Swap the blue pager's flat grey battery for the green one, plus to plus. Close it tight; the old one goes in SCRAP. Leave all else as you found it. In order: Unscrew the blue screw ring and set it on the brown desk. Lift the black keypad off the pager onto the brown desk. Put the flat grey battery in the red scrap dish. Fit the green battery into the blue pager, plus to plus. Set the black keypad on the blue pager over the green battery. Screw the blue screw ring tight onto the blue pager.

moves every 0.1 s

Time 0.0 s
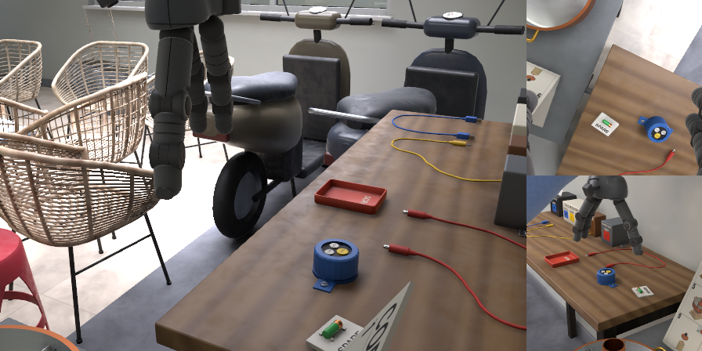C522 R479541368499600500511500599153t500408677i515590678m485590678e405428290

R499499501t500501500i500499500m500499500
R505499505500501500500t500509500i500491500m500491500
R515499511500502500500t500512500i500488500m500488500
R527500518500504500500t500511500i500489500m500489500
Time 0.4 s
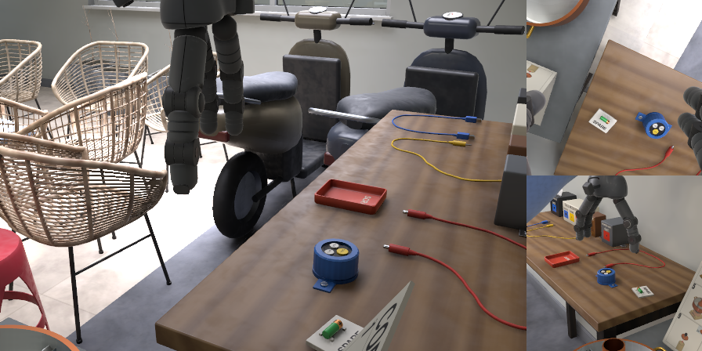C522 R484541371499600501513500599140t500418677i515580679m485580679e408428292

R536501524500506500500t500509499i500490499m500490499e528504530
R543505528499508499500t500507499i500489499m500489499e533506536
R548508531499510499500t500506500i500489500m500489500e536511540
R549514531500512499500t500506500i500488500m500488500e538517539
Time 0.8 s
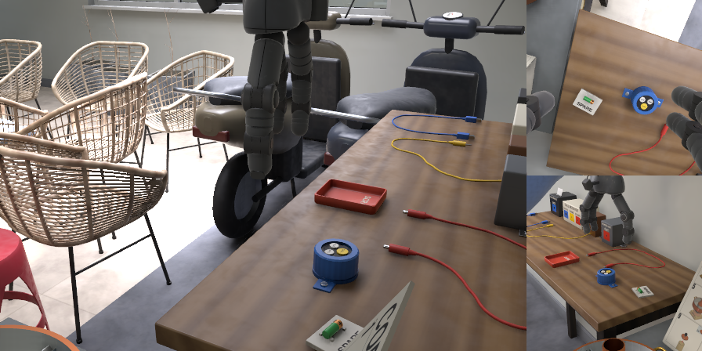C522 R503544383498600500526500597119t500427677i515567678m485567678e421431308

R547519529500512499500t500507500i500488500m500488500e537521537
R539524524500511498500t500508500i500488500m500488500e533524530
R530529519500509498500t500508500i500488500m500488500e528525522
R521530513500507498500t500509500i500488500m500488500
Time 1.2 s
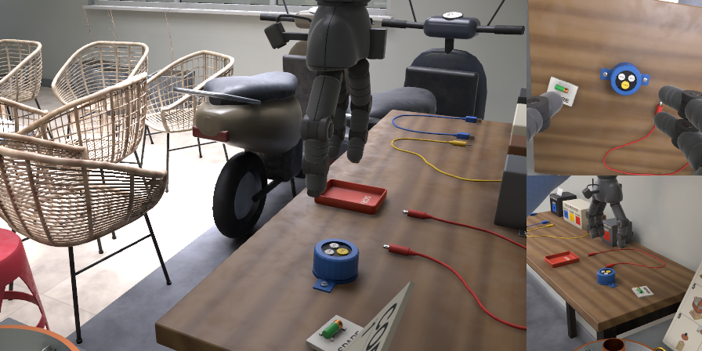C522 R519555392499600500540501592095t500436677i515553678m485553678e435439322

R513529509500505498500t500509500i500495500m500495500
R506525505500503499500t500509500i500495500m500495500
R501520503500502499500t500509500i500497500m500497500
R500512502t500509500
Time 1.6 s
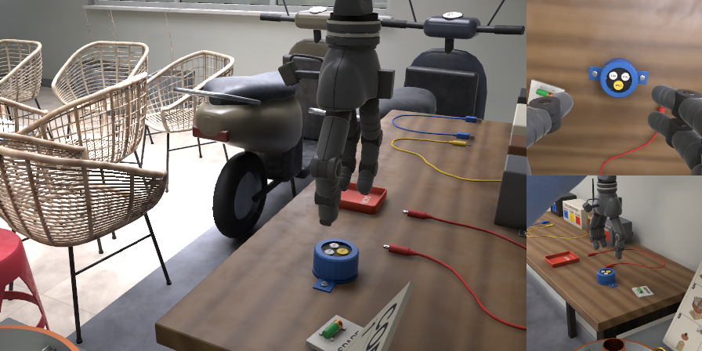C522 R522566393499600500544501590078t500447677i515547678m485547678e441447324

R499504502t500504500i500495500m500495500
Rt500517498i500484498m500484498
Rt500504500i500497500m500497500
Rt500517497i500491498m500491498
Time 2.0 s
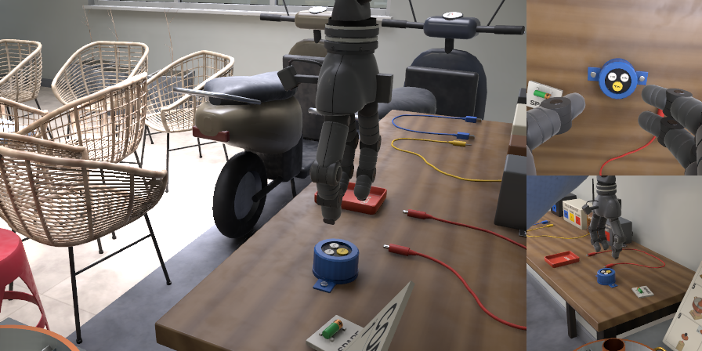C522 R522566394500600500544500590058t500458676i515538677m485538677e441448323

Rt500495501i500508501m500508501
hold
R498498501i500508501m500508501
hold
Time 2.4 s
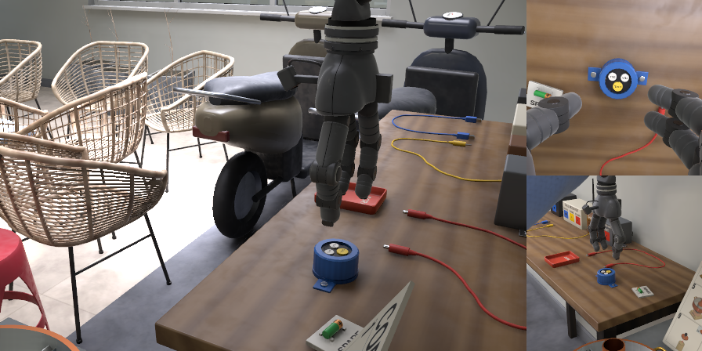C522 R521566394500600500544500590068t500454677i515544678m485544678e441448323

hold
hold
R499500502500503500500
R498510504500517500500e507512499
R498521505500532500500e512523496
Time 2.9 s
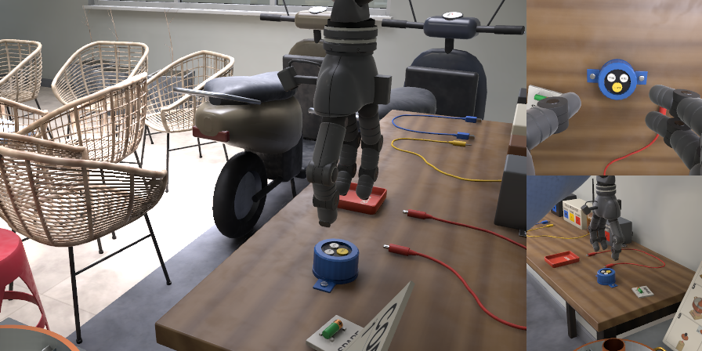C522 R521568394500600500553500585070t500453677i515545678m485545678e442449323

R498525505500542500500e514530493
R498523504500547500500e513532491
R498523503500549499500e512532491
R498524503500550499500e511532492
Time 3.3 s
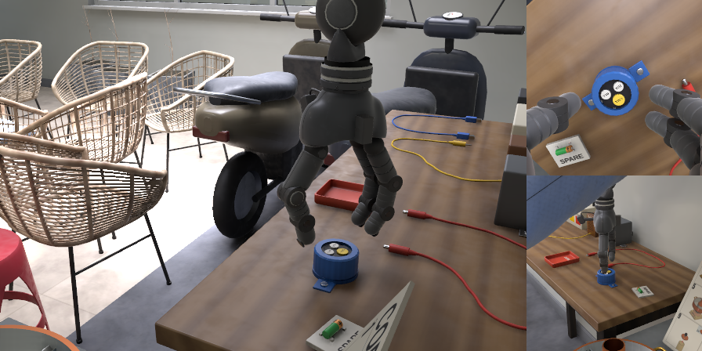C522 R521579395500600500594500534070t500453677i515545678m485545678e447461320

R498522503501543500500e510529493
R498520501500532500500
R499513501500519499500
hold
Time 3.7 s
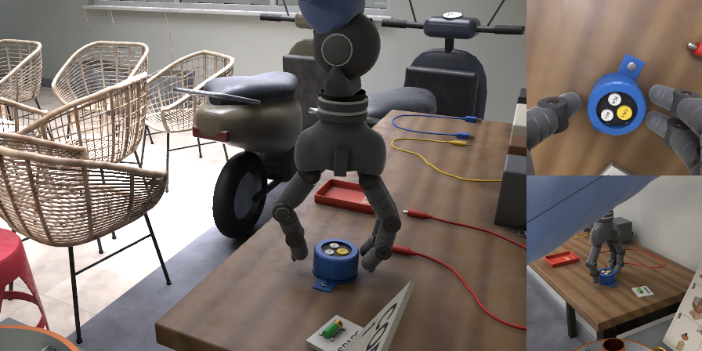C522 R521587396500600500599500486070t500453677i515545678m485545678e450471317

R499499501500501500500
hold
R499499501500500500500
R500500501
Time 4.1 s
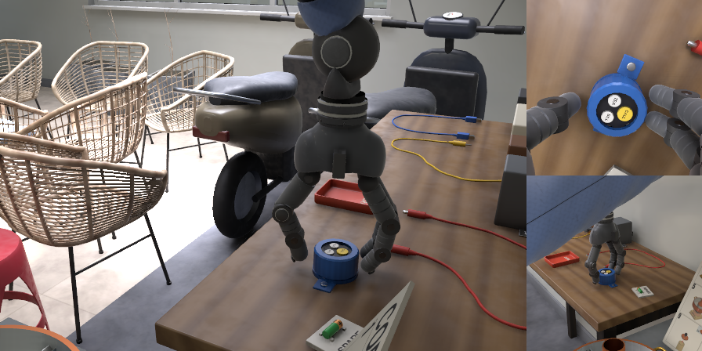C522 R520588396500600500599500484070t500453677i515545678m485545678e450471317

R500502501
R499504501
R499504501
R499504501
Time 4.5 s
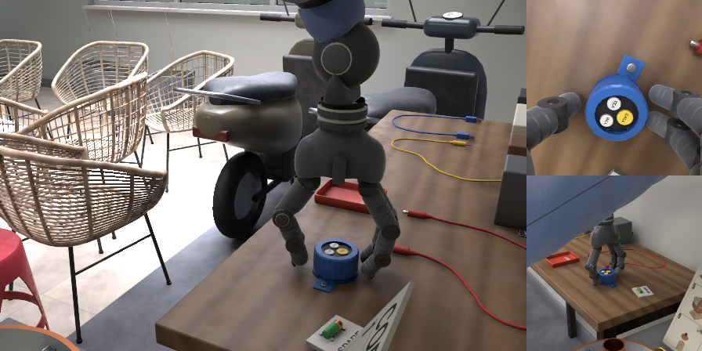C522 R521590396500600500599500484070t500453677i515545678m485545678e451472317

R499504501
R499504501
R499499501
hold
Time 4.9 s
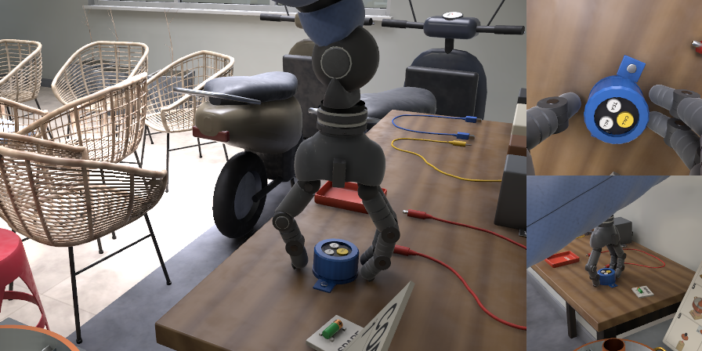C522 R521590396500600500599500484070t500453677i515545678m485545678e451473317

hold
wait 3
R499494500t500505500i500495500m500495500
R498490499
R498491499t500505500i500495500m500495500
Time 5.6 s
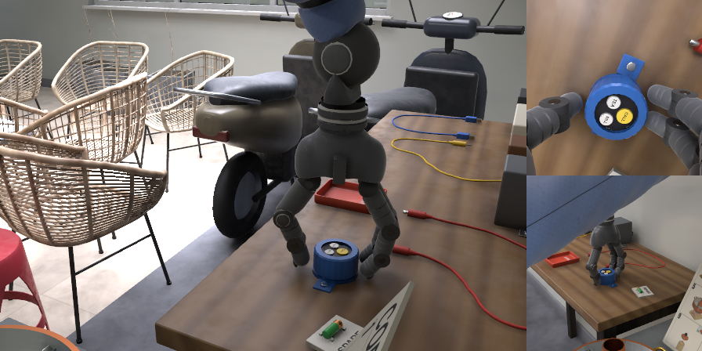C522 R521589396500600500599500484064t500456677i515542678m485542678e451472316

Rt500505500i500495500m500495500
Rt500505500i500495500m500495500
Rt500505500i500499500m500495500
Rt500506500i500501500m500495500
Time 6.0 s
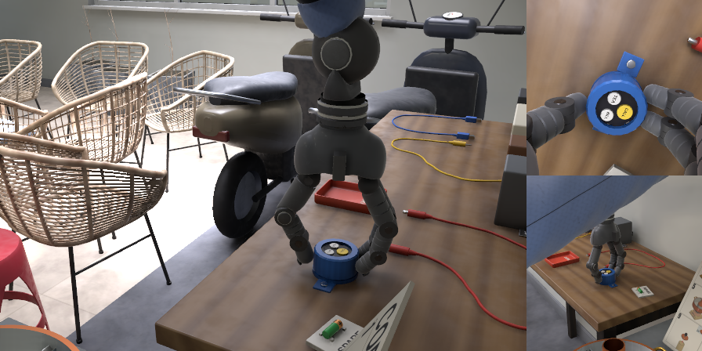C522 R521588395500600500599500484055t500461677i515539678m485538678e450472316

R499498501500499500500t500508498i500494499m500495499
R499498501500496500500t500524492i500480495m500482495
R499499501500492500500t500539483i500467490m500469490
R499498501499485500500t500543480i500464488m500465488
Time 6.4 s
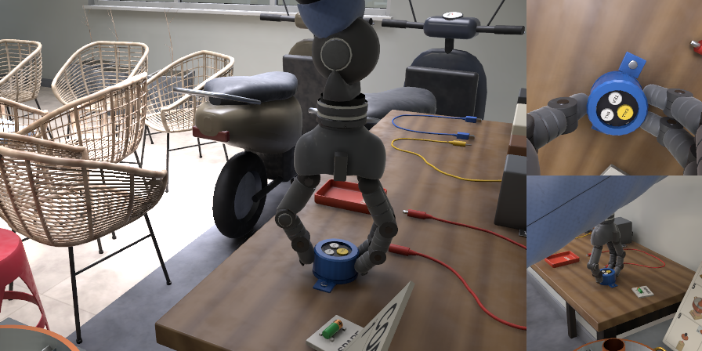C522 R520588395500600500600500490050t500465676i515538677m485536677e450472316

R499497501499477500500t500543480i500463488m500464488e500494506
R500497501500467500500e498489506
R500497501500458500500
R499497501500452500500m500465488e498486509
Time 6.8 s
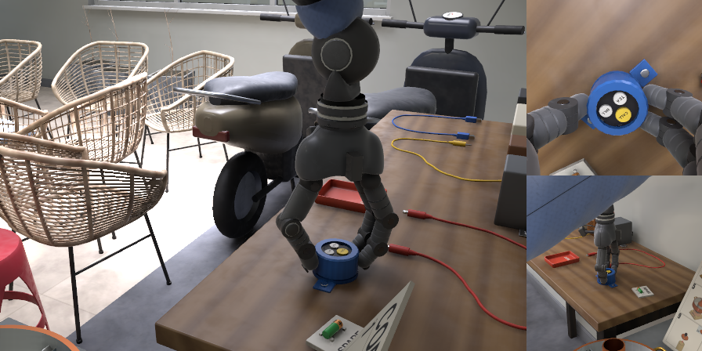C522 R521588395500600500594500535049t500465676i515537677m485536677e449467318

R499497501499449500500
R499497501499448500500e497484512
R499497501499448501500
R499497501499448501500e497484515
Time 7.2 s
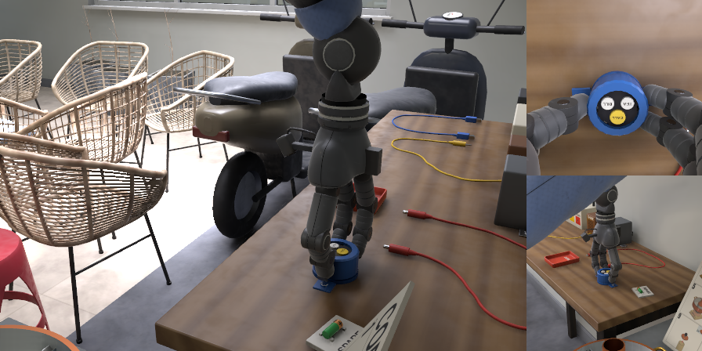C522 R521588395500600500544500590049t500465676i515537677m485536677e447460322

R499497502499448500500
R499497502499448500500e496483516
R499497501499448500500
R498497501499448500500e496483519
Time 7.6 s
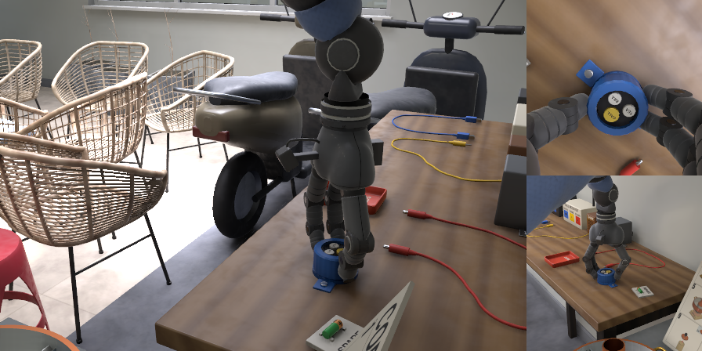C522 R522588395500600501470500595049t500465676i515537677m485536677e445452328

R498497501499447500500
R498497501499446500500e496482523
R498497501498445500500
R498497501498445499500
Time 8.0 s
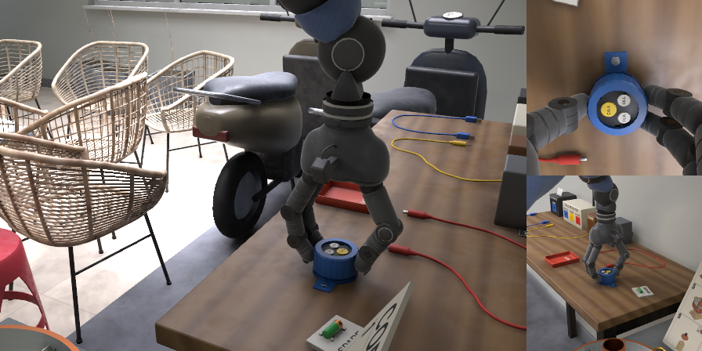C522 R522588395500600500411499545049t500465676i515537677m485536677e443444336

R498497501499446499500e495485523
R498497501499446500500
R498497500499448499500
R498497500499450499500e497493513
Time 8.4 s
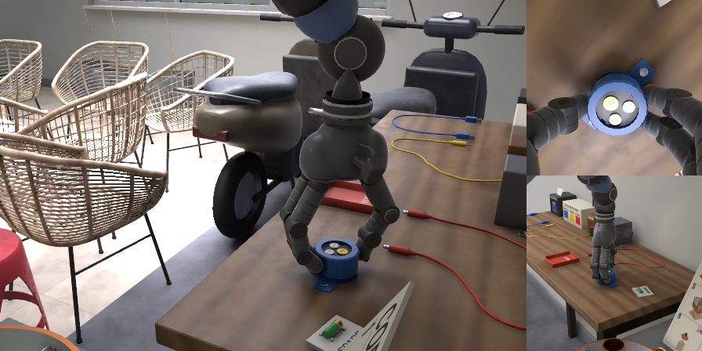C522 R521588396499600500405499468049t500465676i515537677m485536677e440437346

R499497500500450499500e500499505
R499497500500450499500e501501501
R499497499500451499500e502502499
R499497500499451499500e502503499
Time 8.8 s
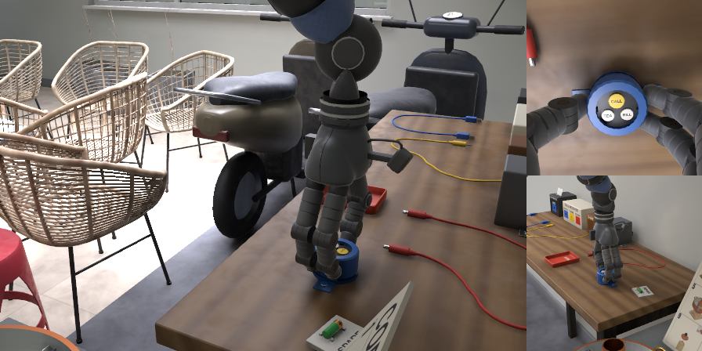C522 R521588396500600500451500413049t500465676i515537677m485536677e440436347

R499497500499451499500e502503499
R499497500500450500500e501502499
R500497500500451500500e502503498
R500497500500452500500e502503498
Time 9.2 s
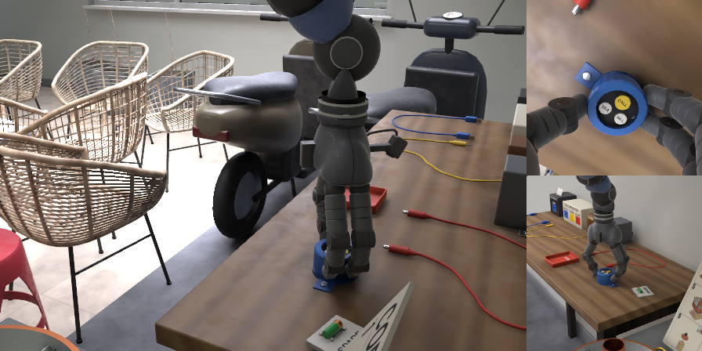C522 R520588396500600500521500402049t500465676i515537677m485536677e439436347

R500497500500454499500e502503498
R500497500500460499500e503505494
R500497500500468500500e505510489
R500497500500481500500e505510490
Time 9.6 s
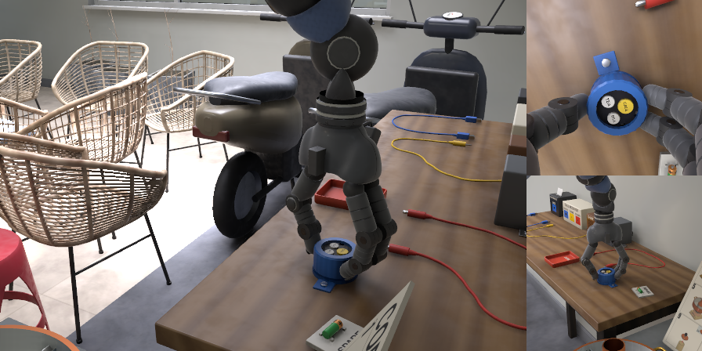C522 R520588396500600500572500431049t500465676i515537677m485536677e440437345

R500497501500492500500
hold
hold
R499498501500500500500
hold
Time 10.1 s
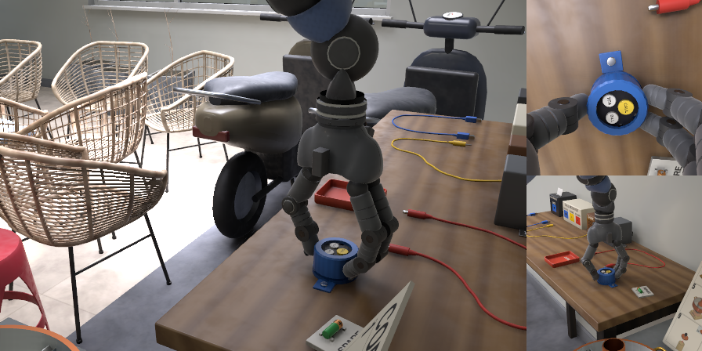C522 R520588395500600500577500437049t500465676i515537677m485536677e440437344

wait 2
R500498501t500533487i500472492m500473492e504506497
R501497501500501500500t500512497i500490498m500490498e505509494
Rt500499500i500501500m500501500e505510492
R500497502500502500500t500498500i500502500m500502500e505511490
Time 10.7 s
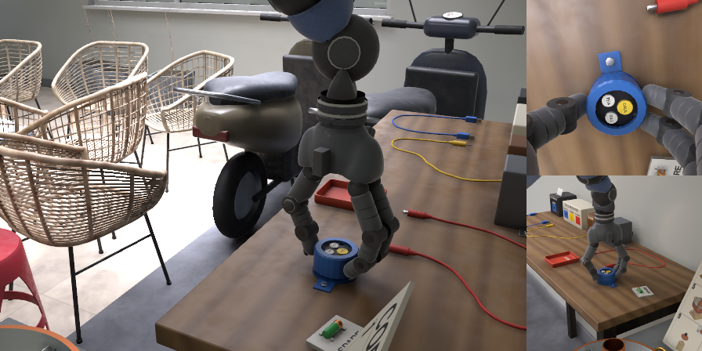C522 R520588395500600500577500436052t500463676i515538677m485536678e441439342

R500498502500508500500t500498500i500504500m500503500e508518483
R500498502500517499500t500497500i500504500m500504500e512528473
R499499501500529500500t500495500i500504500m500504500e516541464
R499499501500538500500i500501500m500504500e516543467
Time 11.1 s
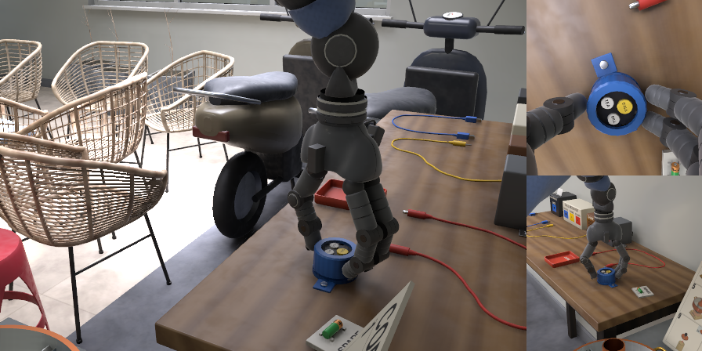C522 R521587396500600500559500419059t500459676i515542678m485541678e444449330

R500500501500546500500m500502500e513538477
R500499502500550500500
R499499501500551500500
R499499501500551500500
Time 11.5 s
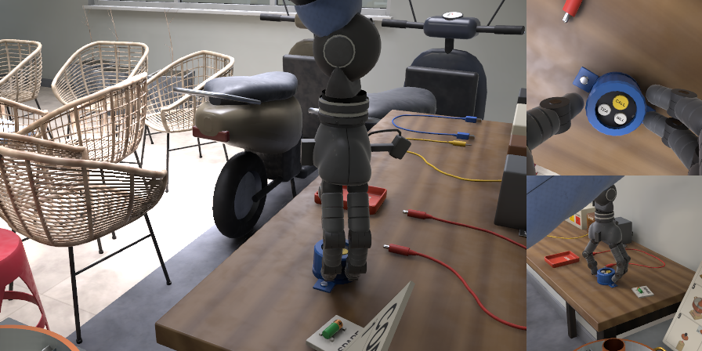C522 R521587396500600500492500400063t500457676i515542678m485542678e448461322

R500500500500551500500
R500499500500551500500
R500499501500549500500e506518496
R499499501500546500500
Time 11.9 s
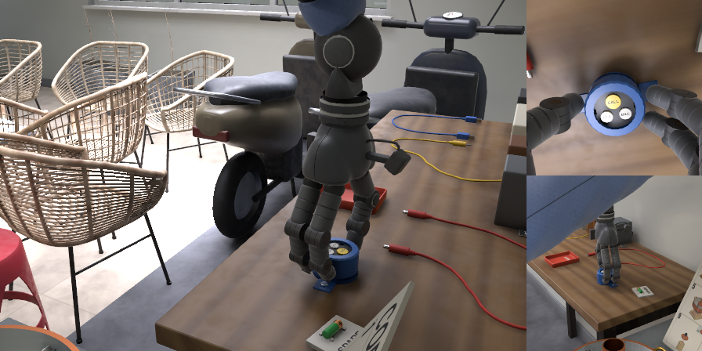C522 R521588396500600500427500432063t500457676i515542678m485542678e450469318

R500498501500541500500e503507500
R500499500500533500500e500496504
R499498501500521500500
R498499501500509500500
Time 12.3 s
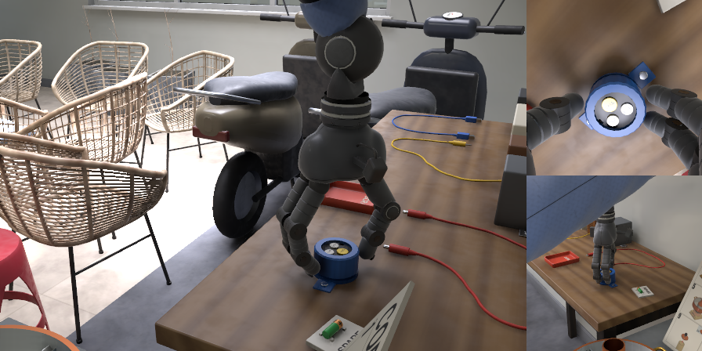C522 R521587396500600500403500474063t500457676i515542678m485542678e450469318

hold
hold
hold
R499498501t500504500i500496500m500495500
hold
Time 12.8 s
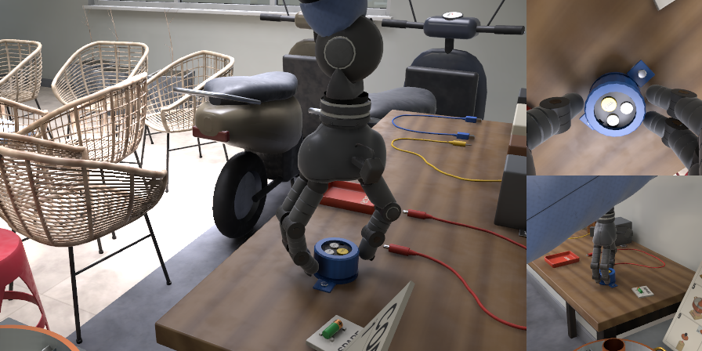C522 R521588396500600500403500476062t500457676i515541678m485542678e450469318

Rt500504500i500496500
Rt500504500i500496500m500496500
Rt500499500i500496500m500496500
R499498501499499500500i500496500m500496500
R500498501499493500500t500508499i500495500m500495500
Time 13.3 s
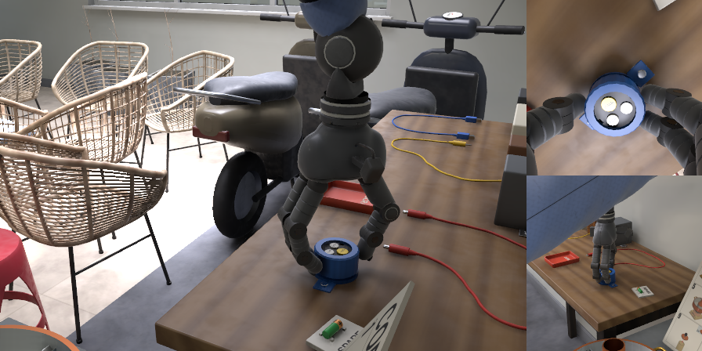C522 R521587395500600500403500475055t500459676i515537678m485537678e450469318

R500498501500485500500t500527493i500483496m500483496
R500498501500474500500t500541484i500470490m500470490
R499499501500463500500t500543481i500466488m500465488e498488508
R499498502499455500500t500544480i500464487m500464487
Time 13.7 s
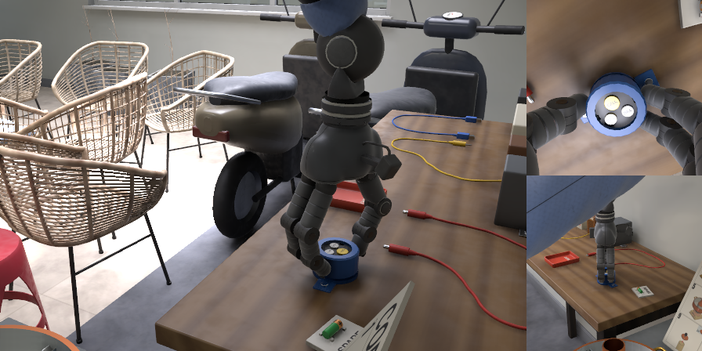C522 R522587396500600500418500442050t500464676i515535678m485536678e449466320

R498498502499451499500t500543481
R498498501500449500500
R498498501500448500500
R498498501500448500500e495482513
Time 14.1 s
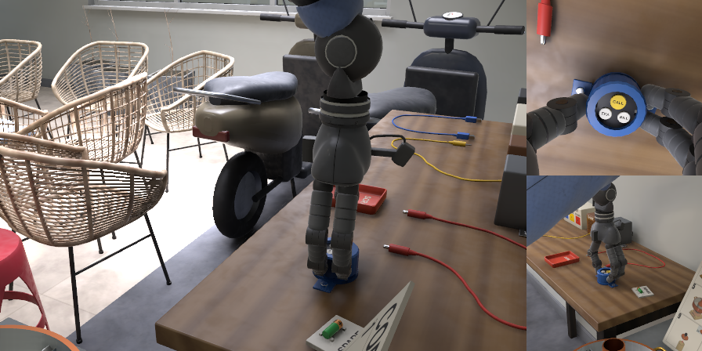C522 R521587396500600500479500402049t500464676i515536678m485536678e448459324

R498498501500447500500
R498498501499449500500
R498497500499452500500
R498497500500459500500
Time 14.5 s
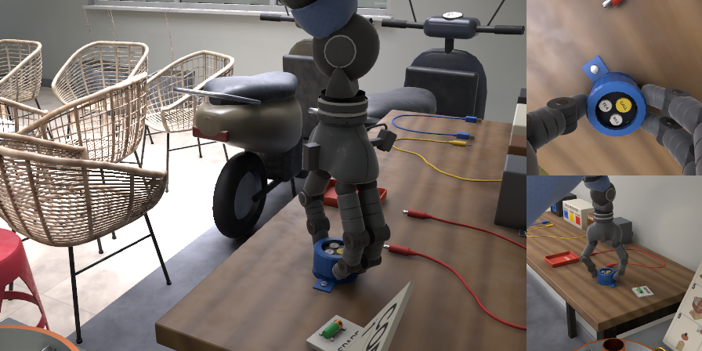C522 R521587396500600499551499414049t500464676i515536678m485536678e445450330

R499497500500467500500
R499497500500478500500
R499498501500490500500
hold
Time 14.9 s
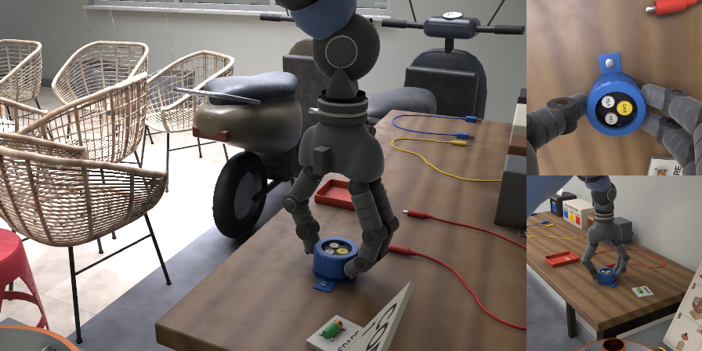C522 R521587396500600500577500436049t500464676i515536678m485536678e444447332

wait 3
R499497501
hold
hold
Rt500523493i500481495m500481495
Rt500501500i500499500m500499500
Rt500499500i500501500m500501500
R499497501499501500500t500498500i500502500m500502500
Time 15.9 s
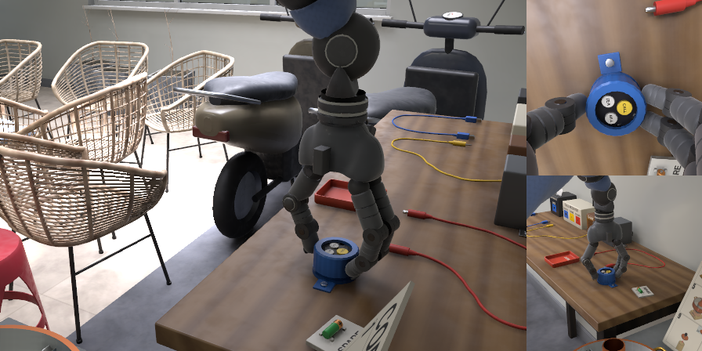C522 R521587396500600500577500436054t500462676i515538678m485538678e444447332

R499498501500508500500t500497500i500503500m500503500
R499498502500518500500t500497500i500503500m500503500
R499499501500530500500i500503500m500503500e509522486
R500500502500540500500m500502500e511529481
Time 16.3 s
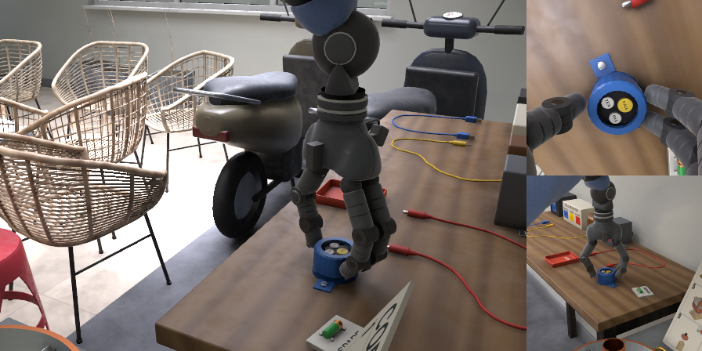C522 R521587396500600500552500414060t500459676i515541678m485541678e445451329

R500500500500546500500
R500499501500549500500t500499500
R500499502500551499500t500498500
R500499502500551499500
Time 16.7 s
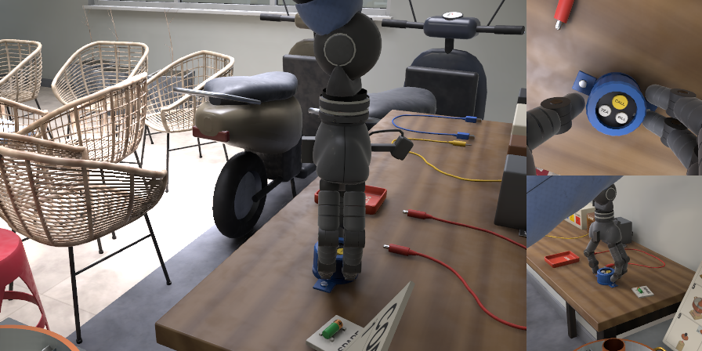C522 R521587396500600500481500402062t500457676i515541678m485541678e448460323

R499499501500549500500
R500499500500546500500e504511498
R500499500500544500500
R500498501500546500500t500500501e504512497
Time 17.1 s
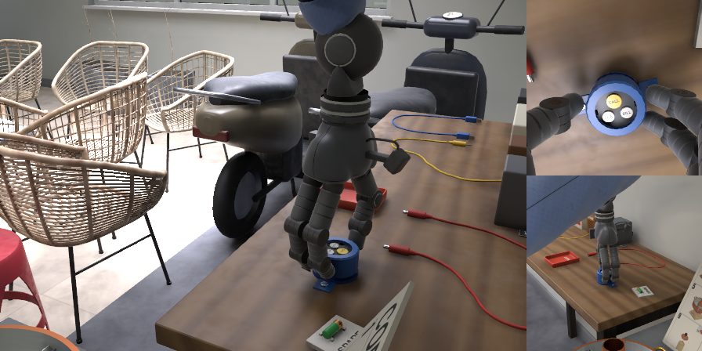C522 R521587396500600500424500436062t500457676i515541678m485541678e449466320

R500499500500549499500
R499499500500551499500
R499499500500551500500
R499499500500551500500e504517496
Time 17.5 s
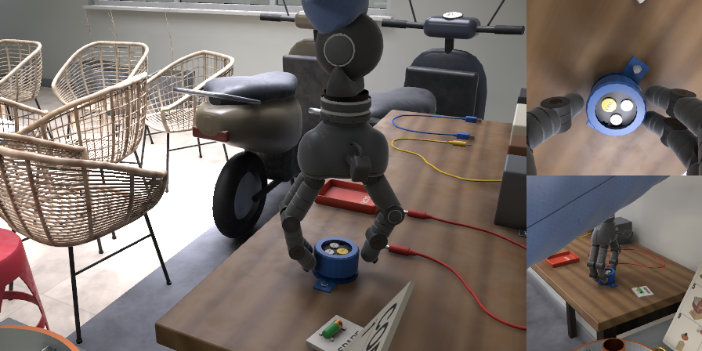C522 R522587395500600500400500505062t500457677i515541678m485541678e451473317

R499499500500551500500
R498498500500551500500
R498499500500550500500e504515497
R498499501500549499500
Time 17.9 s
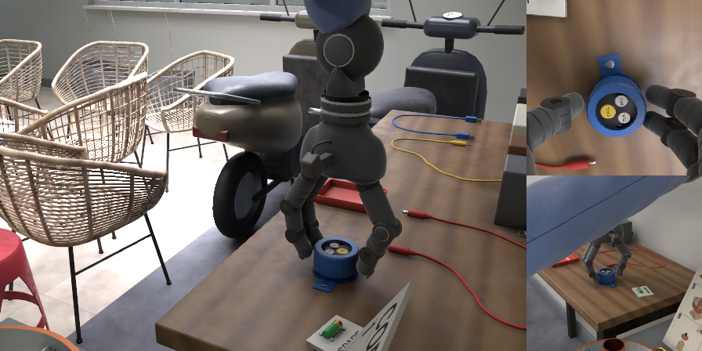C522 R521587395500600500430500571062t500457677i515541678m485541678e452478314

R499499501500549499500
R498499500500549500500
R498499500500548500500e503513498
R498499501500546500500e501506499
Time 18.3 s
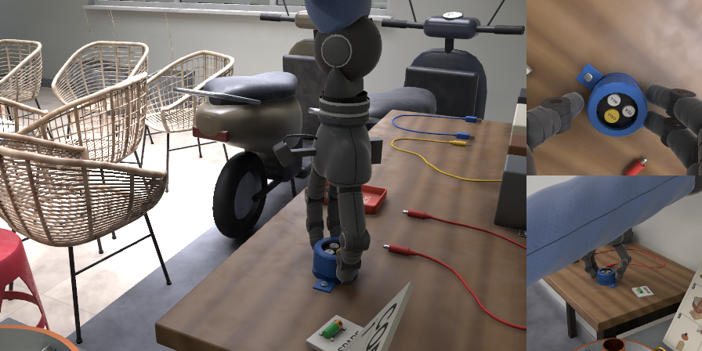C522 R521587395500600500494500600062t500457677i515541678m485541678e453484313

R498498501500545500500e501504500
R498498502500544499500e500499501
R499499502500544499500e497483505
R499499502500542500500e496478507
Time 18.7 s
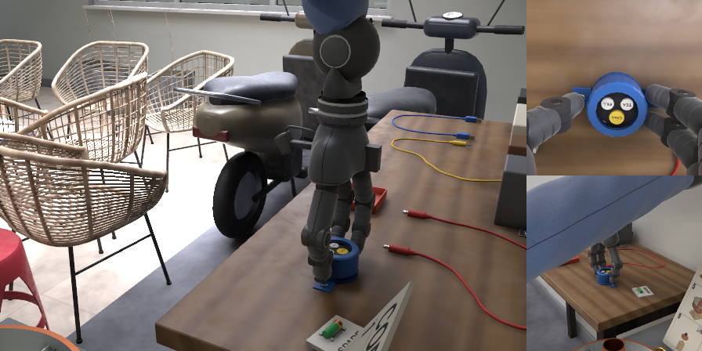C522 R521587395500600499556500583062t500457677i515541678m485541678e452481313

R499497501500536500500e496479507
R498498501500526500500e497484506
R499499501500513500500
R499499501
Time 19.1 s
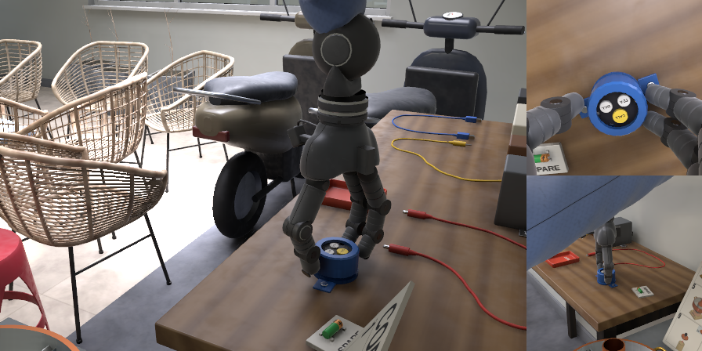C522 R521587395500600499579501561062t500457677i515541678m485541678e451474316

hold
R499498501500500499500
hold
R499499501500500500500
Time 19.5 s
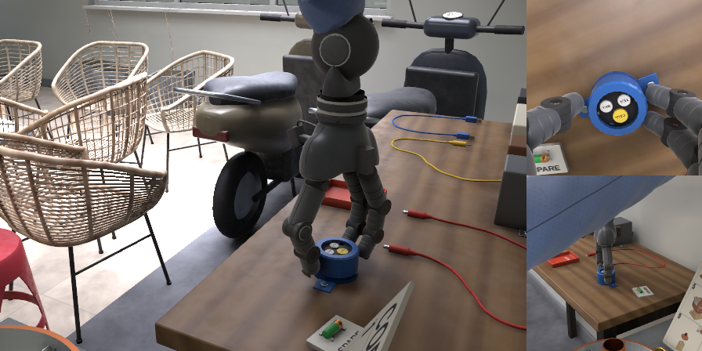C522 R521587395500600499579500561062t500457677i515541678m485541678e451474316

Rt500505500i500495500m500495500e501501502
Re500496504
Rt500505500m500495500e499492505
Rt500506500i500501500m500501500e498491504
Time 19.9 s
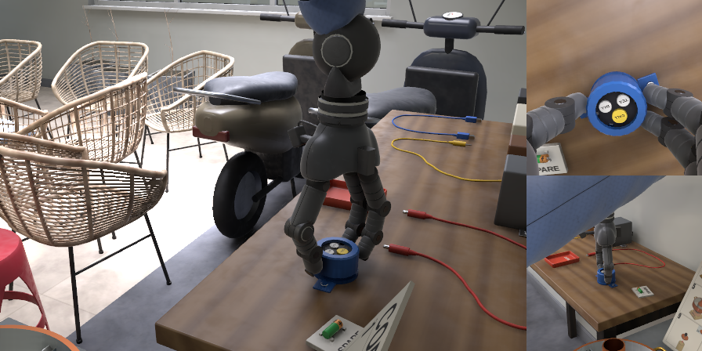C522 R521587395500600499579500561055t500461677i515539678m485538678e450471317

Rt500506500m500501500
Rt500511497i500491498m500491498
R500498501500498500500t500526490i500476494m500476494e500499502
R500499501500491500500t500540482i500464489m500464489e500497503
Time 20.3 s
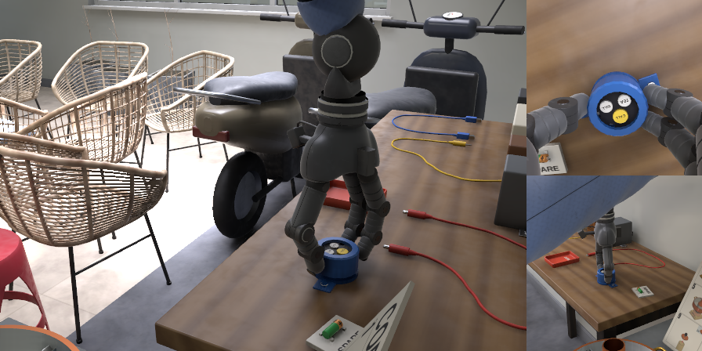C522 R521587395500600500577500564050t500465676i515537677m485537678e450469318

R500499501500482500500t500542480i500464488m500464488
R500498501500471500500t500543480i500464488m500464488
R500498500500461500500
R500498501500454500500
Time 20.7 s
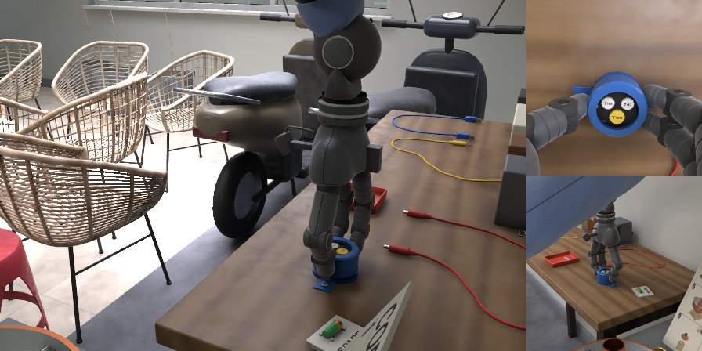C522 R521587395500600500540500592049t500465676i515537677m485537678e449466318

R500498501499451500500
R500498501499449500500
R500498502499448500500e498486513
R500498502499449500500
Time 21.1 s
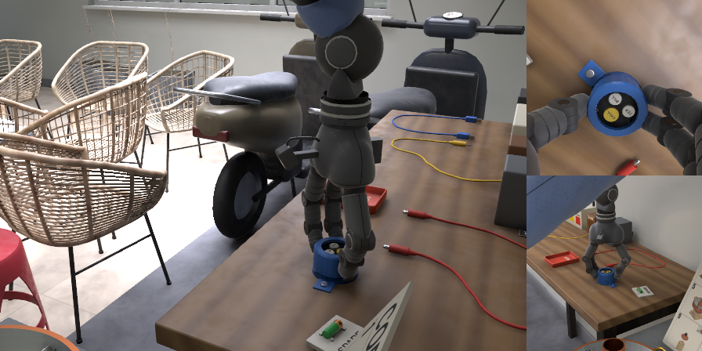C522 R521587395500600500467500594049t500465676i515537677m485537678e448460322

R500498502499449500500e497484515
R500498502499448500500
R499498502499447500500e496483517
R499498502499447500500
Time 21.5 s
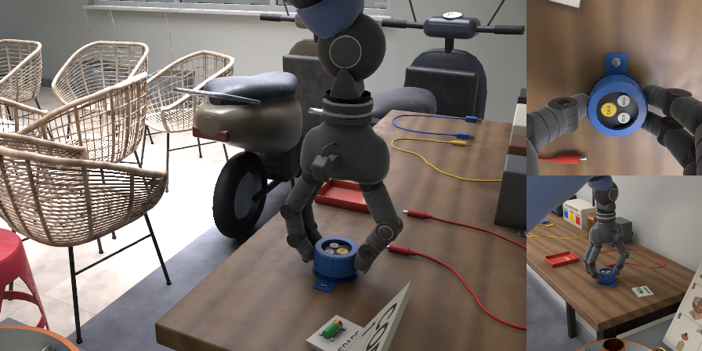C522 R522587395499600500410499545049t500465676i515537677m485537678e446453328

R499497502499447499500e496483519
R499497502500446499500
R499497502500446499500e495483520
R499497502499447499500
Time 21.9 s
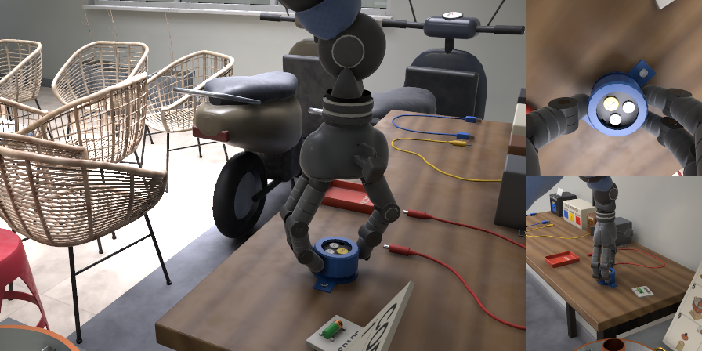C522 R522587396499600500405500468049t500465676i515537677m485537678e443445335

R498497502499447499500
R498497502500446499500e494485522
R498497501500447499500
R498496501500449499500e496490517
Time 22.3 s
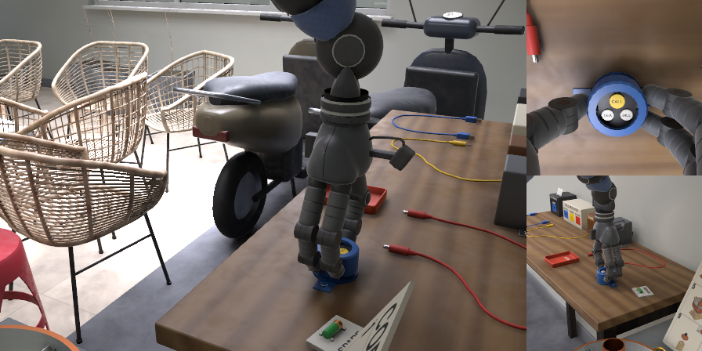C522 R521587396500600500456500410049t500465676i515537677m485537678e440437345

R498496501500450500500e500497508
R499496501500451500500e501501501
R499496500500451499500e502502499
R499496500500452499500e501502498
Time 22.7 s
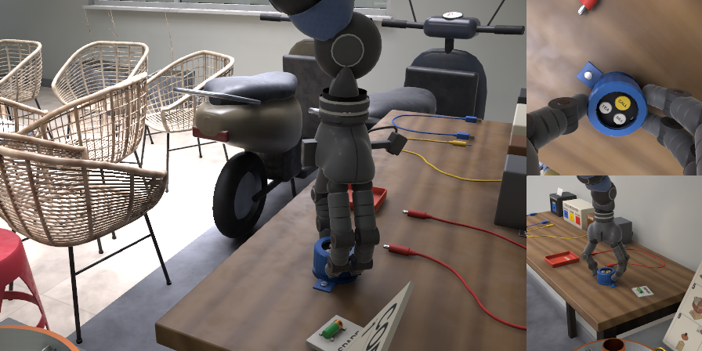C522 R521587396500600500527500404049t500465676i515537677m485537678e439435347

R499496500500452500500e502503498
R499496500500458500500e502503499
R499496500500467499500e502502499
R499496501500479499500e502503499
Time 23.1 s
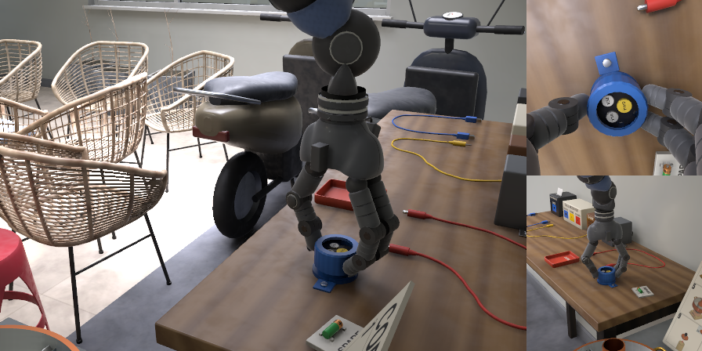C522 R521586396500600500574500433049t500465676i515537677m485537678e439435347

R499498501500491500500e503505500
hold
hold
R499498501
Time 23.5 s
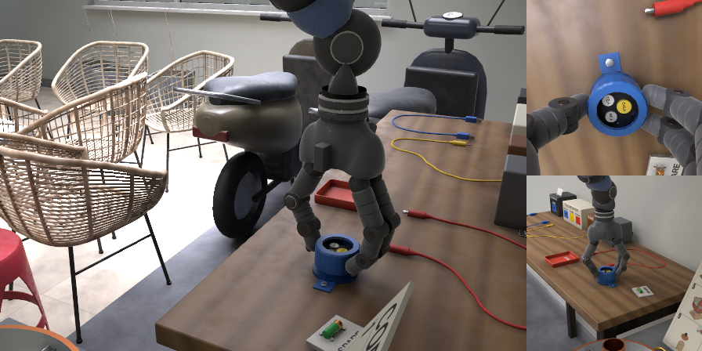C522 R521586396500600500577500436049t500465676i515537677m485537678e439435347

R499493501e502503497
R499487501e501502493
R499484501e501504489
R499484501e502506487
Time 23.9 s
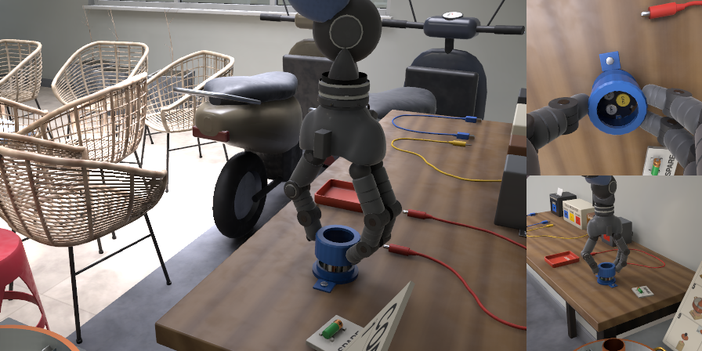C522 R521582396500600500577500436049t500465676i515537677m485537678e438434344

R499486501e503507489
R500487500500502500500e504508488
R505489495500515500500e510523475
R512489488500530500500e516537464
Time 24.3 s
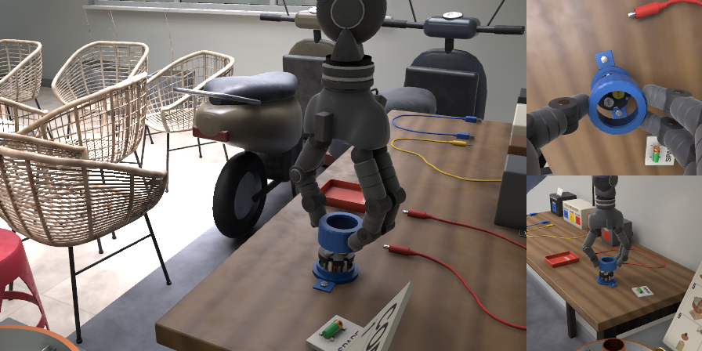C522 R522576394500600500566500425049t500465676i515537677m485537678e439438336

R516494483500542500500e518544464
R516496482500548500500e515537475
R514498484499550500500
R513498486499550500500
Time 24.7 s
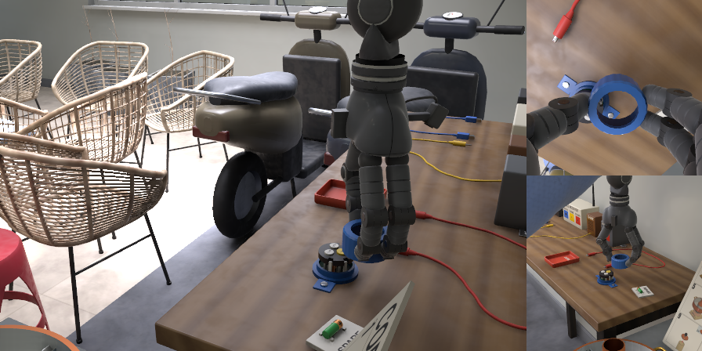C522 R529575386500600500502500400049t500465676i515537677m485537678e444452323

R513499488500550500500
R513500486500549500500
R513500486500548500500e507515497
R512500488500546499500e506512499
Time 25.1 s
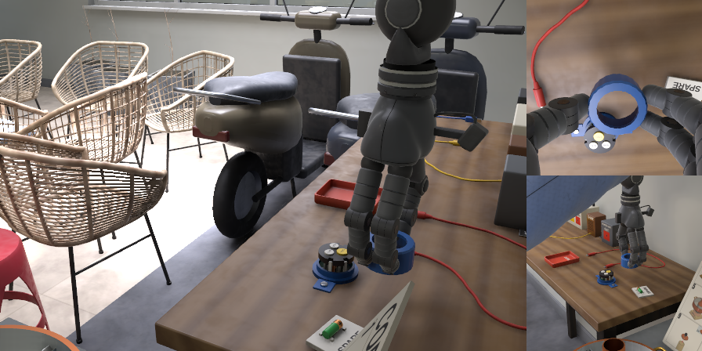C522 R535576380500600501436500423049t500465676i515537677m485537678e446460319

R511501488499546499500e507517498
R512504487499548499500e509523497
R513509487500550500500e510526497
R512514487500550500500e509527496
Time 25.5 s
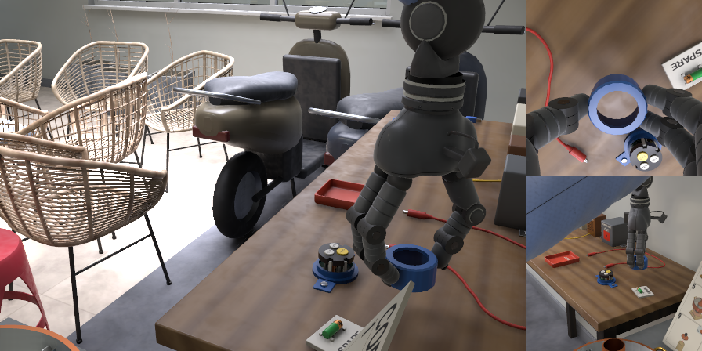C522 R541579374500600500401500484049t500465676i515537677m485537678e449467317

R509519490500544499500e507519499
R505522494499536499500e506515502
R501520499500522500500e506515502
R499515501
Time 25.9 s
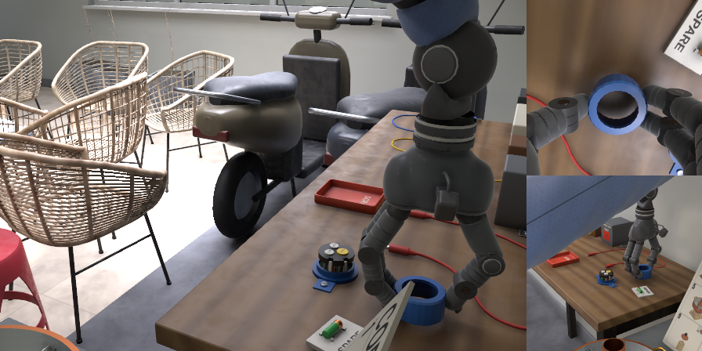C522 R543588372500600500404500528049t500465676i515537677m485537678e451474317

R499507501500501499500
R499502501
hold
hold
R499499501
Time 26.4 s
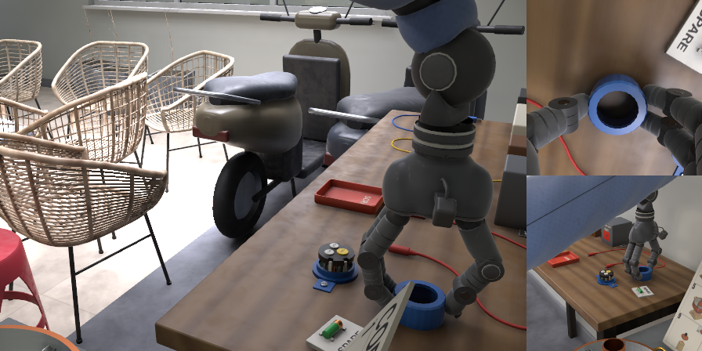C522 R543589372500600500404500528049t500465676i515537677m485537677e452475316

hold
hold
hold
R499498501
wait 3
R499500501t500535486i500470491m500470491
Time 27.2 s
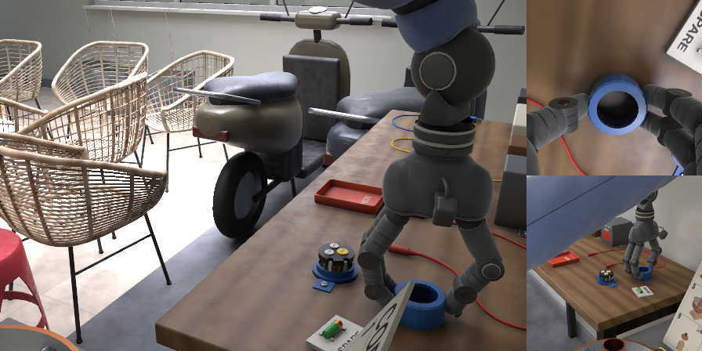C522 R543589372500600500404500528049t500465676i515537677m485537677e451475316

R499501501t500514497i500488498m500488498
R499501501t500499500i500501500m500501500
R499500501t500498500i500502500m500502500
R499493501t500498499i500503500m500503500
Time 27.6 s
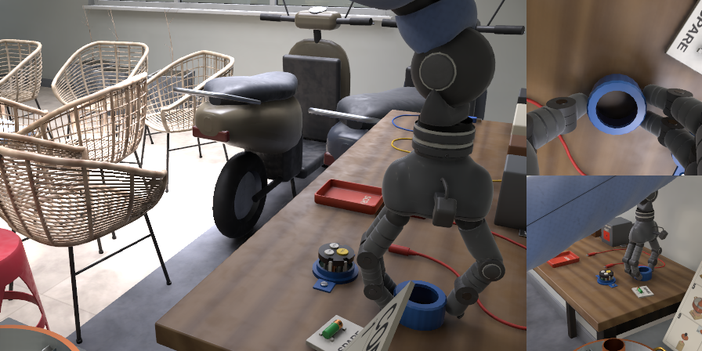C522 R543589372500600500404500528054t500462676i515538678m485538678e452475316

R499483501t500497500i500504500m500504500
R499473501t500492500i500507500m500507500e497485506
R498471501e496476512
R498480502i500503500m500503500e497482511
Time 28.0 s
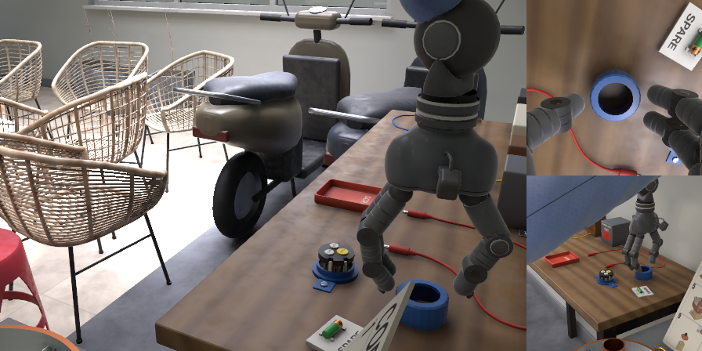C522 R543580372500600500404500528066t500456676i515544678m485544678e449468318

hold
hold
R500499500
hold
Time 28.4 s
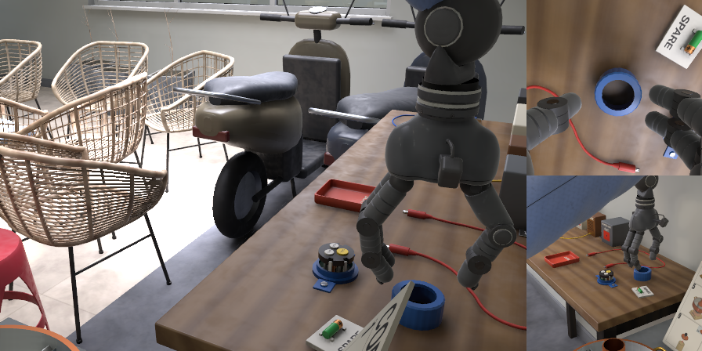C522 R543579372500600500404500528069t500454676i515545678m485545678e449466319

hold
hold
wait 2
Rt500497501i500502501m500502501
Rt500486504i500513503m500513503
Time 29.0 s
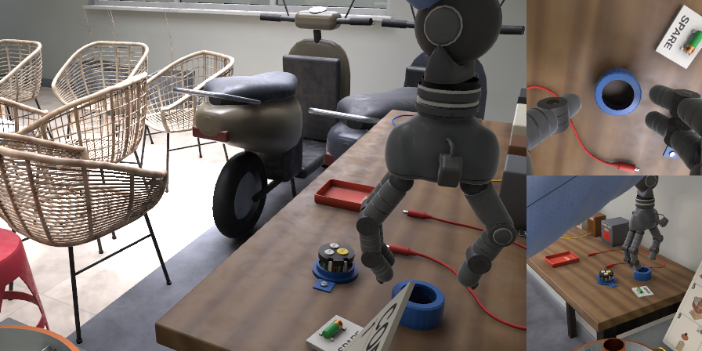C522 R543579372500600500404500528069t500454676i515545678m485545678e449466319

Rt500474505i500528504m500528504
Rt500463501i500539500m500539500
Rt500468497i500529498m500529498
Rt500479496i500520496m500520496
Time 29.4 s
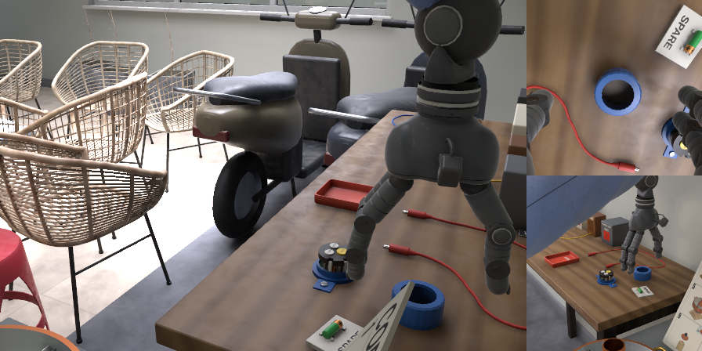C522 R543579372500600500404500528141t500418680i515582680m485581680e449466319

Rt500489497
Ri500505499
Rt500499500
R495498505500510500500t500509500i500491500m500491500
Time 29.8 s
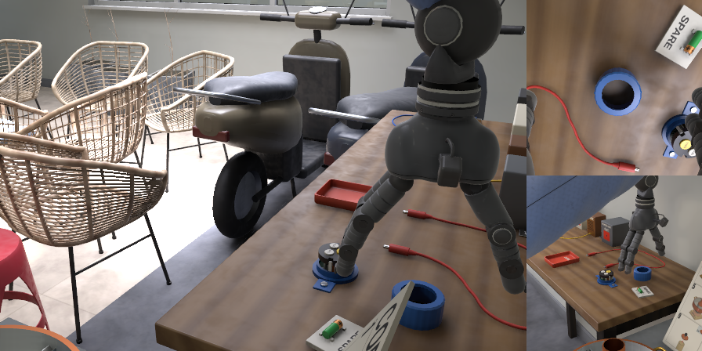C522 R543579372500600500404500528153t500407677i515591678m485590678e449466319

R488499512500526500500t500513500i500488500m500488500
R485500516500538500500i500489500m500489500
R485500516500544500500t500509499i500490499m500489499
R486500514500546500500t500507500i500489500m500489500e504514496
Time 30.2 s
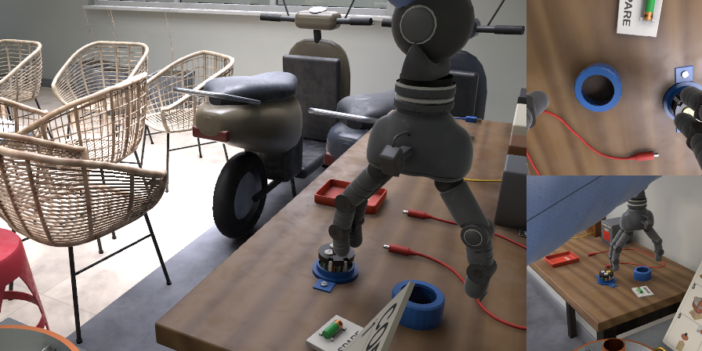C522 R538579377500600500429500570134t500421677i515577678m485576678e449470315

R487500514500546500500t500507500i500489500m500489500e504513498
R487500513500546500500t500506500i500488500m500488500e504513498
R489500513501546500500t500507500i500488500m500488500
R489499512501546500500t500507500i500488500m500488500
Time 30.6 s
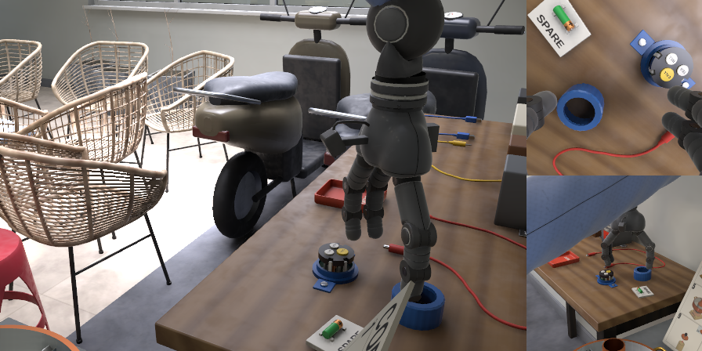C522 R533579383501600500489501599111t500429677i515563678m485562678e450475313

R489500511500545500500t500508500i500488500m500488500
R489499511500545500500t500508500i500488500m500488500e504512500
R489499512501543500500t500509500i500488496m500488495e502502503
R489499512501541500500t500509499i500488490m500488489e500496503
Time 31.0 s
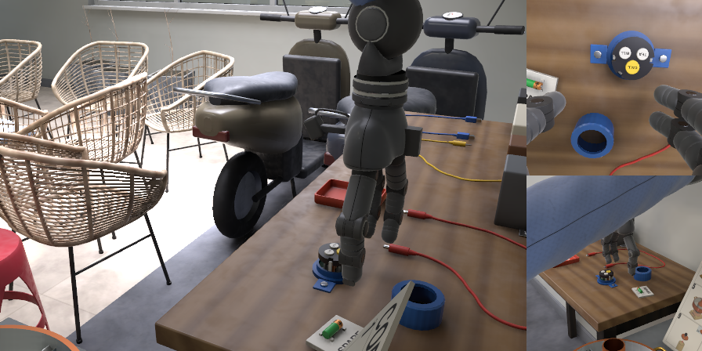C522 R529579387500600500552500585087t500439677i515548677m485547677e451478312

R489499512500540500500t500510499i500487484m500487483e502501504
R488499513500540500500t500510500i500494491m500496493e503508501
R488500513500539500500t500512494i500496493m500496493e501500503
R487500513500536500500t500512489i500498495m500499496e497482508
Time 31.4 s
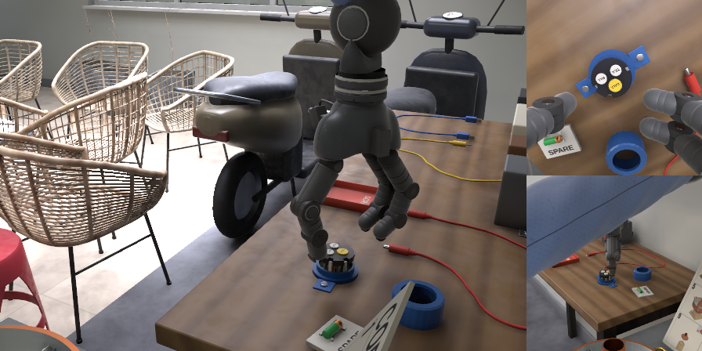C522 R524580392500600500591500542063t500451676i515536664m485537664e451478313

R487498514500531500500t500512485i500498496e494471512
R491497510501520500500t500509492i500499498m500499498e496479509
R496498504501508500500t500506501i500496498m500496498
Rt500497503i500500499m500500499
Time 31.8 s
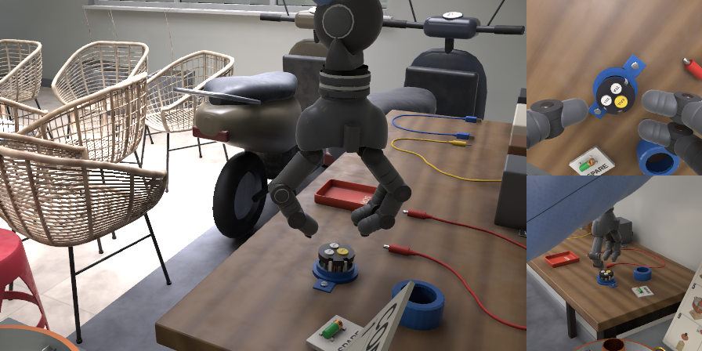C522 R521580396500600500599500512047t500464664i515534660m485534660e449468317

R500500500500500500500t500499496i500501500m500501500
Rt500501496i500499500m500499500
R499507502t500501495i500501501m500501501e501501503
R499517501e501499505
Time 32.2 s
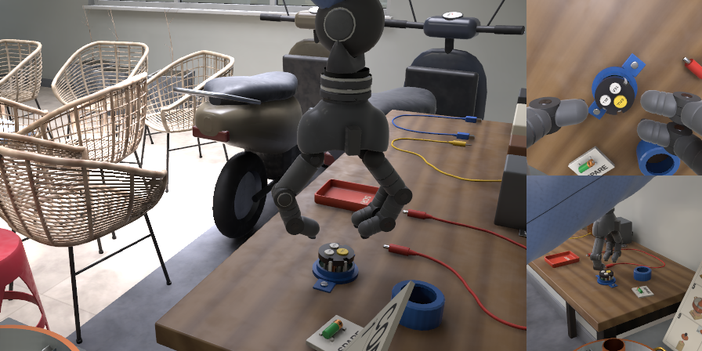C522 R521581395500600500599500512047t500464661i515533660m485533659e449468317

R499520500t500500497e503503505
R500516500t500500498i500501500e503507501
R500510500
hold
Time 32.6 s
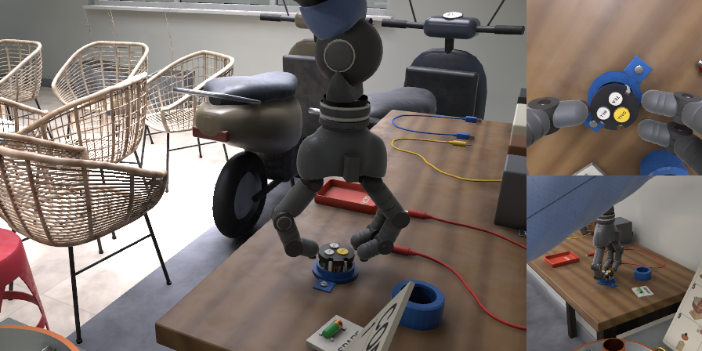C522 R521589395500600500599501512048t500464658i515534660m485534660e450469318

hold
hold
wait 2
R499499501
R500500501
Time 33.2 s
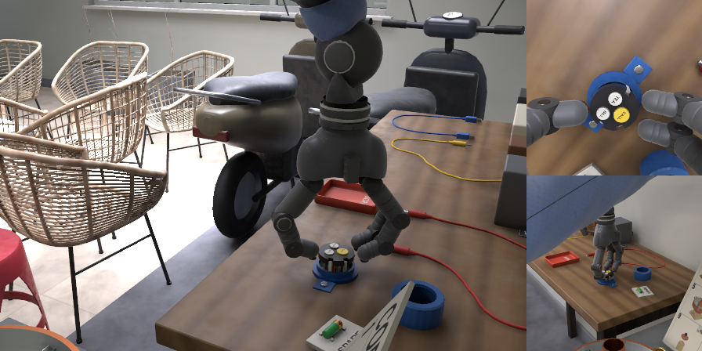C522 R521589395500600500599500512048t500464658i515534660m485534660e450469318

hold
R499499501
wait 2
Rt500506500i500495500m500495500
Rt500510500
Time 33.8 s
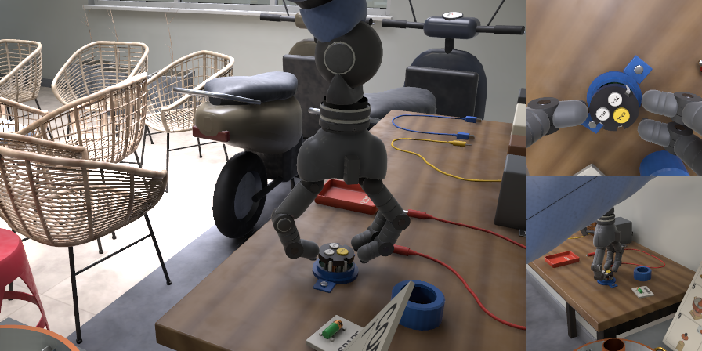C522 R521589395500600500599500512047t500465658i515534660m485534660e450470318

Ri500495500m500495500
Rt500499500i500495500m500495500
Rt500499500i500499500m500495500
Rt500502499i500498499m500499500
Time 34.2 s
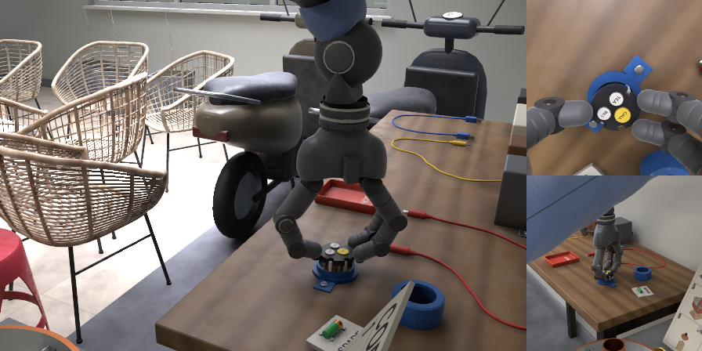C522 R521589395500600500599500512039t500468659i515530661m485528660e450470318

Rt500505498m500500499
R499498501i500498499m500500499
R499495501m500499499
R500491501i500497499m500498499
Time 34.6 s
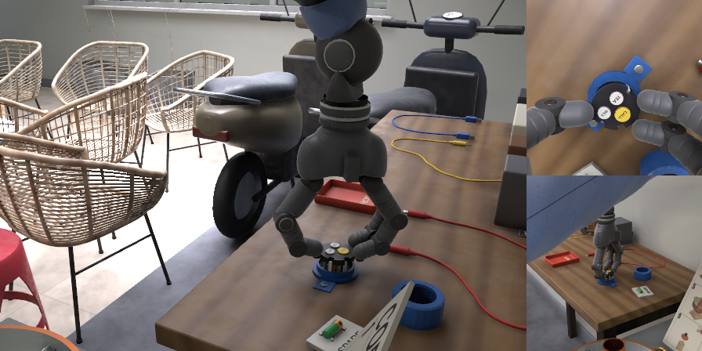C522 R521588395500600500599500512038t500469658i515530660m485528660e450469318

R500489501t500504499
R499487501i500497499m500497499
R499488501t500505499i500496499
R499489503t500505498m500496499
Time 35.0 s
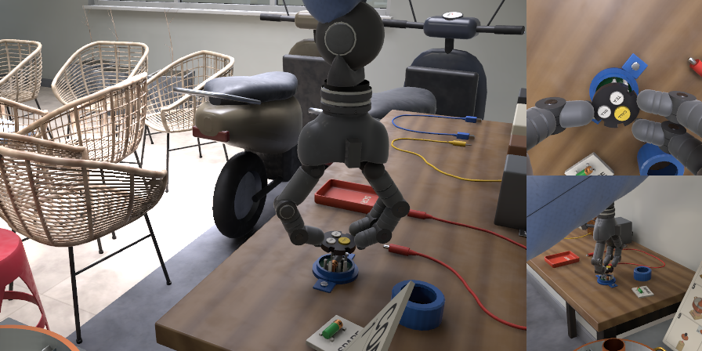C522 R521583395500600500599500512037t500470659i515530660m485528660e449467318

R498489511t500506498i500495499
R496489522i500494498m500495498e504496515
R493493537t500507497e507497525
R492498549e510501532
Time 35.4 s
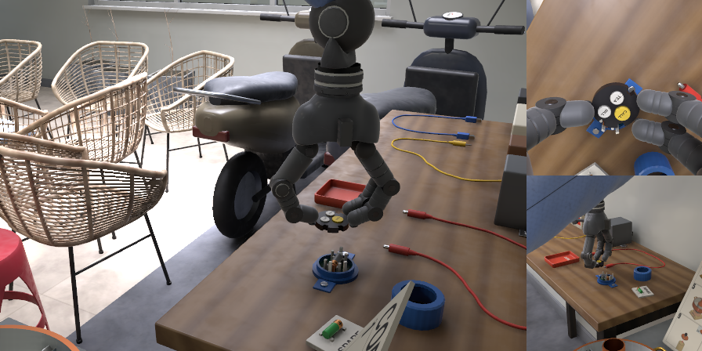C522 R520580406500600500599500512037t500470659i515530661m485528660e450465324

R492506551t500508497i500493498m500494498e513508534
R493514544e513514529
R494523529t500509496i500492497m500493497e511518519
R497526515e509520509
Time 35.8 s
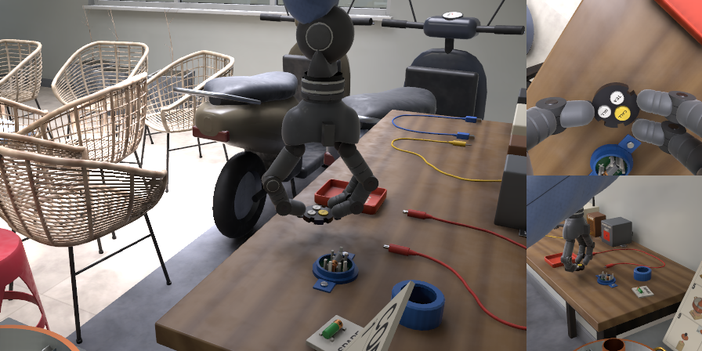C522 R517588422500600499599501512037t500470659i515530661m485528660e455469337

R499522505t500510495i500491496m500492497e507517503
R499517502e504513500
R499508501e502507499
Rt500512495i500490496m500491497
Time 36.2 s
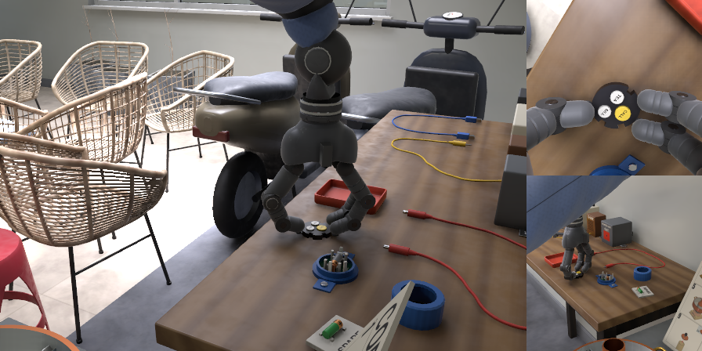C522 R517594423500600500599500512037t500470659i515530661m485528660e457473338

hold
Ri500488495m500490496
Rt500510496i500491497m500492497
Rt500503499i500497499m500497499
Rt500499500i500501500m500501500
Rt500498500i500502500m500502500
R499498501t500496500i500504500m500504500
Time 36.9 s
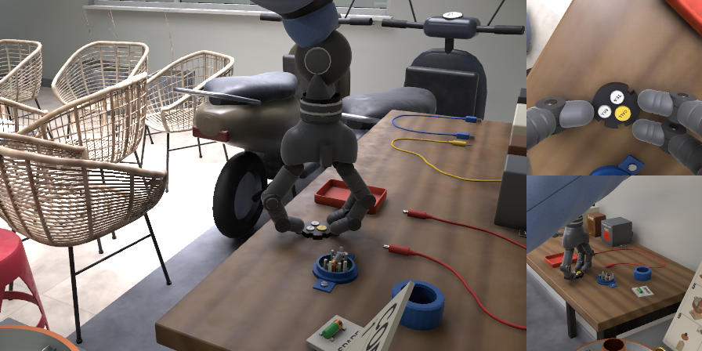C522 R517594422500600500599500512039t500469659i515531661m485529660e457473337

R499490501t500495500i500505501m500505500
R499480499500500499500i500503500m500505500
R501472488t500497500
R503471474500500499500i500500499e489484480
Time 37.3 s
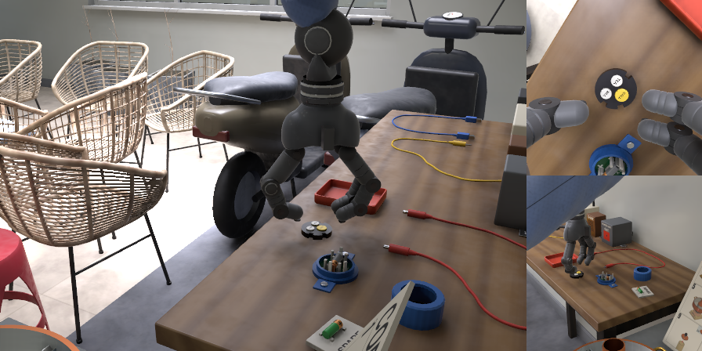C522 R518586419501600500599499512048t500464659i515535661m485534660e455470335

R505480462500500499500e488489472
R506492457500500498500e490497468
R506501460e492502471
R505505468500500499500e494504477
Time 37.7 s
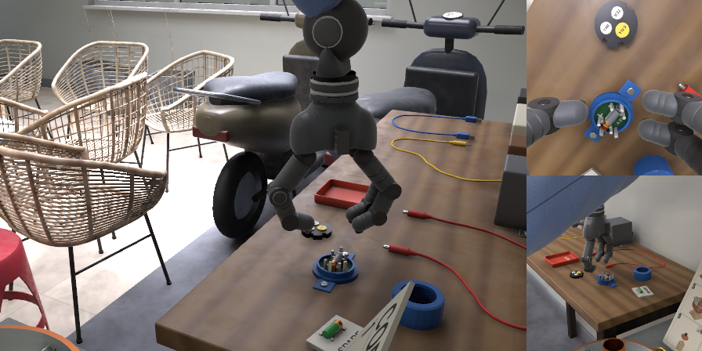C522 R521583402503600501599497512048t500464659i515534660m485535660e450466322

R503509481
R501511490
R499508497
hold
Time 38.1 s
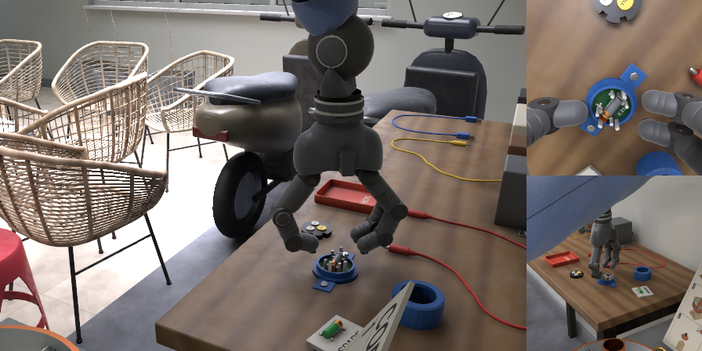C522 R521587397503600501599497512048t500464659i515534660m485535660e450469318

hold
hold
hold
R500500501t500505500i500495500m500495500
R500502501
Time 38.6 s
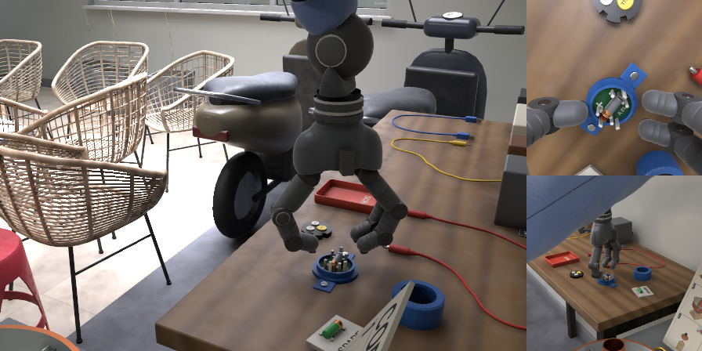C522 R521587397503600500599497512047t500465659i515534660m485534660e450469318

R500503501i500495500m500495500
R499503501t500503499i500499499m500499499
R499503501t500506497i500496498m500496498
R499504501t500502499i500498499m500498499
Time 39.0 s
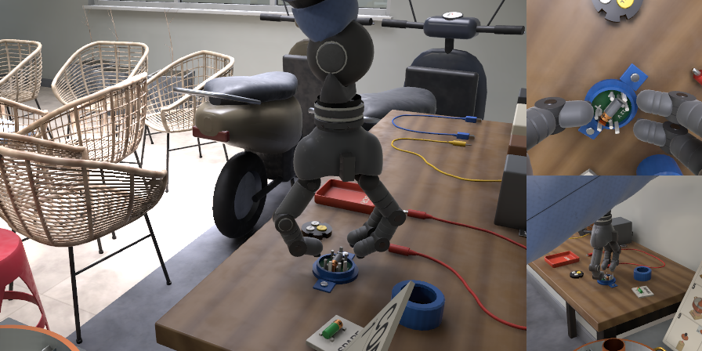C522 R521589397503600500599497512037t500470658i515529659m485529659e450470318

R499504501t500504498i500495499m500495499
R499504501t500497501i500501501m500501501
R499503501t500498501m500501501
R499504501
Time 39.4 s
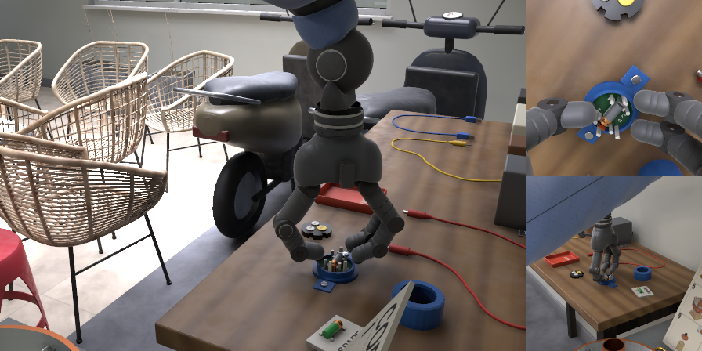C522 R522591397503600500599497512034t500471658i515527659m485528659e451471318

R499504501t500499501
R499504501
R499498501
Rt500499502
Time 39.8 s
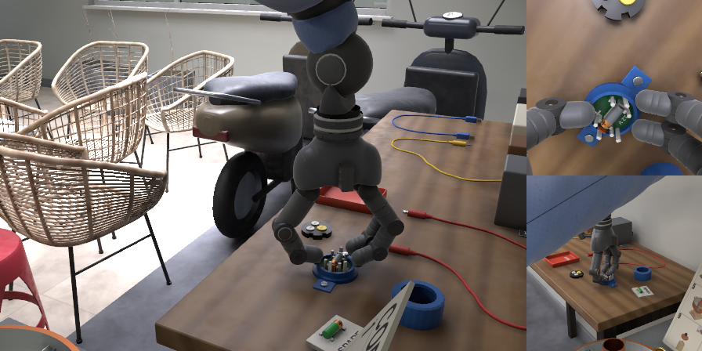C522 R521592397503600500599497512036t500470658i515528660m485528660e451472318

hold
R499499501
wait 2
Rt500496506m500491503
hold
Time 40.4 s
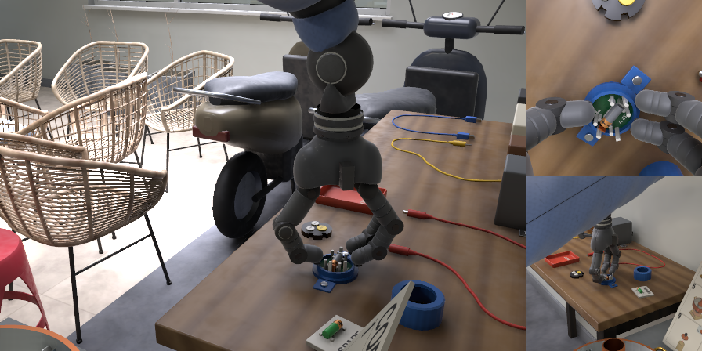C522 R521592397503600501599497512035t500470660i515528660m485525661e451472318

Rt500514503m500490501
Rt500516502m500488498
Rt500519498m500487497
Rt500521494m500487497
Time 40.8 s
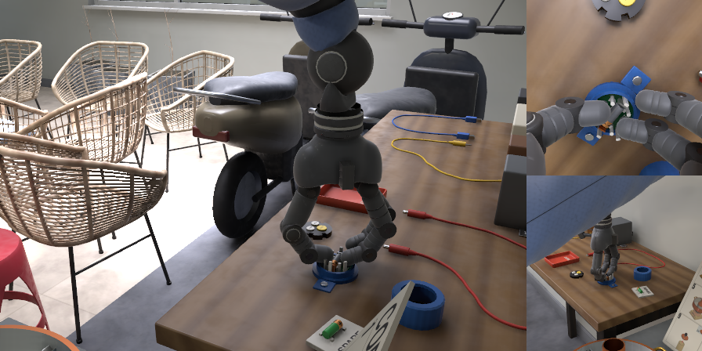C522 R521592397503600500599497512012t500486661i515528660m485511660e451472318

Rt500522490m500488496
Rt500522488m500487495
Rt500522488
Rt500522487
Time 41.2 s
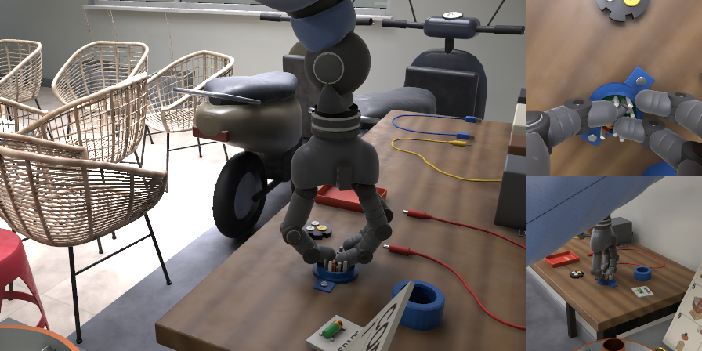C522 R520592397503600500599497512006t500492662i515528660m485511663e451472317

hold
hold
R501500500t500519487
R499500500m500485492
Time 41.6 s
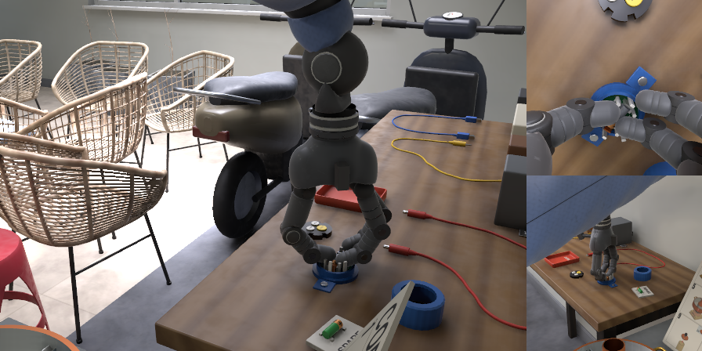C522 R520592397503600500599497512004t500494662i515528660m485513663e451472317

R499498500
R500497500
R500494501
R500490501
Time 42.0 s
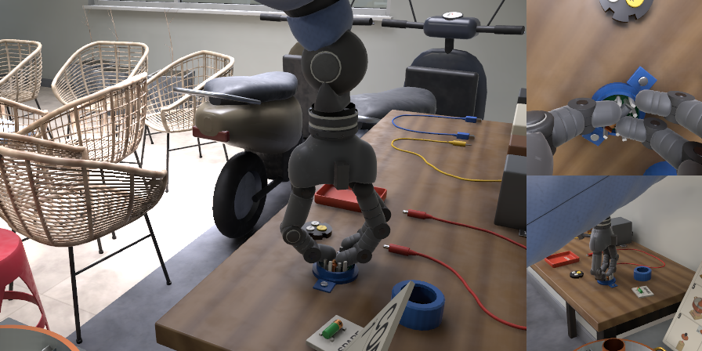C522 R520591397503600500599497512004t500495662i515528660m485513664e450472317

R500485501
R500481502500499500500
R500477506500492500500
R503474513500482500500e498482514
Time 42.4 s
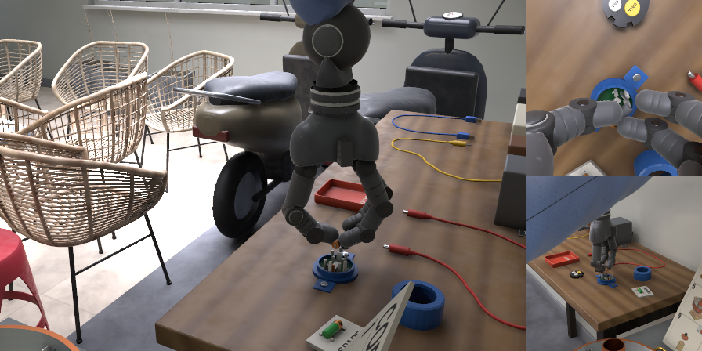C522 R520583398503600501598496520003t500496662i515528660m485514663e449468317

R506478527499468500500e502480530
R509486539499457500500e507484543
R510493544499451501500e508488548
R511497542499450501500e507490549
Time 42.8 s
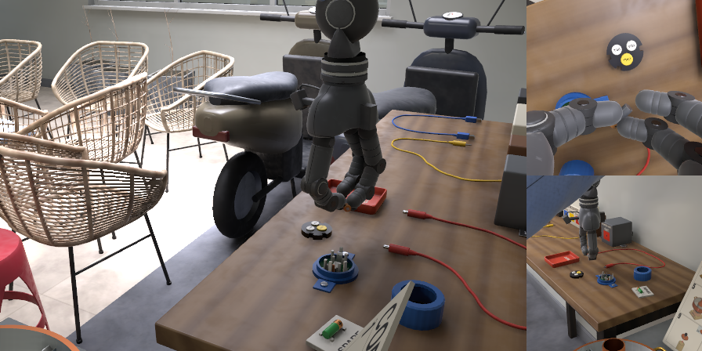C522 R524578414501600502567498574003t500496662i515528660m485514663e450460333

R510498540499449500500e505490548
R509498539499448499500e503490549
R509498539499448499500e501491550
R509498539499449500500e499492552
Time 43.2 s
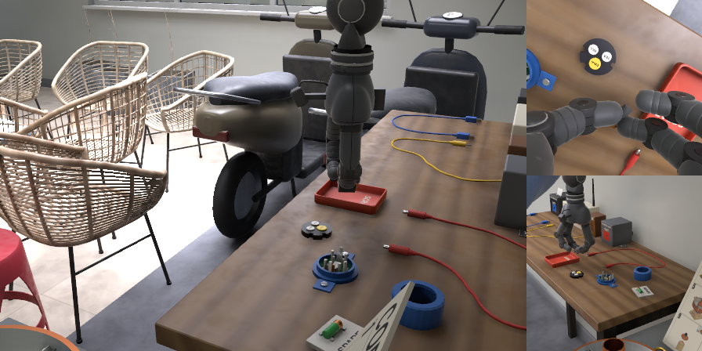C522 R529578430500600501497499600003t500496662i515528660m485514663e451454354

R510499541499449500500e498494555
R510499542499451499500e498498554
R509500540499458499500e502510543
R507502534500467499500e508521529
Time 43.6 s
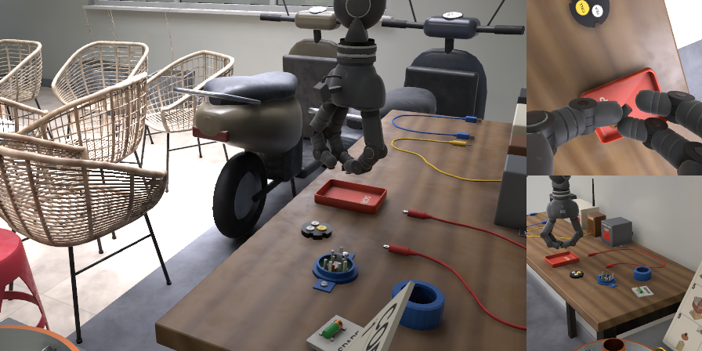C522 R533578447500600500436500577003t500496662i515528660m485514663e451453376

R505506525500477499500e510525518
R504507516500485499500e509522512
R501505509e506515507
Re503507503
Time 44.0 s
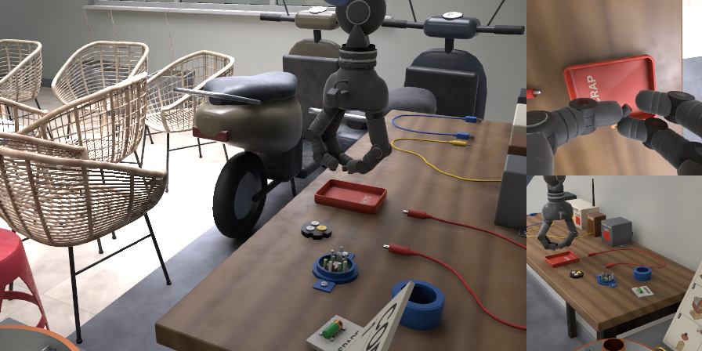C522 R535581453500600500423500564003t500496662i515528660m485514663e454460381

hold
hold
hold
R499499500500499500500
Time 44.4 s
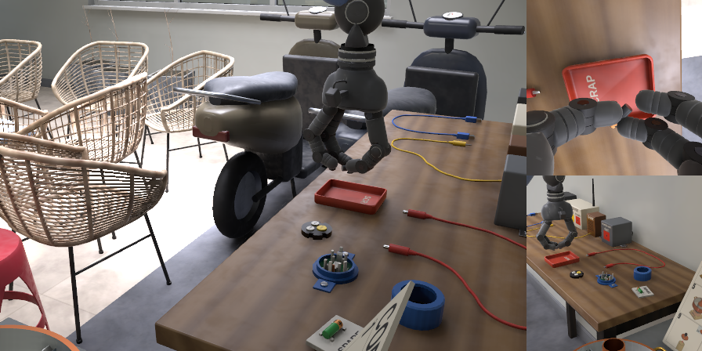C522 R535581453500600500423500564003t500496662i515528660m485514663e454460381

R499503499
R499510496
R499517495
R499519496
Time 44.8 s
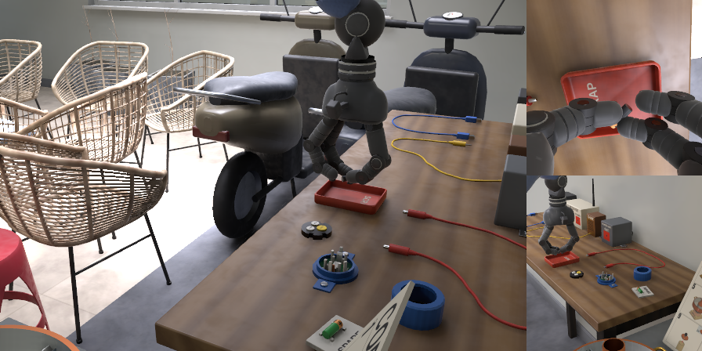C522 R535587452500600500423500563003t500496662i515528660m485514663e455462379

R498516499
R499512500
R499508501
hold
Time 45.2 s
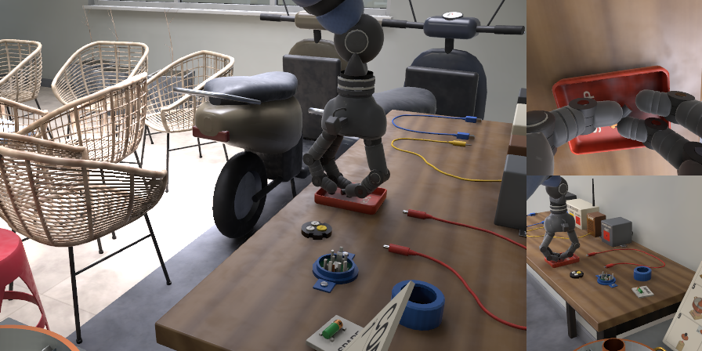C522 R535592451500600500423500563003t500496662i515528660m485514663e456466379

hold
R499498500
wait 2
Rt500512491m500487494
Rt500504497m500495498e503508500
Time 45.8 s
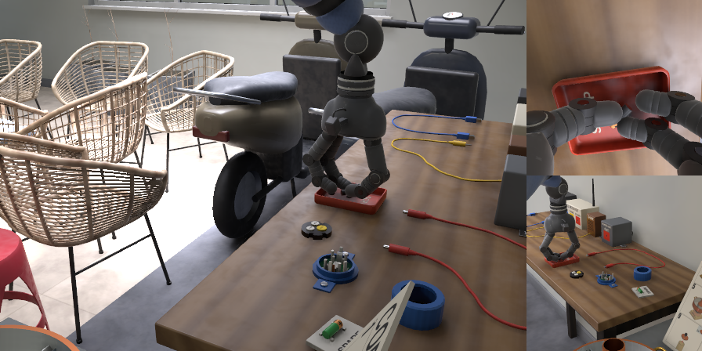C522 R535592451500600500423500563003t500496662i515528660m485514664e456466379

Rt500499500i500501500m500501500e505512499
Rt500498500i500503500m500502500
Rt500497499i500504500m500503499
R498497501t500496499i500505500m500504499
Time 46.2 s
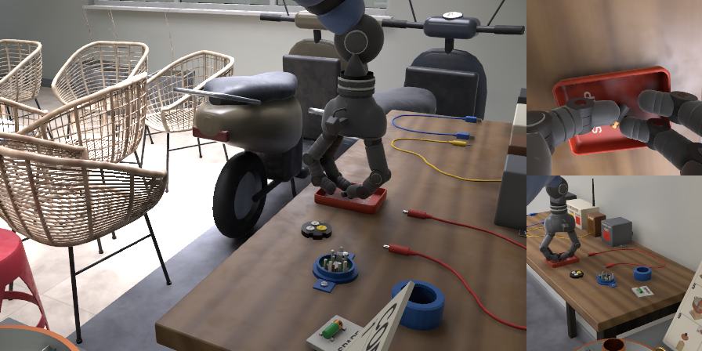C522 R535592451500600500423500563009t500493662i515531660m485517663e457468377

R498490501t500479499i500510510m500511498
R498481498t500482498i500507507m500508498
R496475487500498500500t500487498i500502502m500504498
R494473472500495500500t500497497i500496493
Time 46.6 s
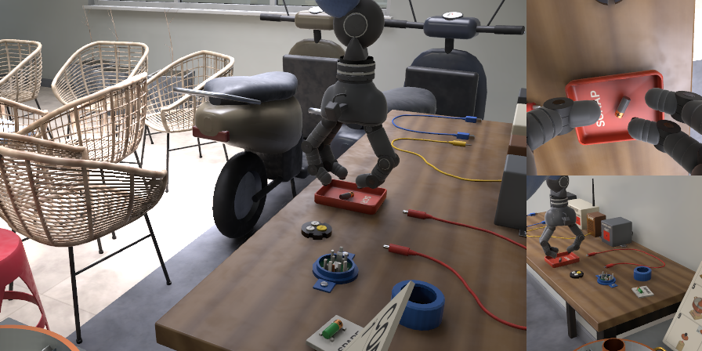C522 R534584448501600500421500562033t500475660i515538665m485524661e456464375

R490481456500493500500i500494494m500499499
R488492445499491501500i500494496m500499499
R486498441499489501500i500494499
R486499442500488501500i500493499
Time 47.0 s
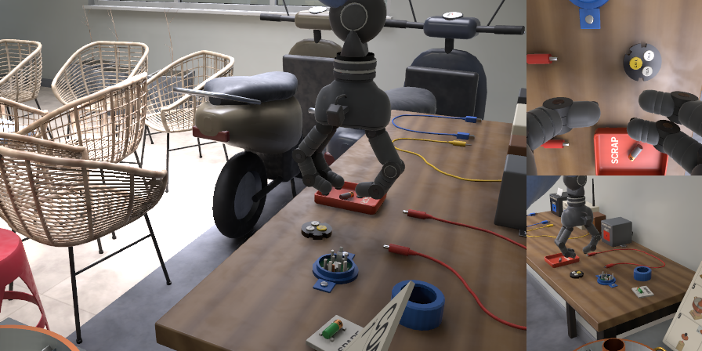C522 R529581424501600500413501550029t500476658i515531660m485523660e452456355

R486498442500488500500i500493500e488487453
R486499441499488501500i500493500e488492454
R486498442499488501500e490502449
R487499442499487501500
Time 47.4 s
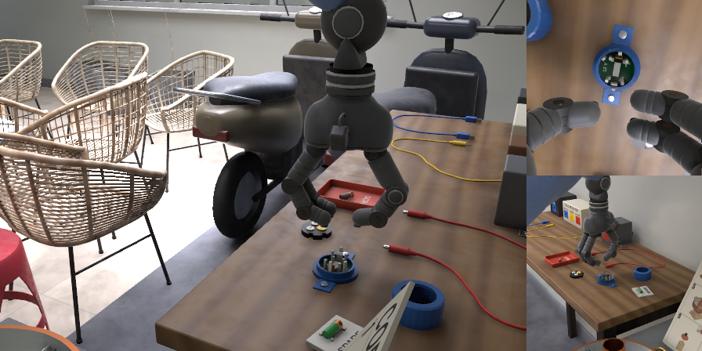C522 R523581399500600500406500533025t500476658i515523660m485523660e446452332

R487500442500488501500i500499500e488509447
R487499443500489500500e486509448
R487499446499490500500e485507455
R488498451499491500500e487512459
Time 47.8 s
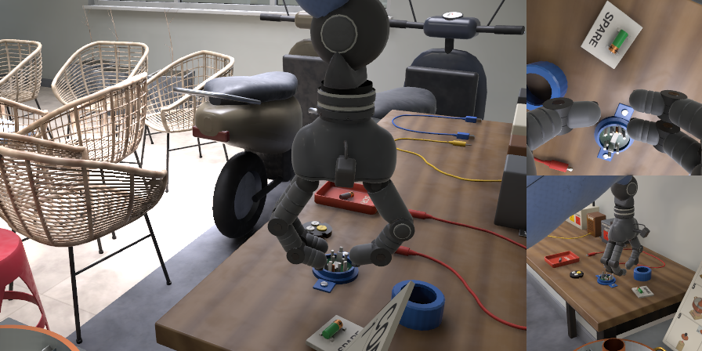C522 R518581375501600500401501517025t500476658i515523660m485523660e439453310

R489500459499494501500e489514465
R492503466499496501500
R494505476499497500500
R495506484499498500500
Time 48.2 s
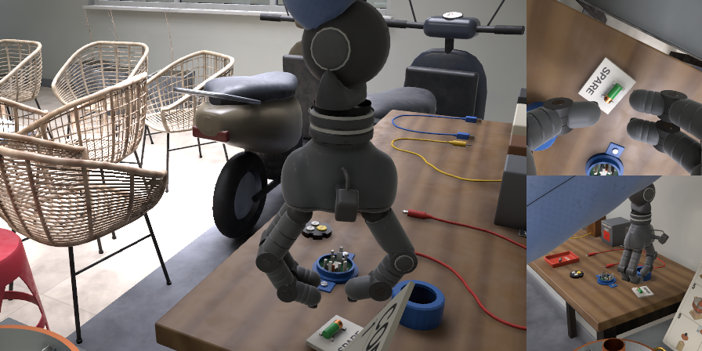C522 R515583361500600500401500511025t500476658i515523660m485523660e434457298

R497504493
R499501499
hold
hold
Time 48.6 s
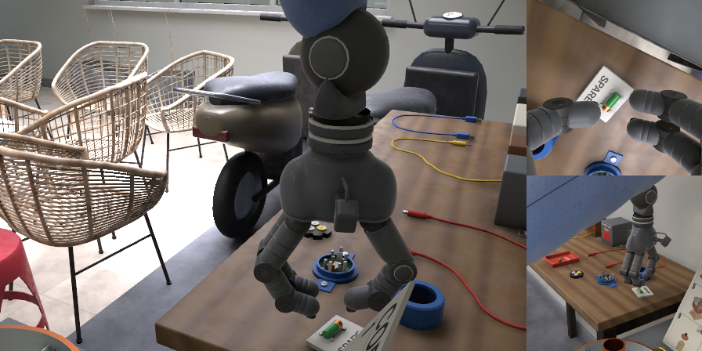C522 R515584360500600500401500511025t500476658i515523660m485523660e433457296

R499506500500499500500t500504500i500496500m500496500
R499514500i500495500m500495500
R500518500500499500500t500499500i500499500m500499500e508520495
R500515501t500503498i500497498m500497498e508525492
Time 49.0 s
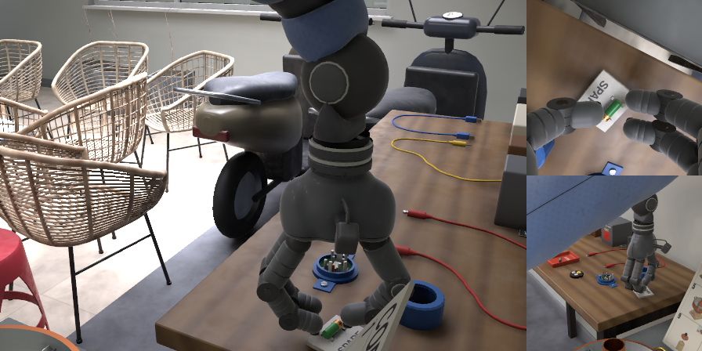C522 R515590360500600500400500509020t500478658i515520660m485520660e435461295

R499512501t500502500i500499500m500498500e506521493
R498508501t500504498i500496498m500496498
Rt500508496i500492497m500492497
R499500501t500499501i500501501m500501501
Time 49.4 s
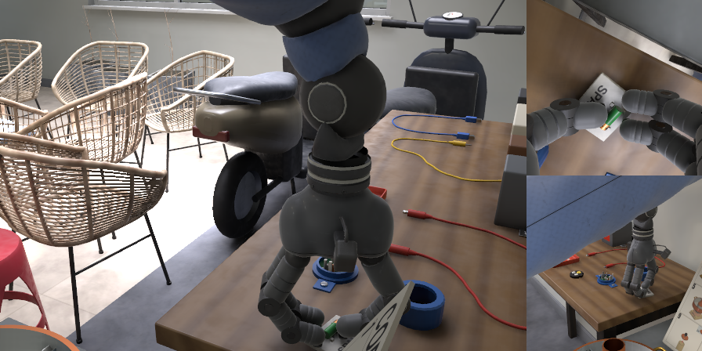C522 R515593360500600500400500509009t500484656i515514658m485515658e436466294

Rt500502500i500498500m500498500
Rt500496503i500504502m500504502
Ri500502501m500499501
Rm500492502
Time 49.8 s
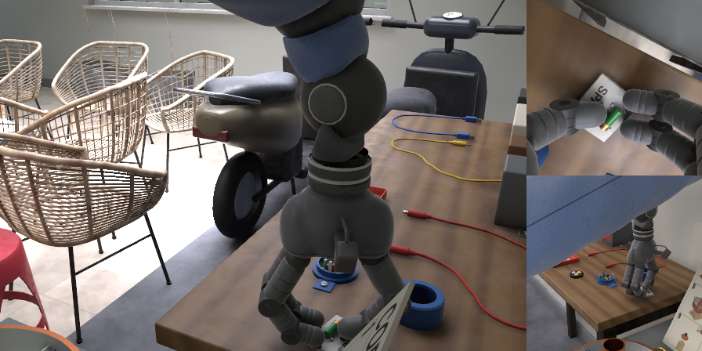C522 R515593360500600500400500509014t500481658i515517659m485516660e437466294

Rm500492502
Rm500491500
Rm500490497
Rm500489496
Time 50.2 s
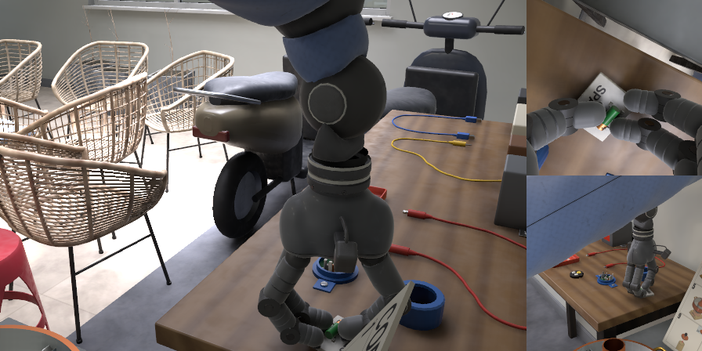C522 R515593360500600500400500509009t500480658i515518660m485505660e436466293

Rm500489496
Rm500490496
Rm500489495
hold
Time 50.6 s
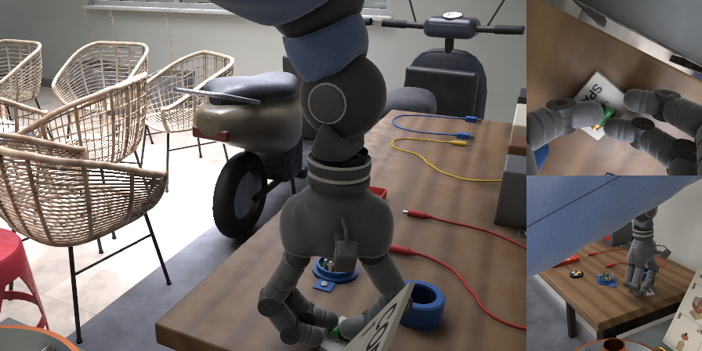C522 R515593360500600500400500509009t500478659i515518660m485501660e436466293

hold
R499489501t500503499m500492495
R499479502500503500500
R501473509500520500500
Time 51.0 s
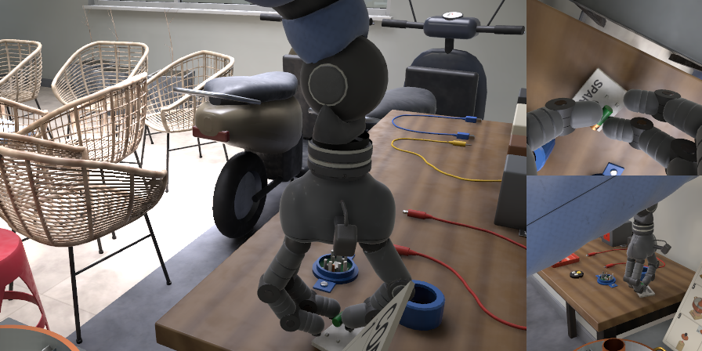C522 R515588360500600500401500514009t500477659i515518660m485500660e435465293

R503473517500538500500e505500508
R504481523500547500500e510505512
R504490524500549500500e512510512
R504496523500549500500e514515512
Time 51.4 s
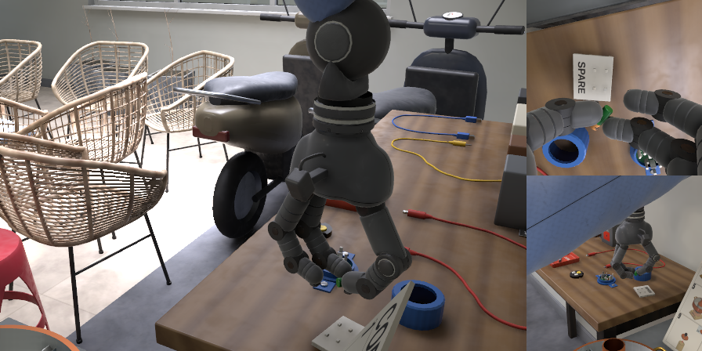C522 R517581369500600500432500574009t500477659i515518660m485500660e438465297

R504497522500548500500e513515511
R504498522500548500500e513516511
R504498521500548500500e512515511
R503499521500549500500e512516511
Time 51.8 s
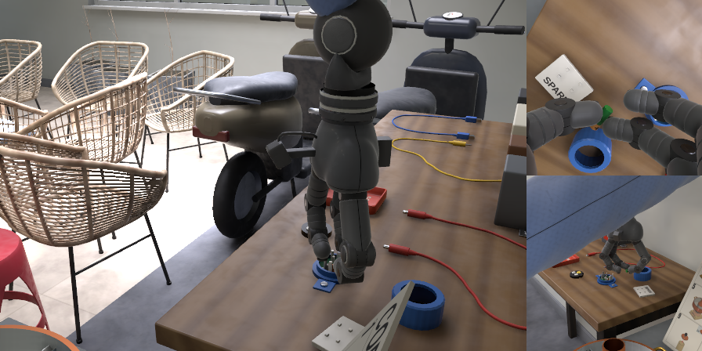C522 R519581378499600500497500600009t500477659i515518660m485500660e443471302

R503499521500549499500e511515511
R503500522500548499500e512515513
R504499522500548500500e512515514
R504499523501548500500e512516514
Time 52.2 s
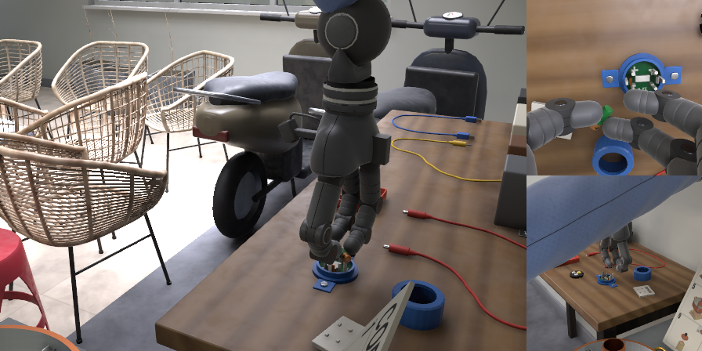C522 R521581387499600500563500577009t500477659i515518660m485500660e448476307

R504501524500548499500e512516516
R504502525500547499500e512515518
R504506523500539500500e509505519
R503509518500529500500e505493519
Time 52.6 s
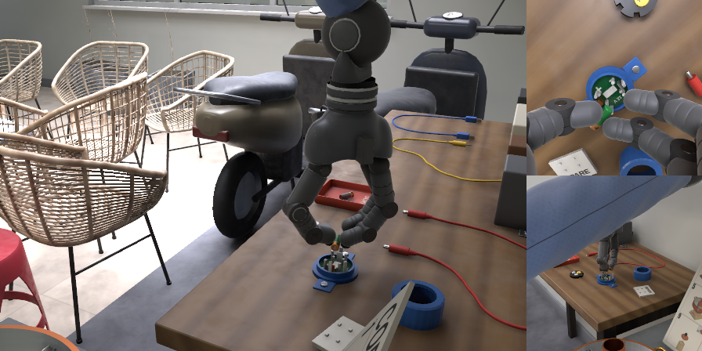C522 R523584396499600500596501526009t500477659i515518660m485500660e452480315

R501506510500517499500e502491512
R500501504500507499500
hold
R499499500
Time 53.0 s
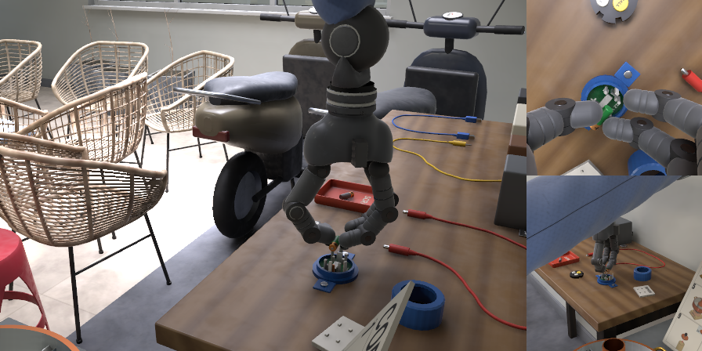C522 R523585398500600500599500516009t500477659i515518660m485500660e453477318

hold
R499503501501501500500e502504501
R500509502e502502503
R500511501500501500500e502500505
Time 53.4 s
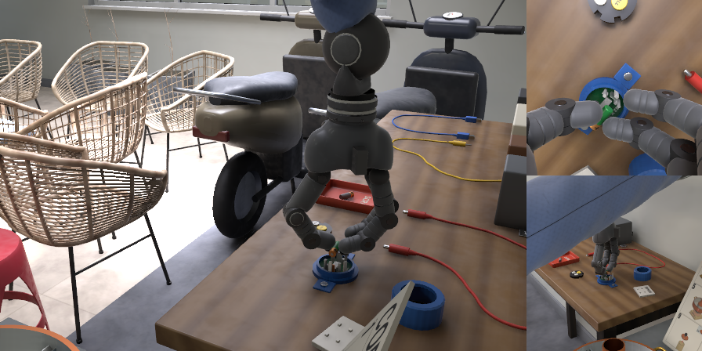C522 R524588398500600501599500515009t500477659i515518660m485500660e453477318

R500508501e501498505
R499506501e500496504
R499504501e500496504
R499503501e500496504
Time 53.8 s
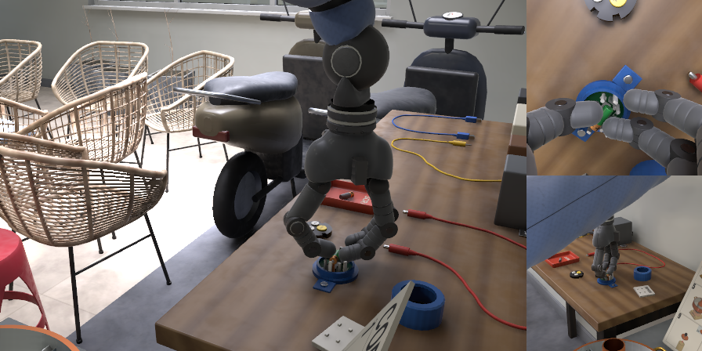C522 R524590398500600500599500514009t500478659i515518660m485500661e453475320

R499504501e500496504
R499503501e500498503
hold
hold
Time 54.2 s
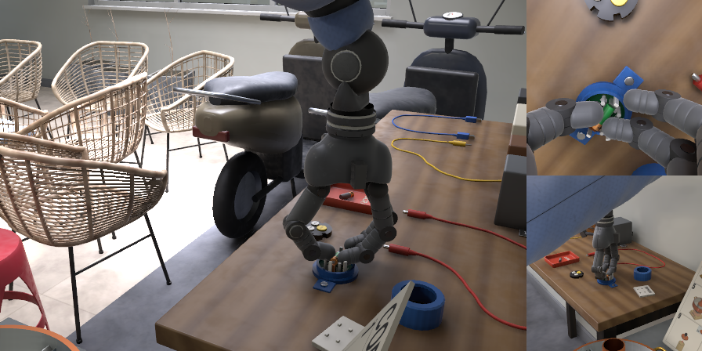C522 R524592398500600500599500514008t500478659i515518660m485500660e452473321

hold
R499499501t500502500m500496497
R499498501t500501500m500499500
Rt500499500i500501500m500501500
Rt500497500i500503500m500503500
Rt500496500i500505500m500504500
R500497501t500493500i500507500m500510500
R501491500t500493501i500505500m500519500
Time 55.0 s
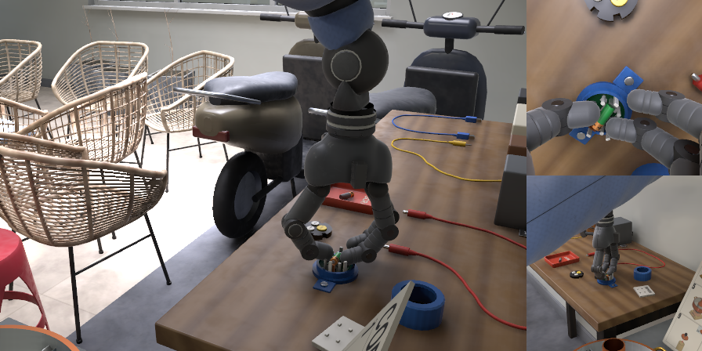C522 R524591398500600500599500514017t500474659i515522660m485504660e452473321

R503486499i500501500m500518500
R506492498t500501500
R507502498t500506499i500498500
R503508499
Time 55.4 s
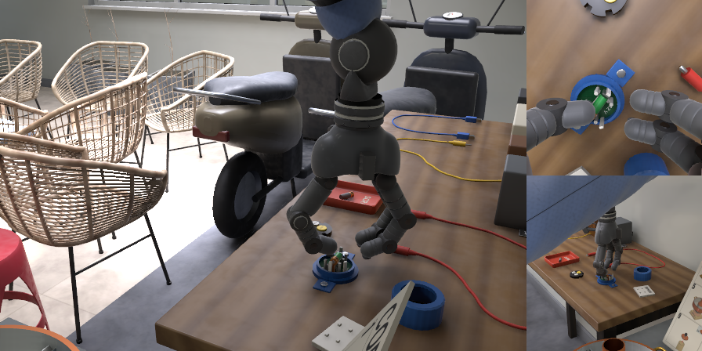C522 R526589397500600500599500514028t500472659i515523660m485521660e452472321

R499507500t500504500
R496508500t500502501
R496510500t500501502
hold
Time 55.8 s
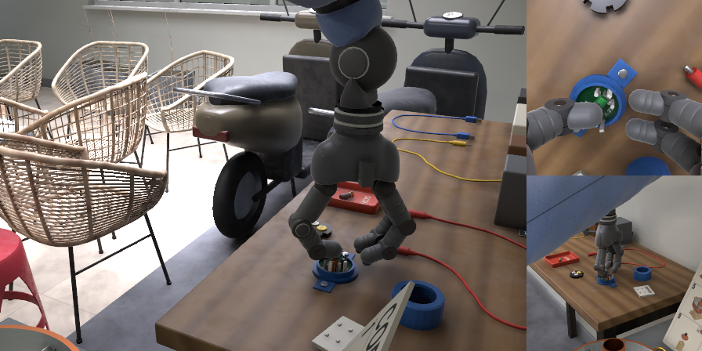C522 R525591396499600500599501514022t500478655i515522660m485522660e453473321

Rt500498505
hold
Rt500497506
Rt500493506i500503501m500503500
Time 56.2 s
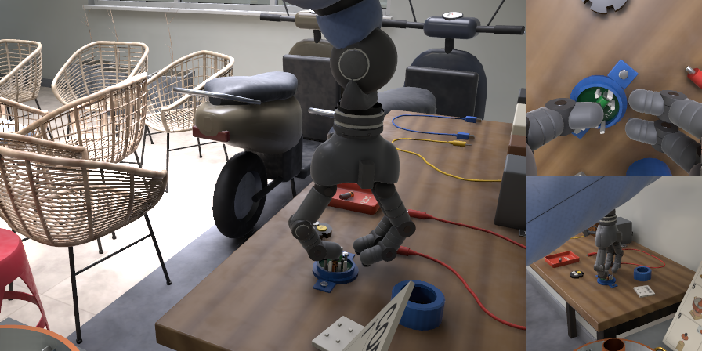C522 R525591397499600500599501514022t500479656i515522660m485522660e453474321

R499499500t500483506i500511501m500512500
R499491500t500478506i500512500e497493498
R498485500t500477505e496491498
R497483501t500482503e497492499
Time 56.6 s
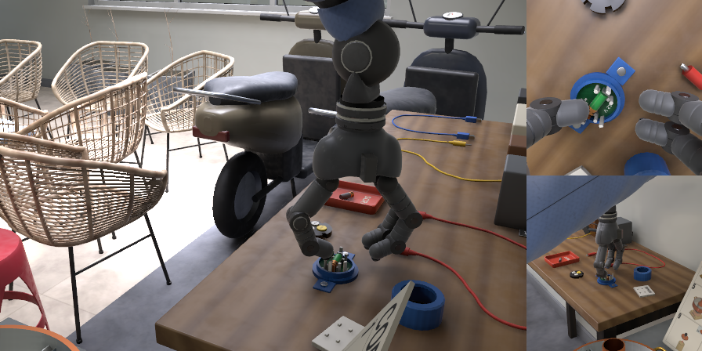C522 R526588396499600500599501514050t500460662i515533660m485533661e452471321

R495483510t500498499
R493485521t500507496
R489490534500501500500t500509496
R486494543500502500500t500507497
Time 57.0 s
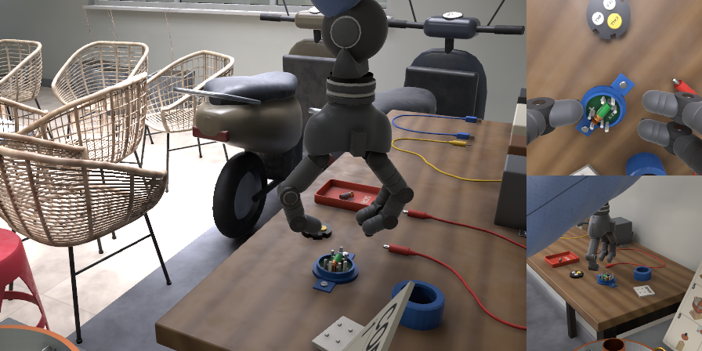C522 R523582404500600501599500514051t500461659i515535660m485534661e452468325

R485498544t500503499e508501527
R487501538
R490504529500501500500
R493507521
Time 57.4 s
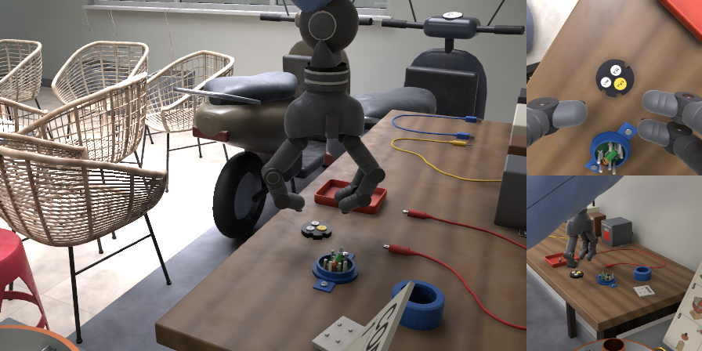C522 R518583420500600500599500512048t500464658i515535660m485534661e455469334

R496506511
hold
hold
R499498501
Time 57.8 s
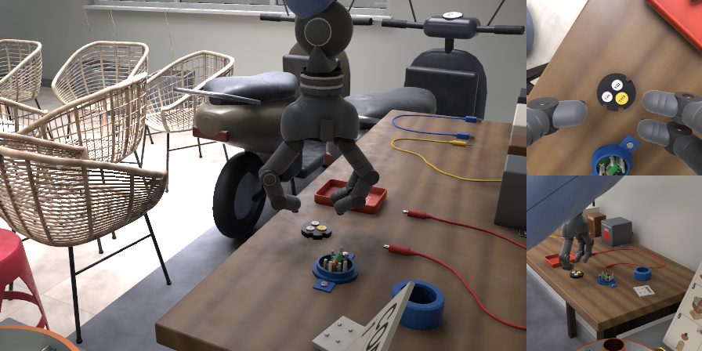C522 R517585422500600500599500512048t500464658i515535660m485534661e456470336

hold
R500505502
R500513503500502500500
R500517503
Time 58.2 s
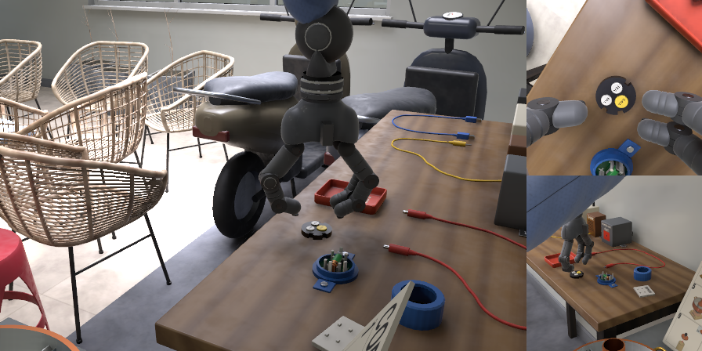C522 R517587423499600500599500511048t500464658i515535660m485534661e456472336

R500516502e504510503
R499513501500500499500
R498509501
R498504501
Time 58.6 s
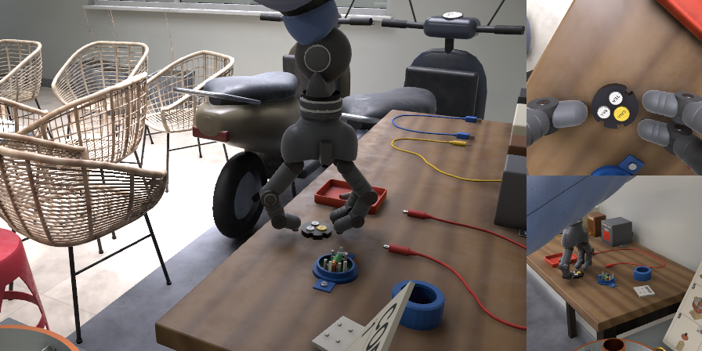C522 R517594423500600500599500510048t500464658i515535660m485534661e458475337

hold
R500499501
hold
Rt500502500i500497500m500499499
Rt500510500i500490500m500491499
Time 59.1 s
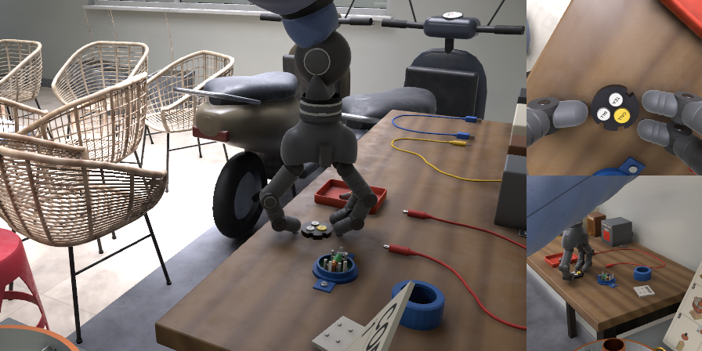C522 R517594423500600501599500510047t500465658i515533660m485533660e458476336

Rt500502500i500498500m500499499
Rt500503500i500499500m500499500
Ri500499500m500500501
Rt500504499i500496499m500496499
Rt500501500i500498500m500499500
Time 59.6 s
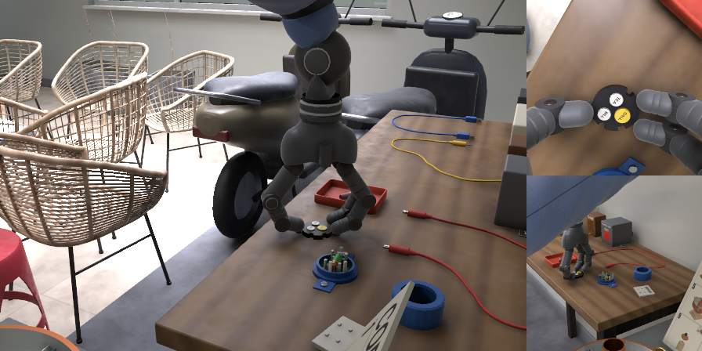C522 R517594423500600501599500510038t500469658i515529660m485529660e458476336

Rm500495500
R499498501t500504499i500496499m500497499
R499491501t500509496i500492497m500493497
R499482500t500513495i500490496m500491496
R500471492
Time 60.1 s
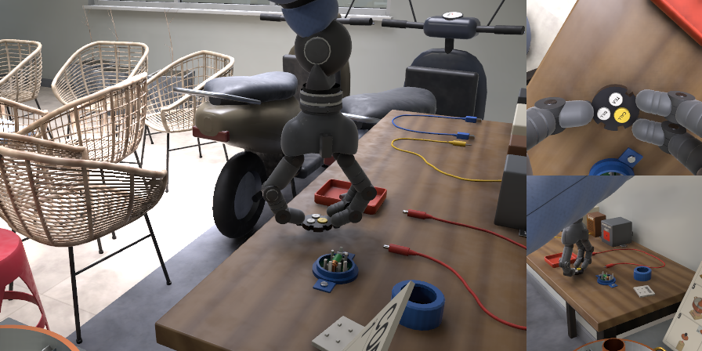C522 R517589423500600501599500510037t500469659i515529660m485529660e457474336

R501465481t500513494i500489496m500490496e491481489
R504472466499499500500e488483478
R505485455t500513494e489492472
R505497455500499501500e491500470
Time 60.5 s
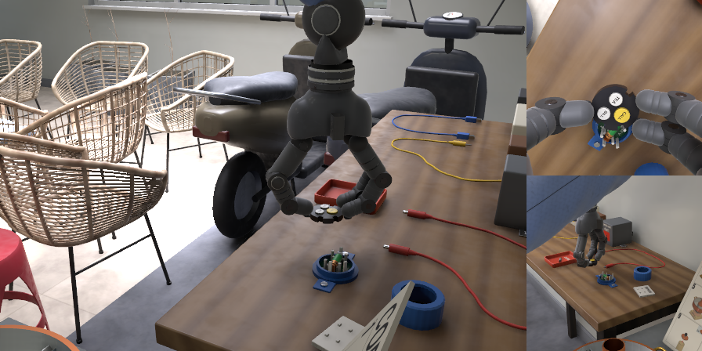C522 R519580407500600500599500511037t500469659i515529660m485529660e452467327

R505501462500499501500e493502475
R503504472
R501506481
R500505490
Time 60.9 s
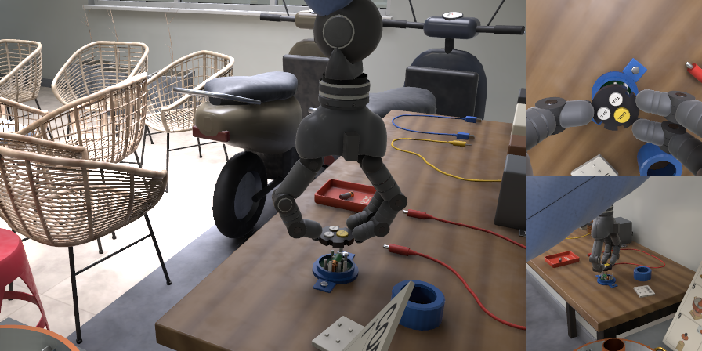C522 R521583396500600500599500512037t500469659i515529660m485529660e449468318

hold
hold
hold
R499502502496500501500e504497516
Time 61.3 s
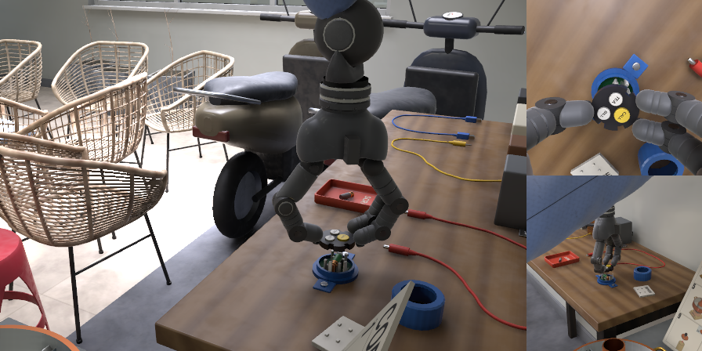C522 R521583395500600500599500512037t500469659i515529660m485529660e449468317

R500505502493500503500e507492530
R500507503492500504500e508492536
R499506503493500503500e507494533
R499505501495500502500e505498522
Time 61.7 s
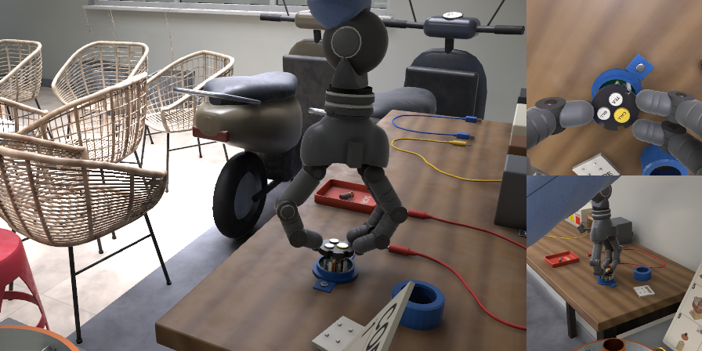C522 R521586396495599490599507512037t500469659i515529660m485529660e452464330

R499503501
R500502501
hold
R499500502503499498500
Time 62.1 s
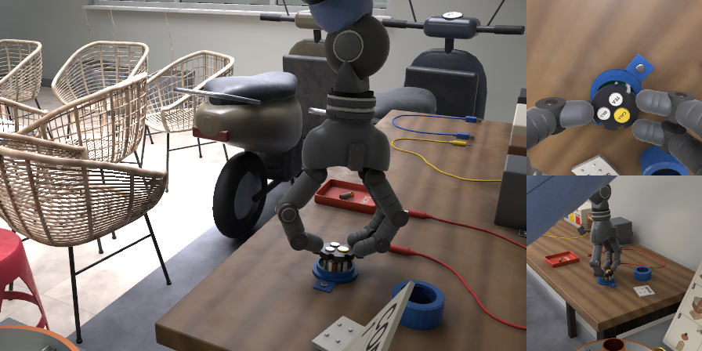C522 R521588396494599489599507512037t500469659i515529660m485529660e452464332

R498500501506499496500
R498501499507500496500
R499501499507500497500
R499500500505500498500
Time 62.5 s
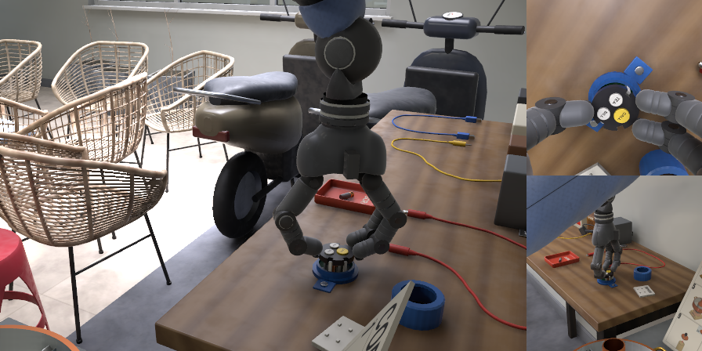C522 R521588395499600499599501513037t500469659i515529660m485529660e450466322

hold
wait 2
Rt500507497i500495498m500495498
Rt500499500i500499500m500499500
Rt500498500i500502500m500502500
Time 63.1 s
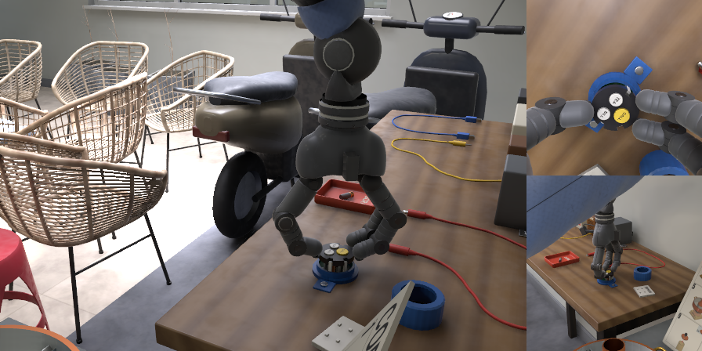C522 R521588395500600500599500512037t500469659i515529660m485529660e450467320

R499498501t500497500i500503500m500503500
R499492501t500496500i500505500m500505500
R499483501t500495500i500505500m500505500
R499476501t500497500e496490501
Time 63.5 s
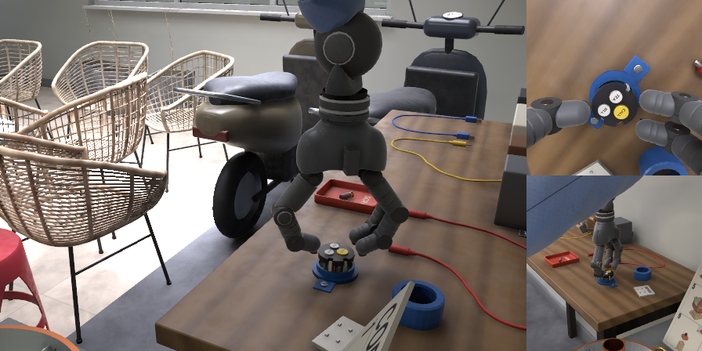C522 R521585395500600500599500512045t500465659i515533660m485533660e449465319

R499475501e495488502
R499483502e497493502
R499494502500500500500e500499501
hold
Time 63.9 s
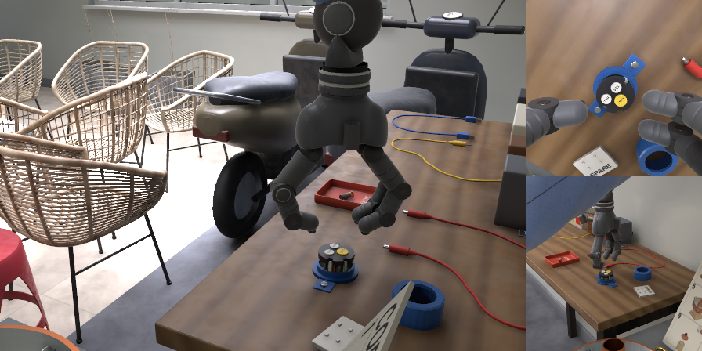C522 R521579395500600500599500512049t500464659i515535660m485535660e447461320

hold
hold
R499498501t500494506i500506506m500507506
Rt500481515i500524516m500524516
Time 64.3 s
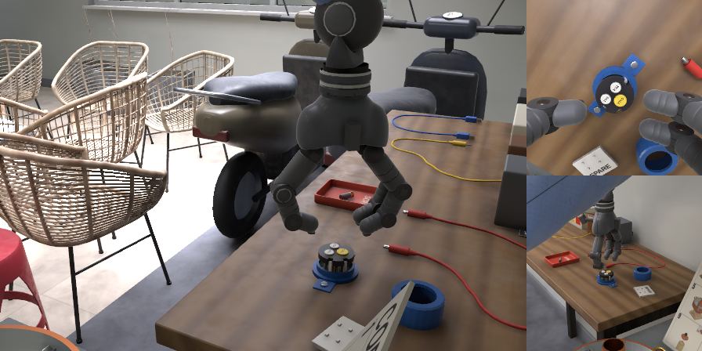C522 R521579395500600500599500512055t500461662i515538664m485538664e447461320

Rt500457519i500543518m500543518
Rt500457513i500547511m500547511
Rt500464503
Rt500482498i500516499m500515499
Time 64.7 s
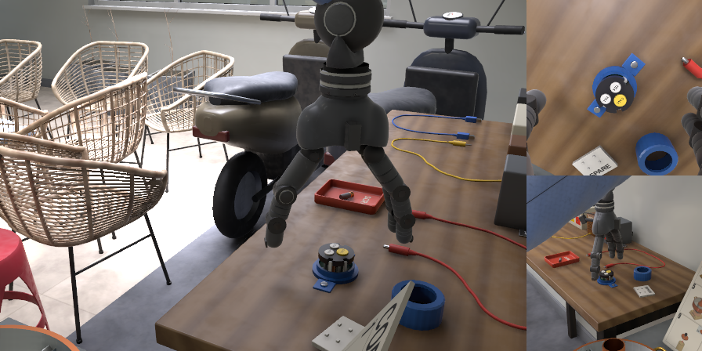C522 R521579395500600500599500512153t500413678i515588678m485588678e447461320

Rt500492498
Rm500501500
R500499500500497500500t500504500i500495500m500496500
R506499494500481500500t500512500i500487500m500488500
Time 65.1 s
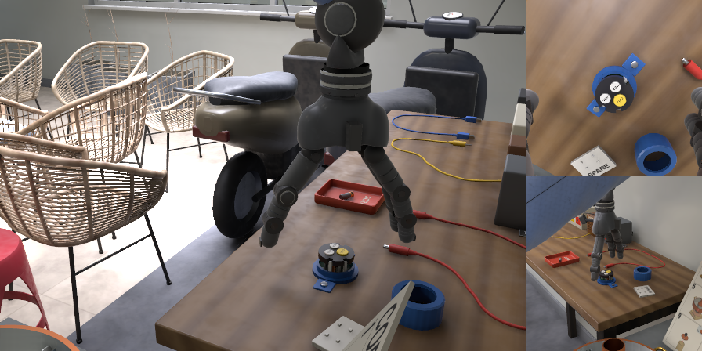C522 R521579395500600500598500517153t500411677i515588679m485588679e447461320

R511499488500464500500e498493505
R512498487500455500500t500510499i500490499m500490499e497488508
R511498488500452500500t500507499i500489499m500490499e497488509
R511498489499452499500t500506500i500488500m500489500e498488510
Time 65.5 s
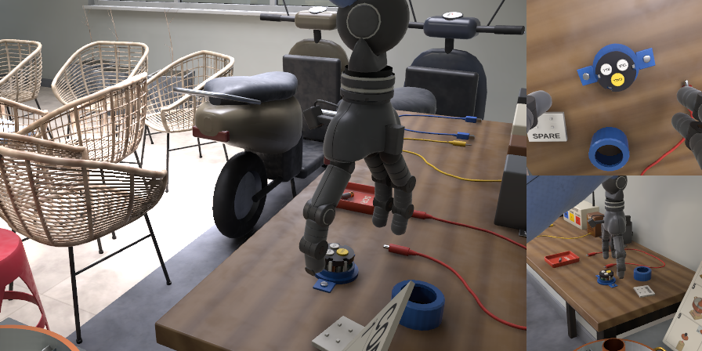C522 R527579389500600500567500574126t500424677i515572678m485573678e445456322

R510499490499452499500t500506500i500488500m500488500e498489511
R509499491499451500500t500507500i500487500m500488500e498489513
R508499491500450500500t500507500i500488500m500488500e497488514
R509498490500449500500t500508500i500488500m500488500e497487515
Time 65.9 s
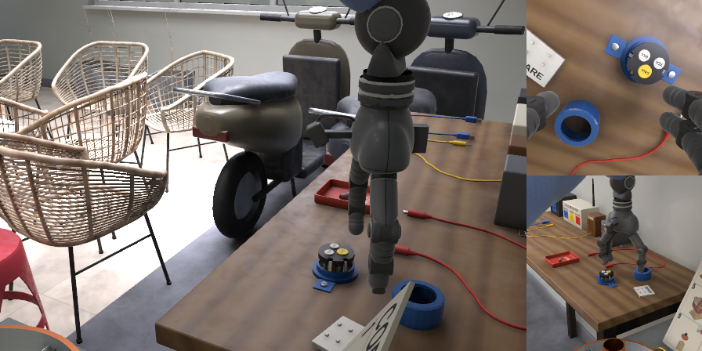C522 R531579385500600500500500600104t500432677i515558678m485559678e444450327

R509498490499449500500t500508500i500487500m500488500e498488517
R509498491499449500500t500509500i500490500m500489500e499489518
R509499491500449499500t500509500i500495500m500495500e499490518
R509499491500452499500t500510500i500497500m500495500e498491518
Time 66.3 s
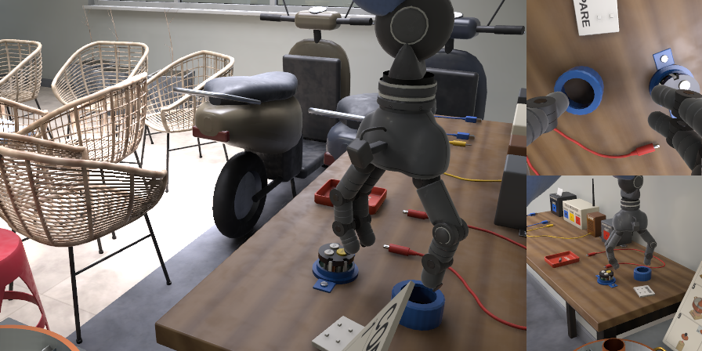C522 R535580380500600500432499573083t500442677i515547678m485548678e442443334

R508498491499454499500t500510500e500495515
R509497491499455500500t500509500e503502508
R509499490500456500500t500509499i500491499m500491499e506508500
R510501489500457500500t500503500i500499500m500499500e507512497
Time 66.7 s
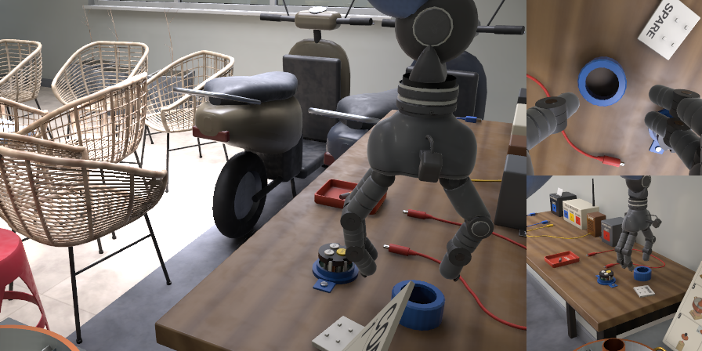C522 R539579376500600500401499516067t500453676i515543678m485542678e442442338

R511499488500461499500t500501500m500501500e508513496
R510498490499468499500e507512497
R505498495499482500500
hold
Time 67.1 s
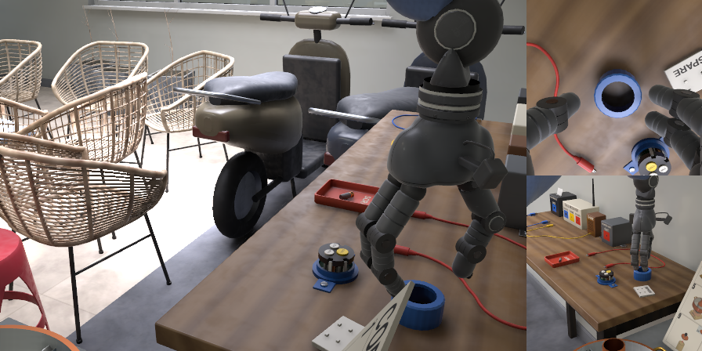C522 R543580372499600500402499478070t500453677i515545678m485545678e443445337

hold
R499498501
R499500501500495499500e503507497
R497507502500479499500e506514490
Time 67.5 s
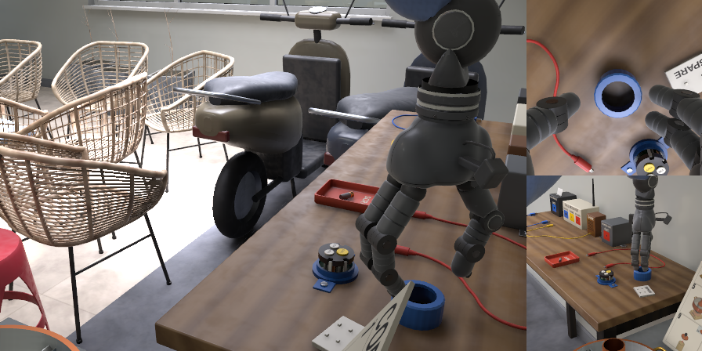C522 R543580372500600500404500472070t500453677i515545678m485545678e443445336

R495513502500465500500e510522486
R497514501499458500500e509517494
R499513501499458500500e506508504
R499512502500461500500e507511502
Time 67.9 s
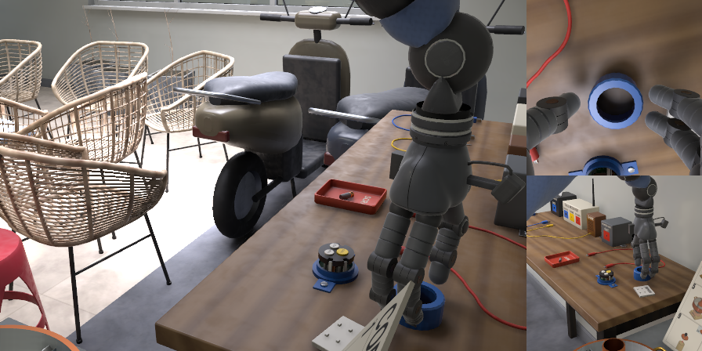C522 R542587372500600500437500423070t500453677i515545678m485545678e446450333

R498511502500468500500e508518493
R499507500500481500500e506516493
hold
hold
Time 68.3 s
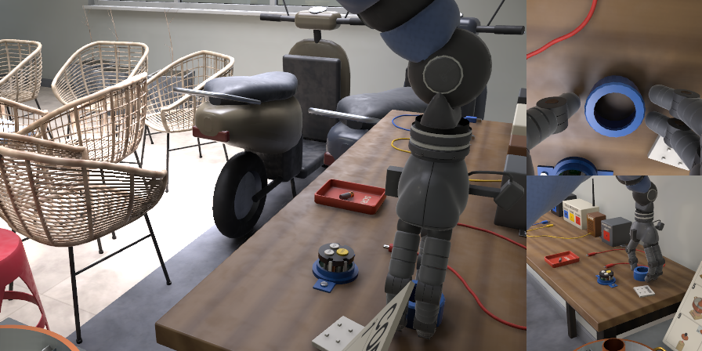C522 R542589372500600500456500410070t500453677i515545678m485545678e447453331

hold
hold
Rt500501500i500499500m500499500
Rt500505500i500495500m500495500e504507499
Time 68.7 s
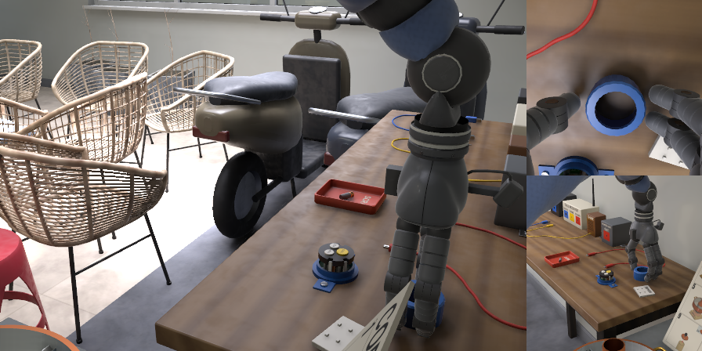C522 R542589372500600500456500410069t500453677i515545678m485545678e447453331

Re504509496
Rt500505500i500495500m500495500e504511495
Rt500505500i500495500m500495500
Rt500505500i500495500m500495500e504510496
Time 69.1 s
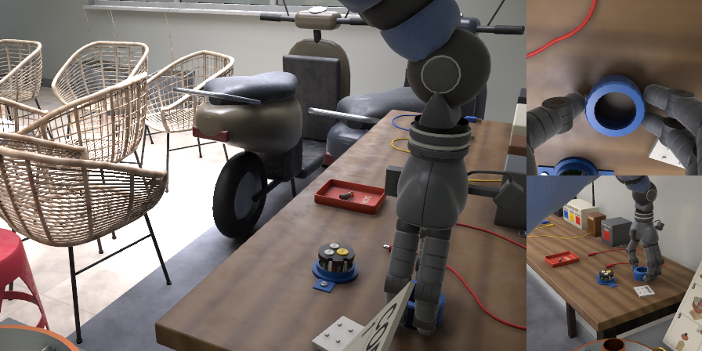C522 R542589372500600500456500410057t500459677i515539678m485539678e447456329

R499498501t500505500i500495500m500495500e505512495
Rt500501500i500495500m500495500e505512495
R499498501t500508498i500495499m500495499e504511496
R499489501t500526492i500482495m500482495e502508495
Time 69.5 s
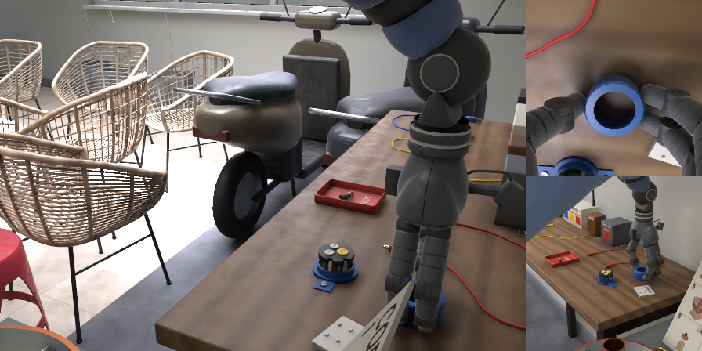C522 R542589372500600500456500410053t500461677i515536678m485536678e448458326

R498479503500497500500t500542483i500471490m500470490e500506493
R492470508499485500500t500544480i500466488m500466488e498502492
R485469515499471500500t500544480i500465488m500465488e497499493
R479477523499459500500t500543481e496491501
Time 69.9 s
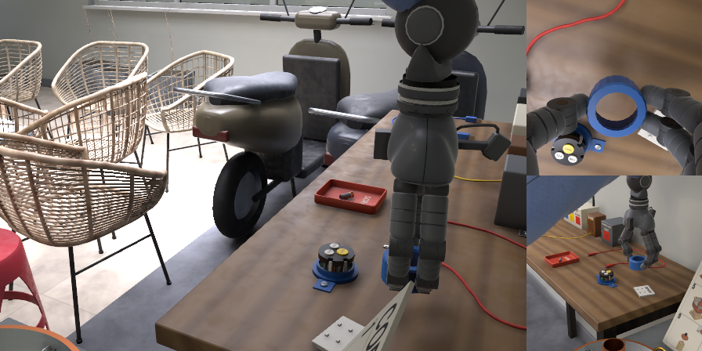C522 R538577377501600500484500401049t500464675i515535677m485536678e446458322

R475488527499452501500m500464488
R474496529499449501500
R474499529500449501500
R475501527500454501500
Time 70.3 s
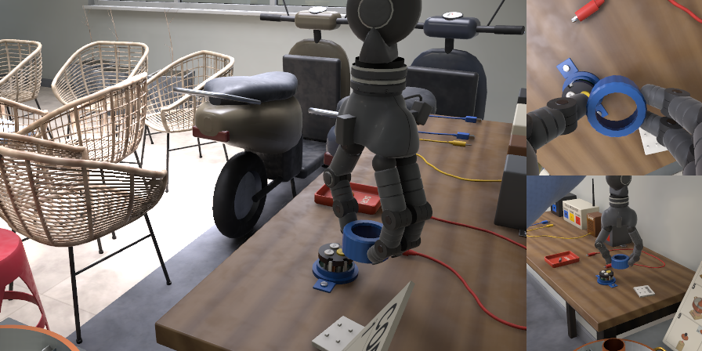C522 R528576388500600500555500416049t500464675i515535677m485536678e443449326

R477502524500461500500
R482505520500472500500
R487506514500482501500
R493505507500491501500
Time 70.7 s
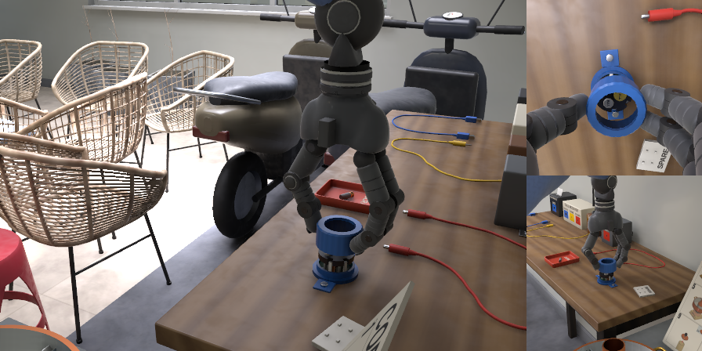C522 R521579395500600499582500442049t500464675i515535677m485536678e442445331

hold
hold
hold
R499505503501499500500
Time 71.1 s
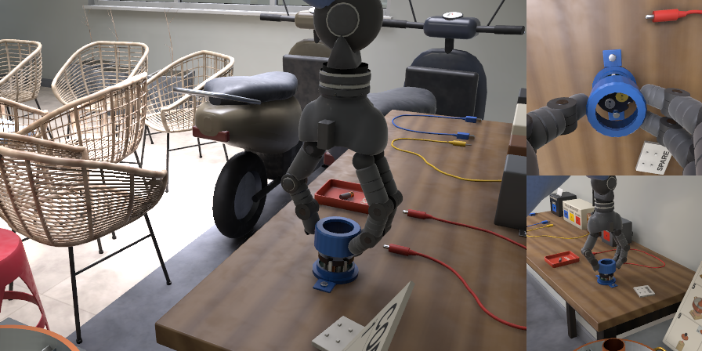C522 R521579395500600500582500443049t500464675i515535677m485536678e442445331

R499512504
R499514503500498500500
R500511502
R499507501
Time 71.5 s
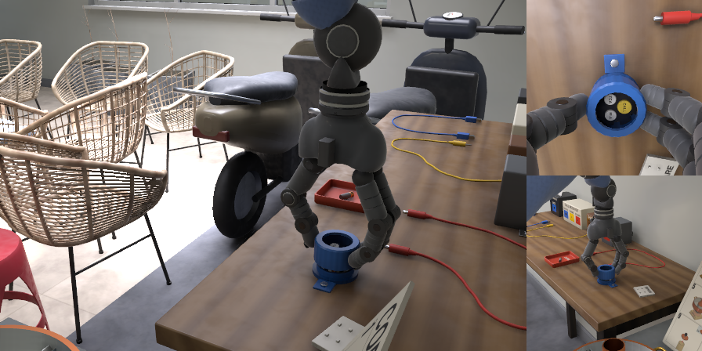C522 R521585396500600500584500445049t500464675i515535677m485536678e444448331

R498504501
R499503501
R499503501
R499502501
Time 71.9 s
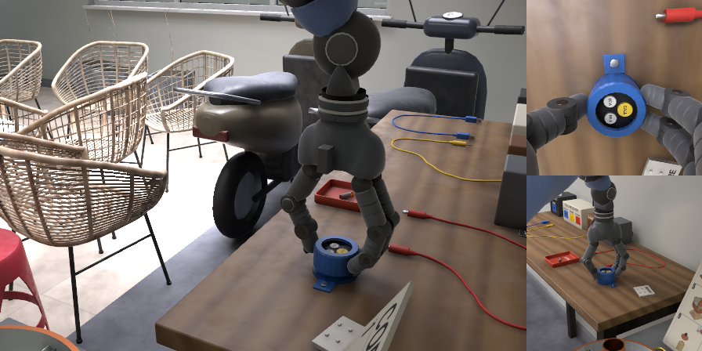C522 R521587396500600500583500445049t500464675i515535677m485536678e444449331

hold
hold
R499499502500507500500
R499499502500516500500
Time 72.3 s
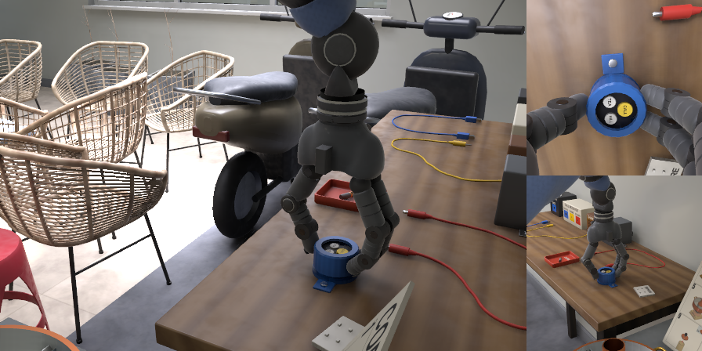C522 R521587396501600500579499439049t500464675i515535677m485536678e444449331

R500499502501528500500
R500499502501539500500
R500500501501547500500e507519490
R501500501501551500500
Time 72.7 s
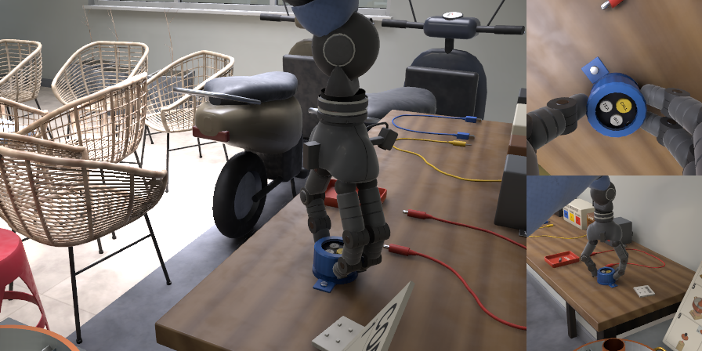C522 R521587396501600500533499406049t500464675i515535677m485536678e446454327

R501500501501553500500
R501500501501554500500
R501500500501554500500
R500500500501553500500e506521490
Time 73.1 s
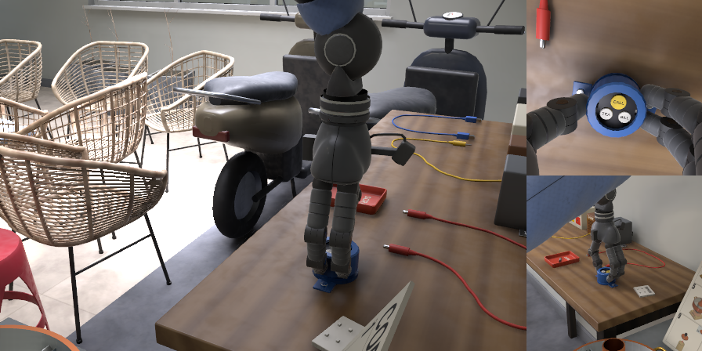C522 R522587396500600499457500410049t500464675i515535677m485536678e449463322

R500500500501552500500
R500500500501551500500
R500500499501551499500
R499500499501551499500e504519490
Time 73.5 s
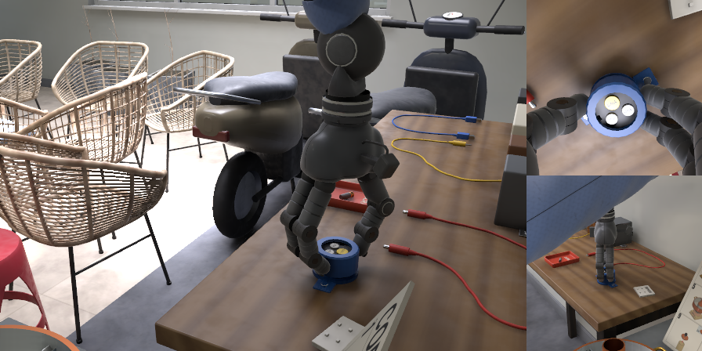C522 R522587395500600500407499463049t500464675i515535677m485536678e450470318

R499500499501552499500
R499500499501552499500
R498500499500551499500e503517493
R498500499500550499500
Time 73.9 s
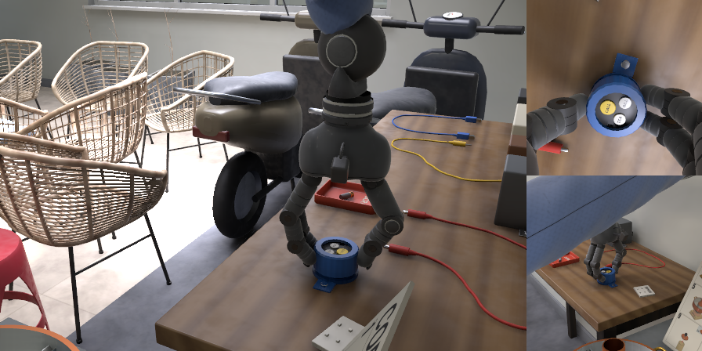C522 R522587395499600500407499537049t500464675i515535677m485536678e452477315

R498500500500550499500
R498500500500549499500
R497500500499549499500e502513496
R497500500499549499500
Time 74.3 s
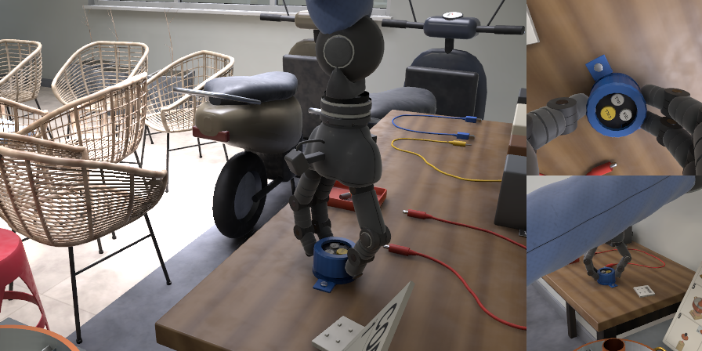C522 R521587395500600501455499589049t500464675i515535677m485536678e452483313

R497500500499548499500e502510498
R497500500499545499500e500497502
R497500501499544500500e500496503
R497500501499543500500t500542482m500464487
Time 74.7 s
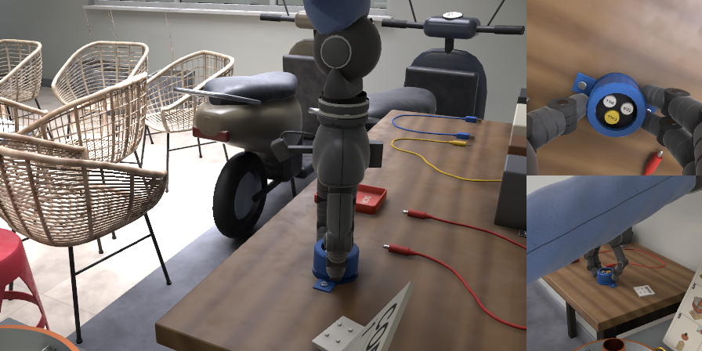C522 R521587395500600501520499598049t500464675i515535677m485536678e452483312

R497500501499543500500
R497500501499543500500e501499503
R498500502500544500500e500493505
R498500502499544500500
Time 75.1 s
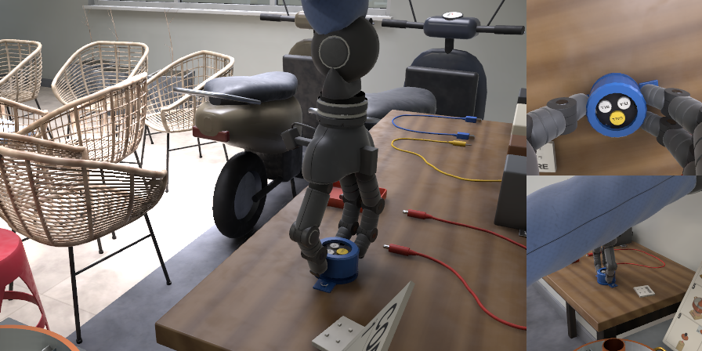C522 R521587395501600501574499567049t500464675i515535677m485536678e452483312

R498500502500543500500e502499505
R498500502500544500500e499483508
R498500502500541500500e498479510
R498499502500534501500e498481511
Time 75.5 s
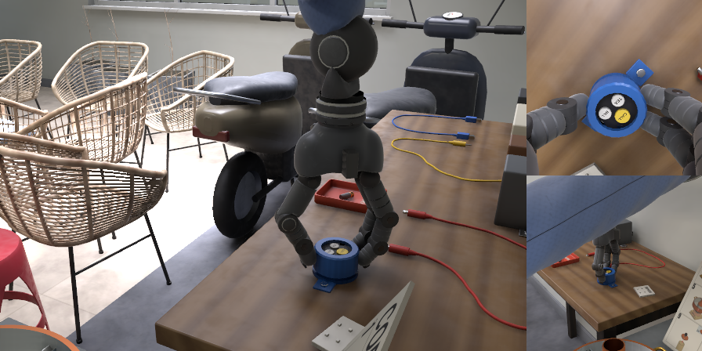C522 R521587396501600500599499512049t500464675i515535677m485536678e451478314

R499499502500523501500e498485509
R499499501500511500500
R498499501
hold
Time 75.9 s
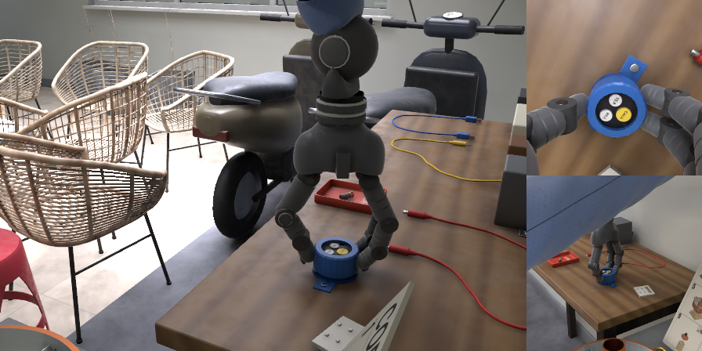C522 R521587396501600500600499496049t500464675i515535677m485536678e451473315

hold
R499499501500500500500
hold
hold
hold
R499499501500500500500
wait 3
Rt500533489i500473492m500472492
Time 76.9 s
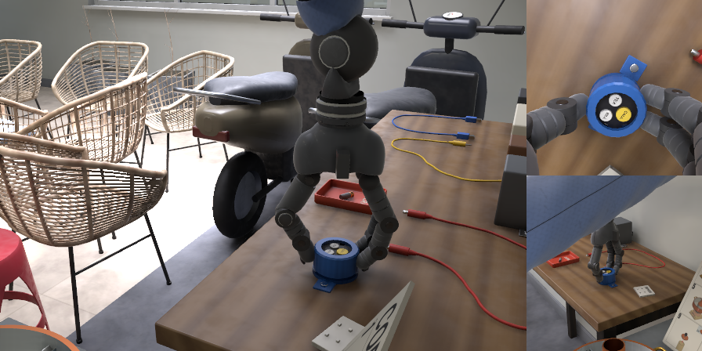C522 R521587396501600501600499496049t500464675i515535677m485536678e450474315

R498499501499499501500t500511497i500490498m500490498
Rt500499500i500501500m500501500
R498500501500498500500t500498500i500502500m500502500
R499500500500492500500t500497500i500503500m500502500
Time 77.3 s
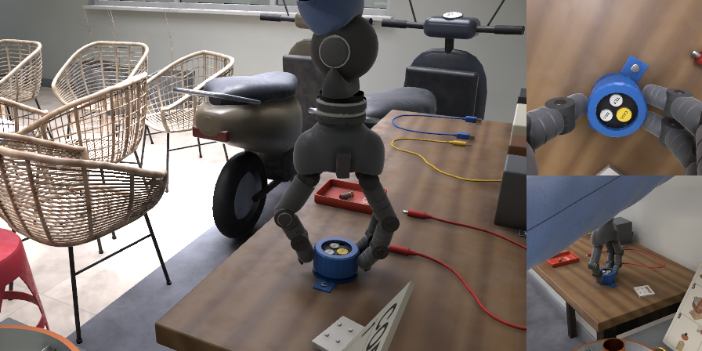C522 R520587396501600500600499499055t500462676i515538678m485539678e451473315

R499499499500483500500t500496500i500503500m500503500
R499499500500472500500
R499498500499462500500t500498500e499490507
R500498500499456500500i500501500
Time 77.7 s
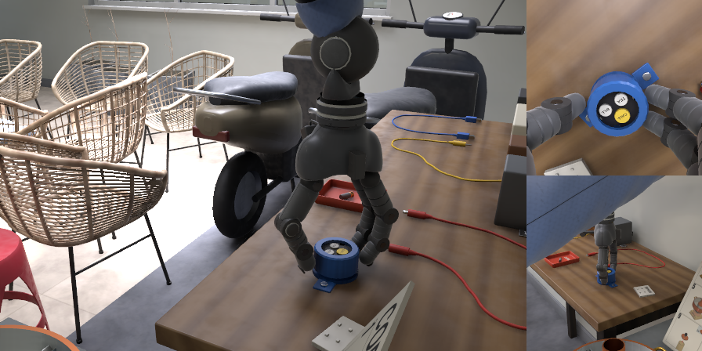C522 R521587395501600500590499544060t500459676i515540678m485541678e450471316

R500498501499452500500e498485510
R500499500500450500500t500499500i500501500
R500498500500449500500t500498501e497485510
R500499500499449500500
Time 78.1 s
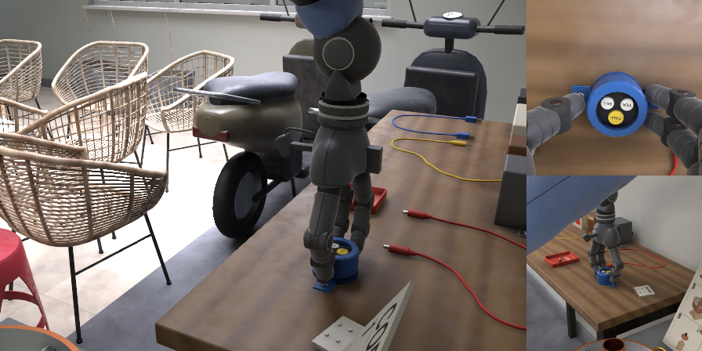C522 R521588395500600500537499593062t500457676i515541678m485541678e448464320

R500498501499448500500e497484514
R500498501499448500500
R500498501500448500500e497484514
R500498502500449500500
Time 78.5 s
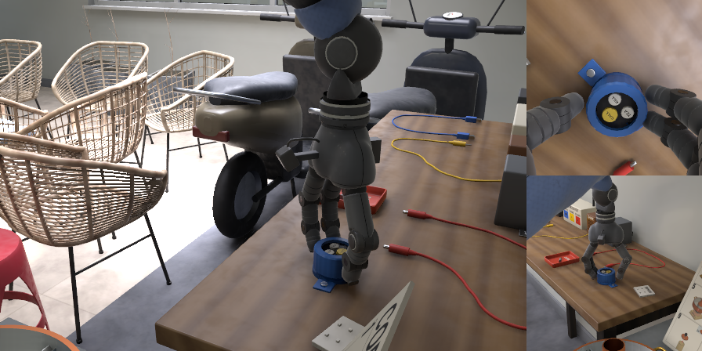C522 R521588395500600500462500593062t500457677i515541678m485541678e446456325

R500498502500449500500
R500498502499448500500e497485517
R500499502499447500500
R500498502500447499500e495483520
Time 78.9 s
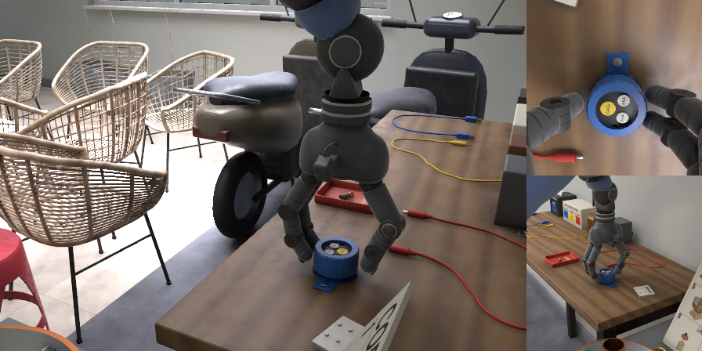C522 R522588395500600500408500540062t500457677i515541678m485541678e444448332

R499499502500446500500
R499498501499446500500
R499498502500446500500e496486522
R499498502500446499500
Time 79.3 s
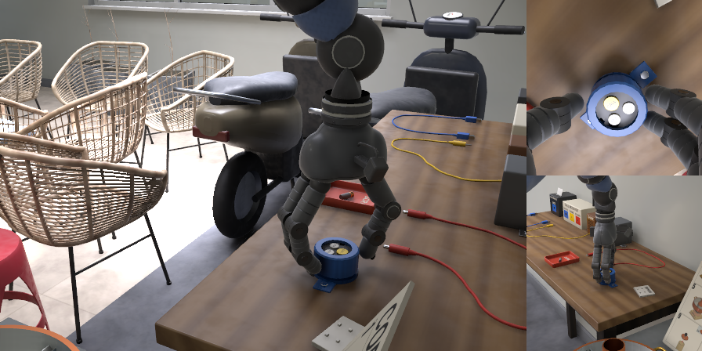C522 R522588396500600500407500462062t500457677i515541678m485541678e441440341

R498498502500447499500
R499498502500449500500e498495513
R499499501499450500500e501501506
R499499501499451500500e502503501
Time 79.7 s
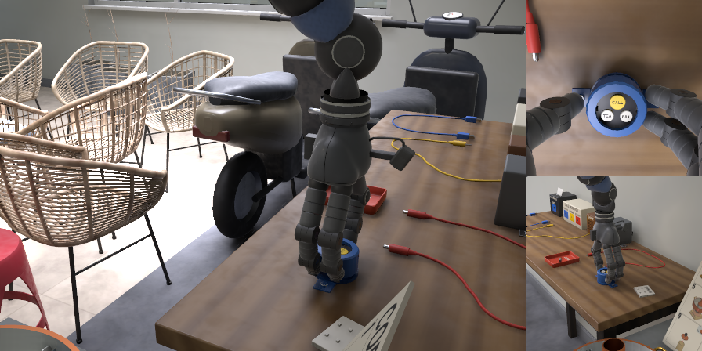C522 R521588396500600500458500409062t500457677i515541678m485541678e439436347

R498498501500451500500e502503499
R498498501500451500500e502503499
R498499501499450500500e503504499
R498499502499452500500e503503500
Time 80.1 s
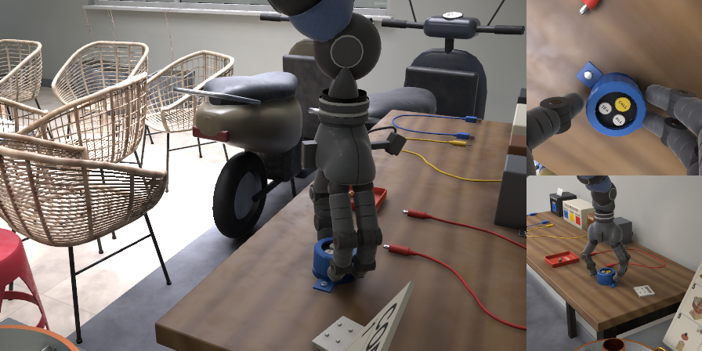C522 R521588396500600500530500405062t500457677i515541678m485541678e439436347

R498499501499454500500e502503500
R498499500500460500500e503506495
R499498500500468500500e505510489
R499498500500481500500e506510490
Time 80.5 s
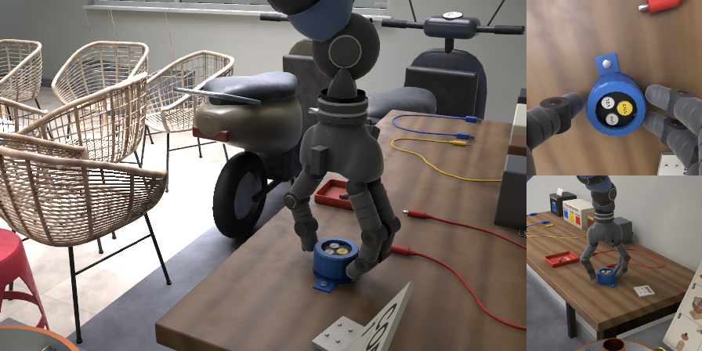C522 R521587396500600500574500433062t500457677i515541678m485541678e440437345

R499499501500492500500
hold
hold
Rt500502500i500499500m500499500e504507497
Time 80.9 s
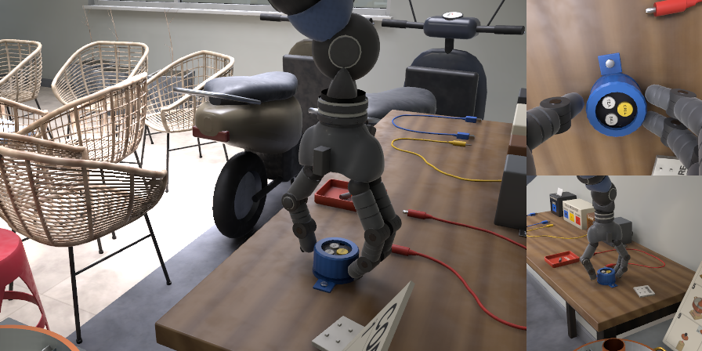C522 R521587396500600500577500436062t500457677i515541678m485541678e440438343

Rt500505500i500496500m500495500
Re504507496
Rt500505500i500496500m500495500
Rt500505500i500496500m500495500
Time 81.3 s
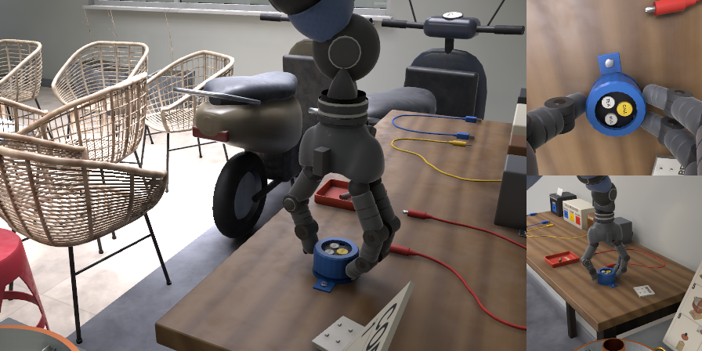C522 R521588396500600501576500436055t500461677i515538678m485538678e440439342

R499498501499501500500t500507498i500495499m500495499
R499499501499507500500t500524493i500482496m500482496
R499499502500515500500t500539484i500470491m500469490
R499499501500527500500t500543481i500466489m500465488
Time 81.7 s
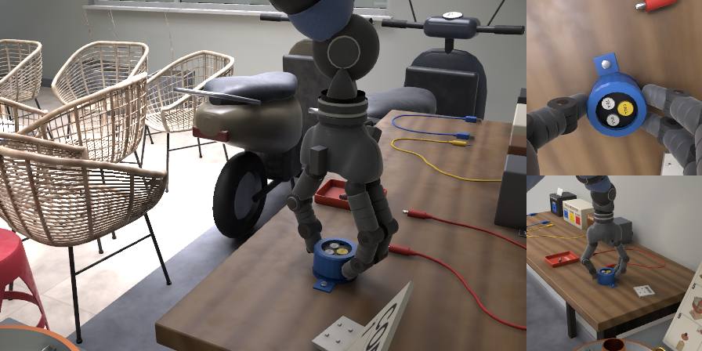C522 R521588396500600500566500424050t500464676i515537677m485536678e441440341

R500499501500538500500t500543480i500464488m500463487
R500498501500546500500t500543481
R500498501501551499500m500464488
R500499501501553499500
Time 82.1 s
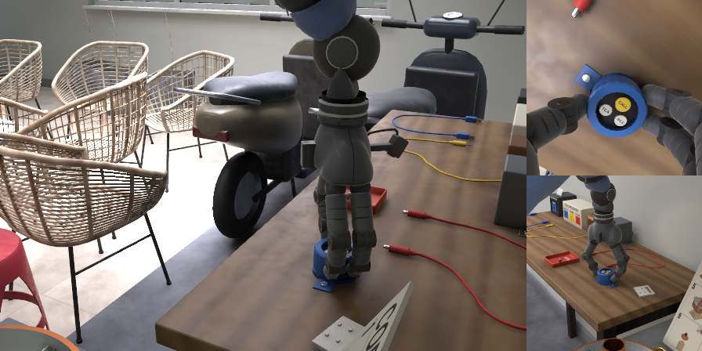C522 R521588396501600500502500400049t500465676i515536677m485536678e444447334

R500498500501553500500
R500499501501553500500e508521487
R500499500501553500500
R499498500501553500500
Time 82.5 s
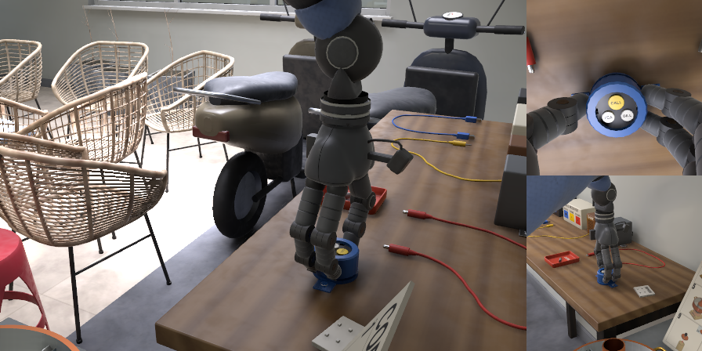C522 R522588396500600500431500428049t500465676i515536677m485536678e446455327

R499499500501553500500
R499499500500553499500e506521488
R499499500500552499500
R498499500500551499500
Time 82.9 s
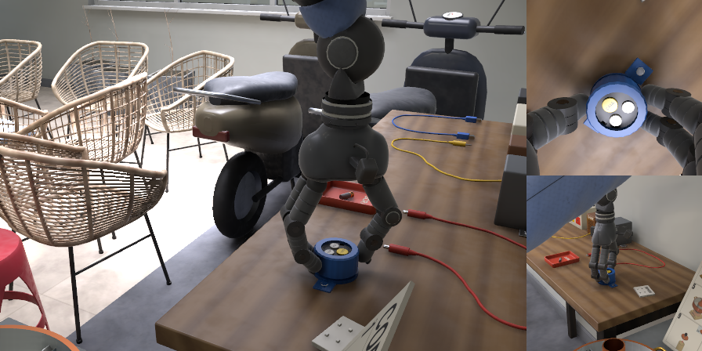C522 R522588395499600500400499496049t500464676i515536677m485536678e449463322

R498499500501551499500e505519489
R498499500501551499500
R498499500500551499500
R498499500500551499500e504518494
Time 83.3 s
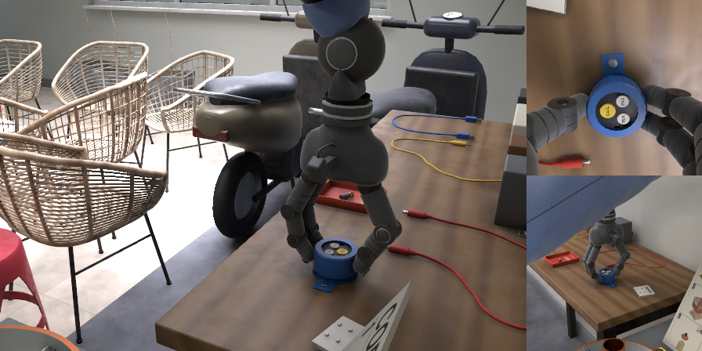C522 R522588395499600500425499566049t500465676i515536677m485536678e450471317

R498499501500551499500
R498499501499551499500
R498499501499550499500e504515497
R498499501499550499500
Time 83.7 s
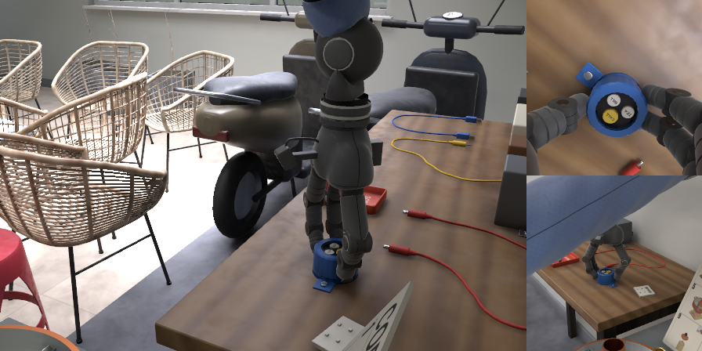C522 R521588395500600500490500599049t500465676i515536677m485536678e451477314

R498499501500550499500
R498499501500550500500e504515498
R498499501499549500500
R498499502499549500500
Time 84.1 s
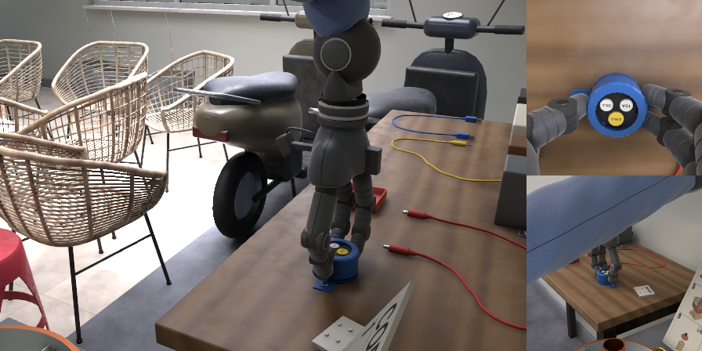C522 R521588395500600500559500581049t500465676i515536677m485536678e452483312

R498499502500548500500e503509501
R498499502500547500500e499488506
R499499502499544500500e496471512
R499499501499537500500e496470514
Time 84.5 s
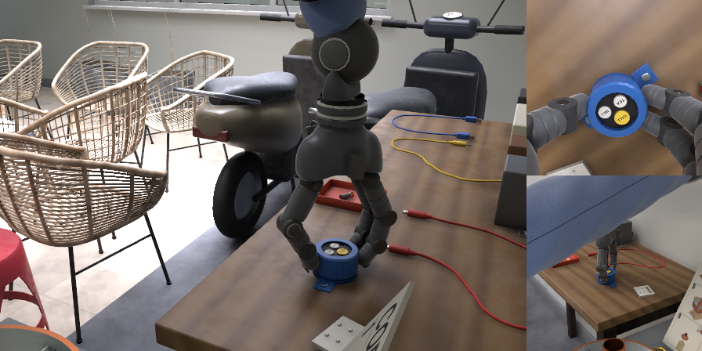C522 R521588395500600500596500527049t500465676i515536677m485536678e452479314

R499498501500528500500e496477510
R499498501500515500500
R499498500500505500500
Re501499503
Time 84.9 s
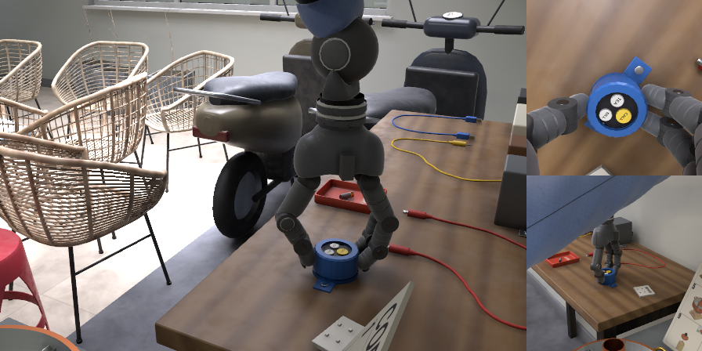C522 R521588396500600500600500508049t500465676i515536677m485536678e450472316

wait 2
Rt500533488i500473492m500472492
Rt500512497i500490498m500490498
Rt500499500i500501500m500501500
R499499501500498500500t500498500i500502500m500502500
R499499501500492500500t500497500i500503500m500503500
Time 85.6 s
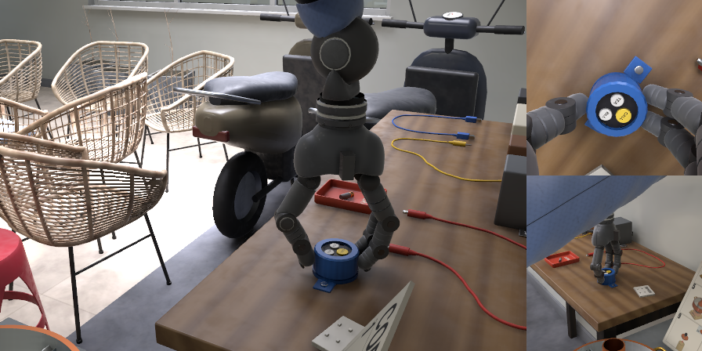C522 R521588395501600500600499509054t500462676i515538678m485538678e450471316

R499499500500484500500t500497500i500503500m500504500
R499499501499472500500t500497500i500503500
R499498501499463500500m500502500e499489509
R499498501499456501500t500498500i500501500
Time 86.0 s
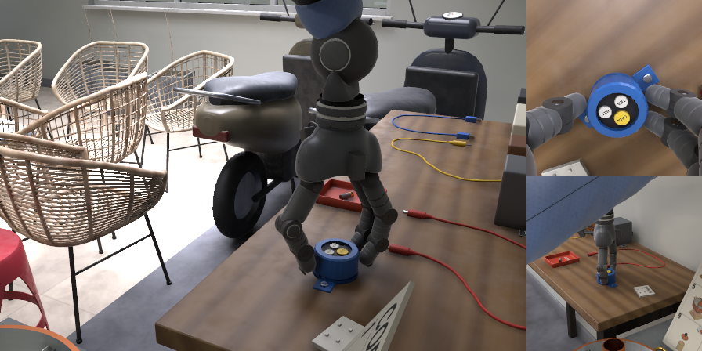C522 R520588395500600500589500545060t500459676i515541678m485542678e450468318

R500497500500452500500t500498500e497485509
R500499500500450500500
R500498500500450500500
R500499501499451500500e498486512
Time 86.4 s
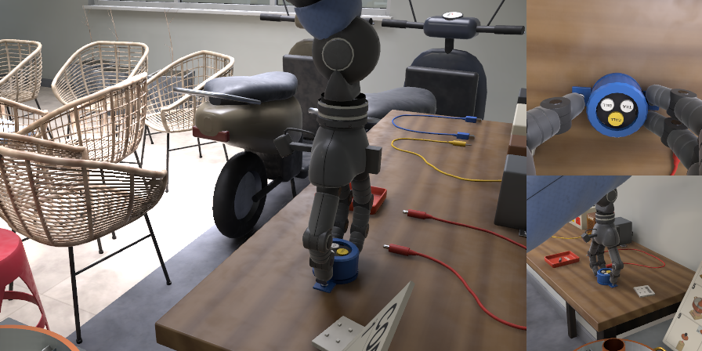C522 R521588395500600500537500593062t500458676i515542677m485542678e448462321

R501498501499454500500t500499501
R500498501500461500500
R500499501500469500500e501502501
R499498500500480500500e503508498
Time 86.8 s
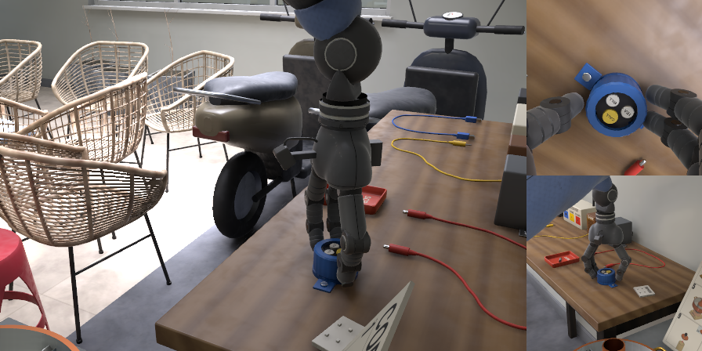C522 R521588395500600500480500598063t500456677i515542677m485542678e447457324

R499499501500491500500
hold
hold
hold
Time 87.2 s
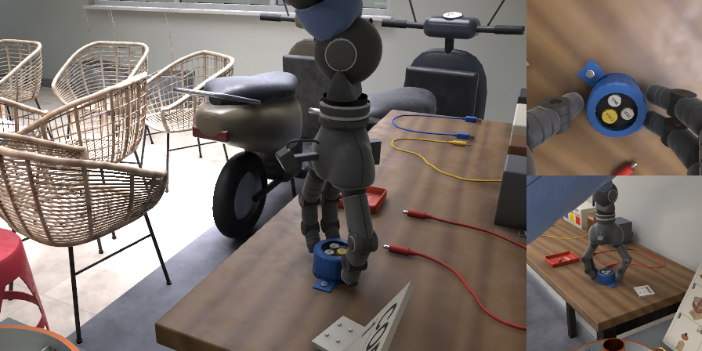C522 R521588395500600500472500596063t500456677i515542677m485542678e447458324

hold
Rt500505500i500496501m500495501
hold
Rt500505500i500496500m500495500
Rt500506500i500495500m500499500
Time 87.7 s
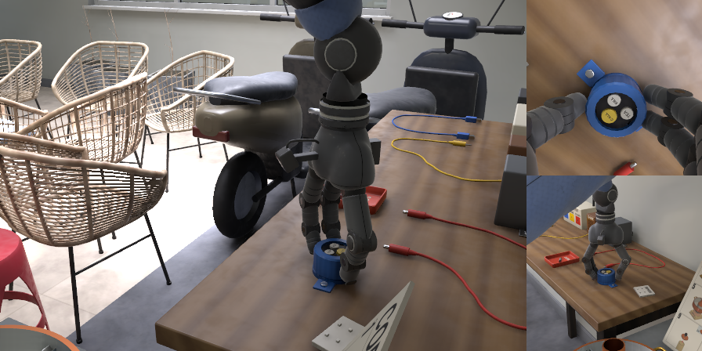C522 R521588395500600500472500596055t500461677i515538678m485538679e447458324

Rt500502500i500495500
R499498500499501500500i500499500m500499500
R499498500499507500500t500517495i500488497m500485496
R499499501500515500500t500533488i500475493m500472492
R499499501500526500500t500545480i500464488m500463487
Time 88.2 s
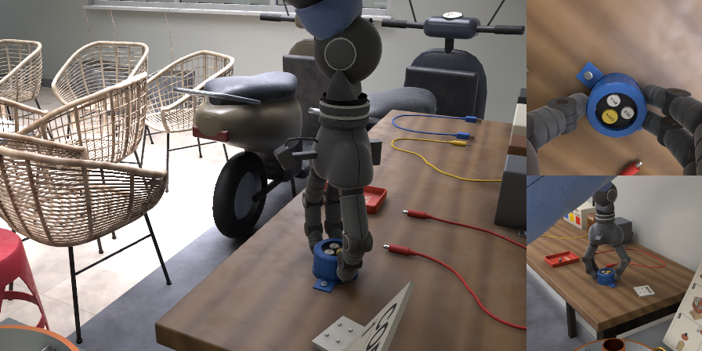C522 R521588395500600500483500598051t500464676i515536678m485537678e447459323

R499498501500536500500
R499498501500541499500i500464488m500463487e505516493
R498498501500542499500t500543480
R499498501500537500500
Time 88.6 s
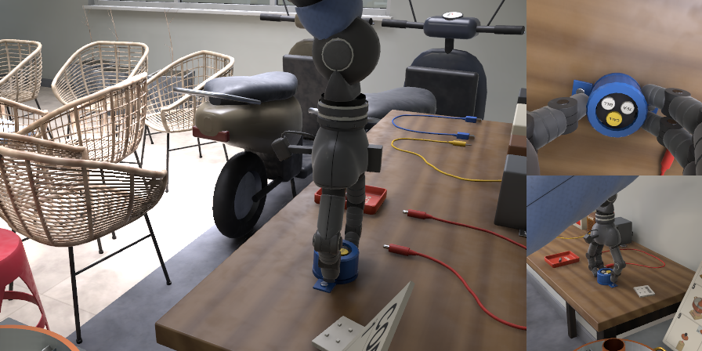C522 R521588395500600500538500592049t500465676i515536678m485537678e449465319

R499498501500530500500e503510497
R499498501500524500500
R499498501500518500500
R499498501500510500500
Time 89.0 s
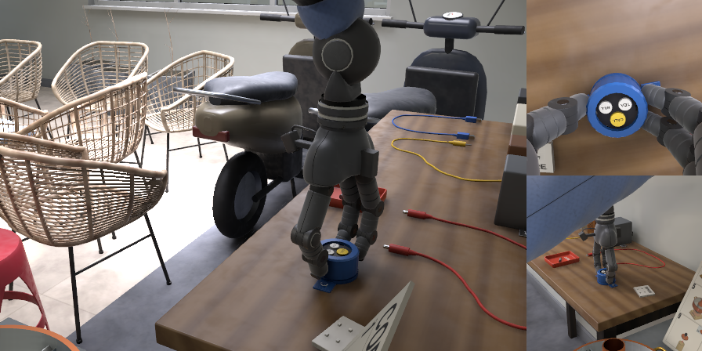C522 R521588395500600500569500572049t500465676i515536678m485537678e450469318

hold
hold
R499498500499504500500
R499498500499509500500
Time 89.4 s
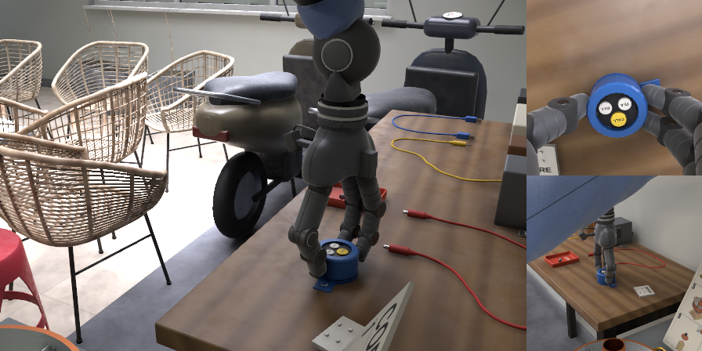C522 R521588395500600500573500569049t500465676i515536678m485537678e450469318

R499498500500511500500
R499498500500511500500
R499498500500510500500
R499498500499508500500
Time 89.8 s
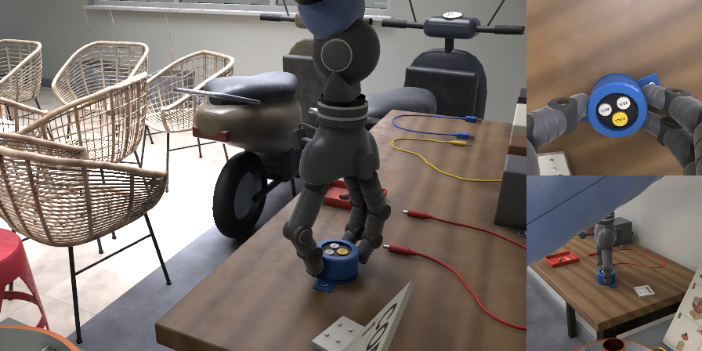C522 R521588395500600500582500557049t500465676i515536678m485537678e450471316

R499498500499507500500
R499498500500508500500e501501502
R499498500500508500500
R499498500500507500500e500496504
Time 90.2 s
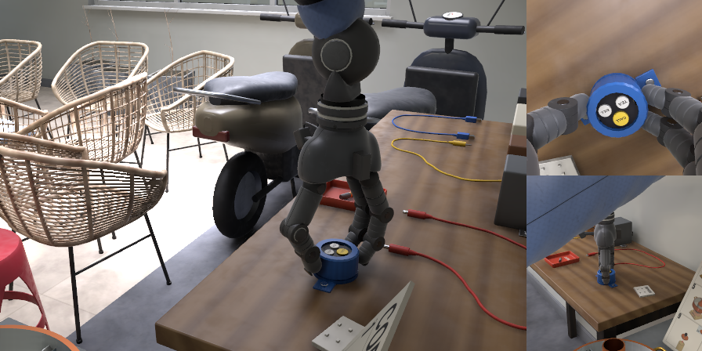C522 R520588395500600500587500549049t500465676i515536678m485537678e450471317

R499498500499507500500e500493506
R499498500499508500500e500494506
R499498500500508500500
R499499501500500500500
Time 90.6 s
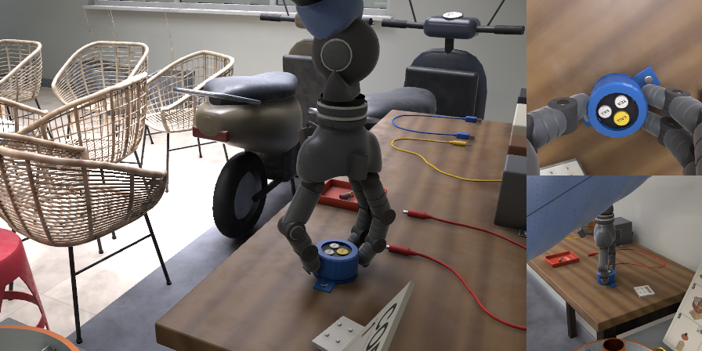C522 R520588395500600500591500541049t500465676i515536678m485537678e449468318

hold
hold
hold
hold
Rt500539484i500467489m500466489
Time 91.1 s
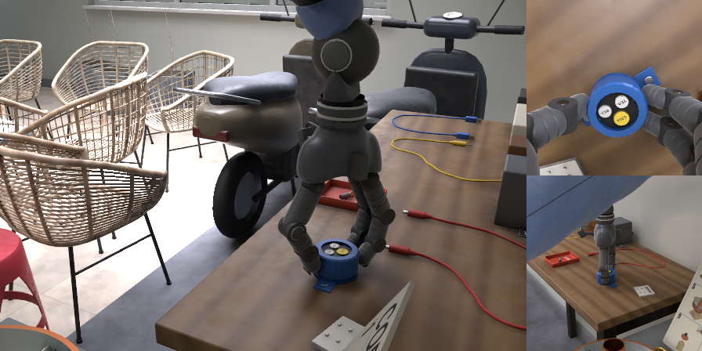C522 R520588395500600500590500544051t500464676i515537678m485538678e450468318

Rt500518495i500485497m500484497
Rt500499500i500500501m500500501
Rt500498500i500502500m500502500
Rt500498500i500503500m500503500
R499498501t500497500i500503500m500503500
R499490501t500490500i500509499m500509499
R499481501t500481500i500517499m500517499
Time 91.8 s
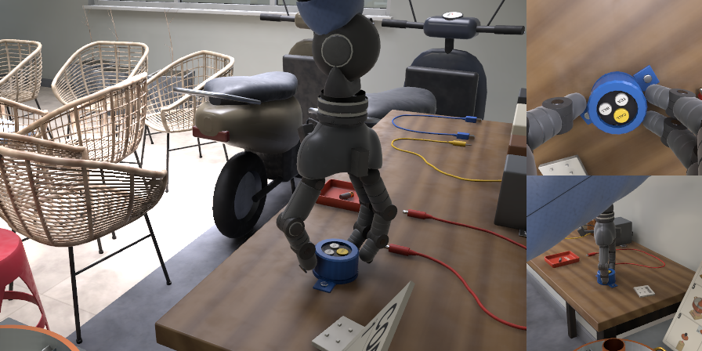C522 R520586395500600500590500543065t500457676i515543678m485544678e449468318

R499470501t500475501i500523500m500523500
R499463501t500480500i500519500m500519500e493481504
R499458502t500488500m500511500e489468510
R499459502e488466512
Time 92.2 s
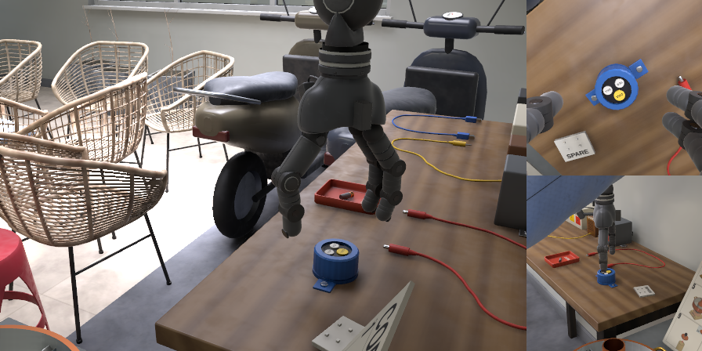C522 R520571395500600500590500543108t500434676i515564678m485565678e445458319

R499463502e490475509
R499469501e493485506
R500476500
R500481501
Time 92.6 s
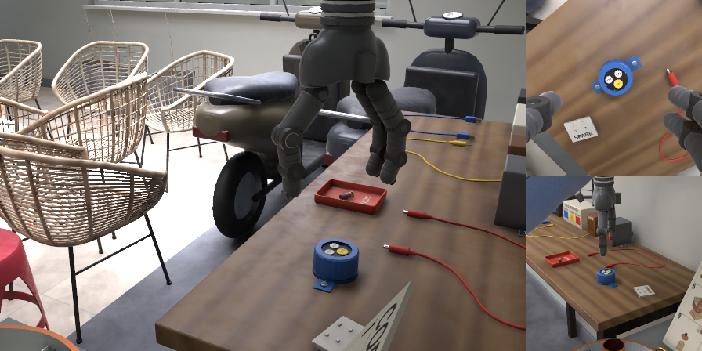C522 R521559395500600500590500543109t500433676i515565678m485565678e441449322

R499489502
hold
hold
hold
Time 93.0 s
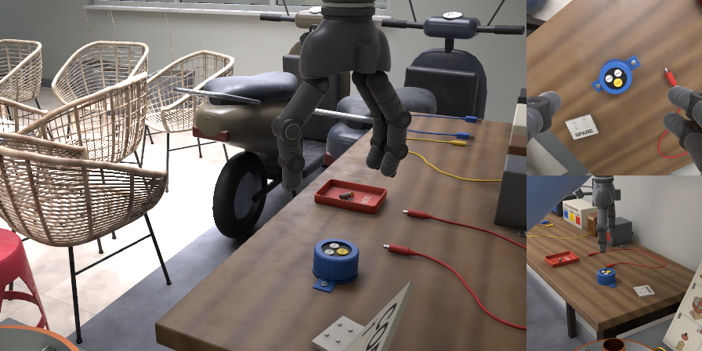C522 R520557395500600500590500543109t500433676i515565678m485565678e441448322

hold
hold
hold
hold
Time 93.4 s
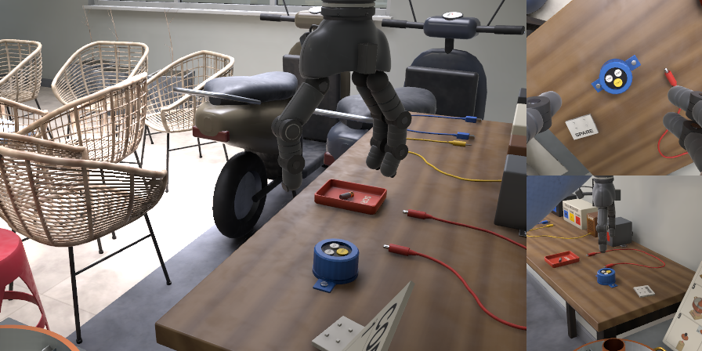C522 R520557395500600500590500543109t500433676i515565678m485565678e441448322

hold
hold
hold
hold
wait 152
done
